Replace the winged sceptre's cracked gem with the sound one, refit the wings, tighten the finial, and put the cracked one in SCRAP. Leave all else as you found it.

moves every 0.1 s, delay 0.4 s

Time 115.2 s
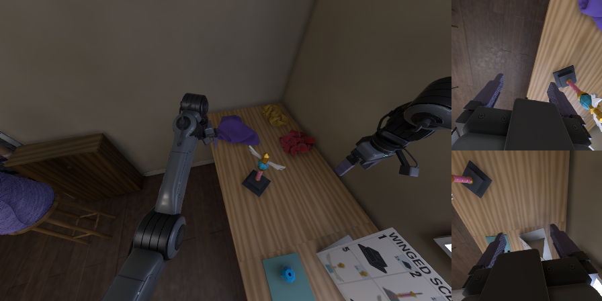C553 R606616315500600500597500523094e628526247 L472628348500600500597500524094e457603263 E486553

hold
R500498500 L500498500
R500492500e500492500 L500492500e500492500
R500484500e500483500 L500484500e500483500
R500477501e500478500 L500477501e500478500
R500474500e499477499 L500474500e500477501
R500476500e499478499 L500476500e500478501
R500479500e500480500 L501479500e500480500
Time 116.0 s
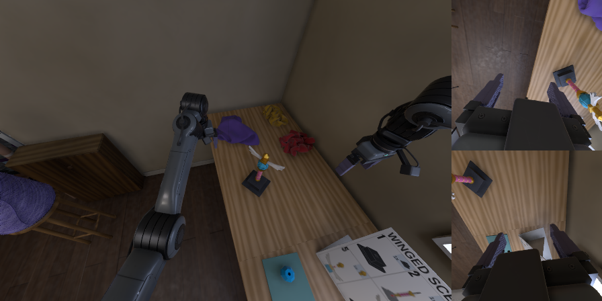C553 R606616315500600500597500523094e628527247 L472627348500600500597500524094e457604264 E486553

R500482500e500481501 L500482500e500481500
R500482500e500481500 L500481500e500481500
R500482500e500481500 L500482500e500482500
R500481500e500481500 L500482500e500481500
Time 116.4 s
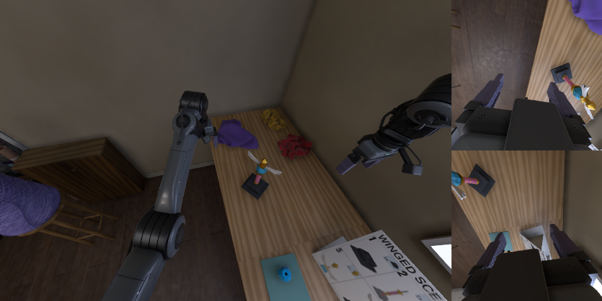C553 R606614315500600500597500523094e628526246 L472626348500600500597500523094e457603264 E486553

R500484500e501482501 L500484500e500482499
R500491500e502487501 L500490500e500487499
hold
hold
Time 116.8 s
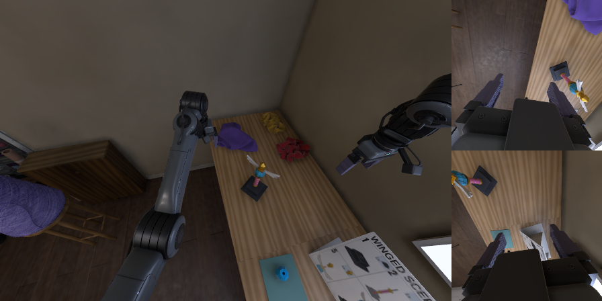C553 R606614315500600500597500523094e628526246 L472626348500600500597500523094e457603264 E486553

hold
hold
hold
B500502498
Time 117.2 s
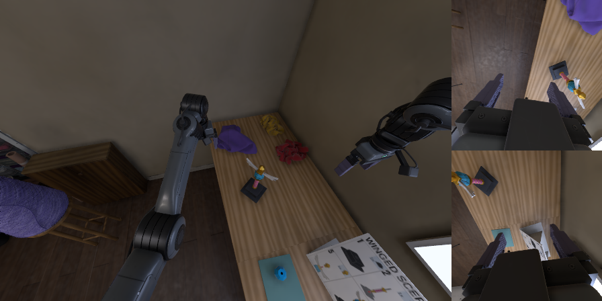C553 R606617315500600500597500523094e628526247 L472628348500600500597500524094e457603263 E486553

B501509492
B503519483
B506529474
B508538466
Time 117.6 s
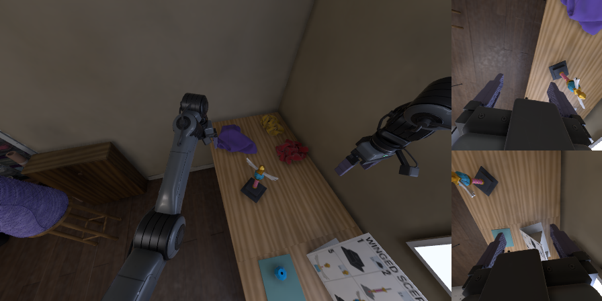C553 R606616315500600500597500523094e628526247 L472628348500600500597500524094e457603263 E486553

B509546458
B510553452
B511558448
B513562444
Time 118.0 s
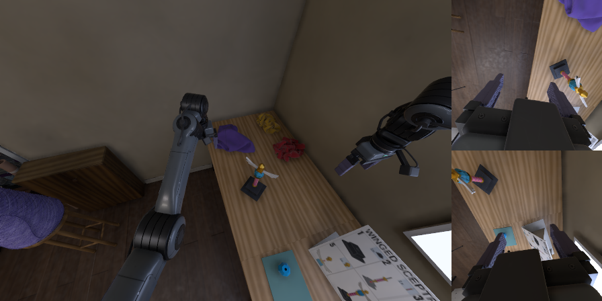C553 R606616315500600500597500523094e629526248 L472628348500600500597500524094e458603263 E486553

L500500500 B514564441
B514565440
B514565441
B513563444
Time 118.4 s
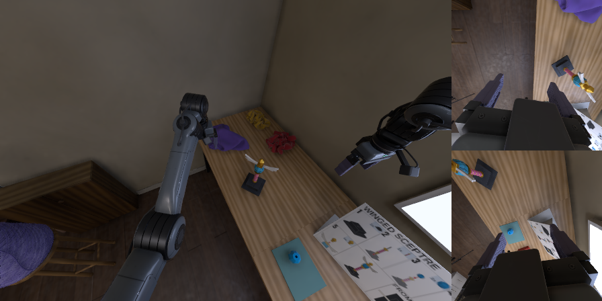C553 R606616315500600500597500523094e630526250 L472628348500600500597500524094e459603263 E486553

B512558447
B511553451
B509547457
B507540464
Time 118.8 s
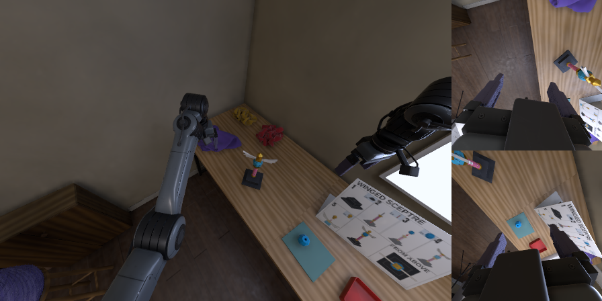C553 R606616315500600500597500523094e630526249 L472628348500600500597500524094e459603263 E486553

B506531472
B504521481
B502512489
hold
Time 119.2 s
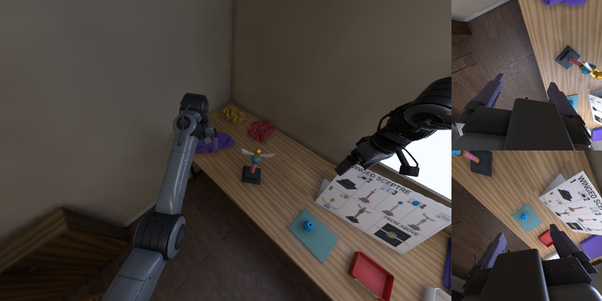C553 R606616315500600500597500523094e628526246 L472628348500600500597500524094e457603263 E486553

hold
hold
hold
hold
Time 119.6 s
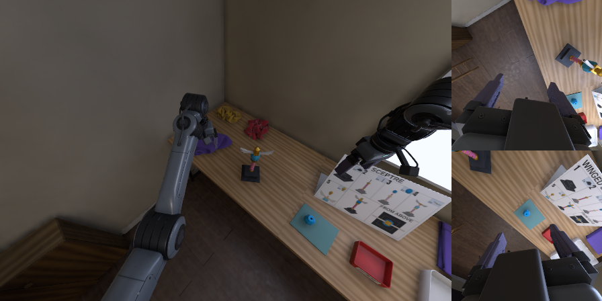C553 R606616315500600500597500523094e628526247 L472628348500600500597500524094e457603263 E486553

E493500
E473502
E449504
E436505
E446504
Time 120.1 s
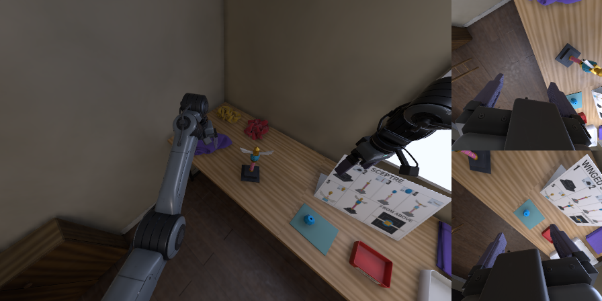C553 R606616315500600500597500523094e628526247 L472628348500600500597500524094e457603263 E486553

hold
hold
hold
hold
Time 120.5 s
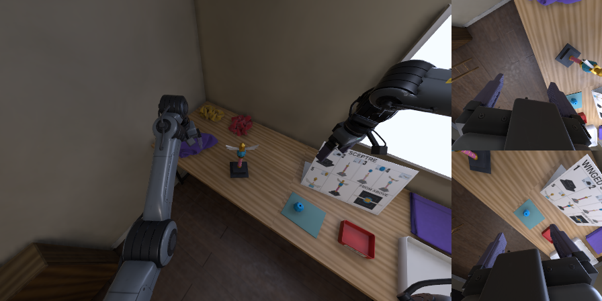C554 R590616333500600500592500540094e623526269 L452628342500600500592500540094e452603257 E477554

hold
hold
hold
hold
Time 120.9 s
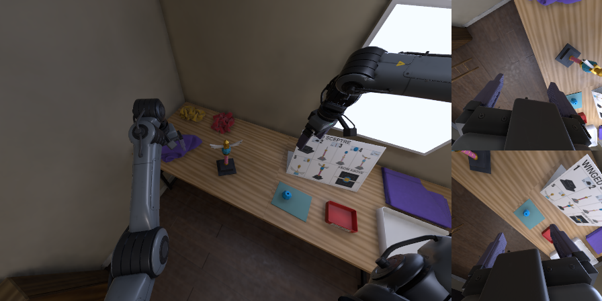C554 R578616343500600500587500549094e618526283 L440627337500600500587500550094e449602252 E470554

R501500500
R502500500500501501500
R504501500500502501500
R506501499500502502500
R507501499500503503500
R508502499501503503500
R508503498501504503500
R508505497500504504500
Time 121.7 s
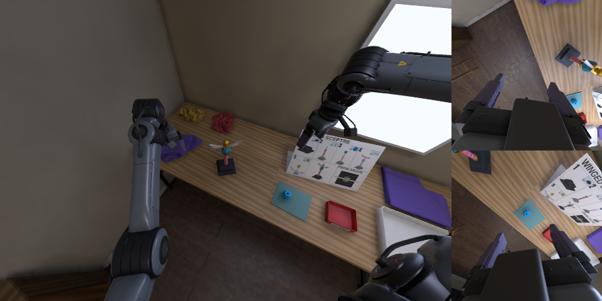C554 R579616343499600500587501549094e619526283 L440627337500600500587500550094e449602252 E470554

R508506497499504505500
R507507497499504505500
R505508497500504505500
R503510496500504506500
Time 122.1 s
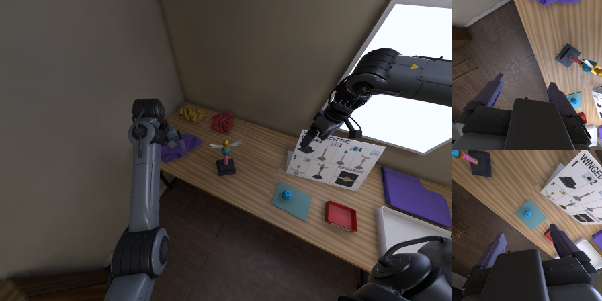C554 R582617342495600501589504545094e624530280 L440627337500600500587500550094e449602252 E470554

R501512496499504507500
R497513496499503507500e512521495
R493513496499503508500e512527497
R490515496498502508500e510527499
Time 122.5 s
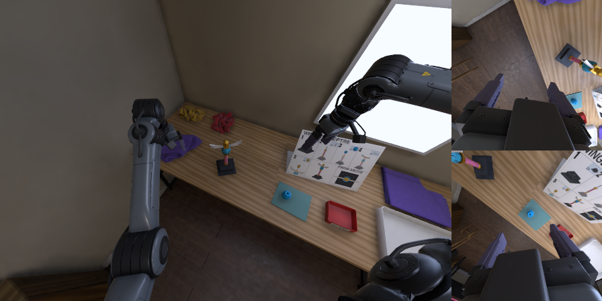C554 R585620341487599501592512538094e630536276 L440627337500600500587500550094e449602252 E470554

R486515496498501508500e507526501
R481515496498500508500e505529504
R477514497498498508500e503528506
R473513498498497508500e498526510
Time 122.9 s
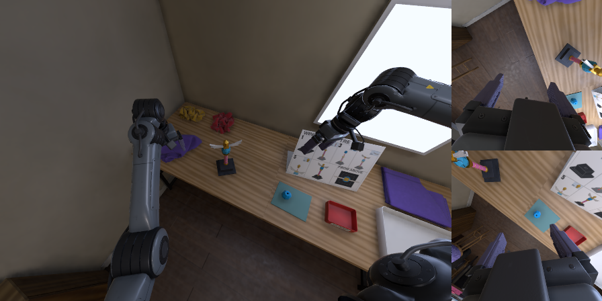C554 R585625339477597500592521534094e635545274 L440627337500600500587500550094e449602252 E470554

R469512498498497507500e497526512
R465509498499496507500e493524514
R463507498500494507500e492521515
R462504498500493506500e489518517
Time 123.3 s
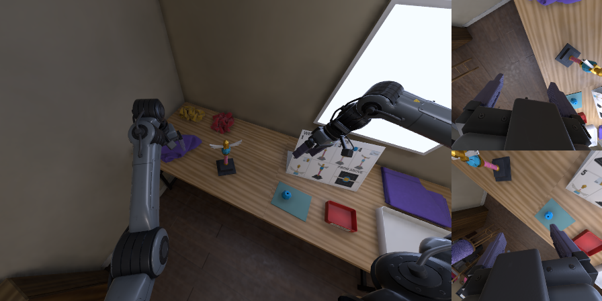C554 R577631338465594498588534532094e638558276 L440627337500600500587500550094e449603252 E470554

R461502498500492504500e487516520
R461499498500492503500e484512520
R461498498501491503500e483507521
R462498498502491502500e481504522
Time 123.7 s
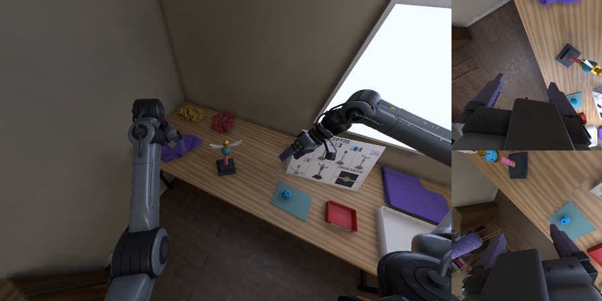C554 R561636337454589493581545538094e635568281 L440627337500600500587500550094e449602252 E470554

R464498498502491500500e479500524
R466499499501490499500e475497524
R468500500501490498500e473493526
R472503501501490496500e471489525
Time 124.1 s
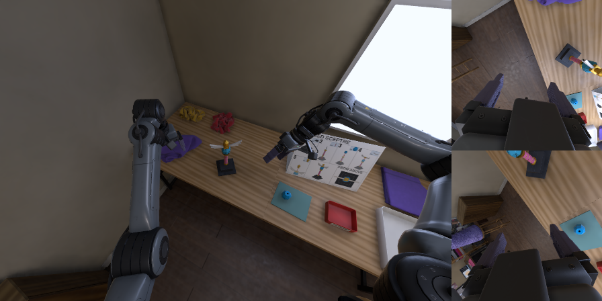C554 R546637336451586487574549546094e628574291 L440628337500600500587500550094e449603252 E470554

R476505504502491494500e469486523
R481505507503492493500e468484519
R486504509503492492500e468480517
R492503512504493491500e468478514
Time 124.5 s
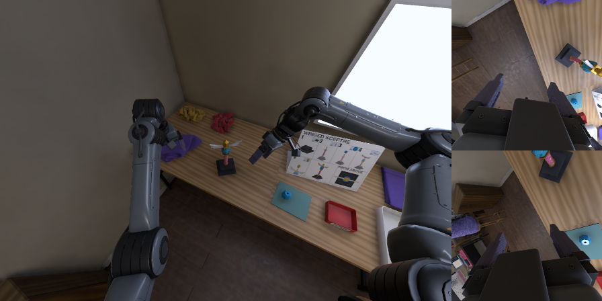C554 R528636335454587481565547559094e617572301 L440627337500600500587500550094e449602252 E470554

R496500515505495491500e472476510
R499497516505496491500e475475507
R502495517506496491500e476477505
R504493519507497491500e478477503
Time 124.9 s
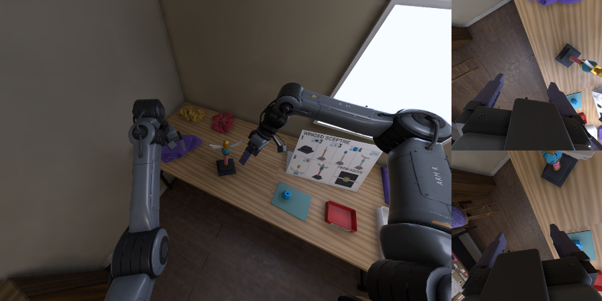C554 R520638338466592479561538569094e603565310 L440628337500600500587500550094e449603252 E470554

R506491519506498491500e480477501
R507490518506498492500e483478499
R507489517506499493500e485481498
R507489516505500494500e488485498
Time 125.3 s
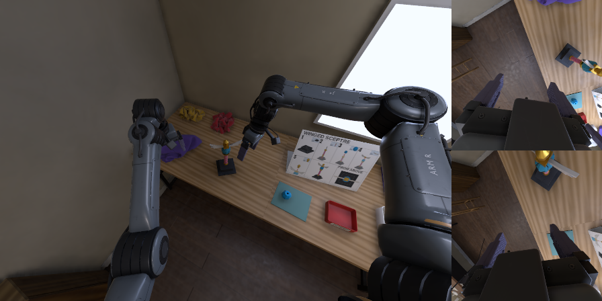C554 R519637345481597485560524576094e591555314 L440627337500600500587500550094e449602252 E470554

R506490514505500495500e490487498
R505492511504499496500e492489498
R504493508503499497500e494491498
R503495505502500498500e496493498
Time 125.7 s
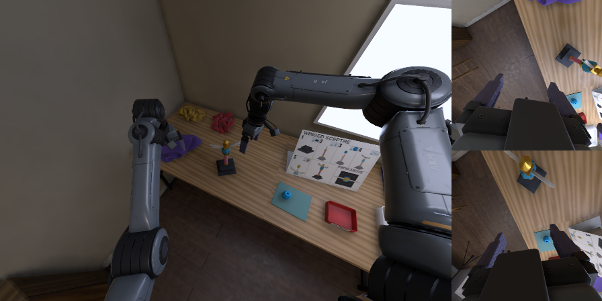C554 R522634352492599492560511579094e583545314 L440627337500600500587500550094e449603252 E470554

R502498502
hold
hold
R487503508500502500460
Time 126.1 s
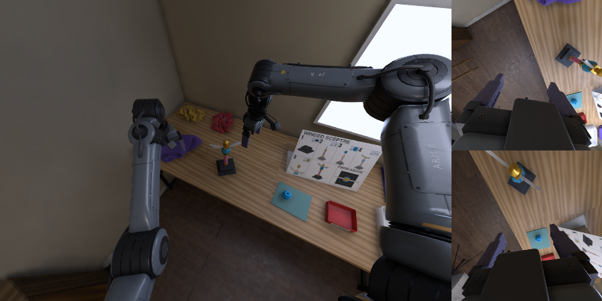C554 R524629358499600499560501580094e580540313 L440627337500600500587500550094e449602252 E470554

R473508516500504500460
R462511521500504500460
R458513524500503500460
R457516524501504500472
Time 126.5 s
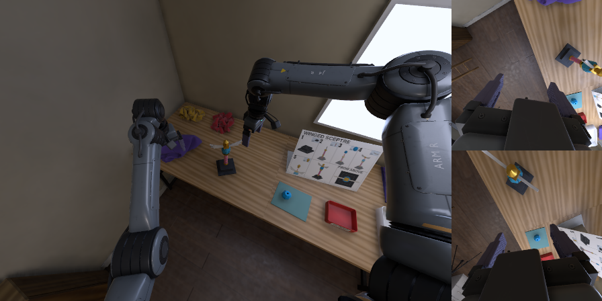C554 R525628359500600500560500580094e579539312 L440627337500600500587500550094e449602252 E470554

R460520523501504500500
R471524517500504500500
R483524510501504500500
R494516505501502500500
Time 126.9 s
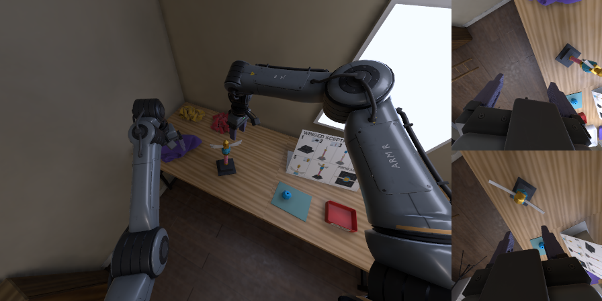C554 R507634369500600500565500576054e560545316 L440627337500600500587500550094e449602252 E470554

R498505502
hold
hold
hold
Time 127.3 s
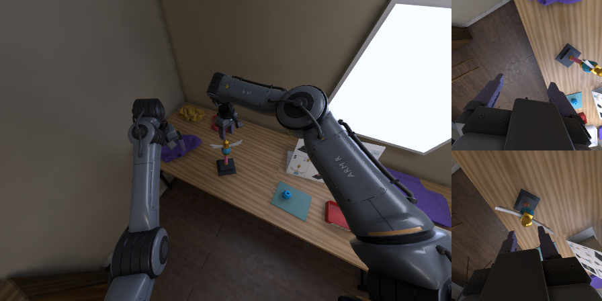C554 R496643375500600500569500572046e539556315 L440627337500600500587500550094e449602252 E470554

hold
R500511500500504500500
R500522501500508500500
R500526500500511500500
R500526501500512500500
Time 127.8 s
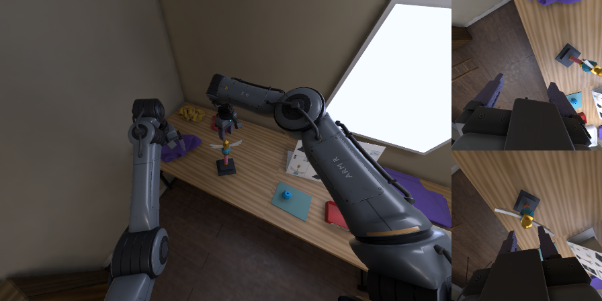C554 R496644375500600500569500572046e538557314 L440627337500600500587500550094e449602252 E470554

R500525501500511500500
R499522500500510500500
R500513500500506500500
R500504500
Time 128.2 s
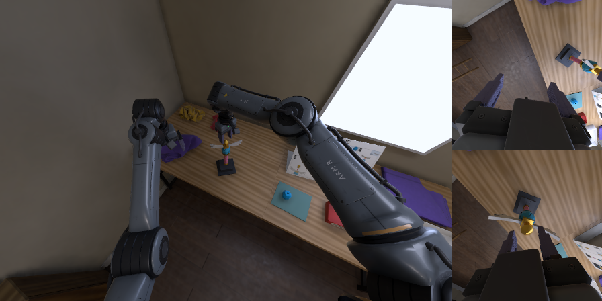C554 R496651375500600500576500564046e537563315 L440627337500600500587500550094e449602252 E470554

hold
hold
R500500500500500500460
R500500500500500500460
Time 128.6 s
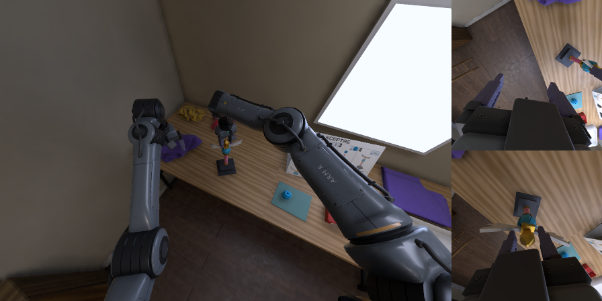C554 R496660376500600500585500553046e535570314 L440627337500600500587500550094e449602252 E470554

R500500500500500500460
hold
hold
R500500500500500500461
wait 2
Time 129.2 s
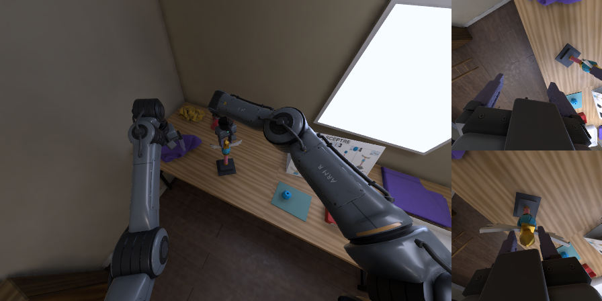C554 R496660376500600500585500553046e535570314 L440627337500600500587500550094e449602252 E470554

R500500500500497500500
R500500500500478500500
R500500500500458500500e502495501
R500500500500449500500e501498501
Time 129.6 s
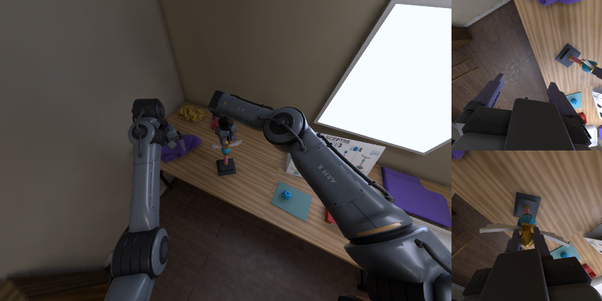C554 R496660376500600500585500553029e535570314 L440627337500600500587500550094e449602252 E470554

R500500500501448500500e502502501
R500500500501448500500
R501500501500448500500e500498500
R500500501501447500500e501502500
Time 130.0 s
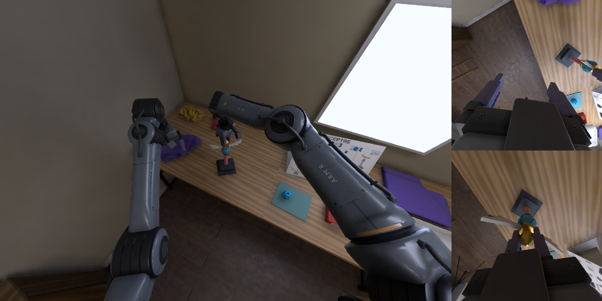C554 R496660376500600500555500583029e535568314 L440627337500600500587500550094e449602252 E470554

R500500501501448500500
R500500501501448500500e502500500
R500500501501447500500e501502500
R500500501501448500500
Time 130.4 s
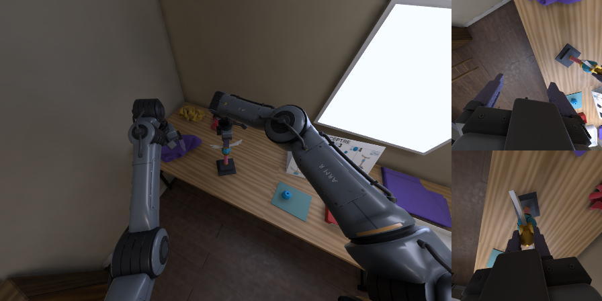C554 R496660375500600499478500598029e535569315 L440627337500600500587500550094e449602252 E470554

R499500501501448500500e501498500
R499500501501447500500e500502499
R499500501501448501500e502503500
R500500501501448501500
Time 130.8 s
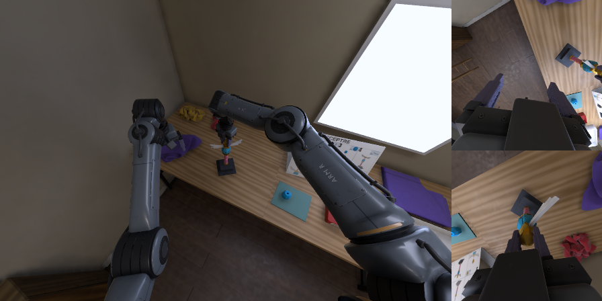C554 R496660375500600499415500553029e535569315 L440627336500600500587500550094e449603252 E470554

R500500502500447501500e501498501
R499500501500448501500e500502501
R499500500501448500500e502500500
R499500500500447500500e500498500
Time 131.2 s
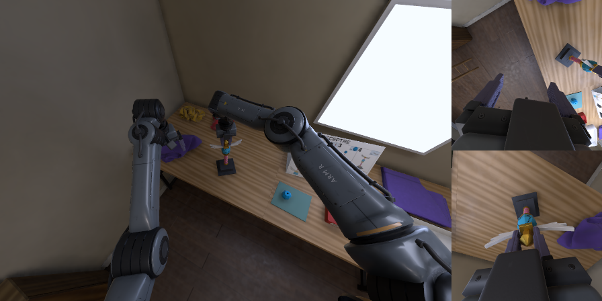C554 R496661375500600500403500476029e535570315 L440628337500600500587500550094e449603252 E470554

R500500501500448501500e502500500
R500500500500448501500e501501502
R500500501500448501500e501499500
R499500500500448500500
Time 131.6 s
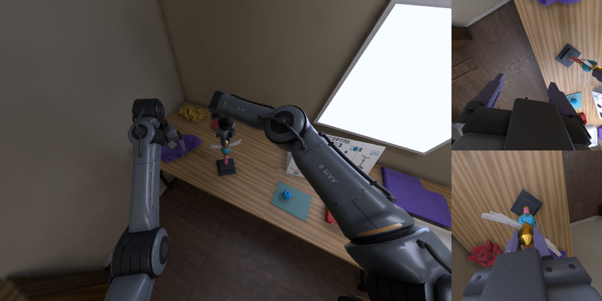C554 R496660375501600500450500413029e535569315 L440627337500600500587500550094e449602252 E470554

R499500500501451500500
R500500500500470500500
R500500501500490501500
hold
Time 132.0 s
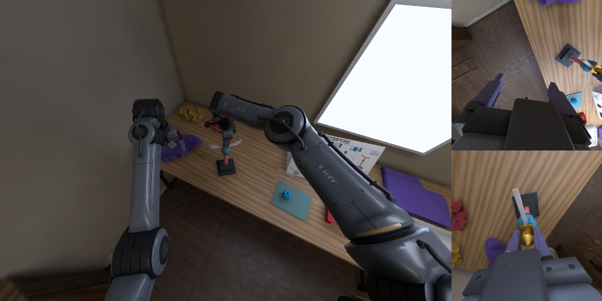C554 R496660376500600499527499404029e535569314 L440628337500600500587500550094e449602252 E470554

hold
hold
hold
R500500500500500500510
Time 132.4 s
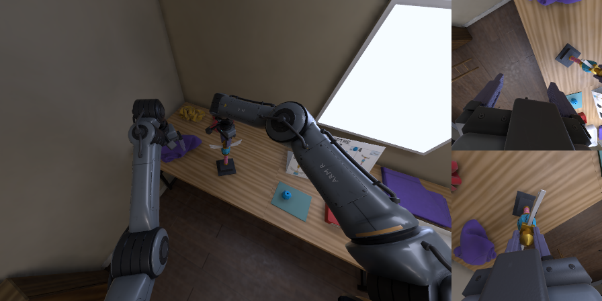C554 R496660376500600500560499420029e536566315 L440628337500600500587500550094e449602252 E470554

hold
hold
hold
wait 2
R500500500500512500500
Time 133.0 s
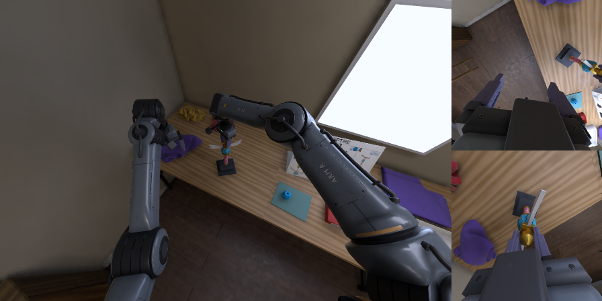C554 R496660376501600500560499420029e535566314 L440628337500600500587500550094e449602252 E470554

R500500500500533500500
R500500500500546500500
R500500500500550500500
R500500500500551500500
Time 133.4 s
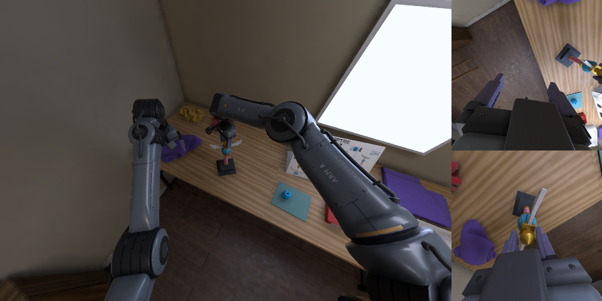C554 R496660376500600500560499420039e536566315 L440628337500600500587500550094e449602252 E470554

R500500500500551500500
R500500500500551500500
R500501500500551500500e498506499
R500500500500551500500e499503499
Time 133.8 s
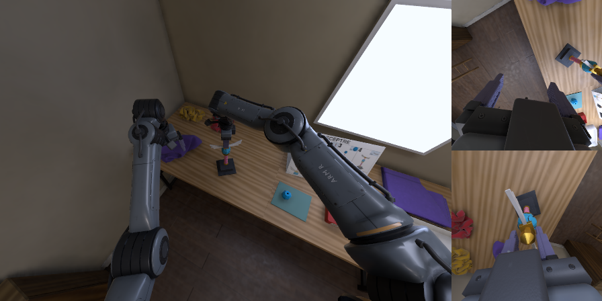C554 R496660376500600500493500400039e535570314 L440628337500600500587500550094e449602252 E470554

R500500500500551500500e500501500
R500500500500551500500e500500500
R500500500499551500500e500498499
R500500500500551500500e501500500
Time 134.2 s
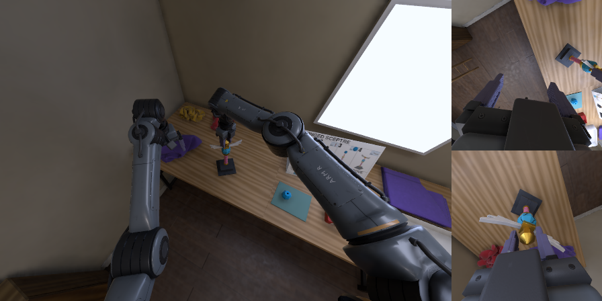C554 R496660376500600500424500435039e534573314 L440628337500600500587500550094e449602252 E470554

R500500500500551500500e502501500
R500500500500552500500e501500500
R500500500500551500500e500500500
R500500500499551500500e498498500
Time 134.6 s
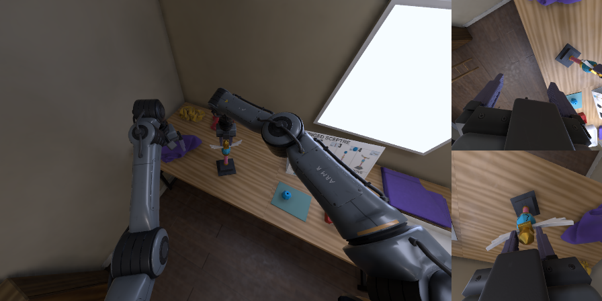C554 R496660376500600500400500507039e534573314 L440628337500600500587500550094e449602251 E470554

R501500500499551500500
R500500499500551500500e500502500
R500500500500552500500e501499501
R500500500500551500500e501499500
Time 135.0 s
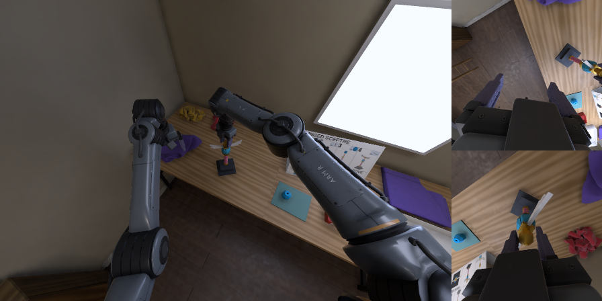C554 R496661376500600500435499576039e534574314 L440628337500600500587500550094e449603252 E470554

R500500500500551500500e499501500
R500500501500552500500e499500499
R500500500500551500500e499500501
R500500499499551500500e499498499
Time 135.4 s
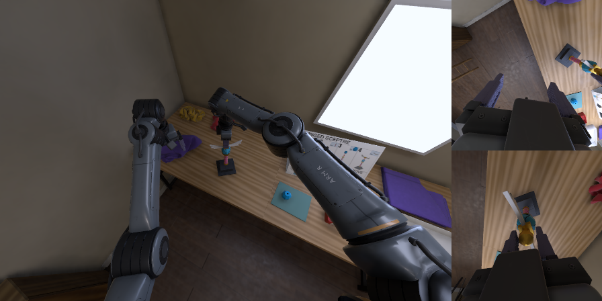C554 R496660376500600500498500600039e534574314 L440627337500600500587500550094e449602252 E470554

R500500500499551500500
R499500500500551500500e499499500
R500500499500551500500
R502500500500540500500
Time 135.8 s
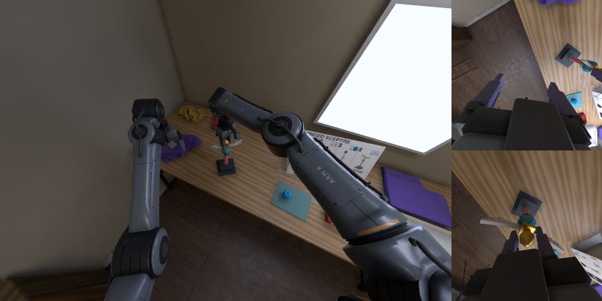C554 R496660376500600500576500565039e533574314 L440627337500600500587500550094e449602252 E470554

R499501500500519500500
R499500500
hold
hold
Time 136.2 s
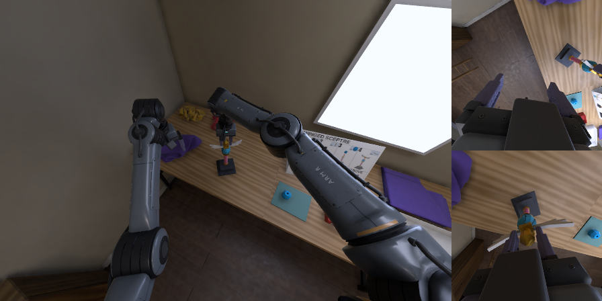C554 R496660376500600500600500495039e533574313 L440627337500600500587500550094e449602252 E470554

hold
R500500500500500500462
hold
hold
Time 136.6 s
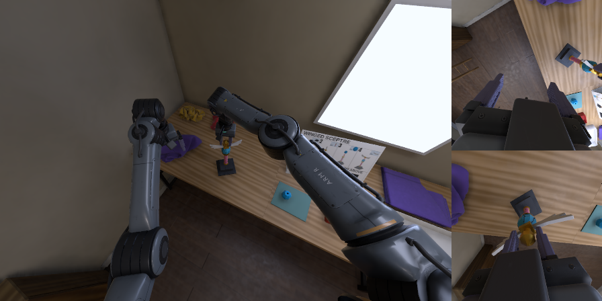C554 R496660376500600500599500486039e531575313 L440627337500600500587500550094e449602252 E470554

hold
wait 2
R500500500500496500500
R500500500500478500500e507492503
R500500500500459500500
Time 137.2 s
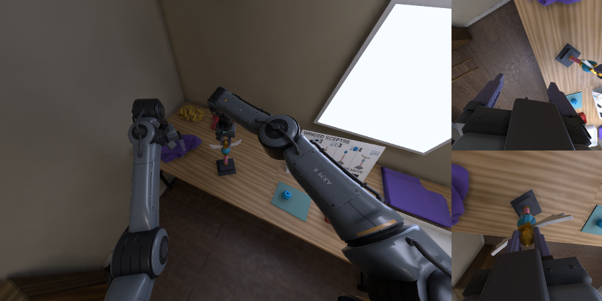C554 R496660376500600500599500486029e531575313 L440627337500600500587500550094e449602252 E470554

R500500500500451500500
R500500500500449500500
R501500500500449500500
R501500500501449500500e506495502
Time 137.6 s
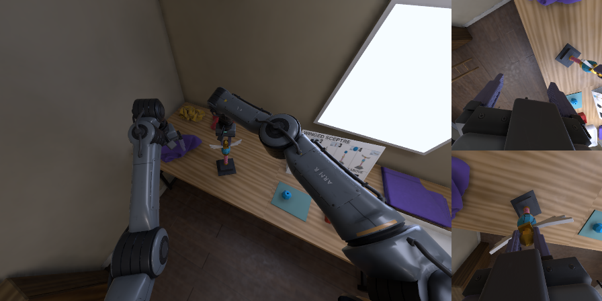C554 R496660376500600500600500500029e533574313 L440627337500600500587500550094e449602252 E470554

R500500500501449500500
R500500500501449500500e501498501
R500500501501449500500e500501500 Le500501500
R500500501500448500500
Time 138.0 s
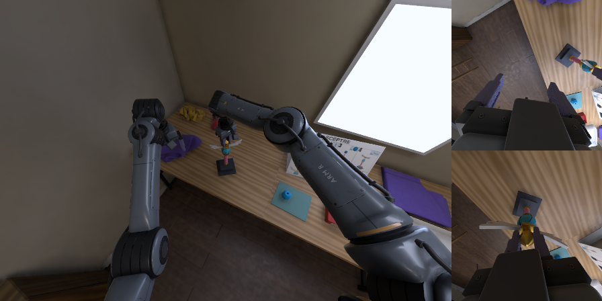C554 R496660376500600500572500570029e535569315 L440627337500600500587500550094e449602252 E470554

R500500501501448500500e502500500
R500500500501449500500e502500500
R500500501501449500500e501502501
R499500501501449500500
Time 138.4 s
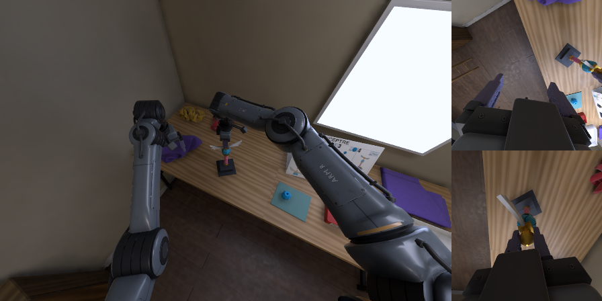C554 R496661375500600500502500600029e536570315 L440628337500600500587500550094e449603251 E470554

R500500501501449500500e502499500
R500500501501448500500e501502501
R500500501500449501500
R499500501500449501500e500499500
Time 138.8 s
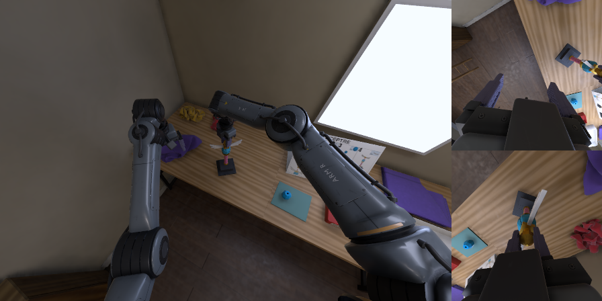C554 R496660375500600500438500578029e536569315 L440627337500600500587500550094e449602252 E470554

R499500500501448500500e501501501
R499500500501449501500e503501501
R500500501500449501500
R499500501500448501500e502499500
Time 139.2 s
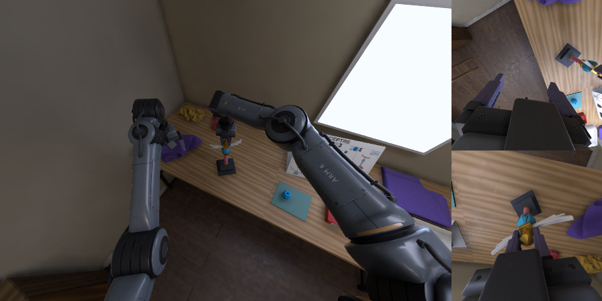C554 R497660375500600499400500502029e536568315 L440627337500600500587500550094e449602252 E470554

R499500500500448500500e500501499
R500500500500449500500e500501500
R500500500500449500500e500500501
R500500500500449500500e500501500
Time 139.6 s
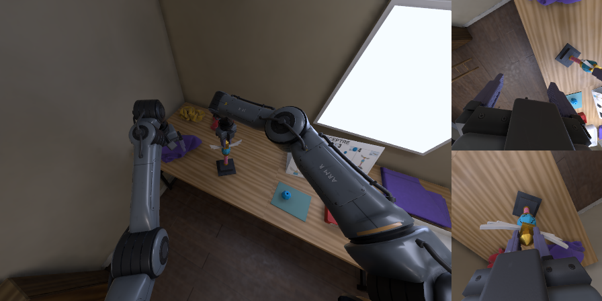C554 R496661375500600500428500431029e535569315 L440628337500600500587500550094e449603251 E470554

R500500500500449500500
R500500500500453500500
R500500500500471500500
R500500500500490500500
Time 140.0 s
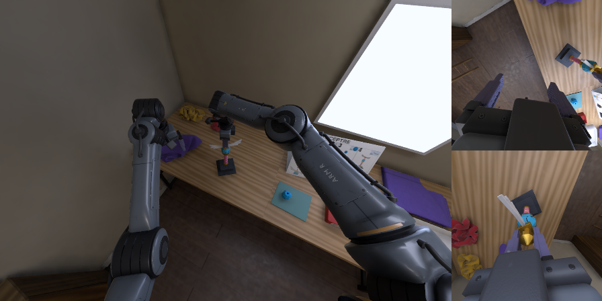C554 R496660375500600500499500400029e535569315 L440627337500600500587500550094e449602252 E470554

R500500500500498500500
hold
R500500500500500500510
hold
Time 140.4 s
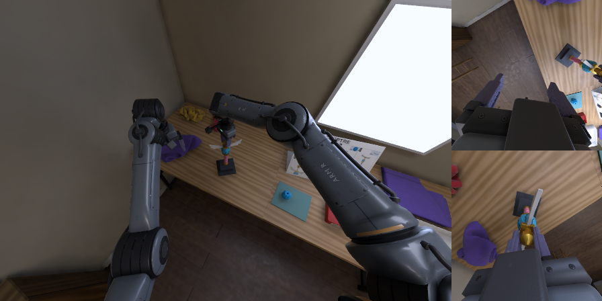C554 R496660375500600500559500419029e536566315 L440627337500600500587500550094e449602252 E470554

hold
hold
R500500500500504500500
R500500500500522500500
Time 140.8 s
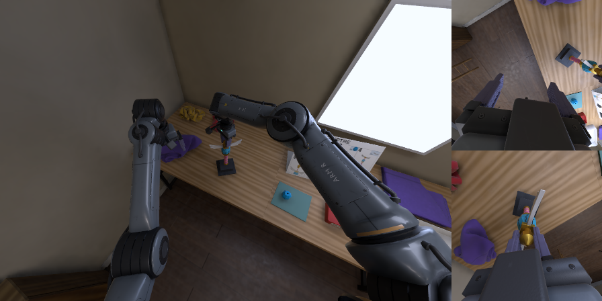C554 R496660375500600500560500420029e536566315 L440627337500600500587500550094e449602252 E470554

R500500500500541500500
R500500500500549500500
R500500500500551500500
R500500500500551500500
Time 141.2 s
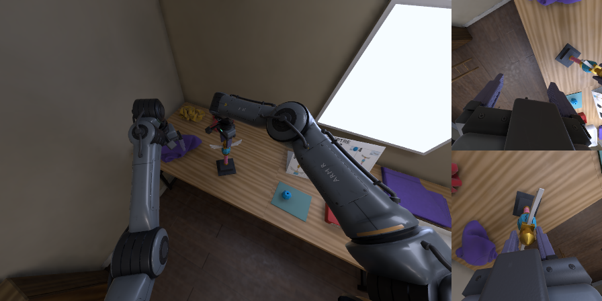C554 R496660375500600500554500416039e536566315 L440627337500600500587500550094e449602252 E470554

R500501500500551500500
R500500500500551500500e497505499
R500500499500551500500e500502501
R500500500500551500500e501500500
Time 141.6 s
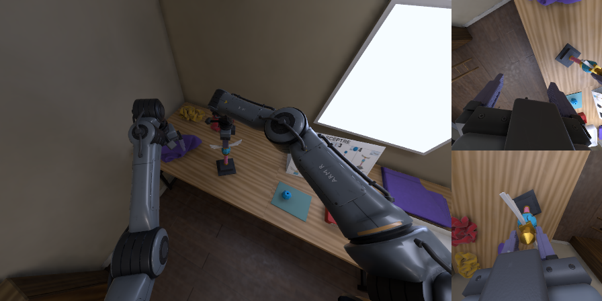C554 R496660376500600500483500402039e535570315 L440627337500600500587500550094e449602252 E470554

R500500500499551500500e499499500
R500499500500551500500
R500500500500551500500e500500500
R501500501500551500500e500497499
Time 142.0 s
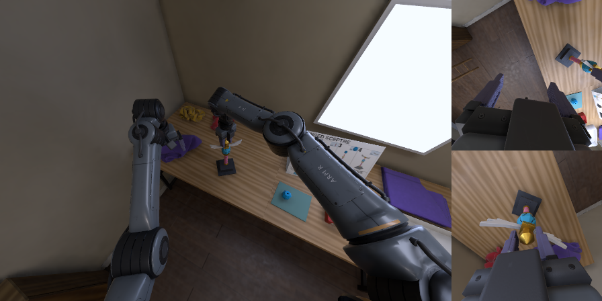C554 R496660375500600500418500442039e534573314 L440627337500600500587500550094e449602252 E470554

R500500500500551500500
R500501499500551500500e501502500
R500500500500551500500e501499501
R500499500500551500500e501499500
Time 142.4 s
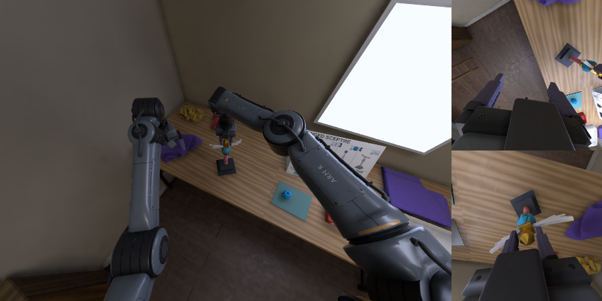C554 R496659375500600500400500508039e534573314 L440627337500600500587500550094e449602252 E470554

R500500500500551500500e500500500
R500500500500551500500e499500500
R500500500500551500500e499500500
R500500500500552500500e500499500
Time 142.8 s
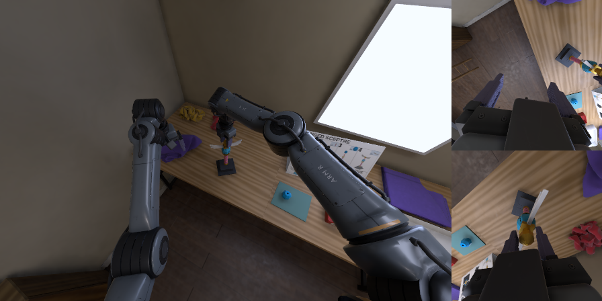C554 R496660376500600500442500582039e534573314 L440627337500600500587500550094e449602252 E470554

R500501500500551500500e498501500
R500500500500551500500e499500499
R500500500499551501500e500500500
R500499500500551501500e501501500
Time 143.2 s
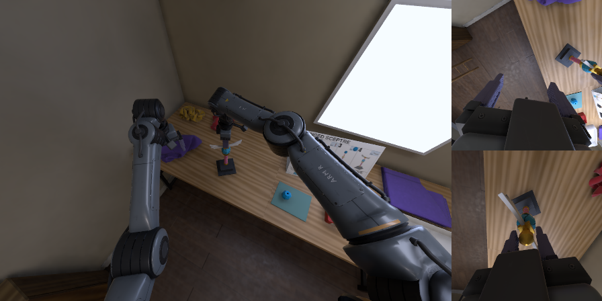C554 R496660376500600501517499599039e534573314 L440627337500600500587500550094e449602252 E470554

R500500500500551500500e500500500
R500500500500552500500e499501501
R500500499500548500500e499503499
R501500500500529500500e499502499
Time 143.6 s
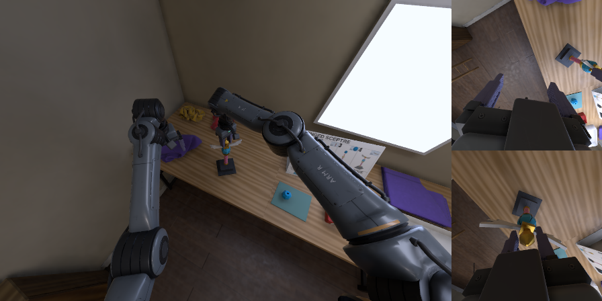C554 R496660376500600500582500558039e534573314 L440627337500600500587500550094e449602252 E470554

R500500500500510500500
hold
hold
R500500501
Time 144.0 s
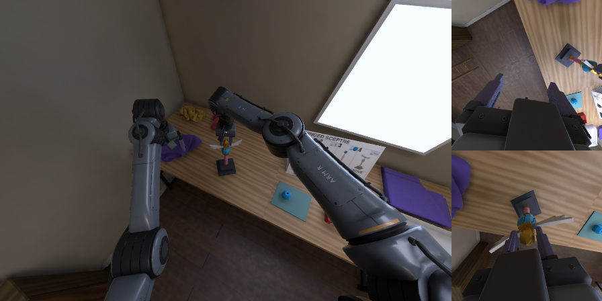C554 R496660375500600500599500489039e534574314 L440628337500600500587500550094e449603252 E470554

hold
R500500500500499500462
hold
R500500500
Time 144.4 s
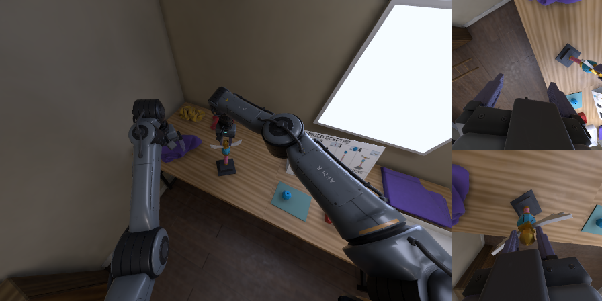C554 R496660375500600500599500485039e533574314 L440628337500600500587500550094e449603251 E470554

hold
hold
hold
hold
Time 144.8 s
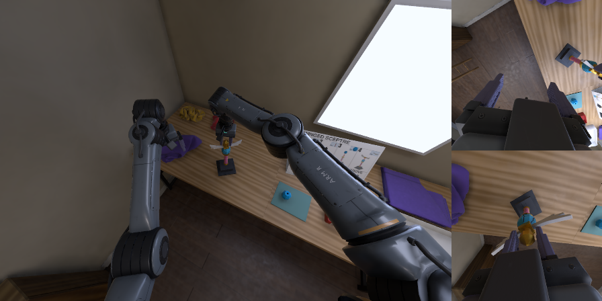C554 R496660376500600500599500486039e533574314 L440628337500600500587500550094e449603251 E470554

hold
R500500500500489500500
R500500500500468500500e505494502
R500500500500453500500
R500500500500449500500
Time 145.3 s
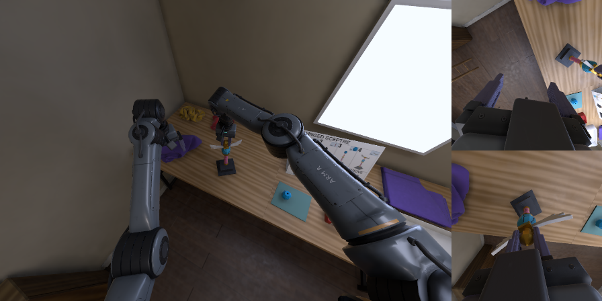C554 R496660375500600500599500486029e533574314 L440628337500600500587500550094e449603251 E470554

R500500500500449500500e504489501
R500500500500449500500
R500500500500449500500e501494500
R500500500501449499500e500500500
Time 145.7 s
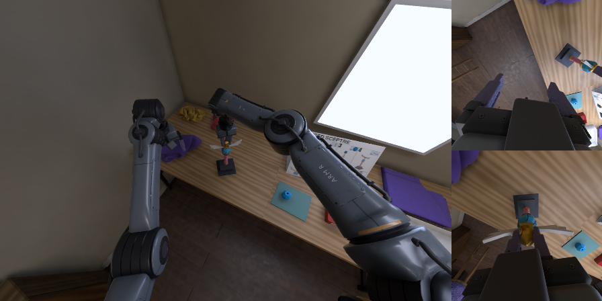C554 R496660376500600500593500537029e535572314 L440628337500600500587500550094e449603252 E470554

R500500500501449500500e500503500
R501500501500449500500
R500500501501449500500e501499501
R500500500501449500500
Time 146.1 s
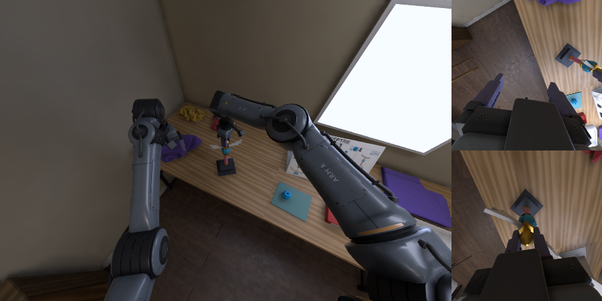C554 R496660376500600500548500588029e536568315 L440627337500600500587500550094e449602252 E470554

R500500501501449500500e502500501
R500500501501449500500
R499500501501449500500e500499500
R499500501501448500500e499502500
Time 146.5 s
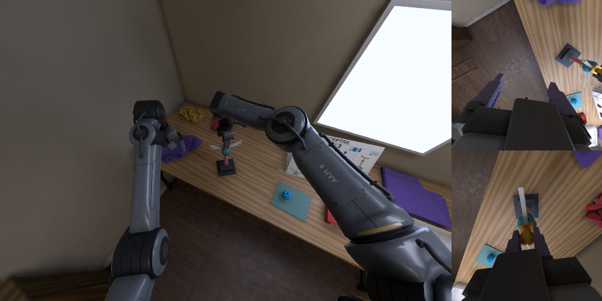C554 R496661375500600500472500596029e536570315 L440629337500600500587500550094e449603251 E470554

R499500501501448500500e500501500
R500500501501449501500e503501501
R500500501501449501500
R499500501501449501500e503500501
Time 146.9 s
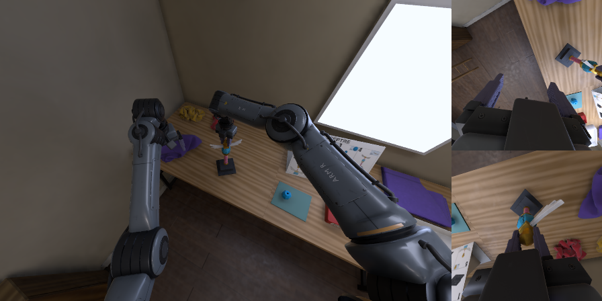C554 R496660375500600499408500540029e536568315 L440627337500600500587500550094e449602252 E470554

R499500501500449500500
R500500501500449500500e500500499
R500500500500448501500e504500501
R500500500500449501500e503500501
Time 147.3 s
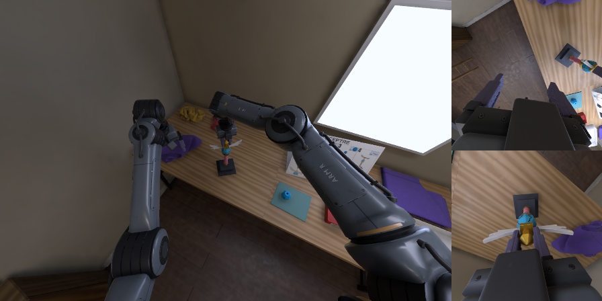C554 R496661375500600500407500463029e536569315 L440628337500600500587500550094e449603251 E470554

R500500500500449500500e499501501
R499500500500448500500e499499500
R500500500500449500500e500499500
R500500500500449500500
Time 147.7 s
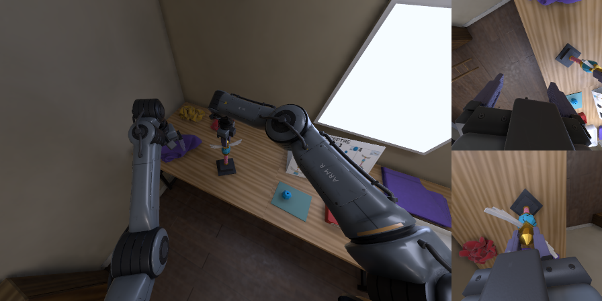C554 R496660375500600500461500408029e536568315 L440627337500600500587500550094e449602252 E470554

R500500500500460500500
R500500500500481500500
hold
hold
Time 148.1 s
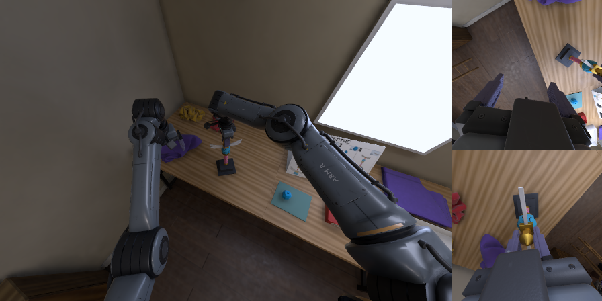C554 R496660375500600500537500407029e536568315 L440627337500600500587500550094e449602252 E470554

R500500500500500500510
hold
hold
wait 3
R500500500500504500500
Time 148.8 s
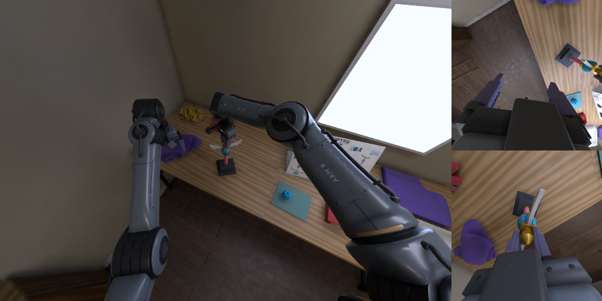C554 R496660375500600500560500420029e536566315 L440627337500600500587500550094e449602252 E470554

R500500500500522500500
R500500500500541500500
R500500500500549500500
R500500500500551500500
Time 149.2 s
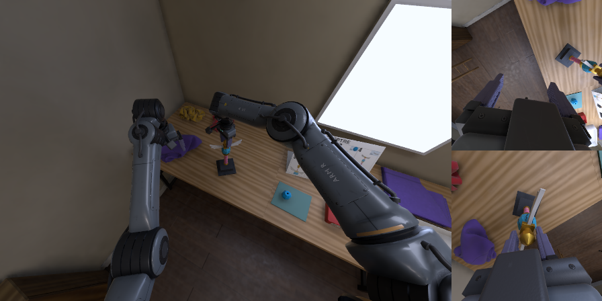C554 R496660375500600500560500420039e536566315 L440627337500600500587500550094e449602252 E470554

R500500500500551500500
R500501500500551500500
R500501500500551500500e499504499
R500500499500551500500
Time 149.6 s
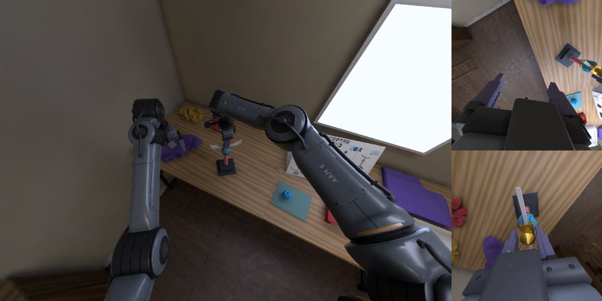C554 R496660376500600500512500401039e535569315 L440627337500600500587500550094e449602252 E470554

R501499500500551500500e502500500
R500500500500551500500e500500500
R500500500500551500500e501499500
R500500500500551500500e500500500
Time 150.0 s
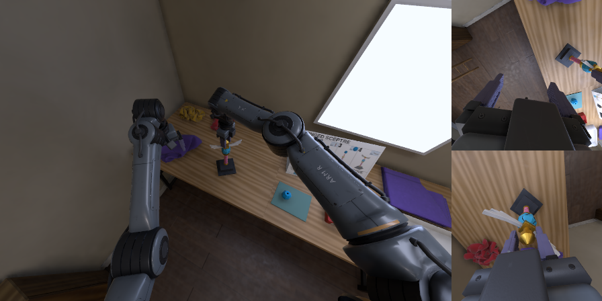C554 R496660375500600500438500421039e534573314 L440627337500600500587500550094e449602252 E470554

R500500500500551500500e501499500
R499500500500551500500e500498499
R500500500500552500500
R500499500500551501500e501502500
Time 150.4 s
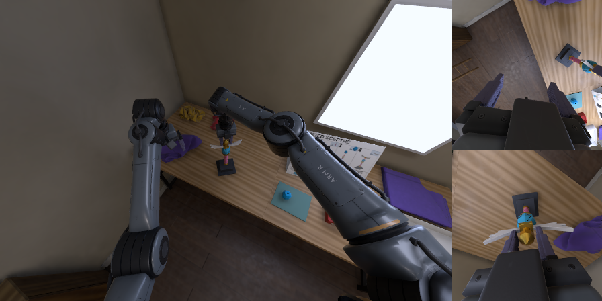C554 R496660375500600500401500488039e534573314 L440627337500600500587500550094e449602252 E470554

R501500500499551500500e500498501
R500500501500551500500
R499501499500551500500e500500500
R501499500500551500500e500498500
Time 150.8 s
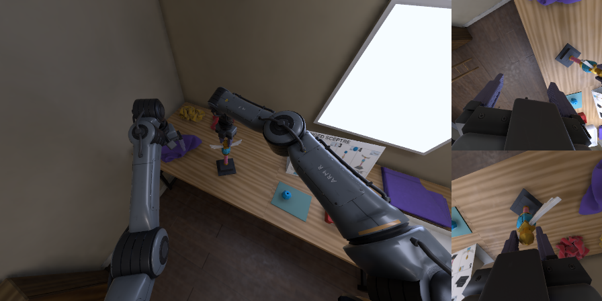C554 R496660376500600501421500562039e534573314 L440627337500600500587500550094e449602252 E470554

R500500500500551500500e500499499
R500501499499551500500e498500499
R500499500500551500500
R500499501500551500500e499499500
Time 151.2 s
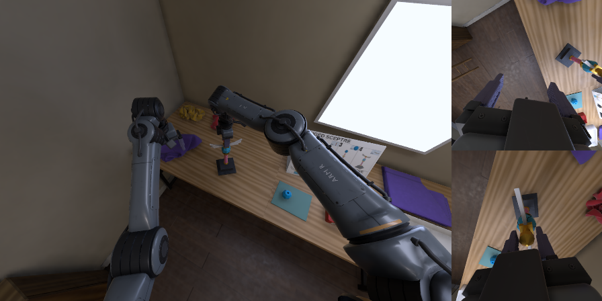C554 R496659376500600500488500599039e535572314 L440627337500600500587500550094e449602252 E470554

R501500500500552500500
R500500500500551500500e499500500
R501501500500551500500e500500500
R500500500500548500500
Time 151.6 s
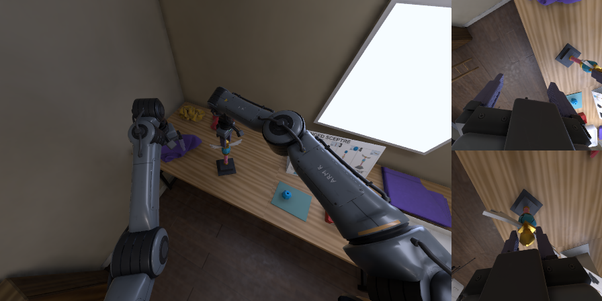C554 R496659375500600500561500579039e534573314 L440627337500600500587500550094e449602252 E470554

R500500500500530500500
R500501499
hold
hold
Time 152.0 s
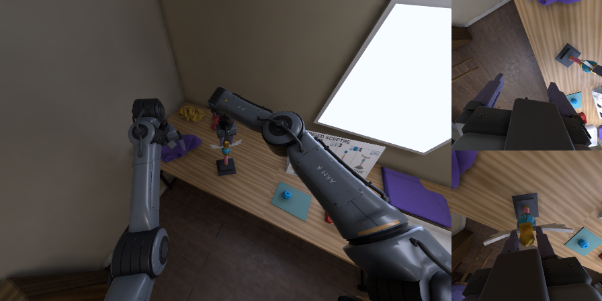C554 R496660376501600500599499512039e534573314 L440627337500600500587500550094e449602252 E470554

R500500500500500501462
hold
R500499501500500500500
hold
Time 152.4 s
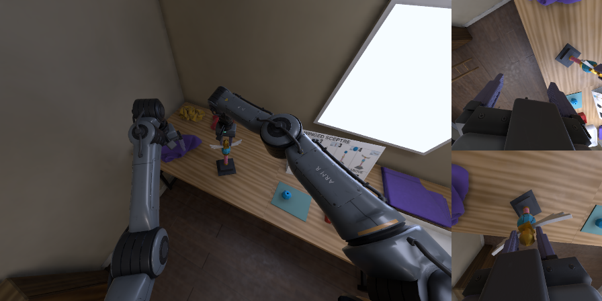C554 R496660375501600500599499486039e533574313 L440627337500600500587500550094e449602252 E470554

hold
hold
R500500499500496500500
R500500500500478500500e505493502
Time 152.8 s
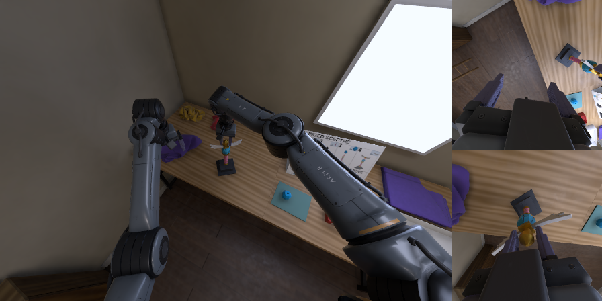C554 R496660376500600500599500486038e533574314 L440627337500600500587500550094e449602252 E470554

R500500500500459500500
R500500500500451500500
R500500500500449500500
R500500500500449500500
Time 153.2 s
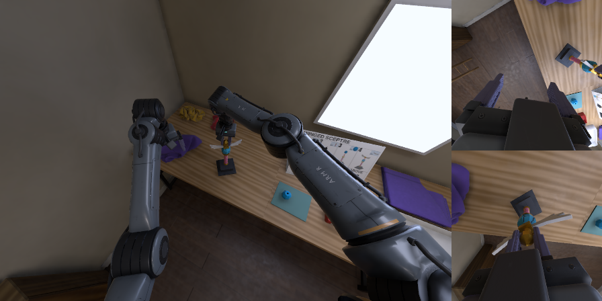C554 R496660376500600500599500488029e533574314 L440627337500600500587500550094e449602252 E470554

R500500500501449500500e504495501
R500500500501449500500
R500500500501449500500e501498501
R500500501501449500500 Le500501500
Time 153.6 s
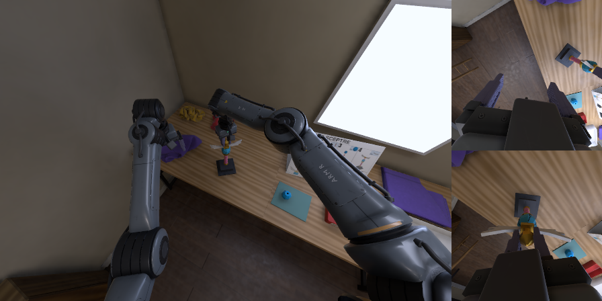C554 R496660376500600500589500546029e535570315 L440627337500600500587500550094e449602252 E470554

R500500501501449500500e501500501
R500500501501449500500
R500500501501449500500e502501500
R500500501501448500500
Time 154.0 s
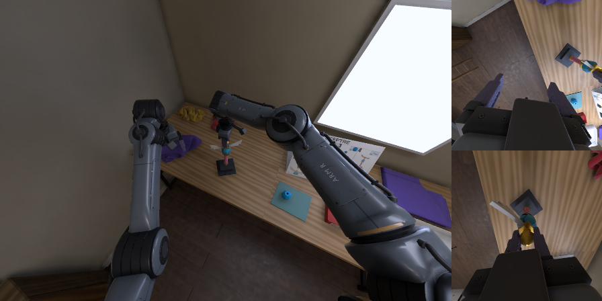C554 R496660375500600500530500595029e536569315 L440628337500600500587500550094e449602251 E470554

R500500501501449500500e502499501
R500500501501449500500e501501500
R499500501501449500500e500501499
R500500501501448500500e501501501
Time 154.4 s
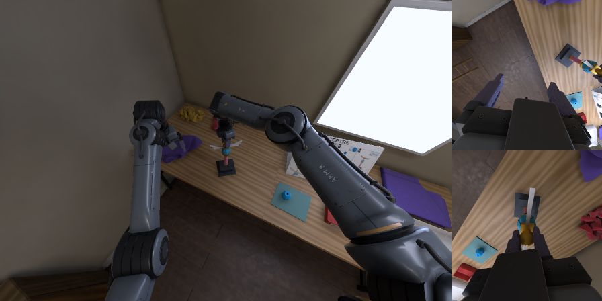C554 R496660375500600499446500584029e536569315 L440628337500600500587500550094e449603251 E470554

R499500501501448501500
R500500501500449501500e502498501
R499500501500449501500e500501500
R499500500500449500500e500499500
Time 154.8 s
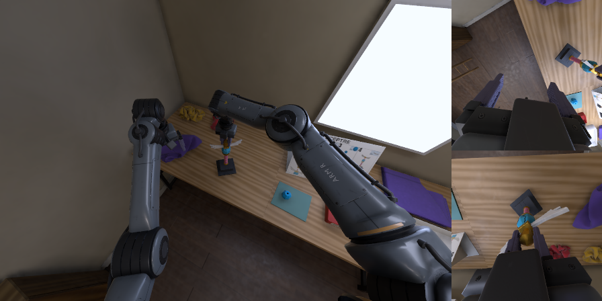C554 R496659375500600499402500521029e536568315 L440627337500600500587500550094e449602252 E470554

R499500500500449501500e501499500
R500500500500448501500e501502501
R500500500500449501500e502501500
R500500500500449500500e500501500
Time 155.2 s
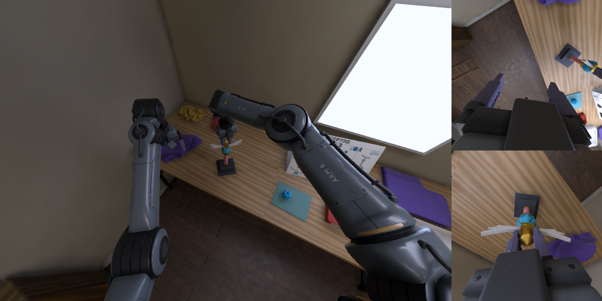C554 R496659375500600499416500446029e536568315 L440627337500600500587500550094e449602252 E470554

R499500500500448500500
R499500500500449500500e500497500
R500500500500452501500
R500500500500471501500
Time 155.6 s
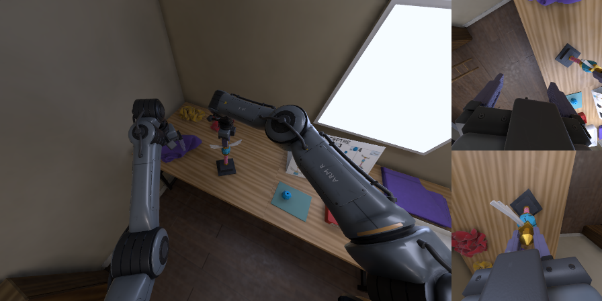C554 R496660375500600500479500402029e536568315 L440627337500600500587500550094e449602252 E470554

R500500500500490500500
hold
hold
R500500500500500500510
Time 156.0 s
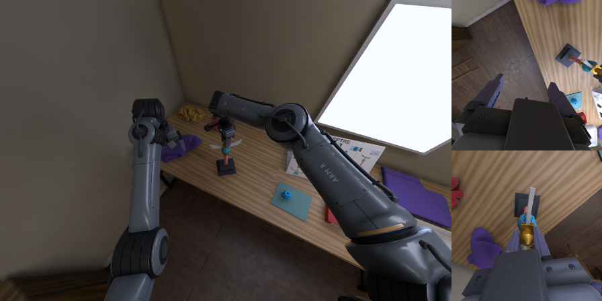C554 R496659375500600500553500415029e536567315 L440627337500600500587500550094e449602252 E470554

hold
hold
hold
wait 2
R500500500500504500500
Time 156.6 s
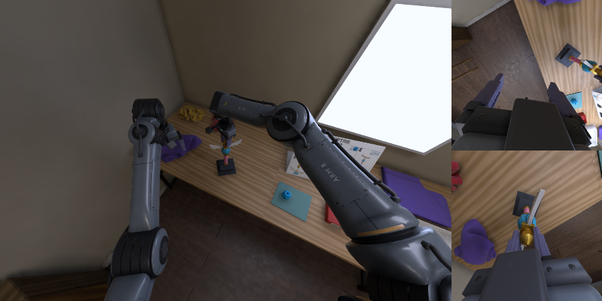C554 R496659375500600500560500420029e536566315 L440627337500600500587500550094e449602252 E470554

R500500500500522500500
R500500500500541500500
R500500500500550500500
R500501500500551500500
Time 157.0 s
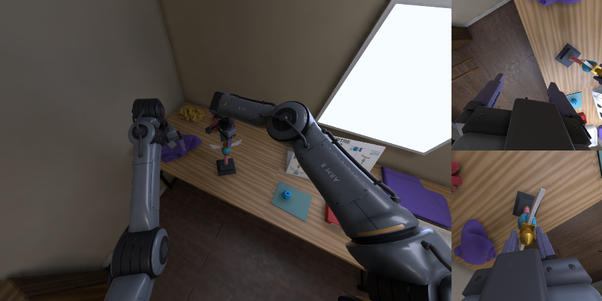C554 R496659375500600500560500420039e536566315 L440627337500600500587500550094e449602252 E470554

R500501500500551500500
R500500500500551500500
R500500500500551500500e499502499
R500500500500551500500
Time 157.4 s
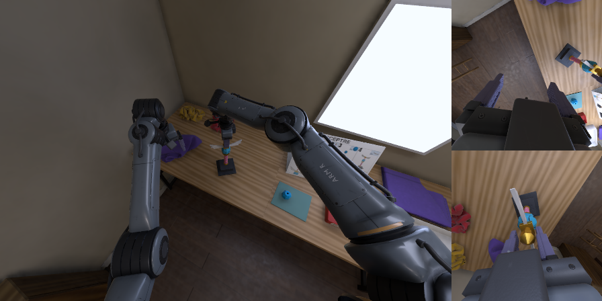C554 R496659376500600500502500400039e535569315 L440627337500600500587500550094e449602252 E470554

R500500500500551500500e501499501
R500500500500551500500
R501499500500551500500e501500501
R500500500500551500500e502497501
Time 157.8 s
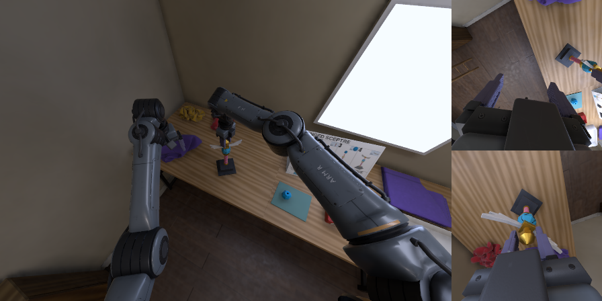C554 R496660375500600500431500428039e534573314 L440627337500600500587500550094e449602252 E470554

R500500500500551500500
R500500500500551500500e500499501
R500500500500551500500
R500500500500551500500e501499500
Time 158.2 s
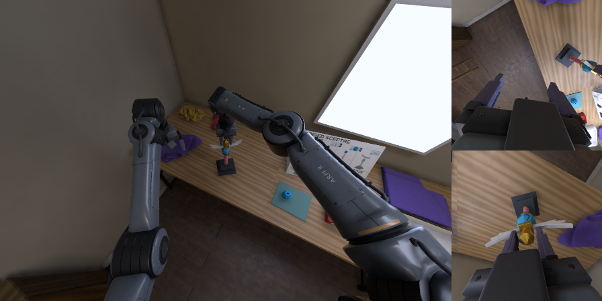C554 R496659375500600500400500498039e534573314 L440627337500600500587500550094e449602252 E470554

R500501500500551500500
R501500500500551500500e501501500
R500500499500551500500e503497501
R501500500500552500500e502498501
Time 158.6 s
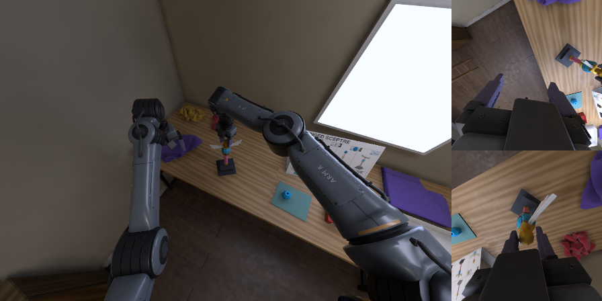C554 R496659376500600500428500569039e534573314 L440627337500600500587500550094e449602252 E470554

R499500500500552500500e498499500
R500500500500551500500
R500499500500551501500e500502500
R501500500500547501500e502500500
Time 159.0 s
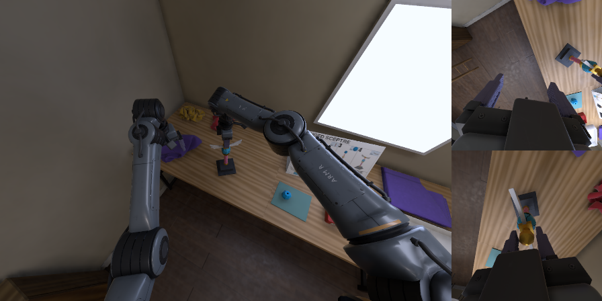C554 R496659376500600500497500600039e534573314 L440627337500600500587500550094e449602252 E470554

R500501500500529500500e501500500
R499501499499510500500
hold
R500499501
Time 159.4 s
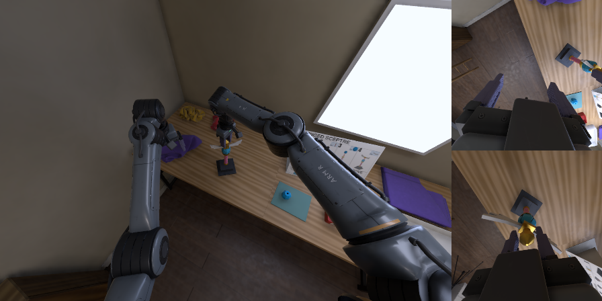C554 R496660376500600500569500573039e534574314 L440628337500600500587500550094e449603252 E470554

hold
R500501499500500500462
R500500500
hold
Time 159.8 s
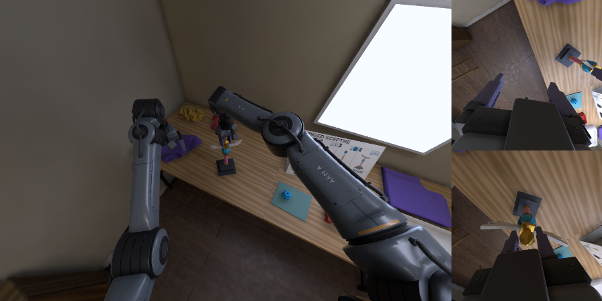C554 R496659375500600500580500560039e533573314 L440627337500600500587500550094e449602252 E470554

hold
hold
hold
R500500500500496500500
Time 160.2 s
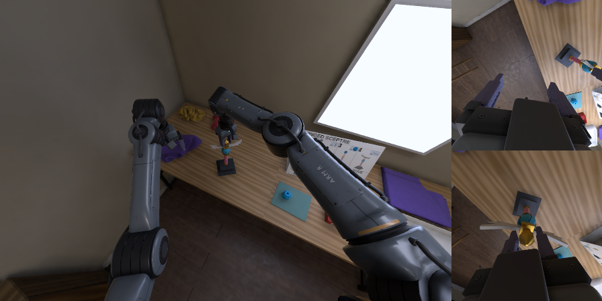C554 R496660376500600500580500560039e534574314 L440627337500600500587500550094e449602252 E470554

R500500500500478500500
R500500500500459500500
R500500500501450500500e509487503
R500500500501449500500
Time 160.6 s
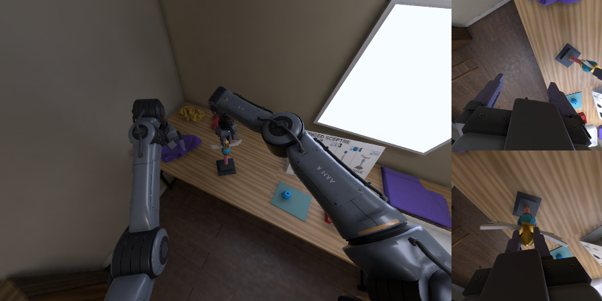C554 R496660376500600500580500560029e533574314 L440628337500600500587500550094e449602252 E470554

R500500501500449500500
R500500501500449500500e500496500
R500500500501449500500e503500500
R500500500501449500500e502500501
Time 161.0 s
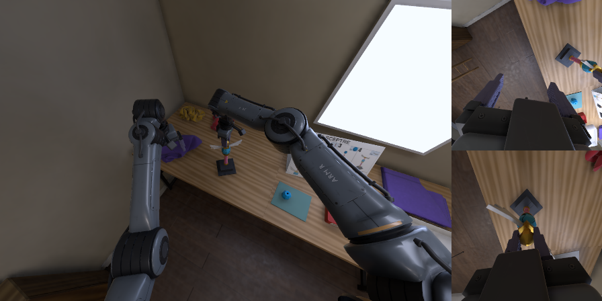C554 R496660375500600500530500595029e535571315 L440628337500600500587500550094e449603251 E470554

R500500501501449500500e501500500
R500500501501448500500e501501500
R500500501501449500500e501500501
R500500501501449500500
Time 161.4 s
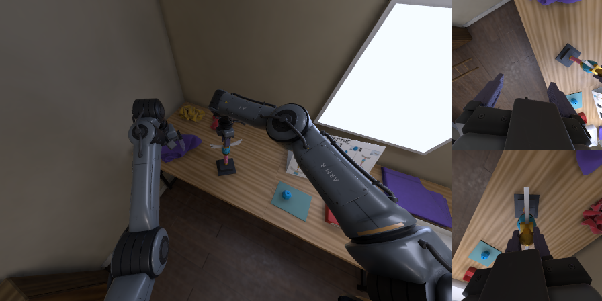C554 R496659375500600500454500589029e536568315 L440627337500600500587500550094e449603252 E470554

R499500501501449500500e500499500
R499500501501449500500e500502499
R499500501501448500500e500503500
R500500501500448501500
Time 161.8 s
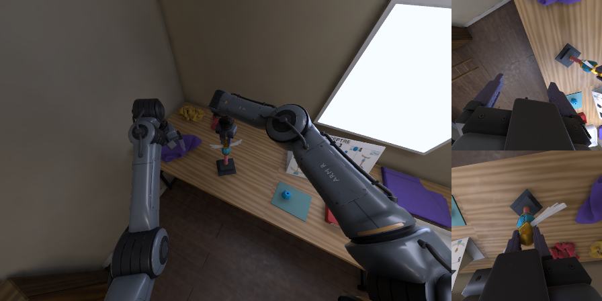C554 R496659375500600499408500540029e536568315 L440627337500600500587500550094e449602252 E470554

R500500501500449501500e502498501
R499500500501449500500e501502501
R499500500500449500500
R500500501500449501500e502499500
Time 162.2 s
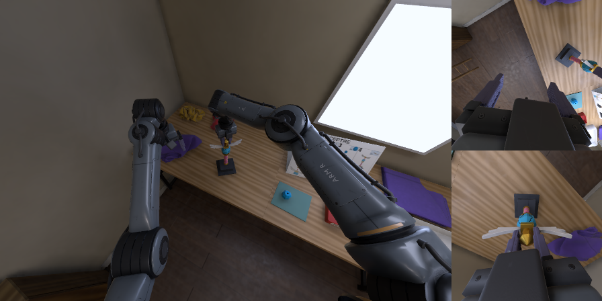C554 R496659375500600500407500463029e535568315 L440627337500600500587500550094e449602252 E470554

R500500500500449501500e503500501
R500499500500449500500e501497501
R500499500500449500500e500497500
R500498500500452500500
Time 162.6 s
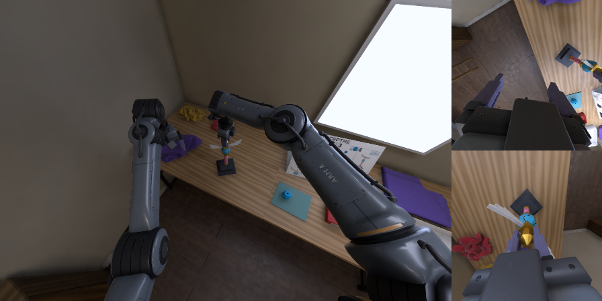C554 R496659375501600500470500405029e535568315 L440627337500600500587500550094e449602252 E470554

R500497500500470500500
R500495500
R500492500
R500489500
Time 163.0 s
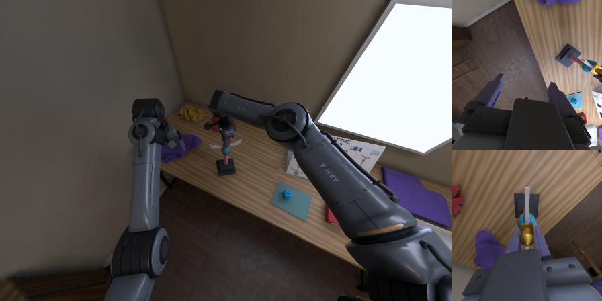C554 R496659376500600500545500411029e536567315 L440627337500600500587500550094e449602252 E470554

R500492500
hold
hold
hold
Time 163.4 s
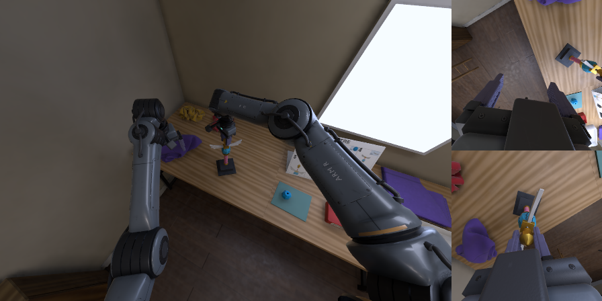C554 R496657376500600500560500420029e537564315 L440627337500600500587500550094e449602252 E470554

R506501488500501500500
R513502476500503500500
R518506468500504500500
R519513463499504500500
R519522464500504500500
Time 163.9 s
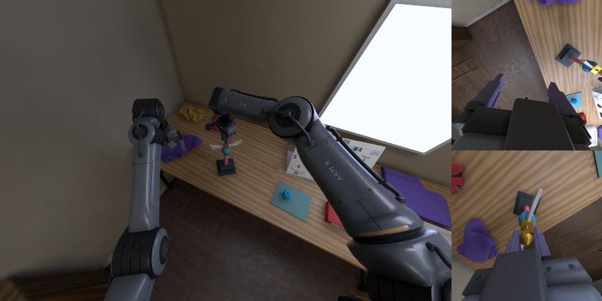C554 R496655376500600500560500420029e537563315 L440627337500600500587500550094e449602252 E470554

R517531469500503500500
R513539474499503500500
R510542479499504500500
R509545483500504500500
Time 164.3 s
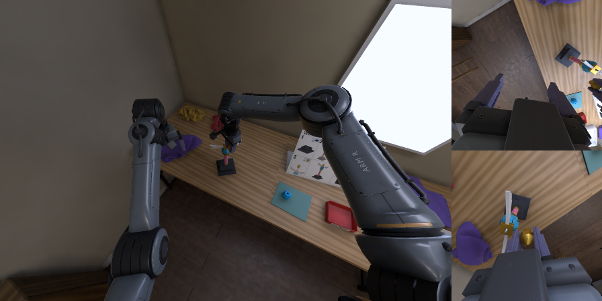C554 R503658362500600500556500417029e555558318 L440627337500600500587500550094e449602252 E470554

R508546485500504501500
R508546486500504501500
R507546487500503500500
R506546488500503500500
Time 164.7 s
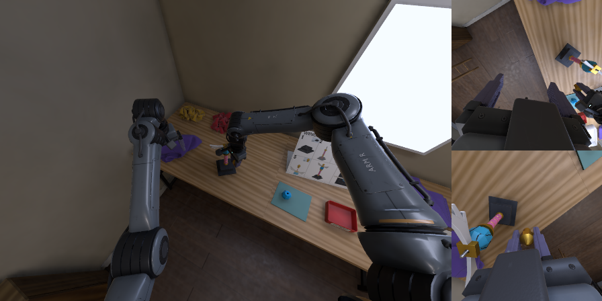C554 R509672352501600500552499414029e564565320 L440627337500600500587500550094e449602252 E470554

R505545489501504500500
R505543491501504500500e498533494
R504540494500503500500e498533492
R502530498e495523493
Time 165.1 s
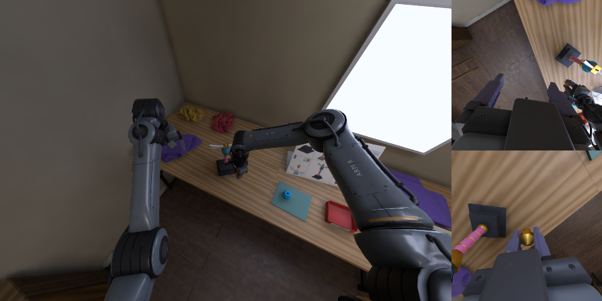C554 R513692345500600499546499411029e564578319 L440627337500600500587500550094e449602252 E470554

R500519500e493513496
R500511500
R500507500
R501504500
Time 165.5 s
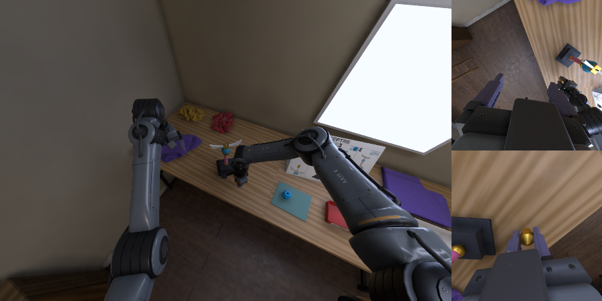C554 R515714340501600499541499409029e562592317 L440627337500600500587500550094e449602252 E470554

R500501500
hold
hold
hold
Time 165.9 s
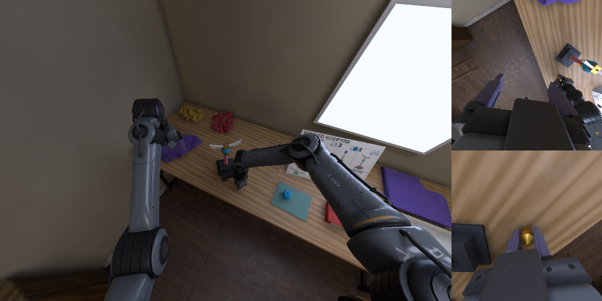C554 R515720340500600499541499409029e560596315 L440627337500600500587500550094e449602252 E470554

R500500500500501500520
hold
hold
hold
hold
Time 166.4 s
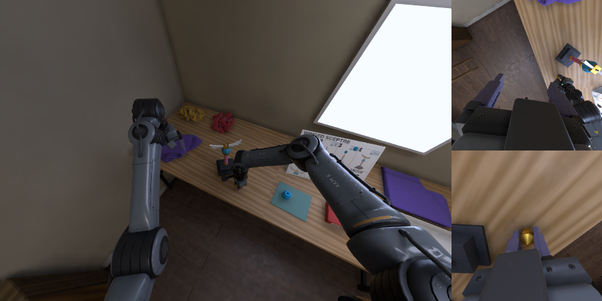C554 R515720340500600499541499409029e559596315 L440627337500600500587500550094e449602252 E470554

hold
R500499500
R500493500
R500485500
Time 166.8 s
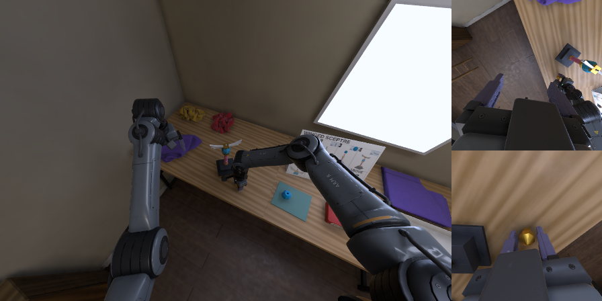C554 R515720340500600499540499408048e559596315 L440627337500600500587500550094e449602252 E470554

R500478500
R499472501
R498463504500501500500
R495455509500503500500
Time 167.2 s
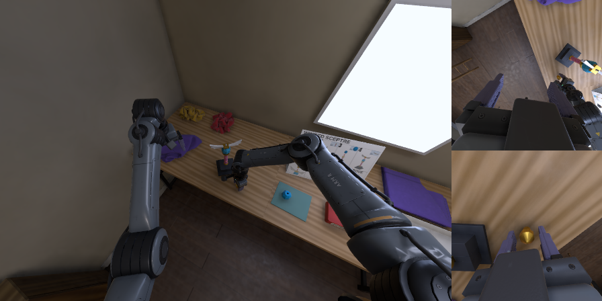C554 R515719340500600500540499408049e560595316 L440627337500600500587500550094e449602252 E470554

R493451514500504500500
R491451517500504500500
R490452519500504500500
R489453520499504500500
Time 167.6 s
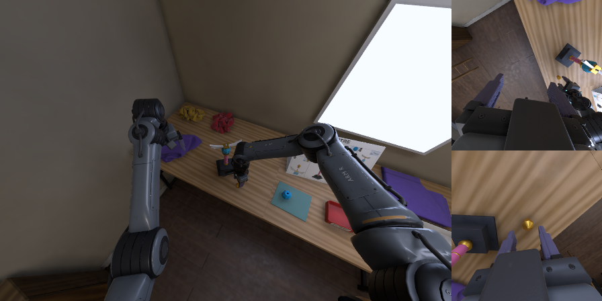C554 R514704341500600500539500408049e565587318 L440627337500600500587500550094e449602252 E470554

R489453520499504500500
R489453521500504500500
R488454522500504499500
R487456524500504499500
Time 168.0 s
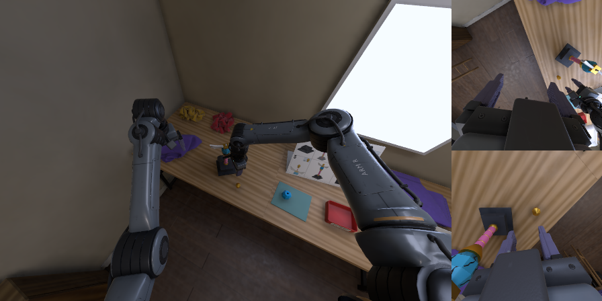C554 R510682349500600500533500406049e567575319 L440627337500600500587500550094e449602252 E470554

R484460529500504500500
R483468533500504500500
R482487533500504500500
R484505529500504500500e446515488
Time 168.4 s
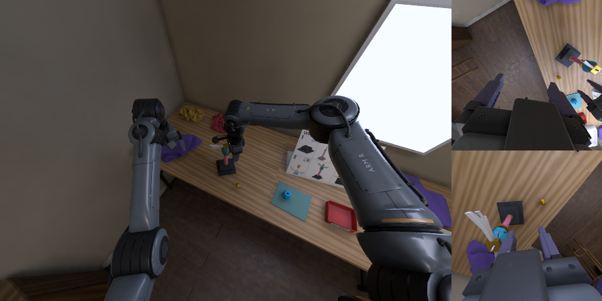C554 R505661359500600500527500404049e562566319 L440627337500600500587500550094e449602252 E470554

R491512517e464513490
R497509506e487509496
R501506502e499504501
hold
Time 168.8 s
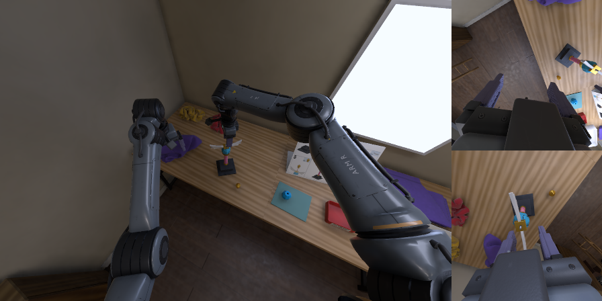C554 R499651371500600499522500402049e546563317 L440627337500600500587500550094e449602252 E470554

hold
hold
R500511500
R501522499
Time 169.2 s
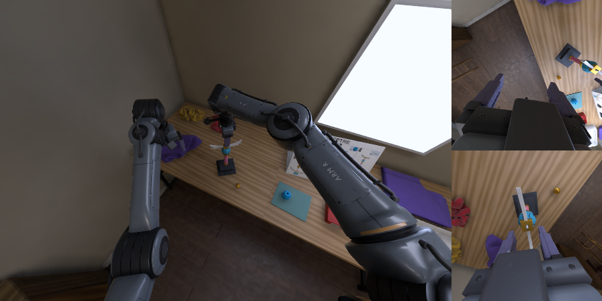C554 R496655376500600500520500402049e536567315 L440627337500600500587500550094e449602252 E470554

R501526498500501500500
R500522500
R499513500
R500505500
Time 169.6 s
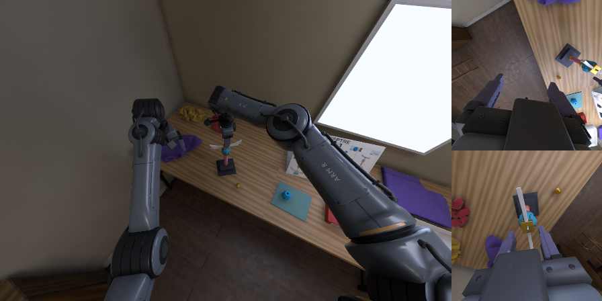C554 R496658375500600500520500402049e536568315 L440627337500600500587500550094e449602252 E470554

hold
hold
R500500500500500500477
hold
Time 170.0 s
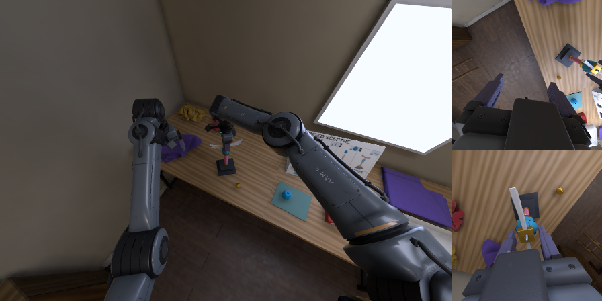C554 R496666375500600500519500402049e535574314 L440627337500600500587500550094e449602252 E470554

hold
hold
hold
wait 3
R500498500
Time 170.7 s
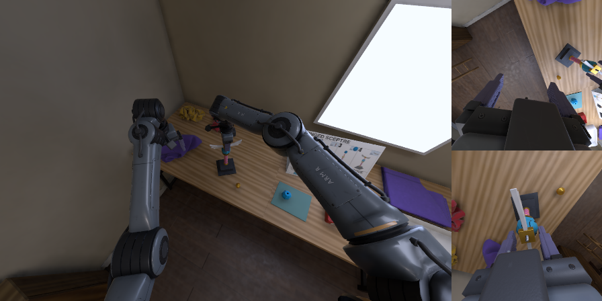C554 R496666375500600500519500402042e535574314 L440627337500600500587500550094e449602252 E470554

R500494500
R500488501
R500483500
R503480499
R519482495
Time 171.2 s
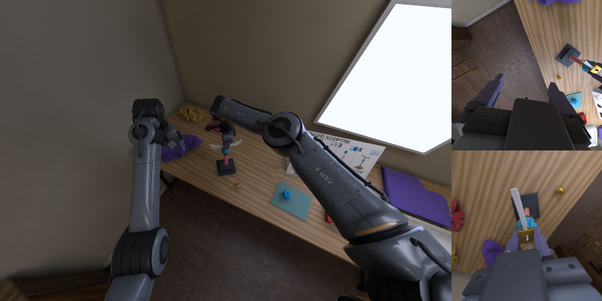C554 R496666375500600500519500402030e535574314 L440627337500600500587500550094e449602252 E470554

R537487491
R548495488
R549505487
R545520488
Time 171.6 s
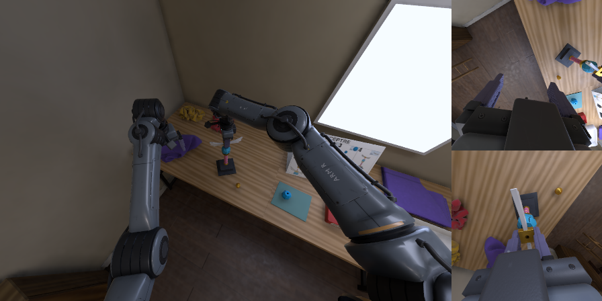C554 R497659375500600500519500402030e537569315 L440627337500600500587500550094e449602252 E470554

R540532489
R533541491
R527545493
R523548494
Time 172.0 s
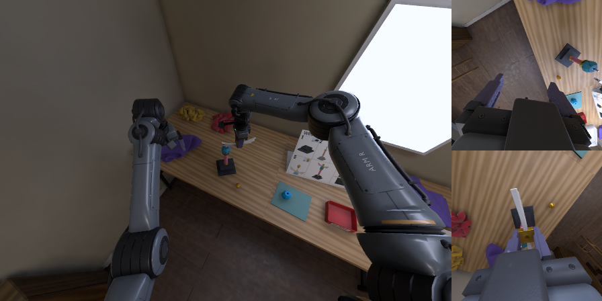C554 R516656371500600500519500402030e563562319 L440627337500600500587500550094e449602252 E470554

R521549495
R520549496
R519549495
R518550495
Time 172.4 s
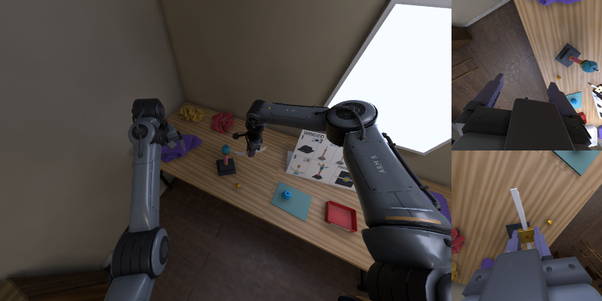C554 R531673367500600499519499402030e576570319 L440627337500600500587500550094e449602252 E470554

R517550496
R513547497
R509542498
R504532499
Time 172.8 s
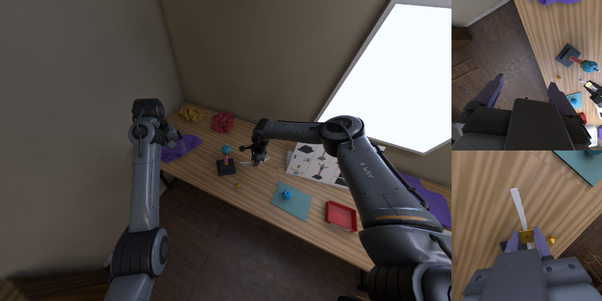C554 R539693365500600499519499402030e577581318 L440627337500600500587500550094e449602252 E470554

R501520500
R500511501
R500507500
R500504500
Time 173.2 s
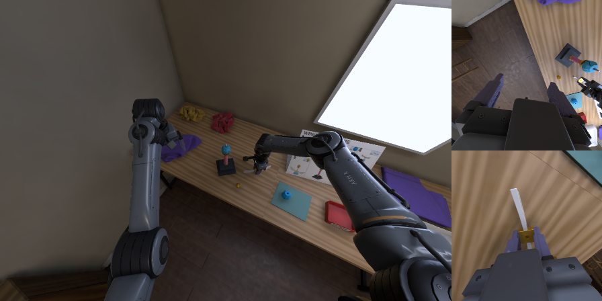C554 R545714363500600499519499402030e573595316 L440627337500600500587500550094e449602252 E470554

hold
hold
hold
R500500500500500500538
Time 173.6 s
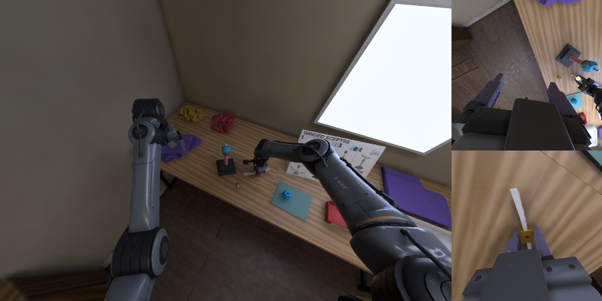C554 R546723363500600500519500402030e569600314 L440627337500600500587500550094e449602252 E470554

hold
hold
hold
hold
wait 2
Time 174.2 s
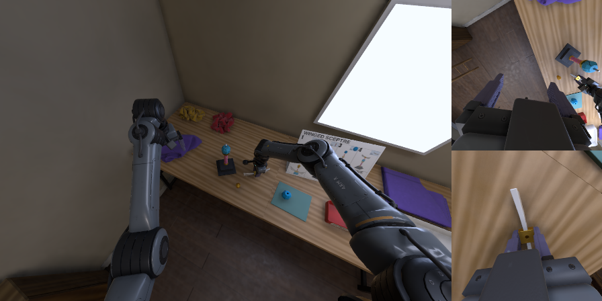C554 R546723363500600500519500402032e569601314 L440627337500600500587500550094e449602252 E470554

hold
R500494500
R500484500
R498472501500501500500
R493461502500504500500
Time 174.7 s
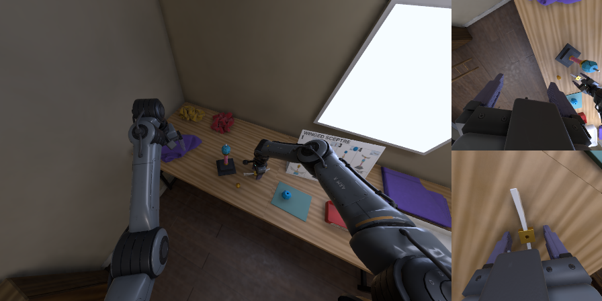C554 R546723363500600500519500402068e569601314 L440627337500600500587500550094e449602252 E470554

R487455504500506500500
R481453505500507500500
R477453505499507500500
R475454506499507499500
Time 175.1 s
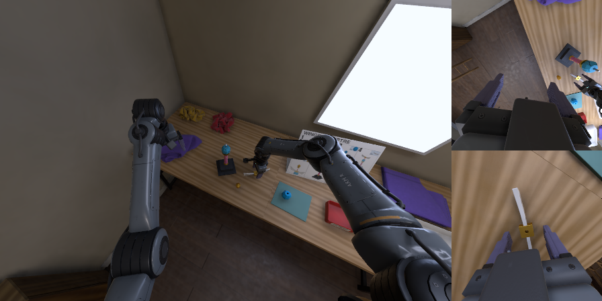C554 R546718363500600500519500402068e573595315 L440627337500600500587500550094e449602252 E470554

R474455507500507499500
R474455506500507500500
R474455507499507500500
R473455507499507500500e480476502
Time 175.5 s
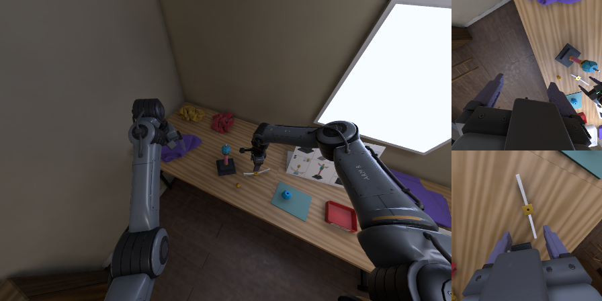C554 R538696365499600500508500400068e577583318 L440627337500600500587500550094e449602252 E470554

R472456507500507500500e479478501
R470459508500506500500e474483500
R465465509500506500500
R459473510500507500500
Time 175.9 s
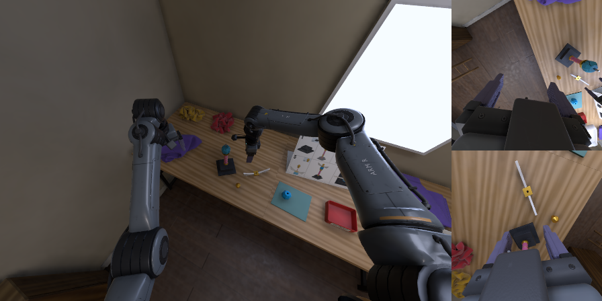C554 R527676368500600500498500400068e572574319 L440627337500600500587500550094e449602252 E470554

R458486510500507500500
R462502510500507499500
R473511507500505499500
R487511502500502500500
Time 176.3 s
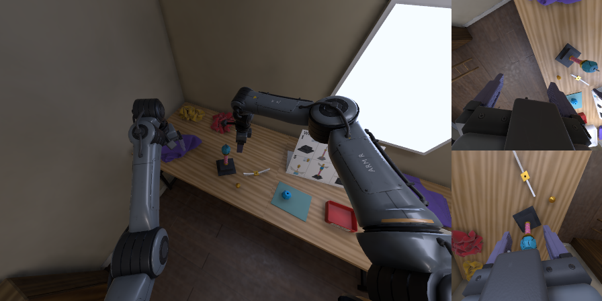C554 R513657371500600500488500401068e560565319 L440627337500600500587500550094e449602252 E470554

R499507501
R501503502
hold
R500501500
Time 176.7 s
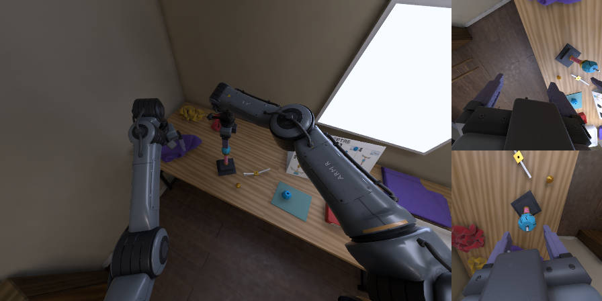C554 R497656375500600500478500402068e536570315 L440627337500600500587500550094e449602252 E470554

hold
hold
R500511500500499500500
R501522499500498500500
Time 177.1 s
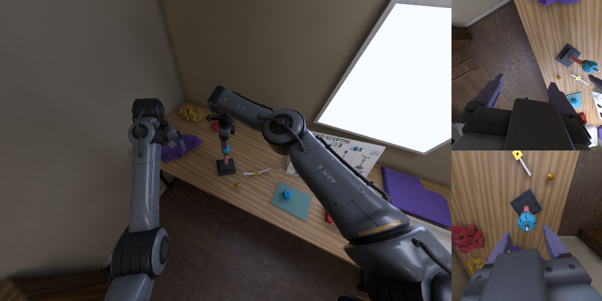C554 R496658376500600500477500403068e534571314 L440627337500600500587500550094e449602252 E470554

R501529498500498500500
R500530500
R499529500
R500524501
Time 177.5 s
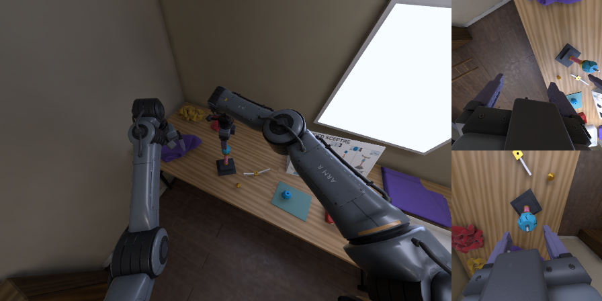C554 R496660376500600500478500402068e534573314 L440627337500600500587500550094e449602252 E470554

R500513501
hold
hold
hold
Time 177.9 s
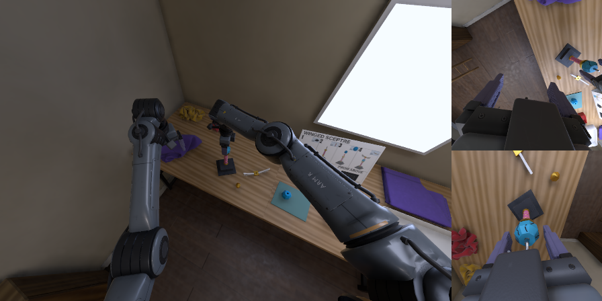C554 R496671375500600499480500402068e530581312 L440627337500600500587500550094e449602252 E470554

R500500500500500500476
hold
hold
hold
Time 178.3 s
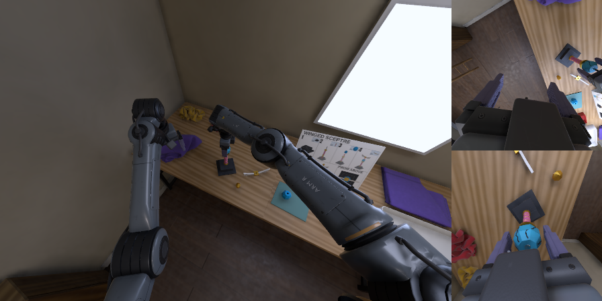C554 R496676375500600500480500402068e529584311 L440627337500600500587500550094e449602252 E470554

hold
hold
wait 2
R500499500
R500491500
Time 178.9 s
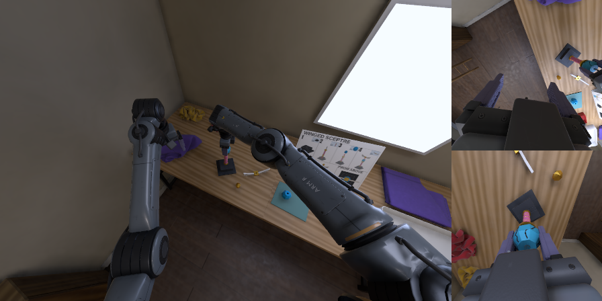C554 R496676375500600500480500402048e529584311 L440627337500600500587500550094e449602252 E470554

R500482500
R500473501
R501468500
R500464500
R503465498
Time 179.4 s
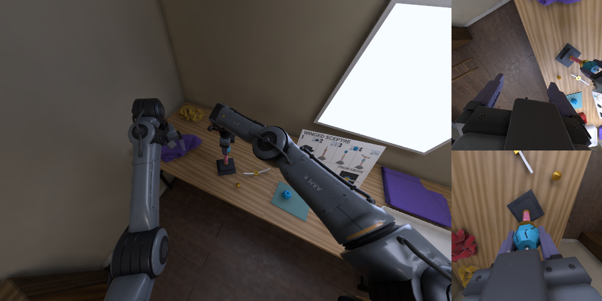C554 R496673375500600500480500402048e529583311 L440627337500600500587500550094e449602252 E470554

R518479490499501500500
R533494483499502500500e563492516
R542504479500503500500e571503511
R544509478500503500500e566504504
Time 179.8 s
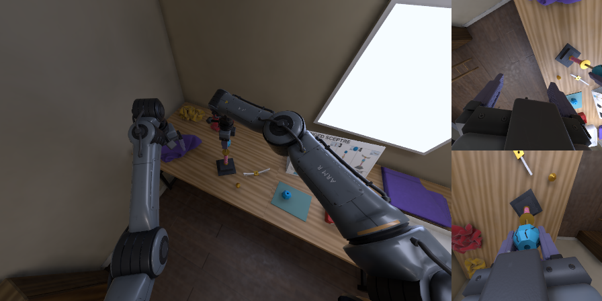C554 R496659375500600500480500402048e534573314 L440627337500600500587500550094e449602252 E470554

R545512476499503500500e560503500
R545513476499503500500
R546513476500503500500
R546513477500503500500
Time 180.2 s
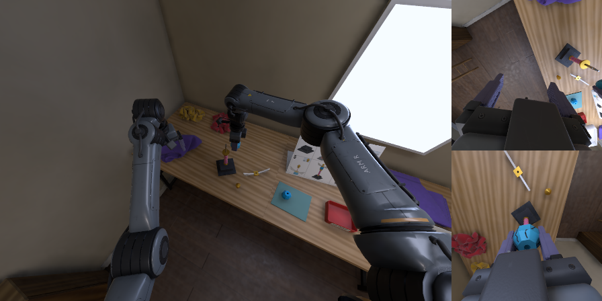C554 R509657369500600500477500403048e558569319 L440627337500600500587500550094e449602252 E470554

R545513477499503500500
R545513477499503500500
R546513477500503500500
R545514477500503500500
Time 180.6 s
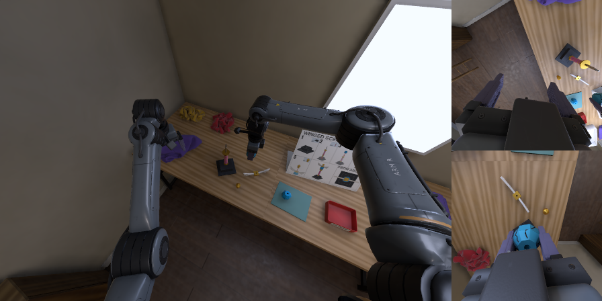C554 R531663358500600501472501404048e584571317 L440628337500600500587500550094e449603252 E470554

R545513477499503500500
R546513477499503500500
R546513477500503500500
R545513477500503500500
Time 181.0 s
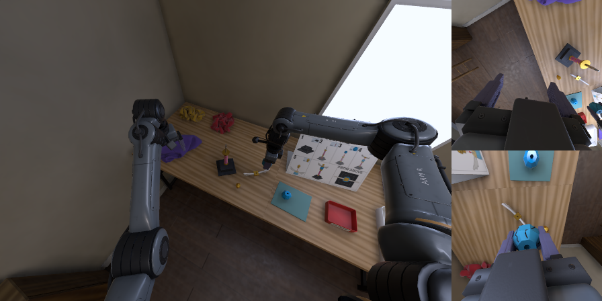C554 R549668349500600500468500405048e605573309 L440628337500600500587500550094e449603252 E470554

R545513477500503500500
R545512477500503500500
R546513477500503500500
R546513477500503500500
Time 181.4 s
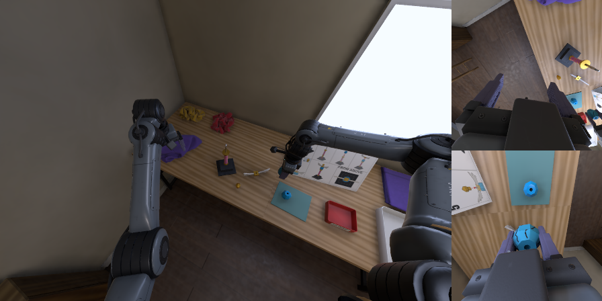C554 R572675337500600500463500407048e621574297 L440628337500600500587500550094e449603252 E470554

R546513477500503500500e521498465
R545512477500503500500e518498465
R545512477500503500500e516498465
R545513478500503500500
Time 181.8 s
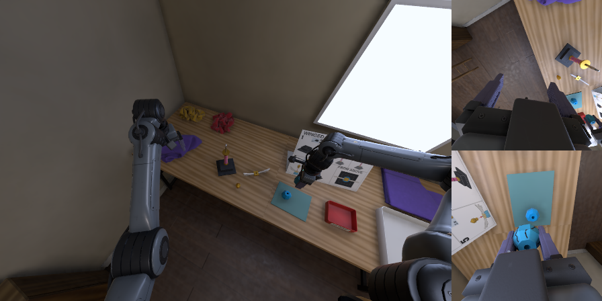C554 R589680328500600500460500408048e634574283 L440628337500600500587500550094e449603252 E470554

R545513477500503500500
R546513476500503500500
R546513477500503500500
R545513477500503500500e507497479
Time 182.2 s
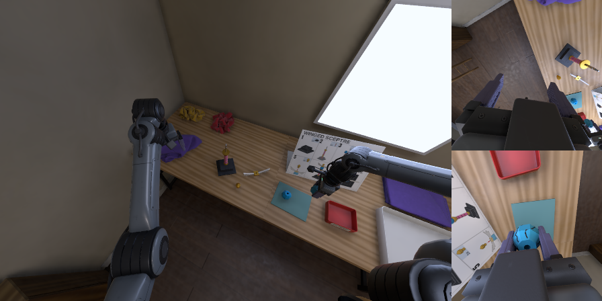C554 R609685318500600500455500410048e642572268 L440627337500600500587500550094e449602252 E470554

R545515477501503500500e505499481
R543518478501503500500e501500491
R534523483500503500500e498500507
R523527489500503500500e495502521
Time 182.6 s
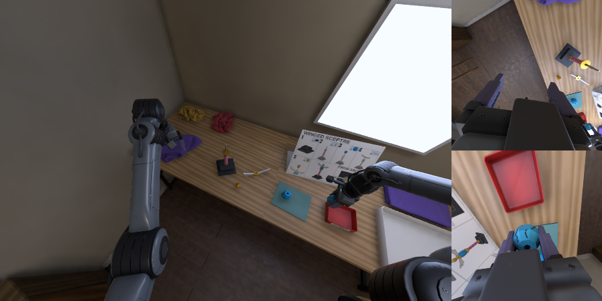C554 R632692306500600499451499413048e646570257 L440627337500600500587500550094e449602252 E470554

R512522494e495502522
R504512498e495501514
R501505500500500499500
hold
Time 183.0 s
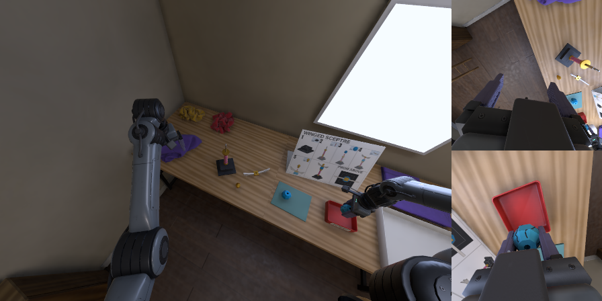C554 R649701298499600500447499415048e647569254 L440627337500600500587500550094e449602252 E470554

hold
R501509499
R503520499e491507525
R502524500e487511533
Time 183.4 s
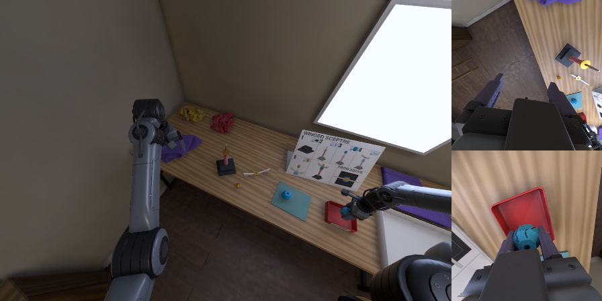C554 R651707297500600500446500416048e645571261 L440628337500600500587500550094e449603252 E470554

R502524499e485514531
R501520499
R500513500
R500506500
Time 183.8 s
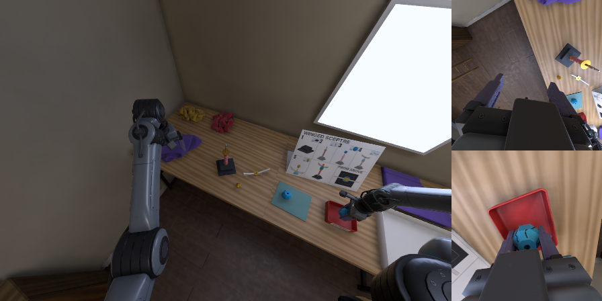C554 R652712297500600500446500416048e643572266 L440627337500600500587500550094e449602252 E470554

hold
hold
hold
R500501500
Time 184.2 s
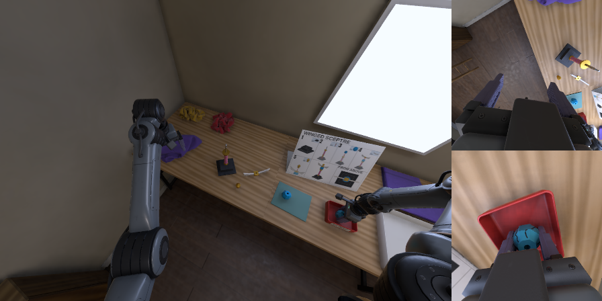C554 R652720296500600500446500416048e637578277 L440627337500600500587500550094e449602252 E470554

R501501500
hold
hold
hold
R500500500
hold
hold
hold
R500500500500500500512
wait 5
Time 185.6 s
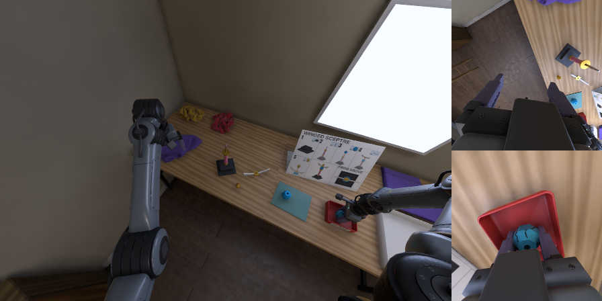C554 R652720296500600500446500416048e637578278 L440627337500600500587500550094e449602252 E470554

R500497500
R500491500
R501483500
R501475500e511481480 Le500500500
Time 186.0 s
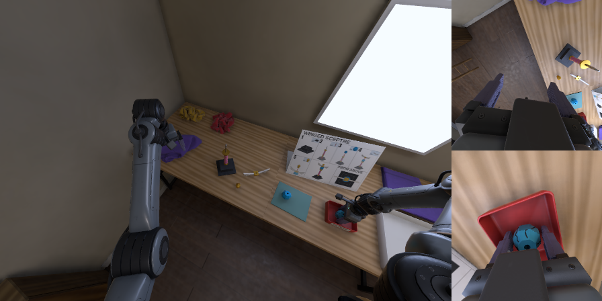C554 R652720296500600500446500416060e637578278 L440627337500600500587500550094e449602252 E470554

R495470502500501500500e509477481 Le499500500
R483469507500504500500e506478484
R469475514500506501500e505486487
R459485518499506501500
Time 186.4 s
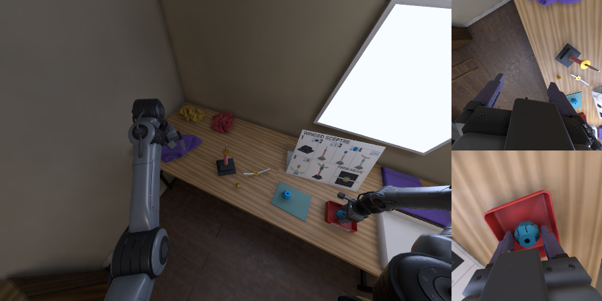C554 R652715296500600500446500416060e640575273 L440627337500600500587500550094e449602252 E470554

R453494520500506500500
R451499520500507500500
R451500520500507500500
R451500520500507500500
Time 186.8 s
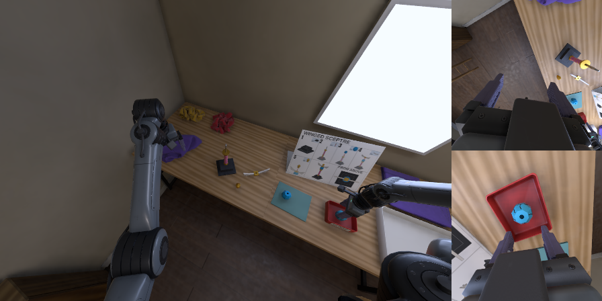C554 R643703301500600500441500419060e643566266 L440627337500600500587500550094e449603251 E470554

R451500520500507500500
R452500520499506500500
R452500520499506500500
R451501520500507500500
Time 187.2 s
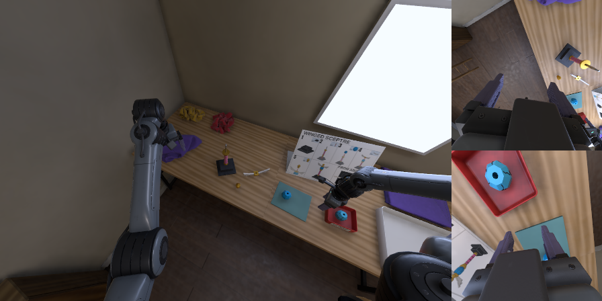C554 R622702309500600500433500426060e641569271 L440627337500600500587500550094e449603251 E470554

R454504519500507500500
R460508517500506500500
R470510513500505500500
R485510506500503500500
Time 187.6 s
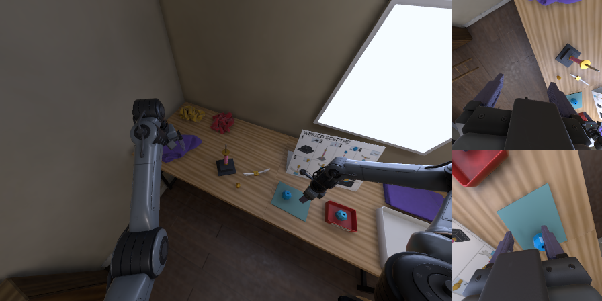C554 R600702318500600500426500433060e635576281 L440627337500600500587500550094e449603251 E470554

R497508501e494502506
hold
hold
R500500500
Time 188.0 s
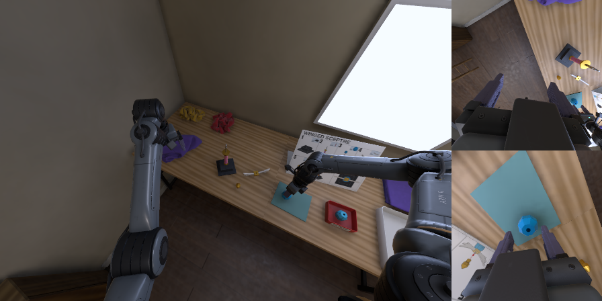C554 R584705325500600499420500440060e626583291 L440627337500600500587500550094e449603251 E470554

hold
hold
hold
R500500499
hold
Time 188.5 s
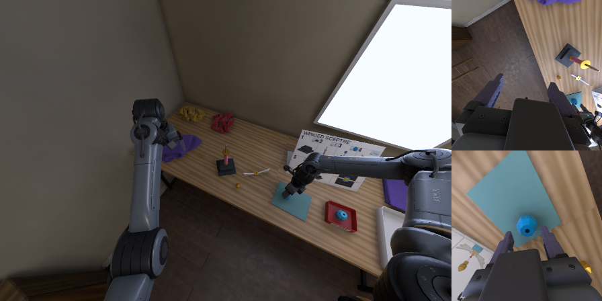C554 R584707325500600500420500440060e625583293 L440628337500600500587500550094e449603251 E470554

hold
R500507500500500500508
R500515500
R500520499500499500500
R501522500
R501521500
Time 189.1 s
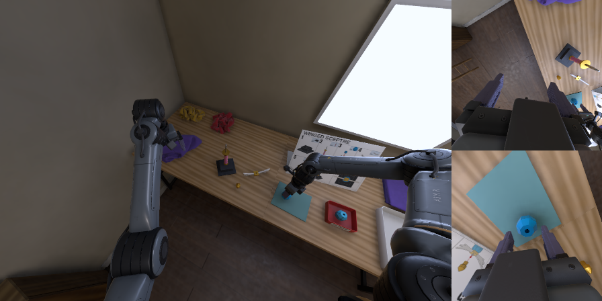C554 R584707325500600500420500440060e625583293 L440628337500600500587500550094e449603251 E470554

R500516499
R500509500
hold
hold
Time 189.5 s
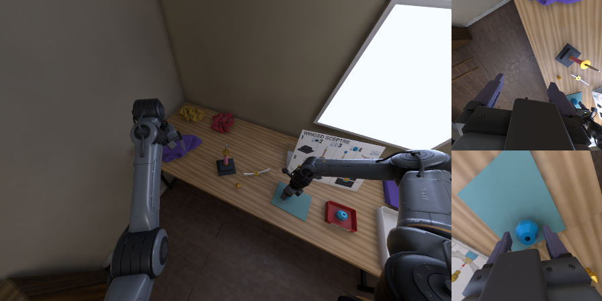C554 R585715325500600500421500439068e621587295 L440628337500600500587500550094e449603251 E470554

R499499500
R499499500500500500476
hold
R500500500
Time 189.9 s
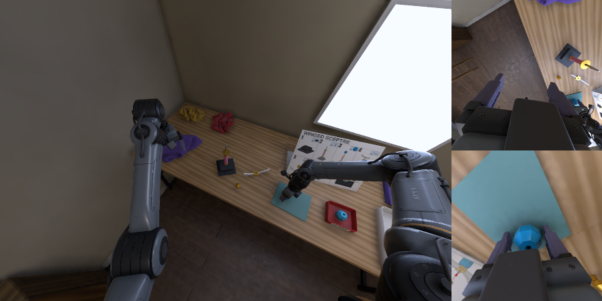C554 R585720324500600500421500439068e619590296 L440628337500600500587500550094e449603251 E470554

hold
hold
hold
R500499500
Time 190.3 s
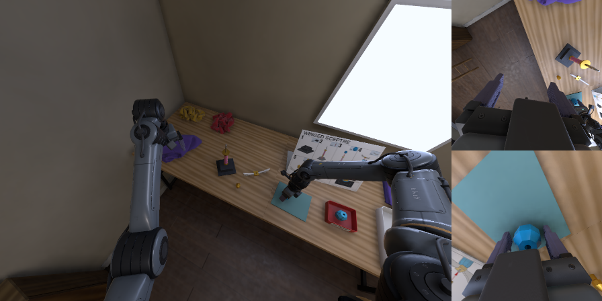C554 R584719324500600500421500439068e619590296 L440628337500600500587500550094e449603251 E470554

R500495500500500500495
R499487501500499500500
R494476504500496500500
R486468508500493500500
R476466515500492500500
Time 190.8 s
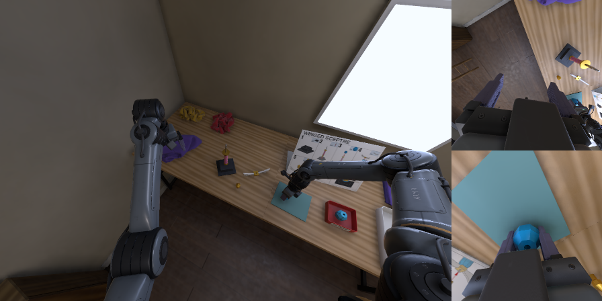C554 R584719324500600500421500439048e619590296 L440628337500600500587500550094e449603251 E470554

R467469519500492500500
R462471522500492500500
R461473522500492500500e478496519
R460473523500492500500
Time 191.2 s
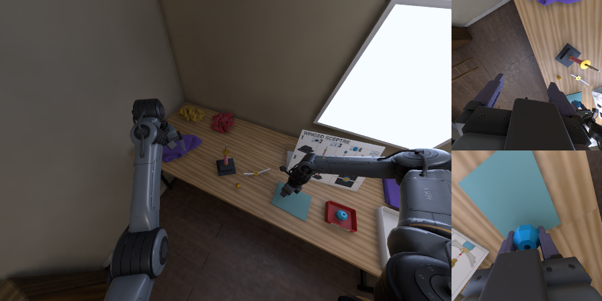C554 R581710326500600500424500435048e622586295 L440628337500600500587500550094e449603251 E470554

R460473523500492500500
R461474522499492500500
R461474523500492499500
R460474523500492499500
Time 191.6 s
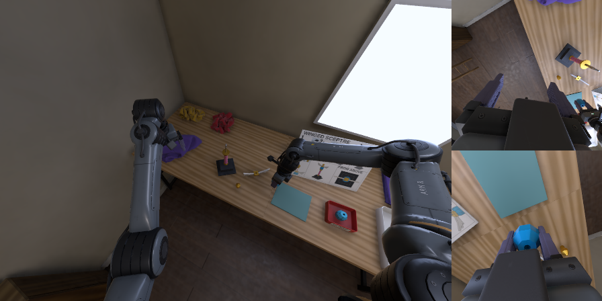C554 R563695337500600500434500425048e615584301 L440627337500600500587500550094e449602251 E470554

R460474523500492500500
R461474523500492500500
R461474523500492500500e462488513
R460474523500492500500e456479513
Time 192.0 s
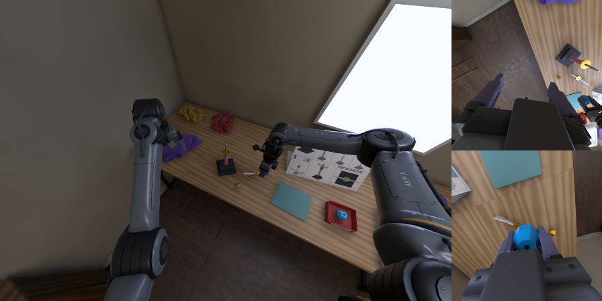C554 R548685345500600500443500418048e603582309 L440627337500600500587500550094e449602252 E470554

R460474523500492500500e453474510
R460474523501492500500e451471507
R461474523501492500500e450477503
R461473524501492500500
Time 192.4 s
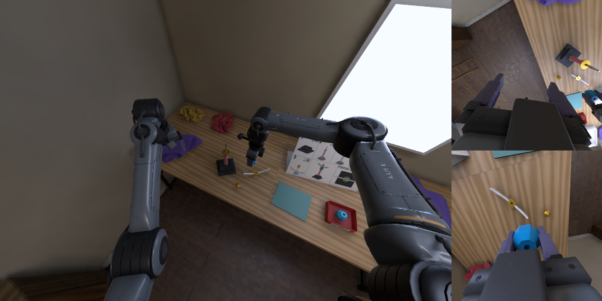C554 R529672357500600499455499411048e586579316 L440627337500600500587500550094e449603252 E470554

R462476522500492500500
R465483520500492500500
R471491517500493500500
R483502510501496500500
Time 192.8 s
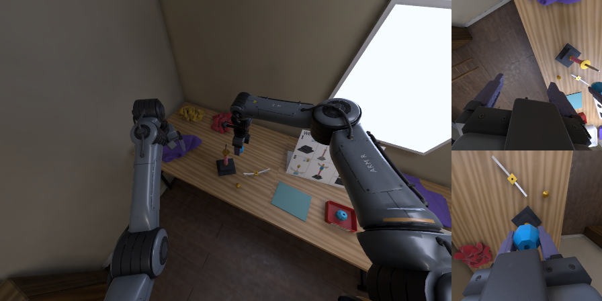C554 R513662366500600500465500406048e565568320 L440628337500600500587500550094e449603251 E470554

R494509503
R501507501
R501502501500500500500
hold
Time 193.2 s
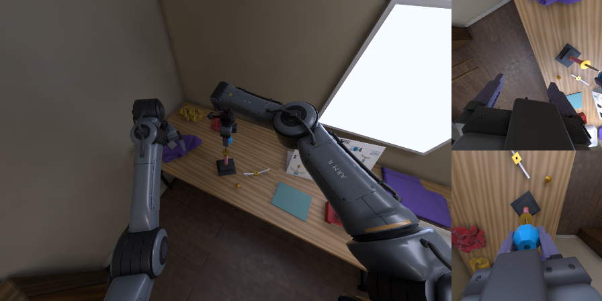C554 R498654374500600499476499403048e539567316 L440627337500600500587500550094e449603251 E470554

hold
R500501499
R499503500
R499505500
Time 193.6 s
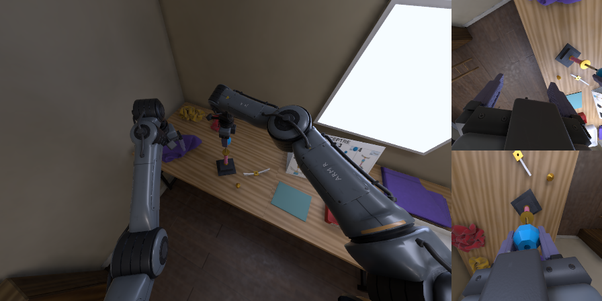C554 R496657375500600500477500403048e536569315 L440627337500600500587500550094e449603251 E470554

R500507500
R501512500
R500517500
R499521500
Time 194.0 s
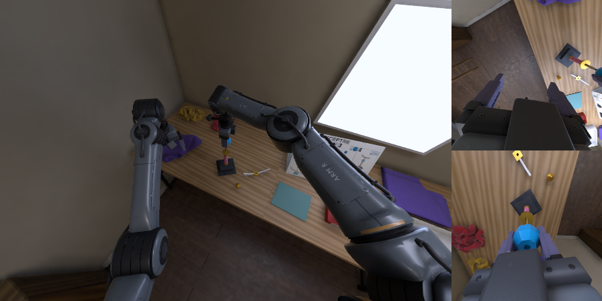C554 R496658375500600500477500403048e536570315 L440628337500600500587500550094e449603251 E470554

R499523500
R500524500
R500523501
R500519501
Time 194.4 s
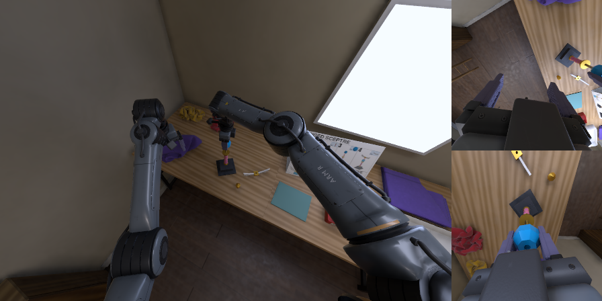C554 R496664375500600500477500403048e535573314 L440628337500600500587500550094e449603252 E470554

R500514500
R500507501
hold
hold
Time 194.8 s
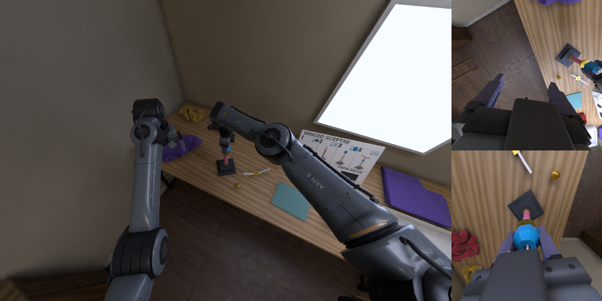C554 R496674375500600500477500403048e531581312 L440628337500600500587500550094e449603251 E470554

R500500500
hold
R500500500
hold
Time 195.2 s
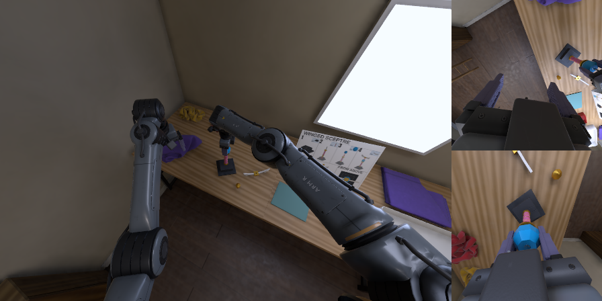C554 R496677375500600500477500403048e529584311 L440628337500600500587500550094e449603251 E470554

R500500500500500500512
hold
hold
hold
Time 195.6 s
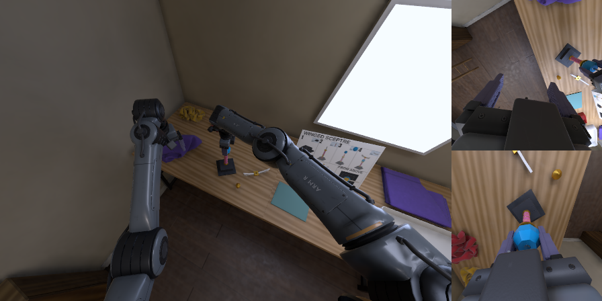C554 R496676375500600500477500403048e529584311 L440628337500600500587500550094e449603251 E470554

hold
R500495500
R500487500
R500479501
R500473500
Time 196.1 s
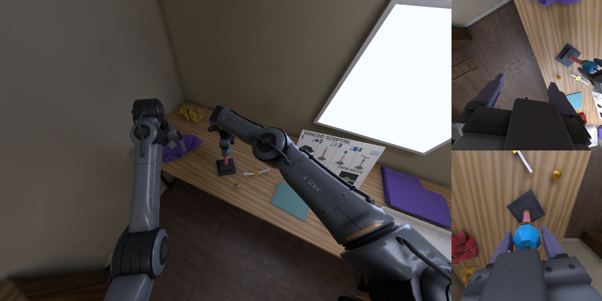C554 R496676375500600500477500403060e529584311 L440627337500600500587500550094e449603251 E470554

R500469499
R502468500
R516474496499497500500
R532483491499494500500
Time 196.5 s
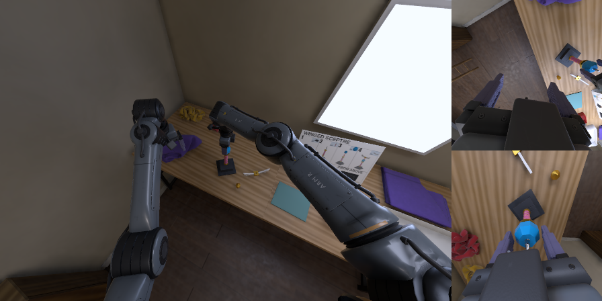C554 R496671375500600500477500403060e532580313 L440627337500600500587500550094e449603251 E470554

R543499490500493500500
R544515489500492500500
R541528489499492500500
R538535490499492500500
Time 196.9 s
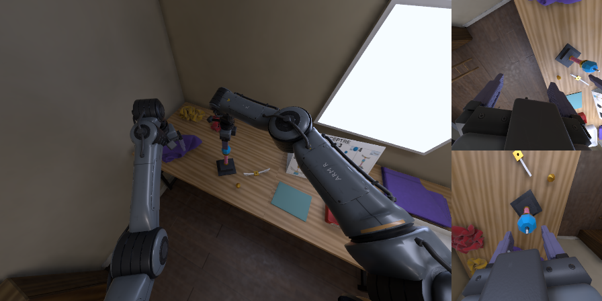C554 R499658375500600500479500402060e541569316 L440627337500600500587500550094e449603251 E470554

R535539491500492500500
R532540492500493500500
R531541492500493500500
R531542492500492500500
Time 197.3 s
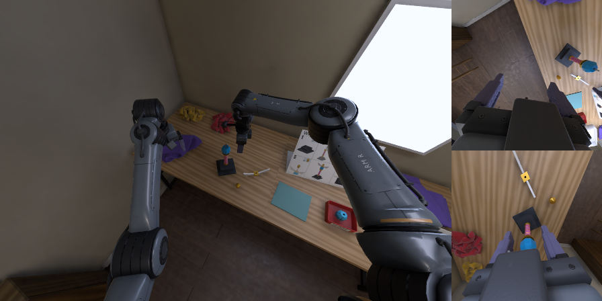C554 R517663370500600500491500400060e564567320 L440628337500600500587500550094e449603251 E470554

R530543493500492500500
R527543494500493501500
R521542495500493501500
R515540496500492500500
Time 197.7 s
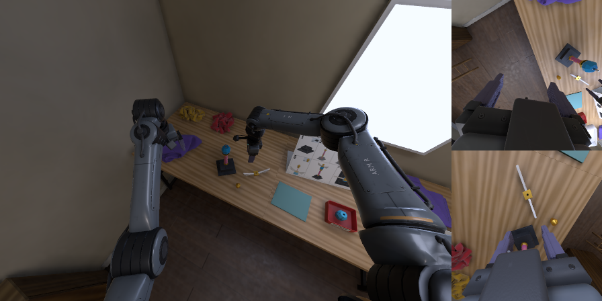C554 R532681366500600500502500400060e575575319 L440627337500600500587500550094e449603251 E470554

R507529498
R502516500501498500500
R500506501
hold
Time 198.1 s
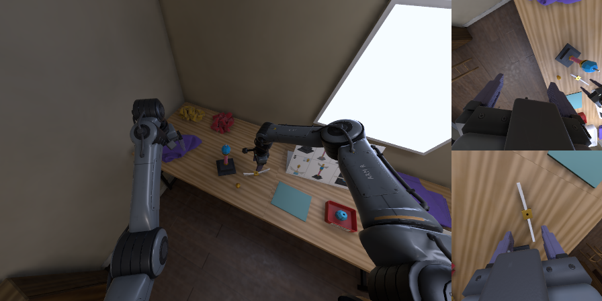C554 R544700364500600499514499401060e579584317 L440628337500600500587500550094e449602252 E470554

hold
hold
R501509500
R501518500
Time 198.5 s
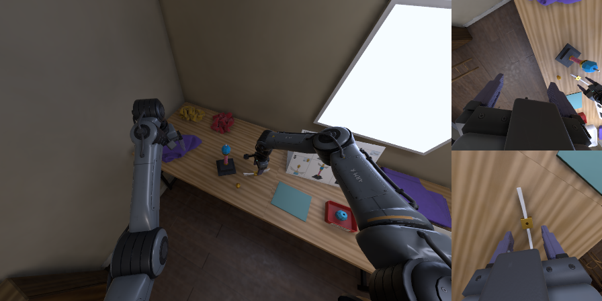C554 R546709363500600500519500402060e577589316 L440627337500600500587500550094e449603251 E470554

R500524499
R499525500
R500523500
R500518500
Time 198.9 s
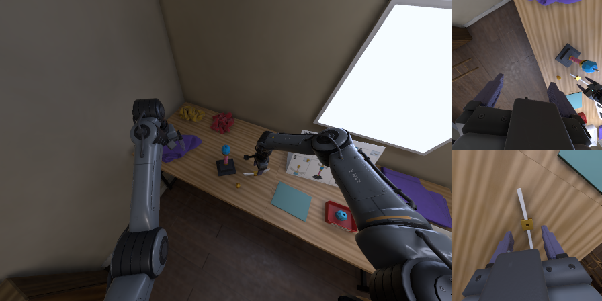C554 R546711363500600500519500402060e576590316 L440627337500600500587500550094e449603251 E470554

R500510500
hold
hold
R500500500500500500466
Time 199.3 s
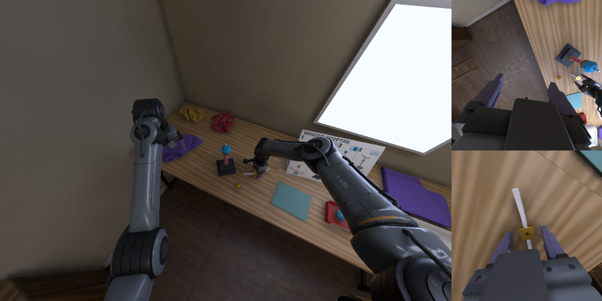C554 R546722363500600500519500402060e571598315 L440628337500600500587500550094e449602252 E470554

hold
hold
hold
hold
hold
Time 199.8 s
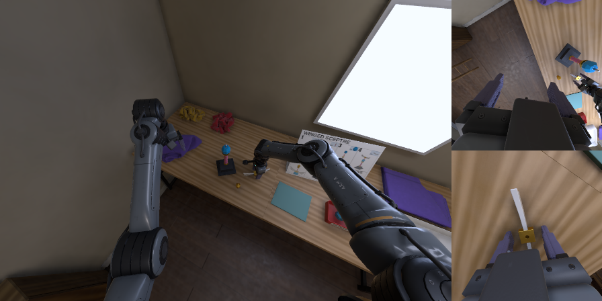C554 R546723363500600500519500402060e569601314 L440627337500600500587500550094e449603251 E470554

hold
hold
R500499501500500500496
R500494501
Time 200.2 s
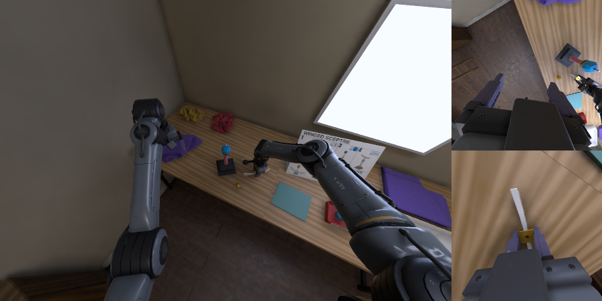C554 R546723363500600500519500402030e569601314 L440628337500600500587500550094e449603251 E470554

R499487500
R498475501
R495464502
R491456503
R486453503
R483452504
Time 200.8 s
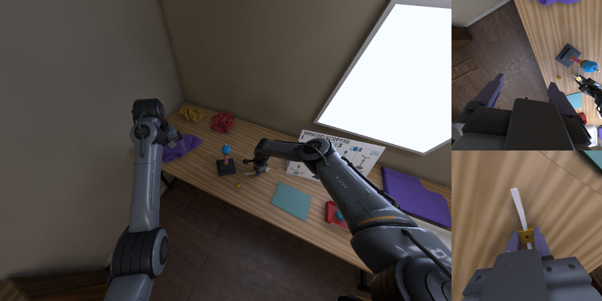C554 R546721363500600500519500402030e571598315 L440628337500600500587500550094e449603252 E470554

R483452504
R483452504
R482452504
R481452505
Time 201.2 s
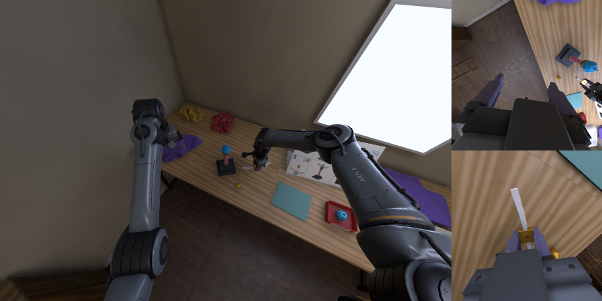C554 R543705364500600500519500402030e577586317 L440628337500600500587500550094e449603251 E470554

R481453505e491473502
R478455505
R474458506
R467464508
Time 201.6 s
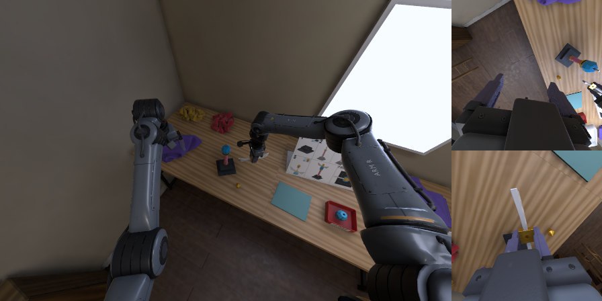C554 R534681366500600500519500402030e578574318 L440628337500600500587500550094e449603251 E470554

R461471510
R455484511500499500500
R453495511
R459505510
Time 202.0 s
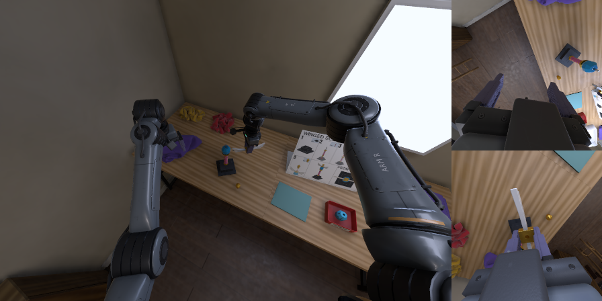C554 R526663368500600500519500402030e572564319 L440628337500600500587500550094e449603251 E470554

R467511509
R482513505
R494512502
R501507501
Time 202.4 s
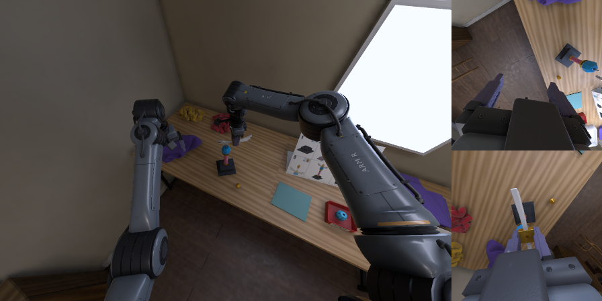C554 R505653373500600500520500402030e551563318 L440628337500600500587500550094e449603251 E470554

R500503500
hold
hold
R500501501
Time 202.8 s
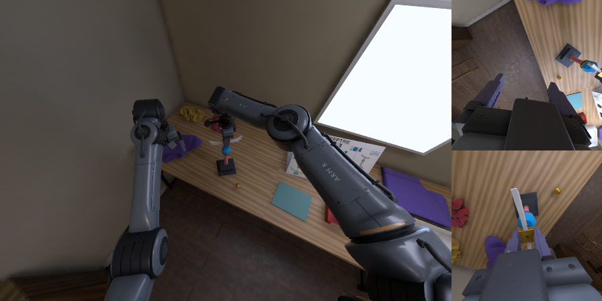C554 R496658375500600500520500402030e536569315 L440628337500600500587500550094e449603251 E470554

R500502501
R500504500
R501505500
R502507499501500502500
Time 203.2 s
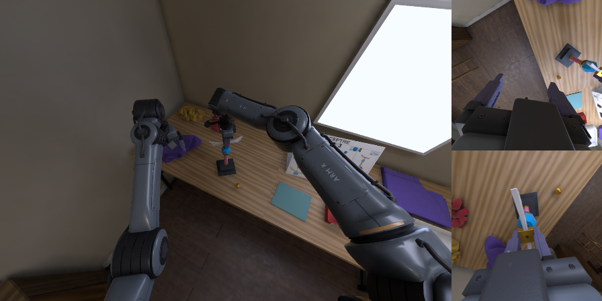C554 R496659375500600500520500402030e536570315 L440628337500600500587500550094e449603251 E470554

R501507500503500505500
R502506500505500507500
R501504499505500507500
R500504499
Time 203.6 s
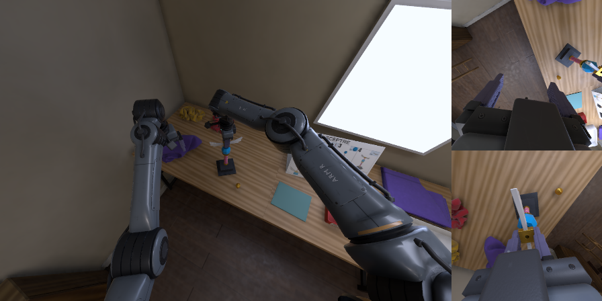C554 R497661375499600500520500402030e536571315 L440628337500600500587500550094e449603251 E470554

R499504500
R499506501497500496500
R500506501494500492500
R497504500495500493500
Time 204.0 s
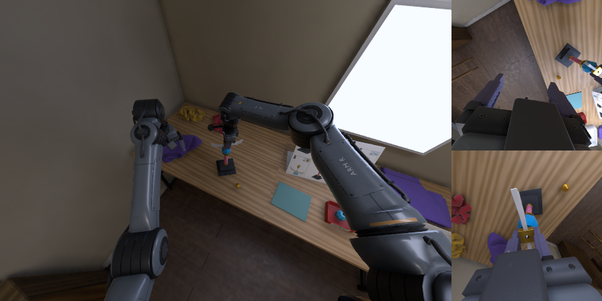C554 R497663375491599507520508402030e550570318 L440628337500600500587500550094e449603251 E470554

R498502500498500496500
R500501501499500498500
hold
hold
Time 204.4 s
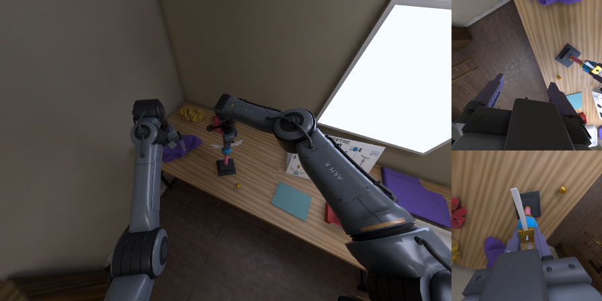C554 R497666375497600501520501402030e541573316 L440628337500600500587500550094e449603251 E470554

hold
R500500500500500500518
hold
hold
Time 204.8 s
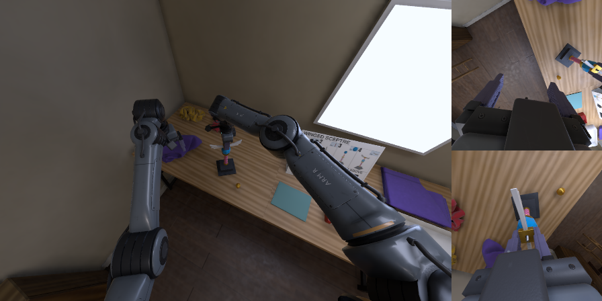C554 R496666376500600499520499402030e533576314 L440628337500600500587500550094e449603251 E470554

hold
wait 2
R500498500
R500492500
R500483500
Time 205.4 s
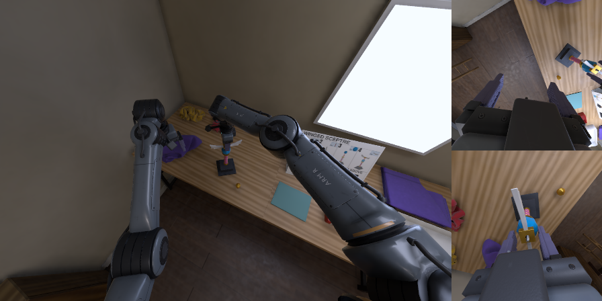C554 R496666376500600499520500402048e533576314 L440628337500600500587500550094e449603251 E470554

R500475500
R502472497
R508478485500499500500e535484509
R515487473500497500500e552488513 Le500501500
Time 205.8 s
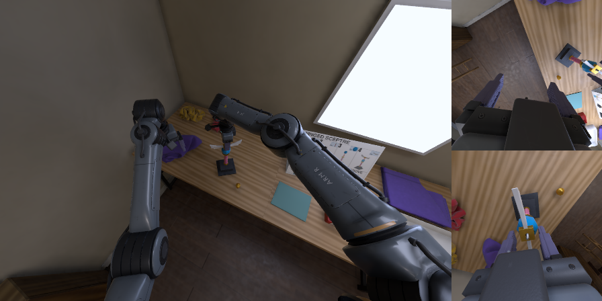C554 R496665376500600500520500402048e533574314 L440628337500600500587500550094e449603251 E470554

R517503469500496500500
R517524466499496500500
R515534470499496500500
R515541473500496500500
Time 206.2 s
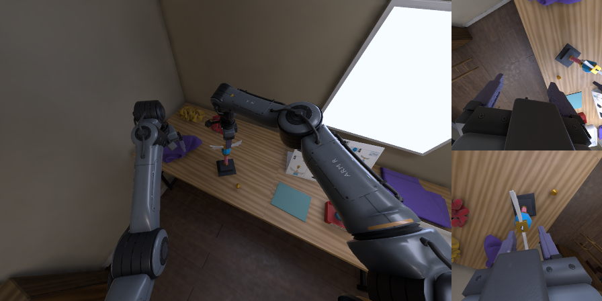C554 R498656373500600500521500402048e542568317 L440629337500600500587500550094e449603251 E470554

R512543476500496500500
R511544478499496500500
R511544479500496500500
R511544479500496500500
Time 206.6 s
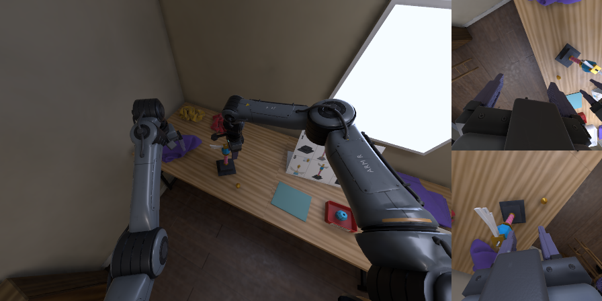C554 R506664358500600500528500404048e562568320 L440627337500600500587500550094e449603251 E470554

R510545480500496500500
R509545482500496501500
R508543486500496501500
R506539491500496500500
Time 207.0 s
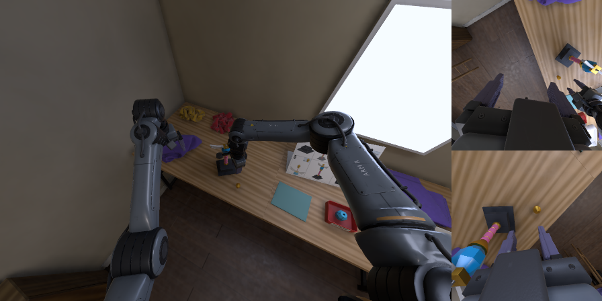C554 R511683348501600500533500406048e568577319 L440628337500600500587500550094e449603251 E470554

R502527495500497500500
R501515499
R500506501
hold
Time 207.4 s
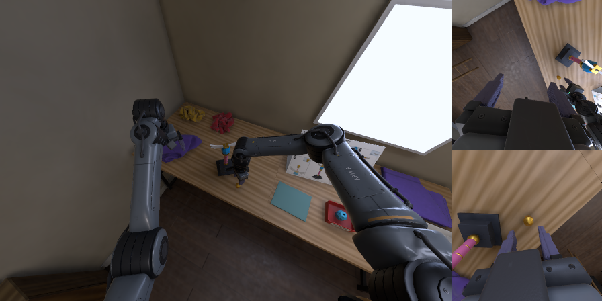C554 R515703341500600500539500408048e569587318 L440628337500600500587500550094e449603252 E470554

hold
hold
R500507500
R500515500
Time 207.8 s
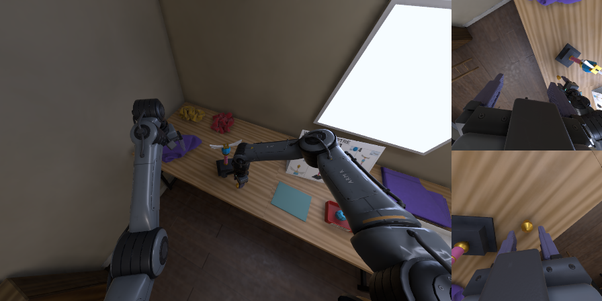C554 R515709340500600500541500409048e567592317 L440628337500600500587500550094e449603251 E470554

R500520499
R500521500
R500519500
R501516500
R500509501
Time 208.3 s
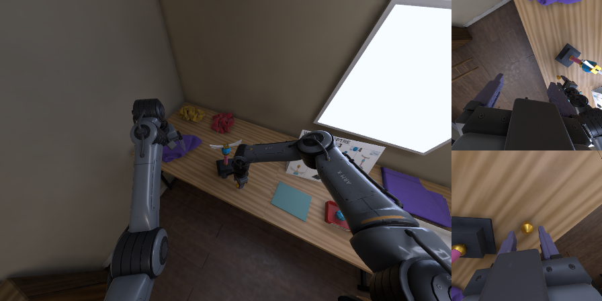C554 R515712340500600500541500409048e566594316 L440628337500600500587500550094e449603251 E470554

hold
hold
hold
R500500500500500500460
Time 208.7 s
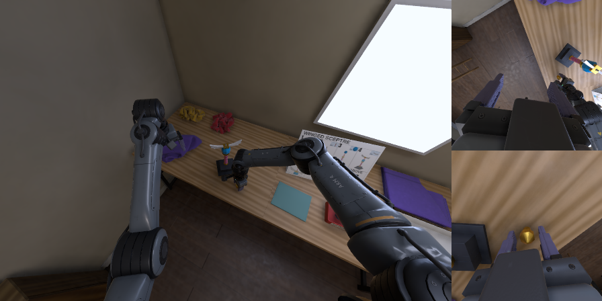C554 R515720340500600500541500409048e562599314 L440628337500600500587500550094e449603251 E470554

R500500500500500500460
R500500500500500500460
hold
R500500500500500500461
hold
R500496500
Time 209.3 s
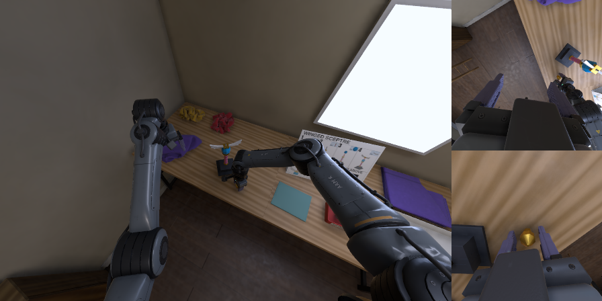C554 R515721340500600500541500409048e562600314 L440628337500600500587500550094e449603251 E470554

R500491500
R500481502
R499469504
R495460508500499500500
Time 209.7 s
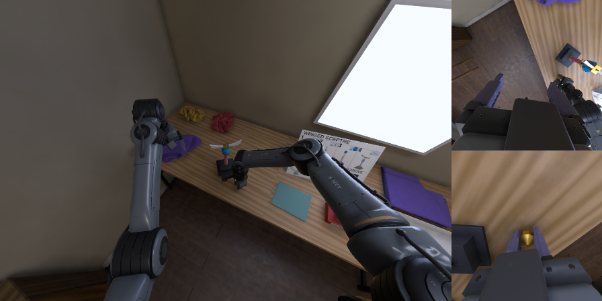C554 R515721340500600500541500409029e562600314 L440628337500600500587500550094e449603251 E470554

R493455512
R492453514
R492452517500499500500
R491453517
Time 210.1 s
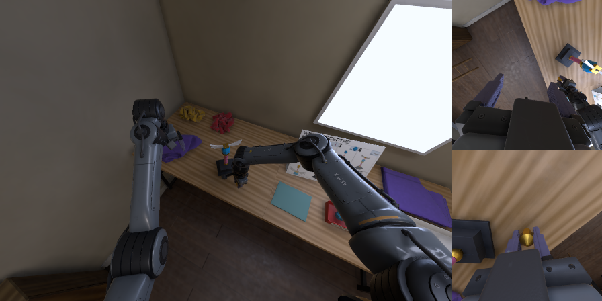C554 R515713341500600500541500409029e565594316 L440628337500600500587500550094e449603251 E470554

R490453517499499499500
R490453517499498499500
R490453518e490474501
R491454519500499500500e489472501
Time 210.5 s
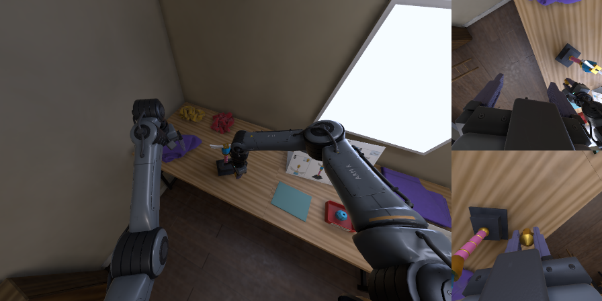C554 R511692347500600500542500409029e567583319 L440628337500600500587500550094e449603251 E470554

R489454520500499500500
R487457523500499500500e476473497
R485462529500499500500
R484477532500499500500
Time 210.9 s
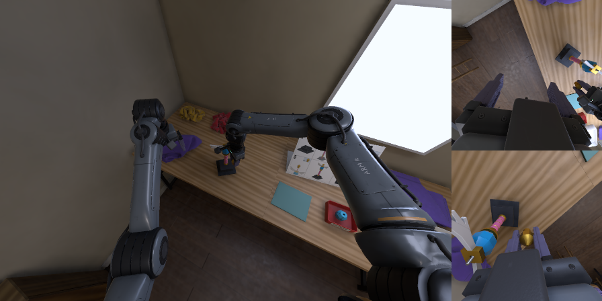C554 R507671355500600500544500410029e564572320 L440628337500600500587500550094e449603251 E470554

R484498532
R487512523501499499500e454515490
R493516511
R499514504
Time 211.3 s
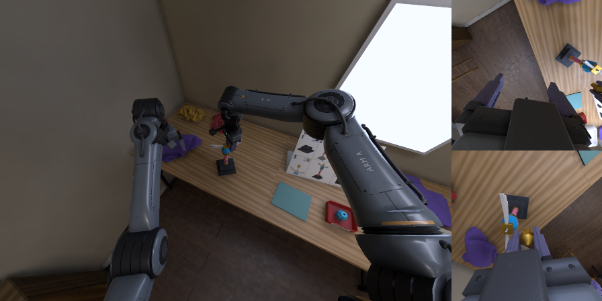C554 R502651366500600499545500411029e554560318 L440627337500600500587500550094e449602252 E470554

hold
hold
R500500500
hold
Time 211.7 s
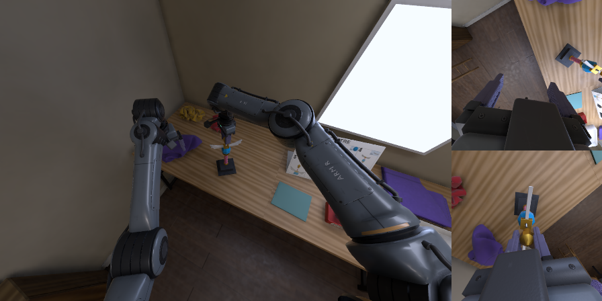C554 R496654375501600500547499412029e536566315 L440627337500600500587500550094e449602252 E470554

R500502500
R500503500
R500504500
R500505500
R500505500
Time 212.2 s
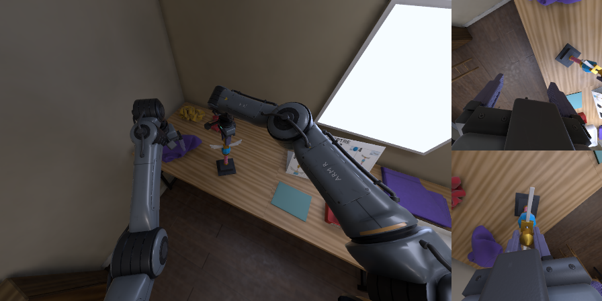C554 R496656376500600500547500411029e536567315 L440627337500600500587500550094e449603252 E470554

R500505500
R500504500
R499503500
hold
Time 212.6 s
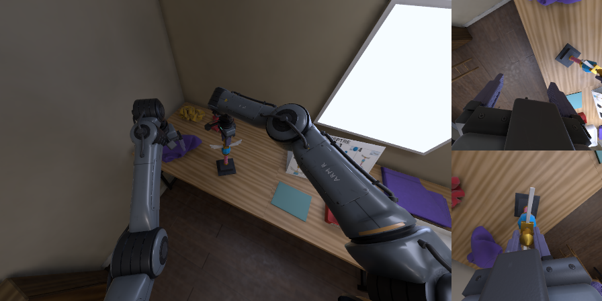C554 R497658376501600500546500411029e536568315 L440627337500600500587500550094e449603251 E470554

R500501500
hold
hold
hold
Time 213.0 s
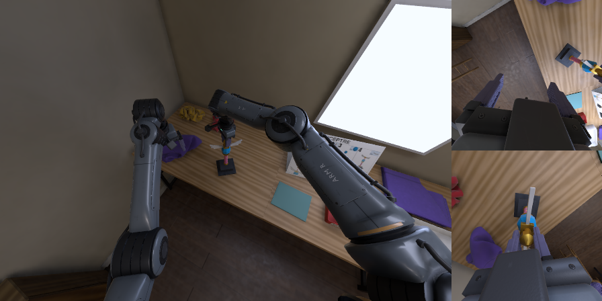C554 R497660375500600500546500411029e535569315 L440627337500600500587500550094e449603252 E470554

R500501500500521501500
R500501500500543501500
R499501500500550500500
R499501501500551500500
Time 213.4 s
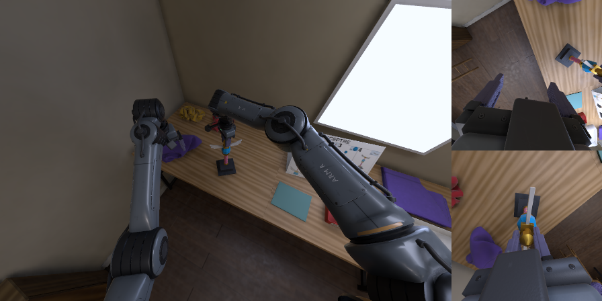C554 R497660375500600500546500411029e535569315 L440627337500600500587500550094e449603251 E470554

R499501501500551500500e497502499
R500501500500551500500
R500501500501551500500e504501501
R500501501500551500500e502498501
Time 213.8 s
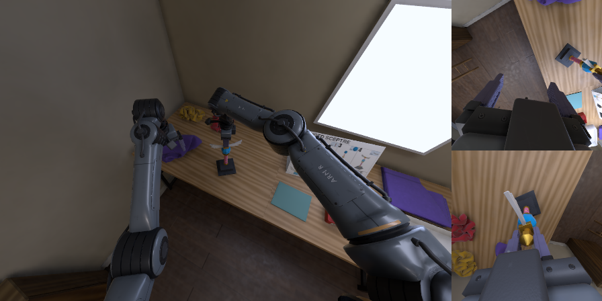C554 R496660375500600500488500401029e534572314 L440627337500600500587500550094e449603251 E470554

R500501501500551501500
R500501500501550500500e502502502
R500501501500550500500e499498500
R500501501500551500500
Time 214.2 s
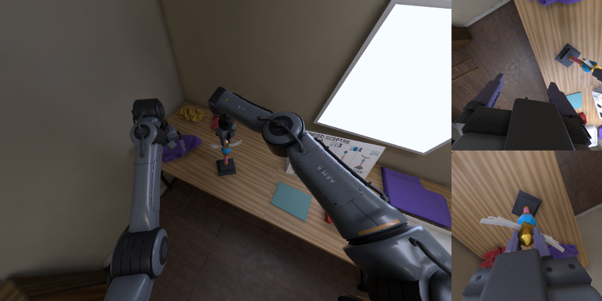C554 R496660375500600500421500438029e534573314 L440627337500600500587500550094e449602251 E470554

R500501500501551500500e503501501
R500501500501551500500e503500502
R500501501500551500500e500499501
R500501501500550500500
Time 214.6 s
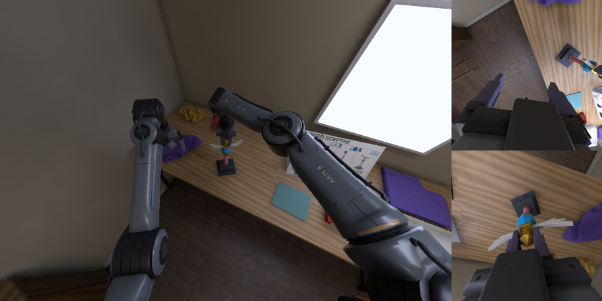C554 R496660375500600499401500511029e534573314 L440628337500600500587500550094e449603251 E470554

R500501501500550500500e501499499
R500501501500551500500
R500501500501551500500e503501501
R500500500501551500500e505499502
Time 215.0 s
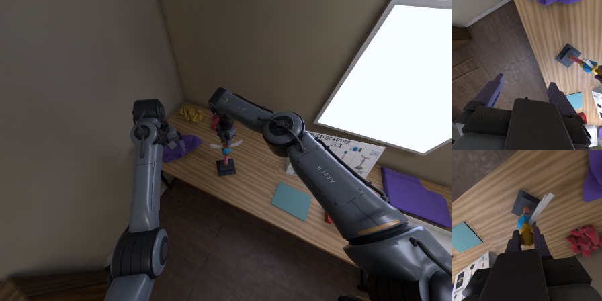C554 R496660375500600500437500578029e534573314 L440628337500600500587500550094e449602251 E470554

R500500501500551500500e500498501
R500500501500551500500e499499500
R500500500500551500500e500500500
R500500500500551500500e500499500
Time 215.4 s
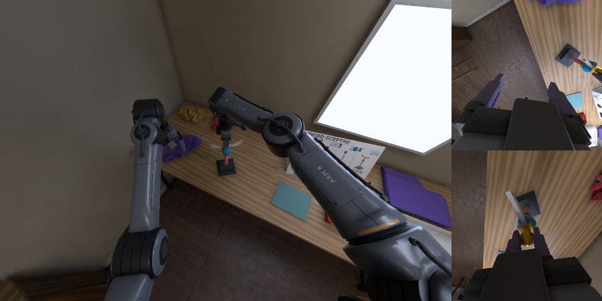C554 R496660375500600500509500600029e534574314 L440628337500600500587500550094e449603251 E470554

R500500500500550500500e500500500
R500500500500550500500e501499500
R500499501500551500500
R500499500500547500500
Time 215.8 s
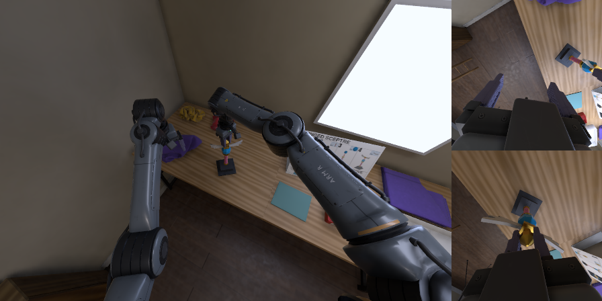C554 R496660375500600500577500564029e534573314 L440628337500600500587500550094e449603251 E470554

R500499500500529500500
R500499500500510500500
hold
hold
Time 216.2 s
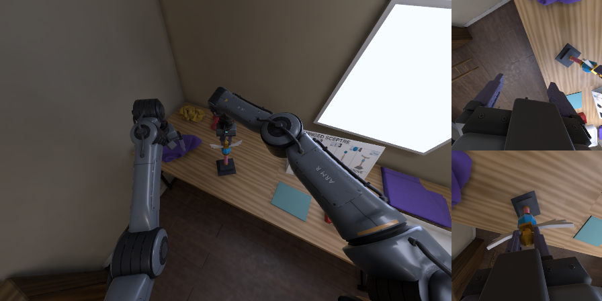C554 R496660376500600500600500502029e533574314 L440628337500600500587500550094e449603251 E470554

R500499500500500500510
hold
hold
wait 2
R500500500
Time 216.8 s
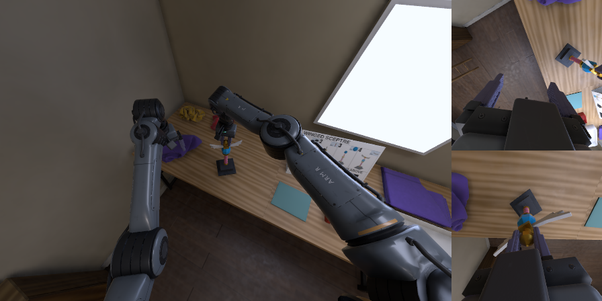C554 R496660375500600500597500476029e532575313 L440628337500600500587500550094e449603252 E470554

R500501500500496500500
R500501500500478500500
R500500500500459500500
R500499500500450500500e508488504
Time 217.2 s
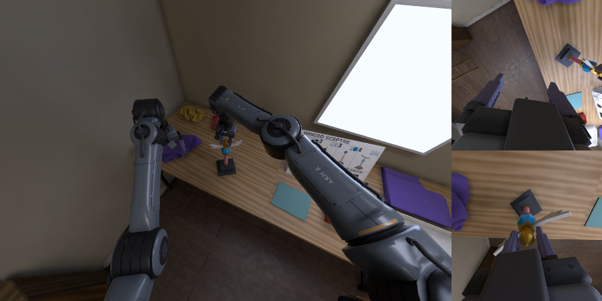C554 R496660375500600500597500476039e532575313 L440628337500600500587500550094e449603251 E470554

R500500500500449500500
R501500500500449500500
R500500500500449500500
R500500500500449500500e501496501
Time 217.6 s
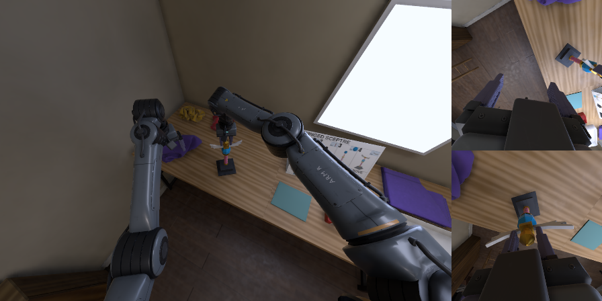C554 R496660375500600500600500509039e533574314 L440628337500600500587500550094e449603251 E470554

R499500500500449500500
R500500500500449500500e501497501
R500499500500449500500e501500501
R500500500500449500500e500502500
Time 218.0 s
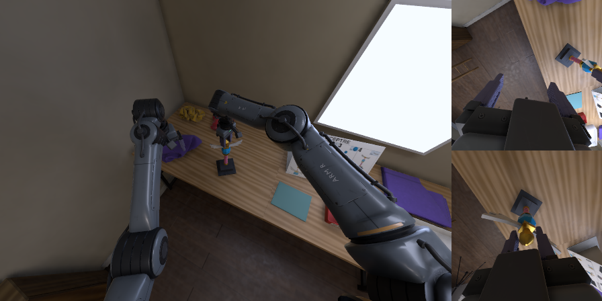C554 R496660376500600500564500577039e536569315 L440627337500600500587500550094e449603251 E470554

R500500500500449500500e500500500
R500500500500449500500e500499500
R500501500500449500500e500500500
R499500500500449501500e500501500
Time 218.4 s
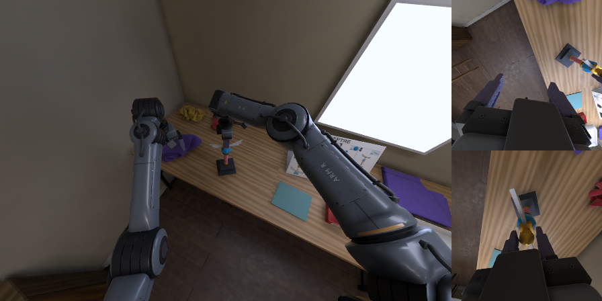C554 R496659376500600500481500598039e536567315 L440627337500600500587500550094e449602252 E470554

R500500500500449500500e500500500
R500500501501449500500e501499499
R500501499500449500500e499501500
R500499501500449500500e499499500
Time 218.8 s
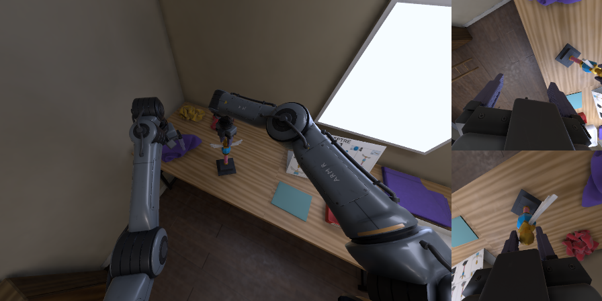C554 R496659375500600500417500556039e536567315 L440626337500600500587500550094e449602252 E470554

R500501499500449500500e500502500
R500500500500449500500e500500500
R500500501500449500500e499500500
R500500499500448500500e500501499
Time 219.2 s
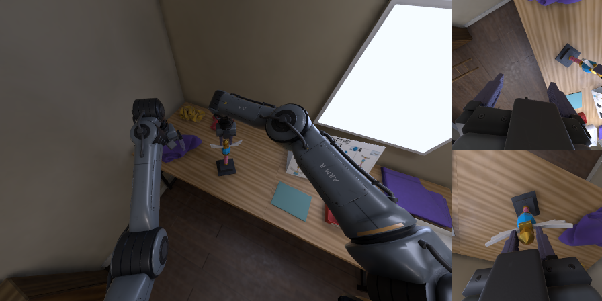C554 R496660376500600500402500482039e536568315 L440627337500600500587500550094e449602251 E470554

R500499500500448501500e502500500
R501500500500449500500e501500500
R500500500500449500500e499500500
R499500500500449500500
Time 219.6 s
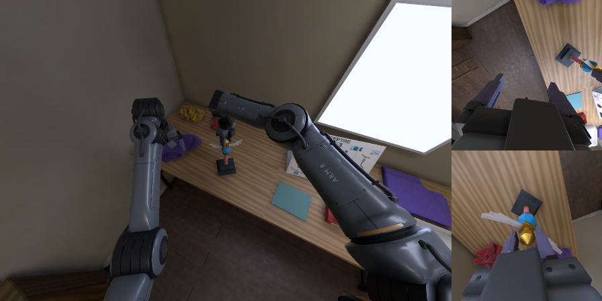C554 R496659376500600500435500424039e536568315 L440627337500600500587500550094e449602252 E470554

R500500500500453500500
R501500500500471500500
R500500500500490500500
R500500500
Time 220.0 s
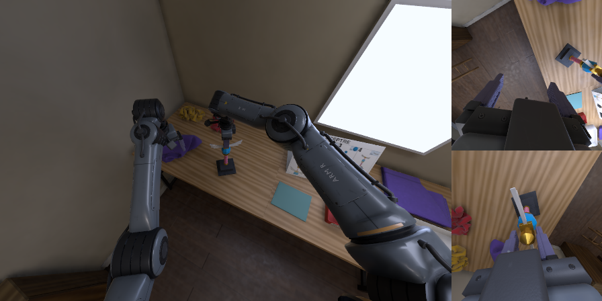C554 R496660376500600500518500402039e536568315 L440627337500600500587500550094e449602251 E470554

R500500500500500500500
R500500500500500500462
hold
hold
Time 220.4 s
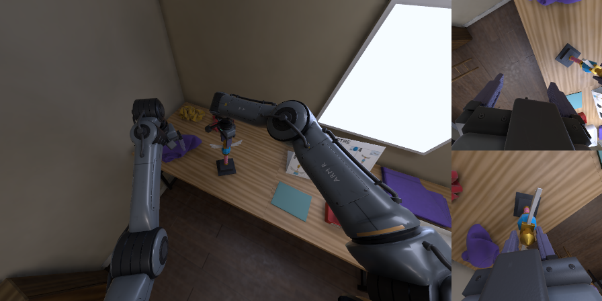C554 R496659376500600500552500415039e536565315 L440627337500600500587500550094e449602252 E470554

hold
hold
hold
R500500500500504500500
R500500500500522500500
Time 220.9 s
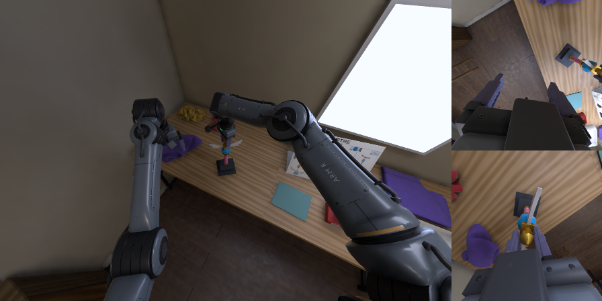C554 R496659376500600500552500415031e536565315 L440627337500600500587500550094e449602252 E470554

R500500500500541500500
R500500500500550500500
R500500500500551500500
R500500500500551500500
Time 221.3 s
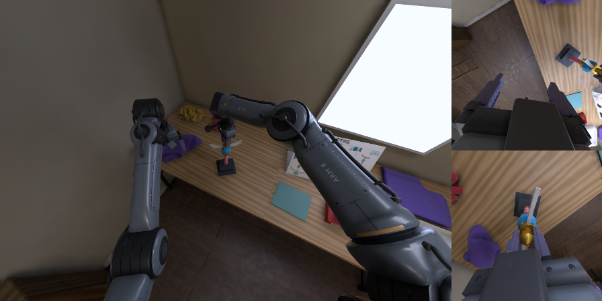C554 R496659376500600500546500411029e536565315 L440627337500600500587500550094e449602252 E470554

R500500500500551500500
R500500500500551500500
R500500500500551501500e501503500
R500500500500551501500e504499501
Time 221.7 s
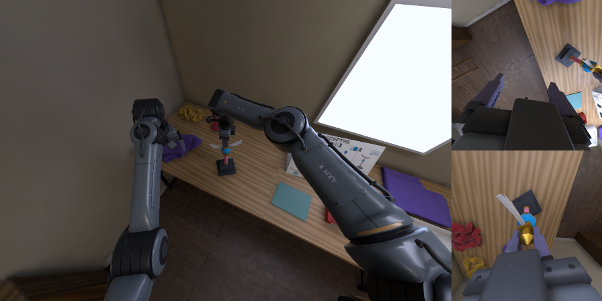C554 R496659376500600500473500404029e535570315 L440627337500600500587500550094e449602252 E470554

R500500501500551501500e503499501
R499500501500551500500e500498501
R499500501500551500500
R499500501500551500500e502499501
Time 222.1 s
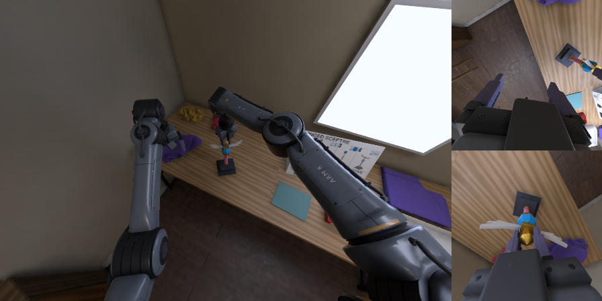C554 R496661375500600500413500451029e534574314 L440628337500600500587500550094e449603251 E470554

R500500501500551501500
R500500501501551501500e505500501
R500500501501552500500e500499500
R499500501500551500500e499498500
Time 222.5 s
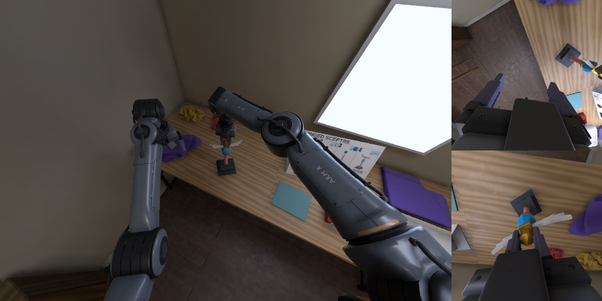C554 R496659375500600500404500527029e533573314 L440627337500600500587500550094e449602251 E470554

R500500501500551500500e501498501
R500500501501552500500
R500500501501552500500e501501500
R500500501500551500500e500498500
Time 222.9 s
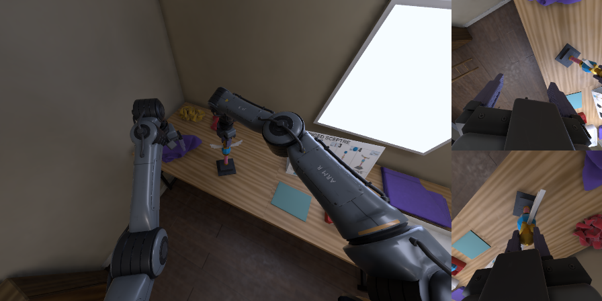C554 R496660375500600500451500587029e534573314 L440628337500600500587500550094e449602252 E470554

R500500501500551500500
R500500501501551500500e502501500
R500500501501551500500e504498501
R500500501500552500500e501498500
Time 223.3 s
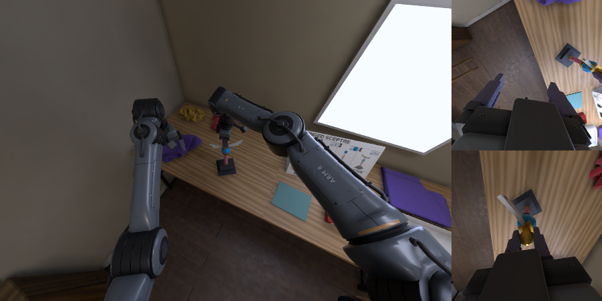C554 R496660375500600500517500598029e534573314 L440627337500600500587500550094e449602252 E470554

R500500501500552500500e500499500
R500500500500551500500
R500500500500548500500
R500500500500530500500e497505498
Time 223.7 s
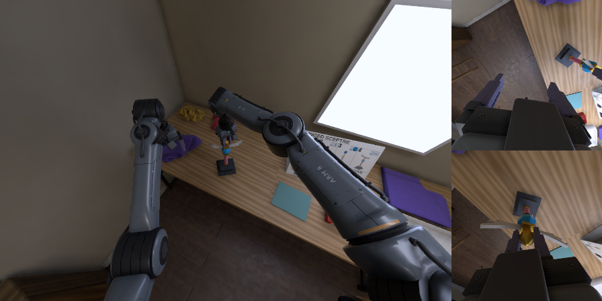C554 R496660375500600500587500549029e534573314 L440628337500600500587500550094e449602251 E470554

hold
hold
hold
R500500500500500500510
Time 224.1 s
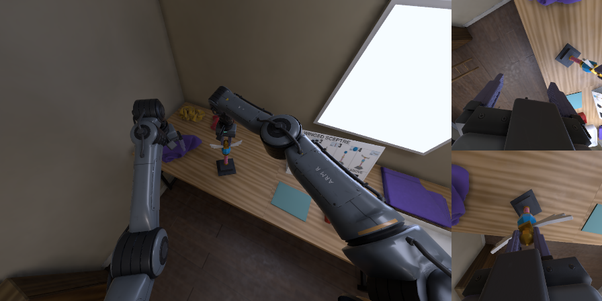C554 R496660375500600500598500479029e532575313 L440628337500600500587500550094e449603251 E470554

hold
hold
hold
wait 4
R500500500500488500500
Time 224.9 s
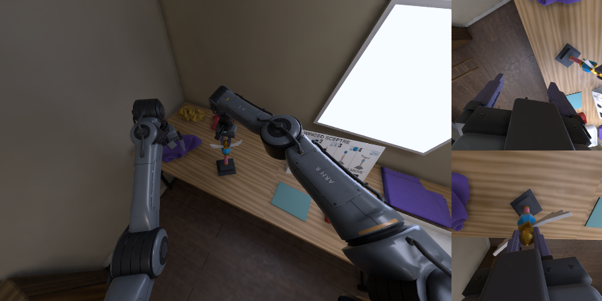C554 R496660375500600500597500476029e532575313 L440628337500600500587500550094e449603251 E470554

R500500501500467500500
R500500501501454500500e508491503
R499500500501450500500e510488504
R500500500500449499500
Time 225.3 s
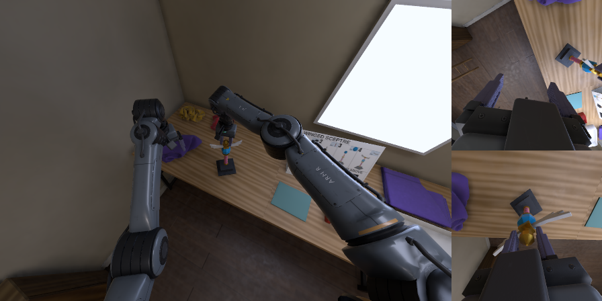C554 R496660375500600500597500476039e532575313 L440628337500600500587500550094e449603251 E470554

R500500499500449499500
R500499500500449500500
R501500501500449500500e503494500
R499501499500449500500e501500501
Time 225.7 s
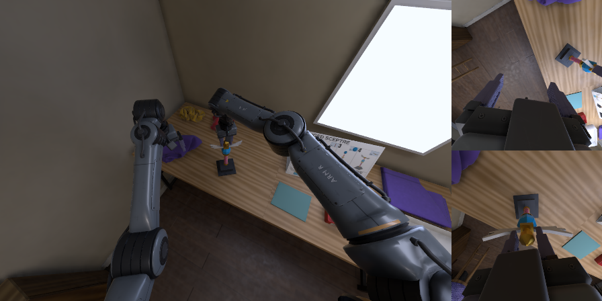C554 R496660376500600501593500537039e535572314 L440628337500600500587500550094e449603251 E470554

R499500499500449500500
R501499501500449500500e500501500
R500499501500449500500
R500501500500449500500e500500499
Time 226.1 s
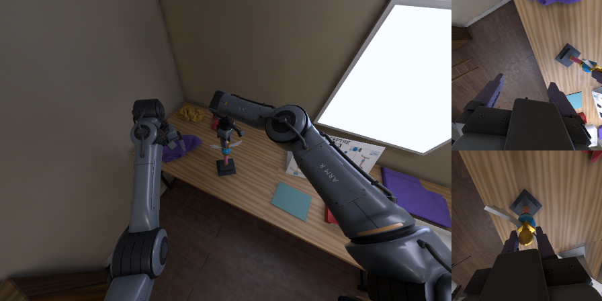C554 R496660376500600500539500592039e536569315 L440628337500600500587500550094e449603251 E470554

R500500500500449500500e499502500
R500500499500449500500e500503500
R500500500500448500500
R500500501500449500500e500498500
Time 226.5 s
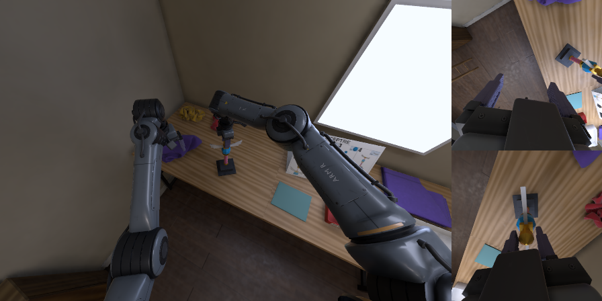C554 R496660376500600500463500593039e536568315 L440628337500600500587500550094e449603251 E470554

R500500500500449500500e500500500
R500500499500449500500e500501500
R500499500501449500500e502500501
R500501500500449500500e500500500
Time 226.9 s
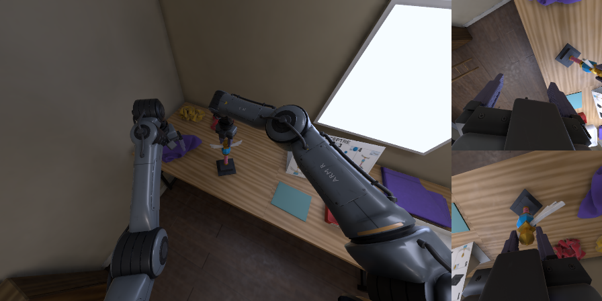C554 R496660376500600500408500539039e536568315 L440628337500600500587500550094e449603251 E470554

R500501500500449500500e499501500
R500500500500448500500e499500500
R500499501500449500500e499498500
R500500500500449500500e499503500
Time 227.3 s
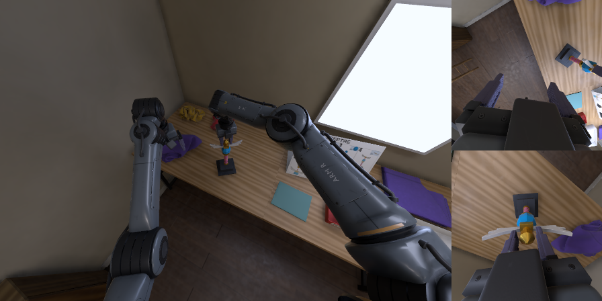C554 R496659376500600500404500472039e536568315 L440627337500600500587500550094e449602252 E470554

R500500499500448500500e501501500
R501500500500449500500e502497500
R500500500500449500500
R500500500500461500500
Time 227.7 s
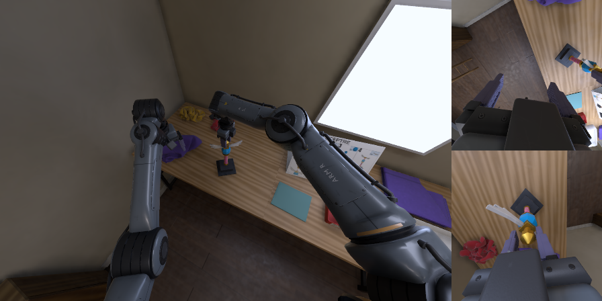C554 R496660376500600500460500408039e536568315 L440628337500600500587500550094e449603251 E470554

R500500500500482500500
R499500500500495500500
R500500500
hold
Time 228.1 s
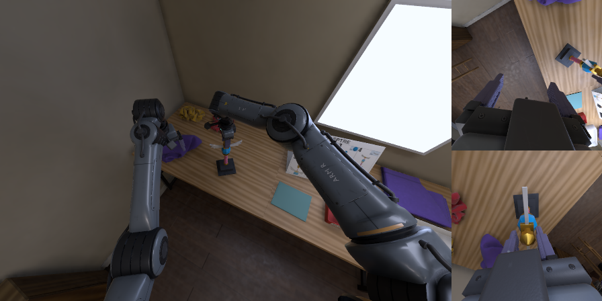C554 R496660376500600500537500407039e536567315 L440628337500600500587500550094e449603251 E470554

R501500500500501500462
R500500500
hold
hold
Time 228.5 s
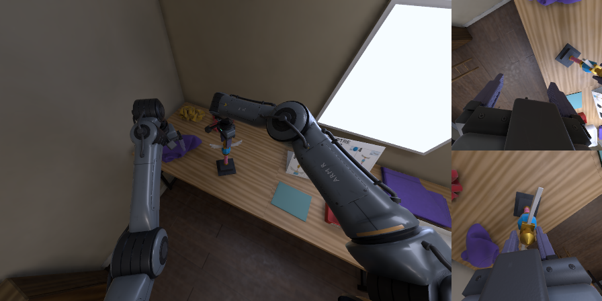C554 R496660375500600500552500415039e536566315 L440627337500600500587500550094e449603251 E470554

hold
hold
R500500500500511500500
R500500500500532500500
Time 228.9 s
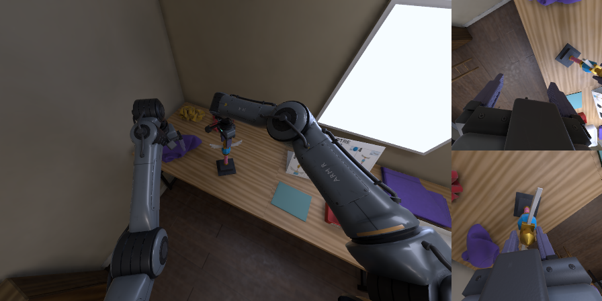C554 R496660376500600500552500414039e536566315 L440627337500600500587500550094e449603251 E470554

R500500500500547500500
R500500500500551500500
R500500500500551501500
R500500500500551501500
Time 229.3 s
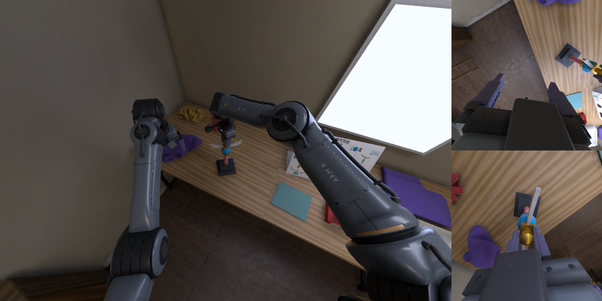C554 R496660376500600500546500411029e536566315 L440627337500600500587500550094e449603251 E470554

R499500501500551500500
R499500501500551500500e495505498
R499500500500551501500e503500501
R500500501500551501500e503499501
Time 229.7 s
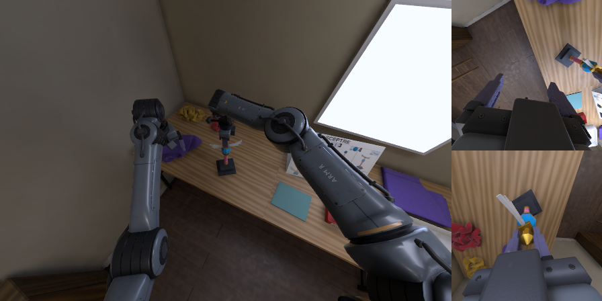C554 R496660375500600500483500402029e535571315 L440627337500600500587500550094e449603252 E470554

R499500501500551501500e502500501
R499500500500551500500e501499501
R500500501500552501500
R500500501500551501500e502501501
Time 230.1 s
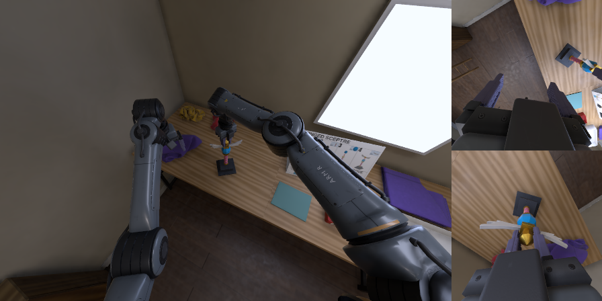C554 R496660375500600500413500451029e534573314 L440628337500600500587500550094e449603251 E470554

R499500501500551500500e501497501
R499500501500551500500
R500500500501551500500e502500501
R500500501501552501500e504499501
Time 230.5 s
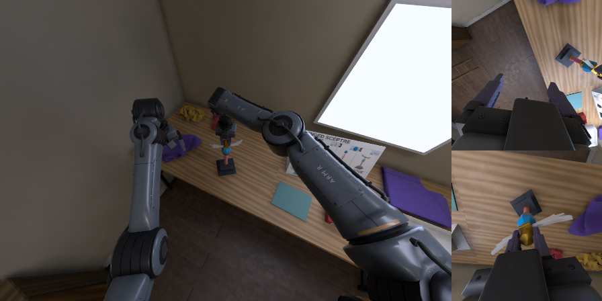C554 R496660375500600500401500517029e534573314 L440627337500600500587500550094e449602252 E470554

R500500501500552500500e501497501
R500500501500551500500
R500500501501551500500e502500501
R500500501501552500500e501500500
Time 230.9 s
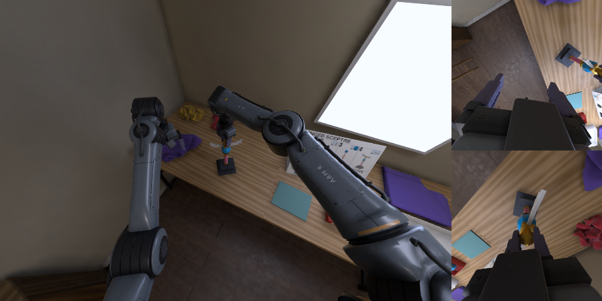C554 R496659375500600500450500587029e534573314 L440627337500600500587500550094e449602252 E470554

R500500501500551500500e500499500
R500500501500551500500e500499500
R500500501500551500500e500500500
R500500501500551500500e500500500
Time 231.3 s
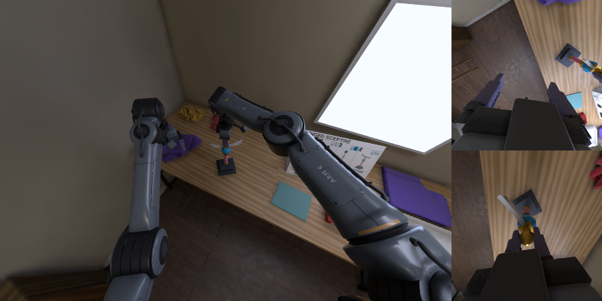C554 R496660375500600500527500596029e534573314 L440627337500600500587500550094e449602252 E470554

R500500500500551500500
R500500500500552500500e497506498
R500500500500540499500
R500500500500519500500
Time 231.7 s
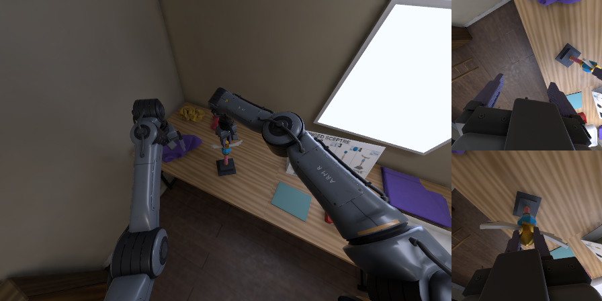C554 R496660375500600500582500558029e534573314 L440628337500600500587500550094e449603252 E470554

R500500500
R501500500500500500500
R500500500
R500500500500500499510
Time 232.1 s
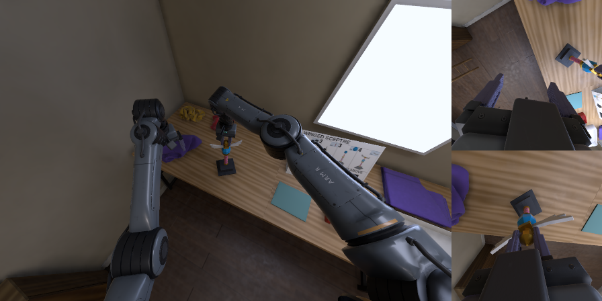C554 R496660376500600500598500480029e531576313 L440628337500600500587500550094e449603251 E470554

hold
hold
hold
R500500500500500500500
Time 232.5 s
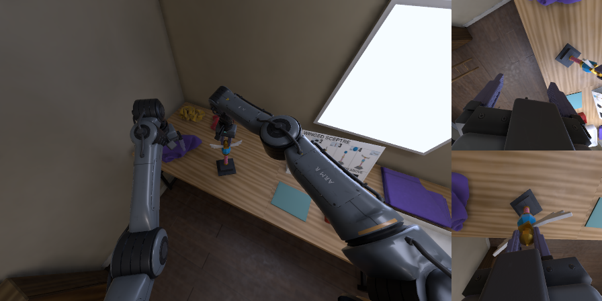C554 R496660375500600500597500476029e532576313 L440628337500600500587500550094e449603251 E470554

hold
R500500500500488500500
R500500500500467500500
R500500500500454500500e511487505
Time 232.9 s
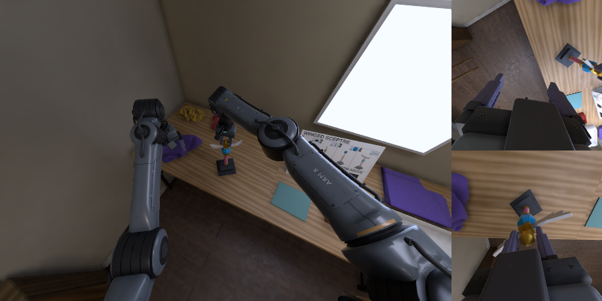C554 R496660376500600500597500476039e531576313 L440628337500600500587500550094e449603251 E470554

R500499500500450500500
R501500500500449500500
R500500500500449500500
R500500500500449500500e503493501
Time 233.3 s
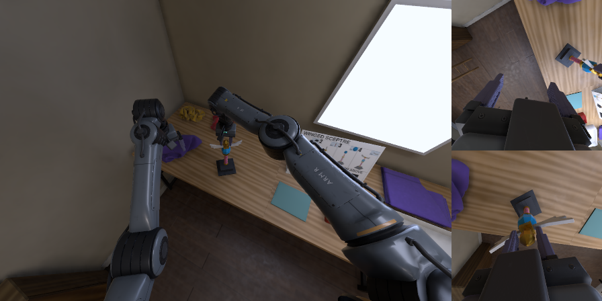C554 R496660376500600500600500500039e532575313 L440628337500600500587500550094e449603251 E470554

R500500500500449500500e502496501
R500500500500449500500e501499501
R499499500500449501500e501501500
R500500500500449500500e500500500
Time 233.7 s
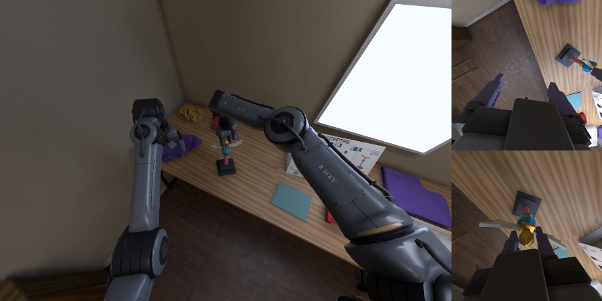C554 R496660376500600500572500570039e535569315 L440627337500600500587500550094e449602252 E470554

R500500501501449500500e501500500
R500501499500449500500e499503500
R500500500500449500500e499501500
R500500500500449500500
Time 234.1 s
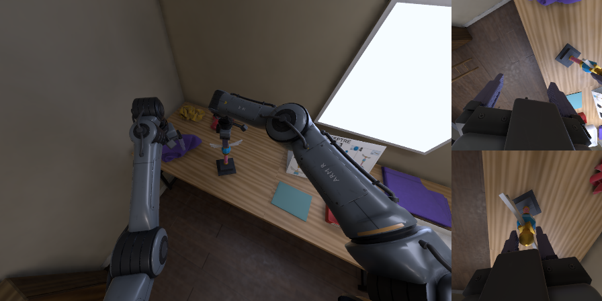C554 R496659375500600500501500600039e536568315 L440627337500600500587500550094e449602252 E470554

R500500500500448500500e500497500
R500499501500448500500e499501500
R500500500500449500500e500502500
R500500500501449500500e501502502
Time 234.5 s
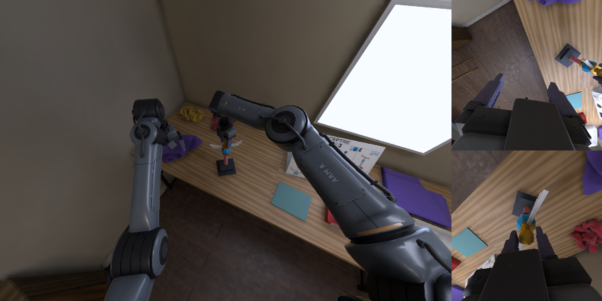C554 R496660376500600500430500572039e536569315 L440628337500600500587500550094e449603251 E470554

R500500500500449500500
R500500500500449500500e499501500
R500500500500449500500e500501500
R501500500500449500500e501500500
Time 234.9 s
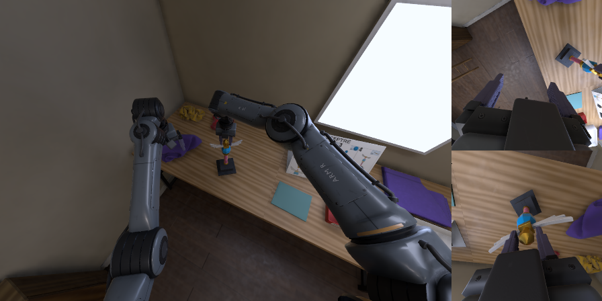C554 R496659376500600500400500501039e536567315 L440626336500600500587500550094e449602252 E470554

R500500500500448500500e500499499
R500500500500461500500e499502500
R500500500500481500500
R500500500
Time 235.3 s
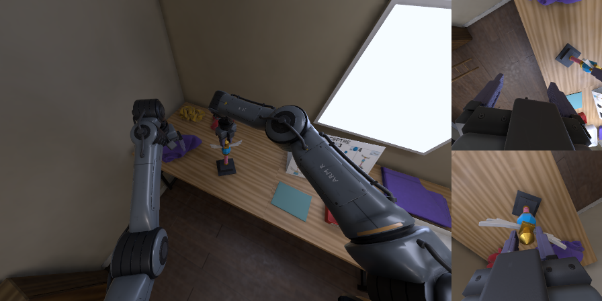C554 R496660376500600500428500430039e536568315 L440627337500600500587500550094e449602252 E470554

hold
hold
R500500500500500500462
hold
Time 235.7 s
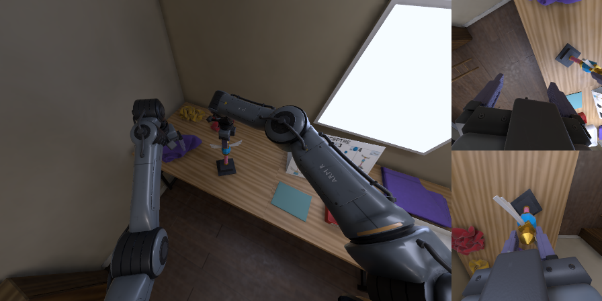C554 R496660376500600500476500403039e535569315 L440628337500600500587500550094e449603251 E470554

hold
hold
hold
hold
R500500500500512500500
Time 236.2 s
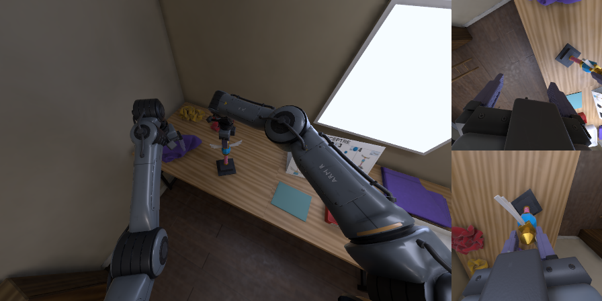C554 R496660376500600500477500403039e535569315 L440628337500600500587500550094e449603251 E470554

R500500500500533500500
R500500500500547500500
R500500500500551500500
R500500500500551501500e499507499
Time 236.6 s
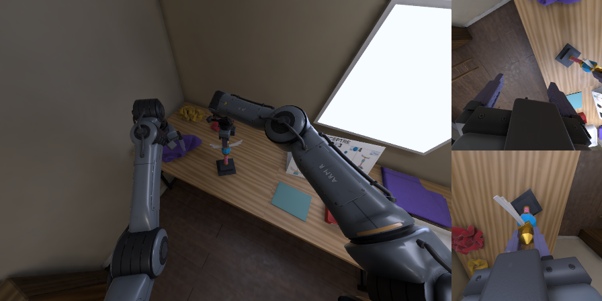C554 R496660376500600500474500403029e535569315 L440628337500600500587500550094e449603251 E470554

R500500500500551501500e503502501
R500500501500551501500e502501502
R499500501500551501500e502500501
R499500501500551501500e502500500
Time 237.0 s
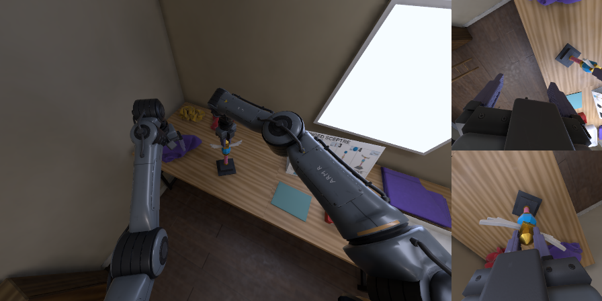C554 R496660376500600500424500435029e534573314 L440628337500600500587500550094e449603251 E470554

R499500501500551501500e501500502
R499500501500551501500e502499502
R499500501500551500500e501497501
R499500501500552500500
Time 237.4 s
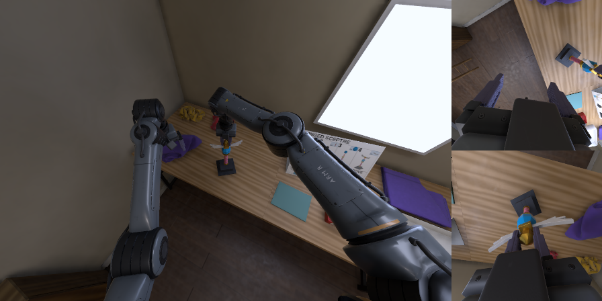C554 R496660375500600500401500517029e534574314 L440628337500600500587500550094e449603251 E470554

R500500501501552501500e504501501
R500500501501551501500e506498502
R500500501500551500500e502496501
R499500501500551500500
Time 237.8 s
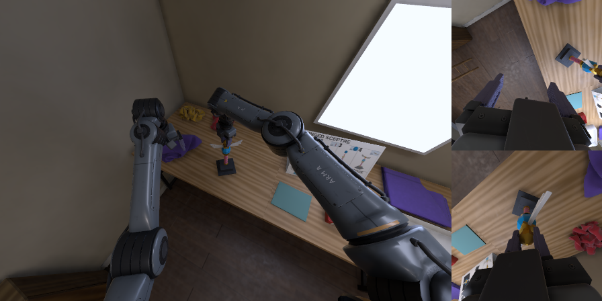C554 R496659375501600499442501582029e533572314 L440627337500600500587500550094e449602252 E470554

R500500501501551500500e501502501
R500500501501551500500e503499501
R500500501500551500500e501497500
R500500501500552500500e500499500
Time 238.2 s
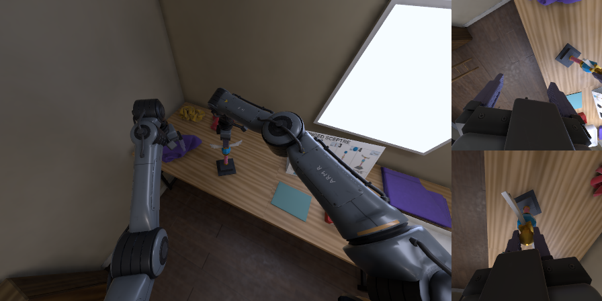C554 R496660375500600500517500599029e534573314 L440628337500600500587500550094e449602251 E470554

R500500501501552500500e502501500
R500500501501551500500e500503499
R500500501500551500500e496505498
R500500501500540500500
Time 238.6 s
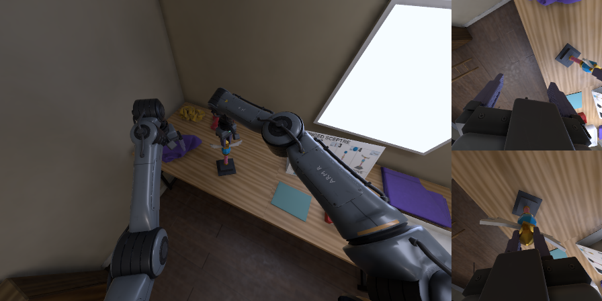C554 R496660375500600499581500558029e534573314 L440628337500600500587500550094e449603251 E470554

R500500501500519500500
hold
hold
R500500500500499499510
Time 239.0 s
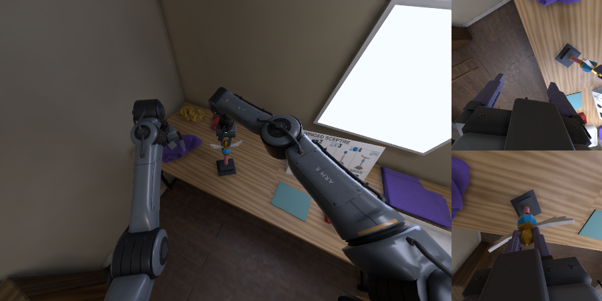C554 R496661375500600500600500492029e533575313 L440628337500600500587500550094e449603251 E470554

hold
hold
hold
R499500500501497500500
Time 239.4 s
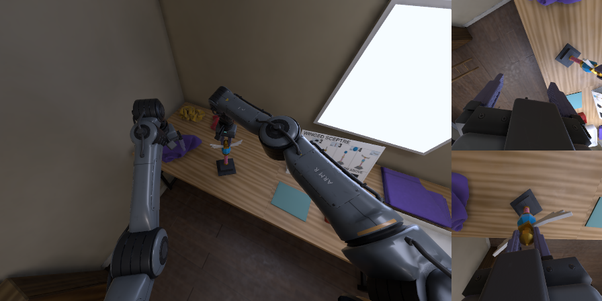C554 R496660376500600499597500476029e532576313 L440628337500600500587500550094e449603251 E470554

R499500500501479500500
R501500500500459500500
R500500500500450500500
R500499500500449500500e508487504
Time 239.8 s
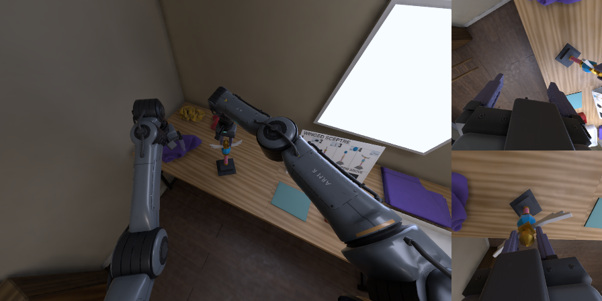C554 R496660376500600499597499476039e530576312 L440628337500600500587500550094e449603251 E470554

R500500500500449500500
R500500500500449500500
R500500500500449500500
R500500500500449500500e501497500
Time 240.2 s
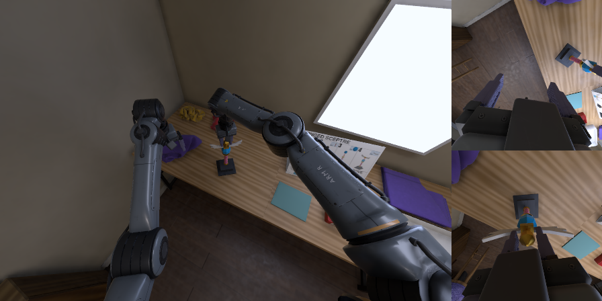C554 R496660376500600500593500537039e534573314 L440628337500600500587500550094e449603251 E470554

R500500500500449500500e500500499
R500500500500449500500e499503500
R500499500500449500500e499502499
R500500500500449500500e499501500
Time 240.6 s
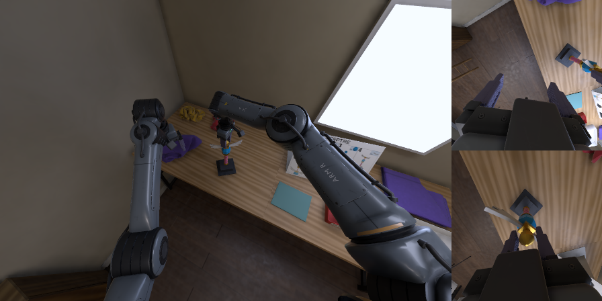C554 R496660376500600500539500592039e536568315 L440627337500600500587500550094e449603251 E470554

R500500500501449500500e502499501
R500500500501449500500
R500500500500449500500e500500500
R500500500500449500500
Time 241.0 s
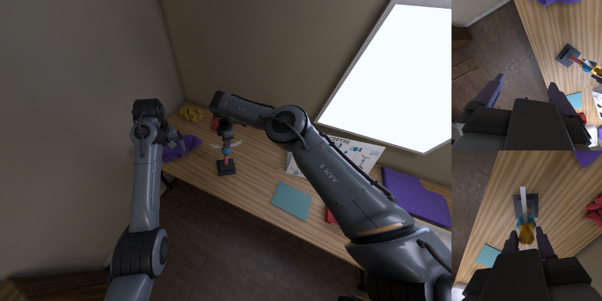C554 R496660376500600500463500593039e536569315 L440627337500600500587500550094e449603251 E470554

R500500500500448500500e499502500
R500499501500449500500e497504499
R500501499500449500500e500502500
R500500500500448500500
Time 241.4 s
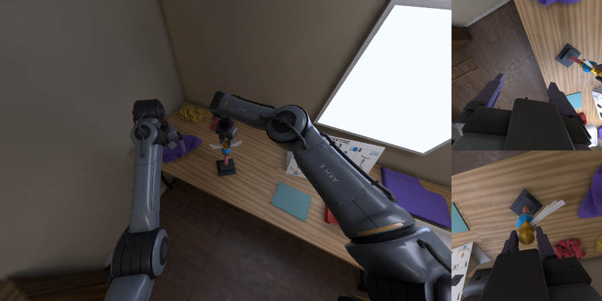C554 R496661375500600500408500540039e536568315 L440628337500600500587500550094e449602251 E470554

R500500500500449500500e499499500
R499500500500449500500e499501500
R500500500500449500500e499501500
R500499500500453500500e499501500
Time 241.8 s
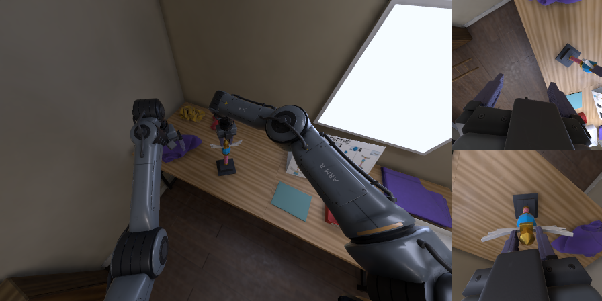C554 R496660375500600500407500463039e536569315 L440628337500600500587500550094e449603251 E470554

R500500501500471500500
R500501500500490500500e500502500
hold
R501500500
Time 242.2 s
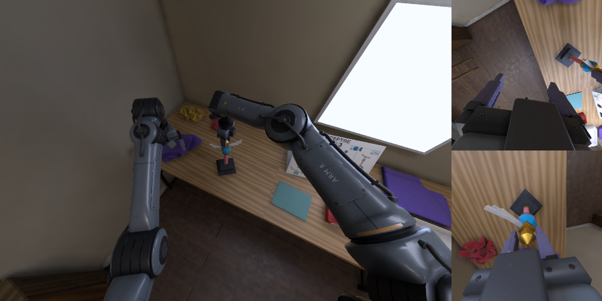C554 R496660375500600499452500412039e535568315 L440627336500600500587500550094e449602252 E470554

hold
hold
R500500500500500500462
hold
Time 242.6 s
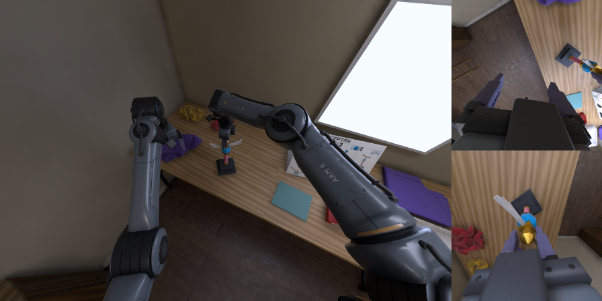C554 R496659376500600500476500403039e535567315 L440626337500600500587500550094e449602252 E470554

hold
hold
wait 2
R500500500500503500500
R499500500500522500500
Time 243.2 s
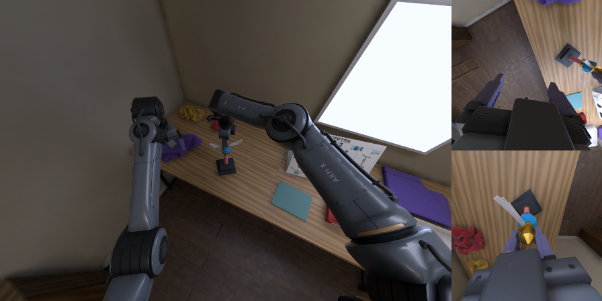C554 R496659376500600500476500403030e536567315 L440626337500600500587500550094e449602252 E470554

R499500500500543500500
R500500500500552500500
R500500500500553501500
R500500500500553501500e502505500
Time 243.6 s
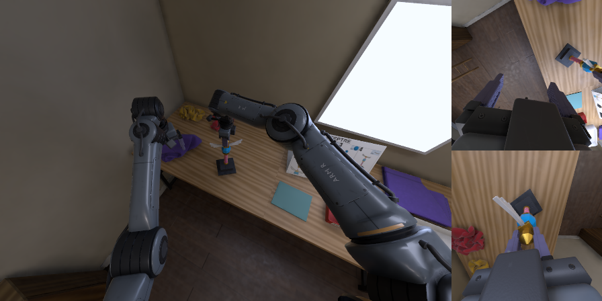C554 R496659376500600500474500403029e536567315 L440626337500600500587500550094e449602252 E470554

R500500500500553501500e502502500
R500500500500553500500e501500499
R499500501500553500500e500498501
R499500501500553501500
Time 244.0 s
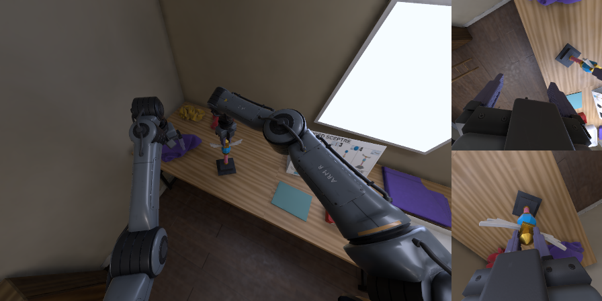C554 R496659375500600500417500445029e534572314 L440626337500600500587500550094e449602252 E470554

R500500501500553501500e502501501
R500500501500554501500e503499501
R499500501500554500500e501497501
R499500501500553500500
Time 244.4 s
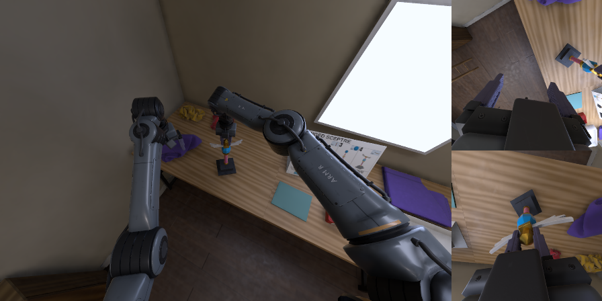C554 R496658375500600500403500523029e534572314 L440626337500600500587500550094e449602252 E470554

R499500500501553500500e502500501
R500500501501554500500e503497500
R500500501500553501500
R500500501501553500500e502501500
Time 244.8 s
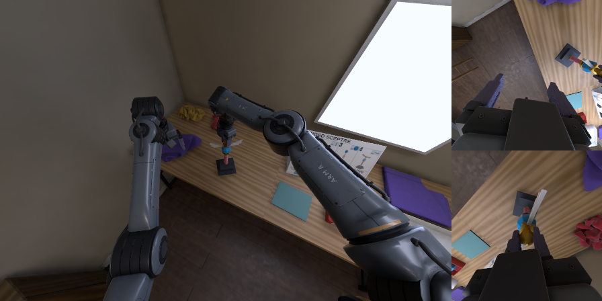C554 R497659375500600500442500581029e534572314 L440626337500600500587500550094e449602252 E470554

R500500501501553500500e503499501
R500500501500554500500e500499500
R500500501500552500500e499500500
R500500501500542500500e500499500
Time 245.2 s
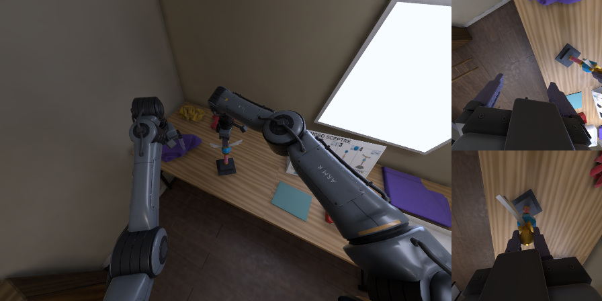C554 R496659375500600500519500598029e534573314 L440626337500600500587500550094e449602252 E470554

R500500501500533500500
R500500500500529500500e501501500
R500500500501528500500
R500500501500527500500e498501500
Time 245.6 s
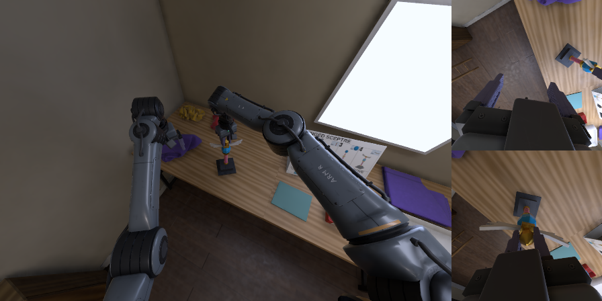C554 R496659375500600500584500554029e534573314 L440626337500600500587500550094e449602252 E470554

R500500501500526500500
R500500500500517500500
hold
hold
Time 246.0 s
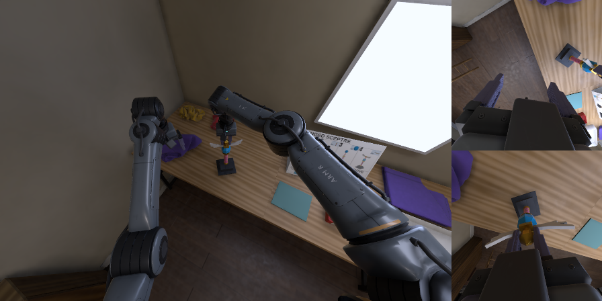C554 R496659375500600500600500501029e534573314 L440626337500600500587500550094e449602252 E470554

R500500500500501500532
hold
hold
hold
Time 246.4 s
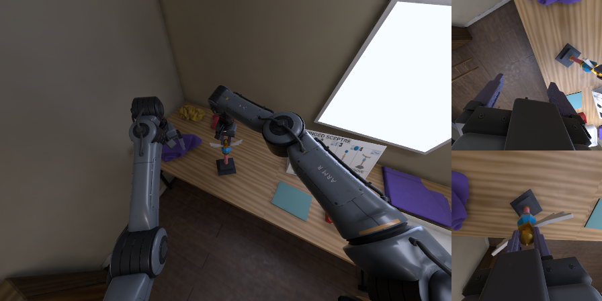C554 R496659375500600500597500477029e534573314 L440626337500600500587500550094e449602252 E470554

R500501500500501500500
hold
R500498500
R500488500
R500477500
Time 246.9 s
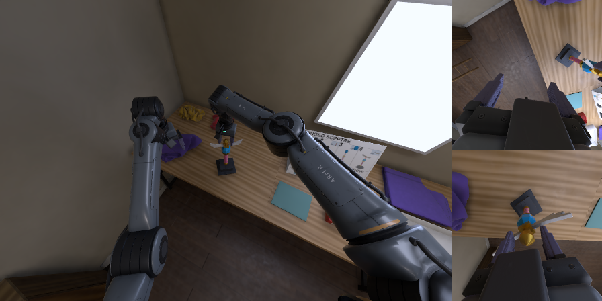C554 R496659376500600500597500477061e534573314 L440626337500600500587500550094e449602252 E470554

R502467497
R505463491e529469508
R512468481e543468509
R517477472e552474507
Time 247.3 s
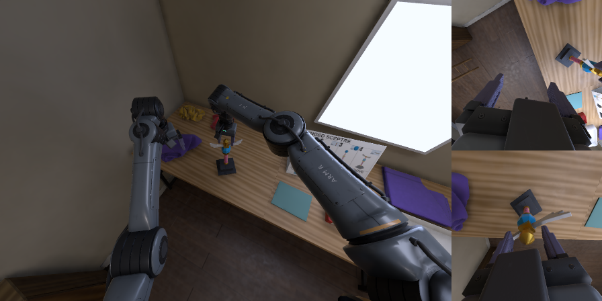C554 R496657375500600500597500476061e534572314 L440626337500600500587500550094e449602252 E470554

R518483471e547478503
R515486475e535478499
R509492483
R504498493
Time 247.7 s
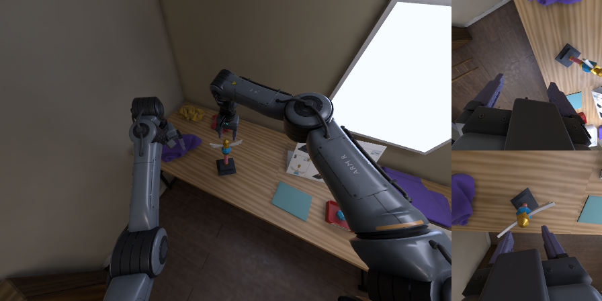C554 R499642371500600500597500476061e547560317 L440626337500600500587500550094e449602252 E470554

hold
hold
hold
hold
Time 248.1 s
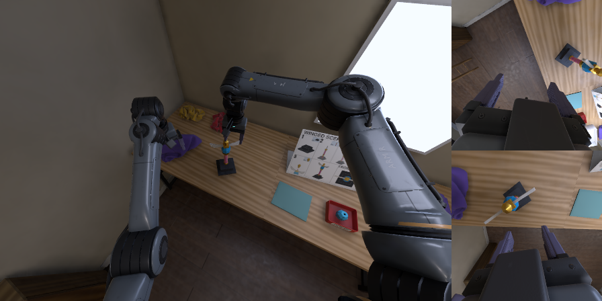C554 R505636361500600501597500476061e563552318 L440626337500600500587500550094e449602252 E470554

hold
hold
hold
hold
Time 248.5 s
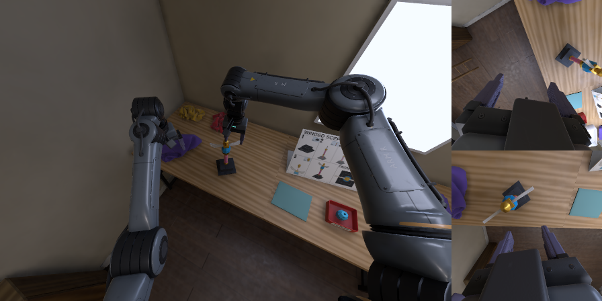C554 R505636361500600500597500476061e563552318 L440626337500600500587500550094e449602252 E470554

hold
hold
hold
hold
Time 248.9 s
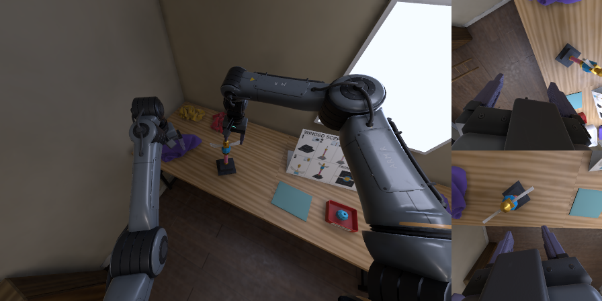C554 R505636361500600500597500476061e563552318 L440626337500600500587500550094e449602252 E470554

hold
hold
hold
hold
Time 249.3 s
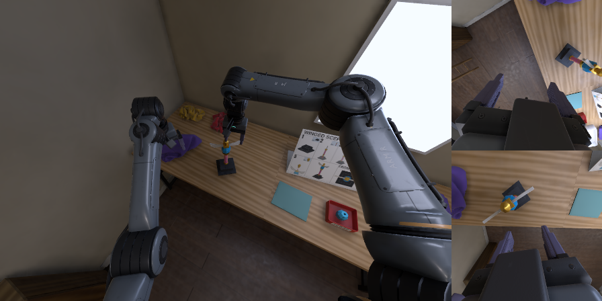C554 R505636361500600500597500476061e563552318 L440626337500600500587500550094e449602252 E470554

done
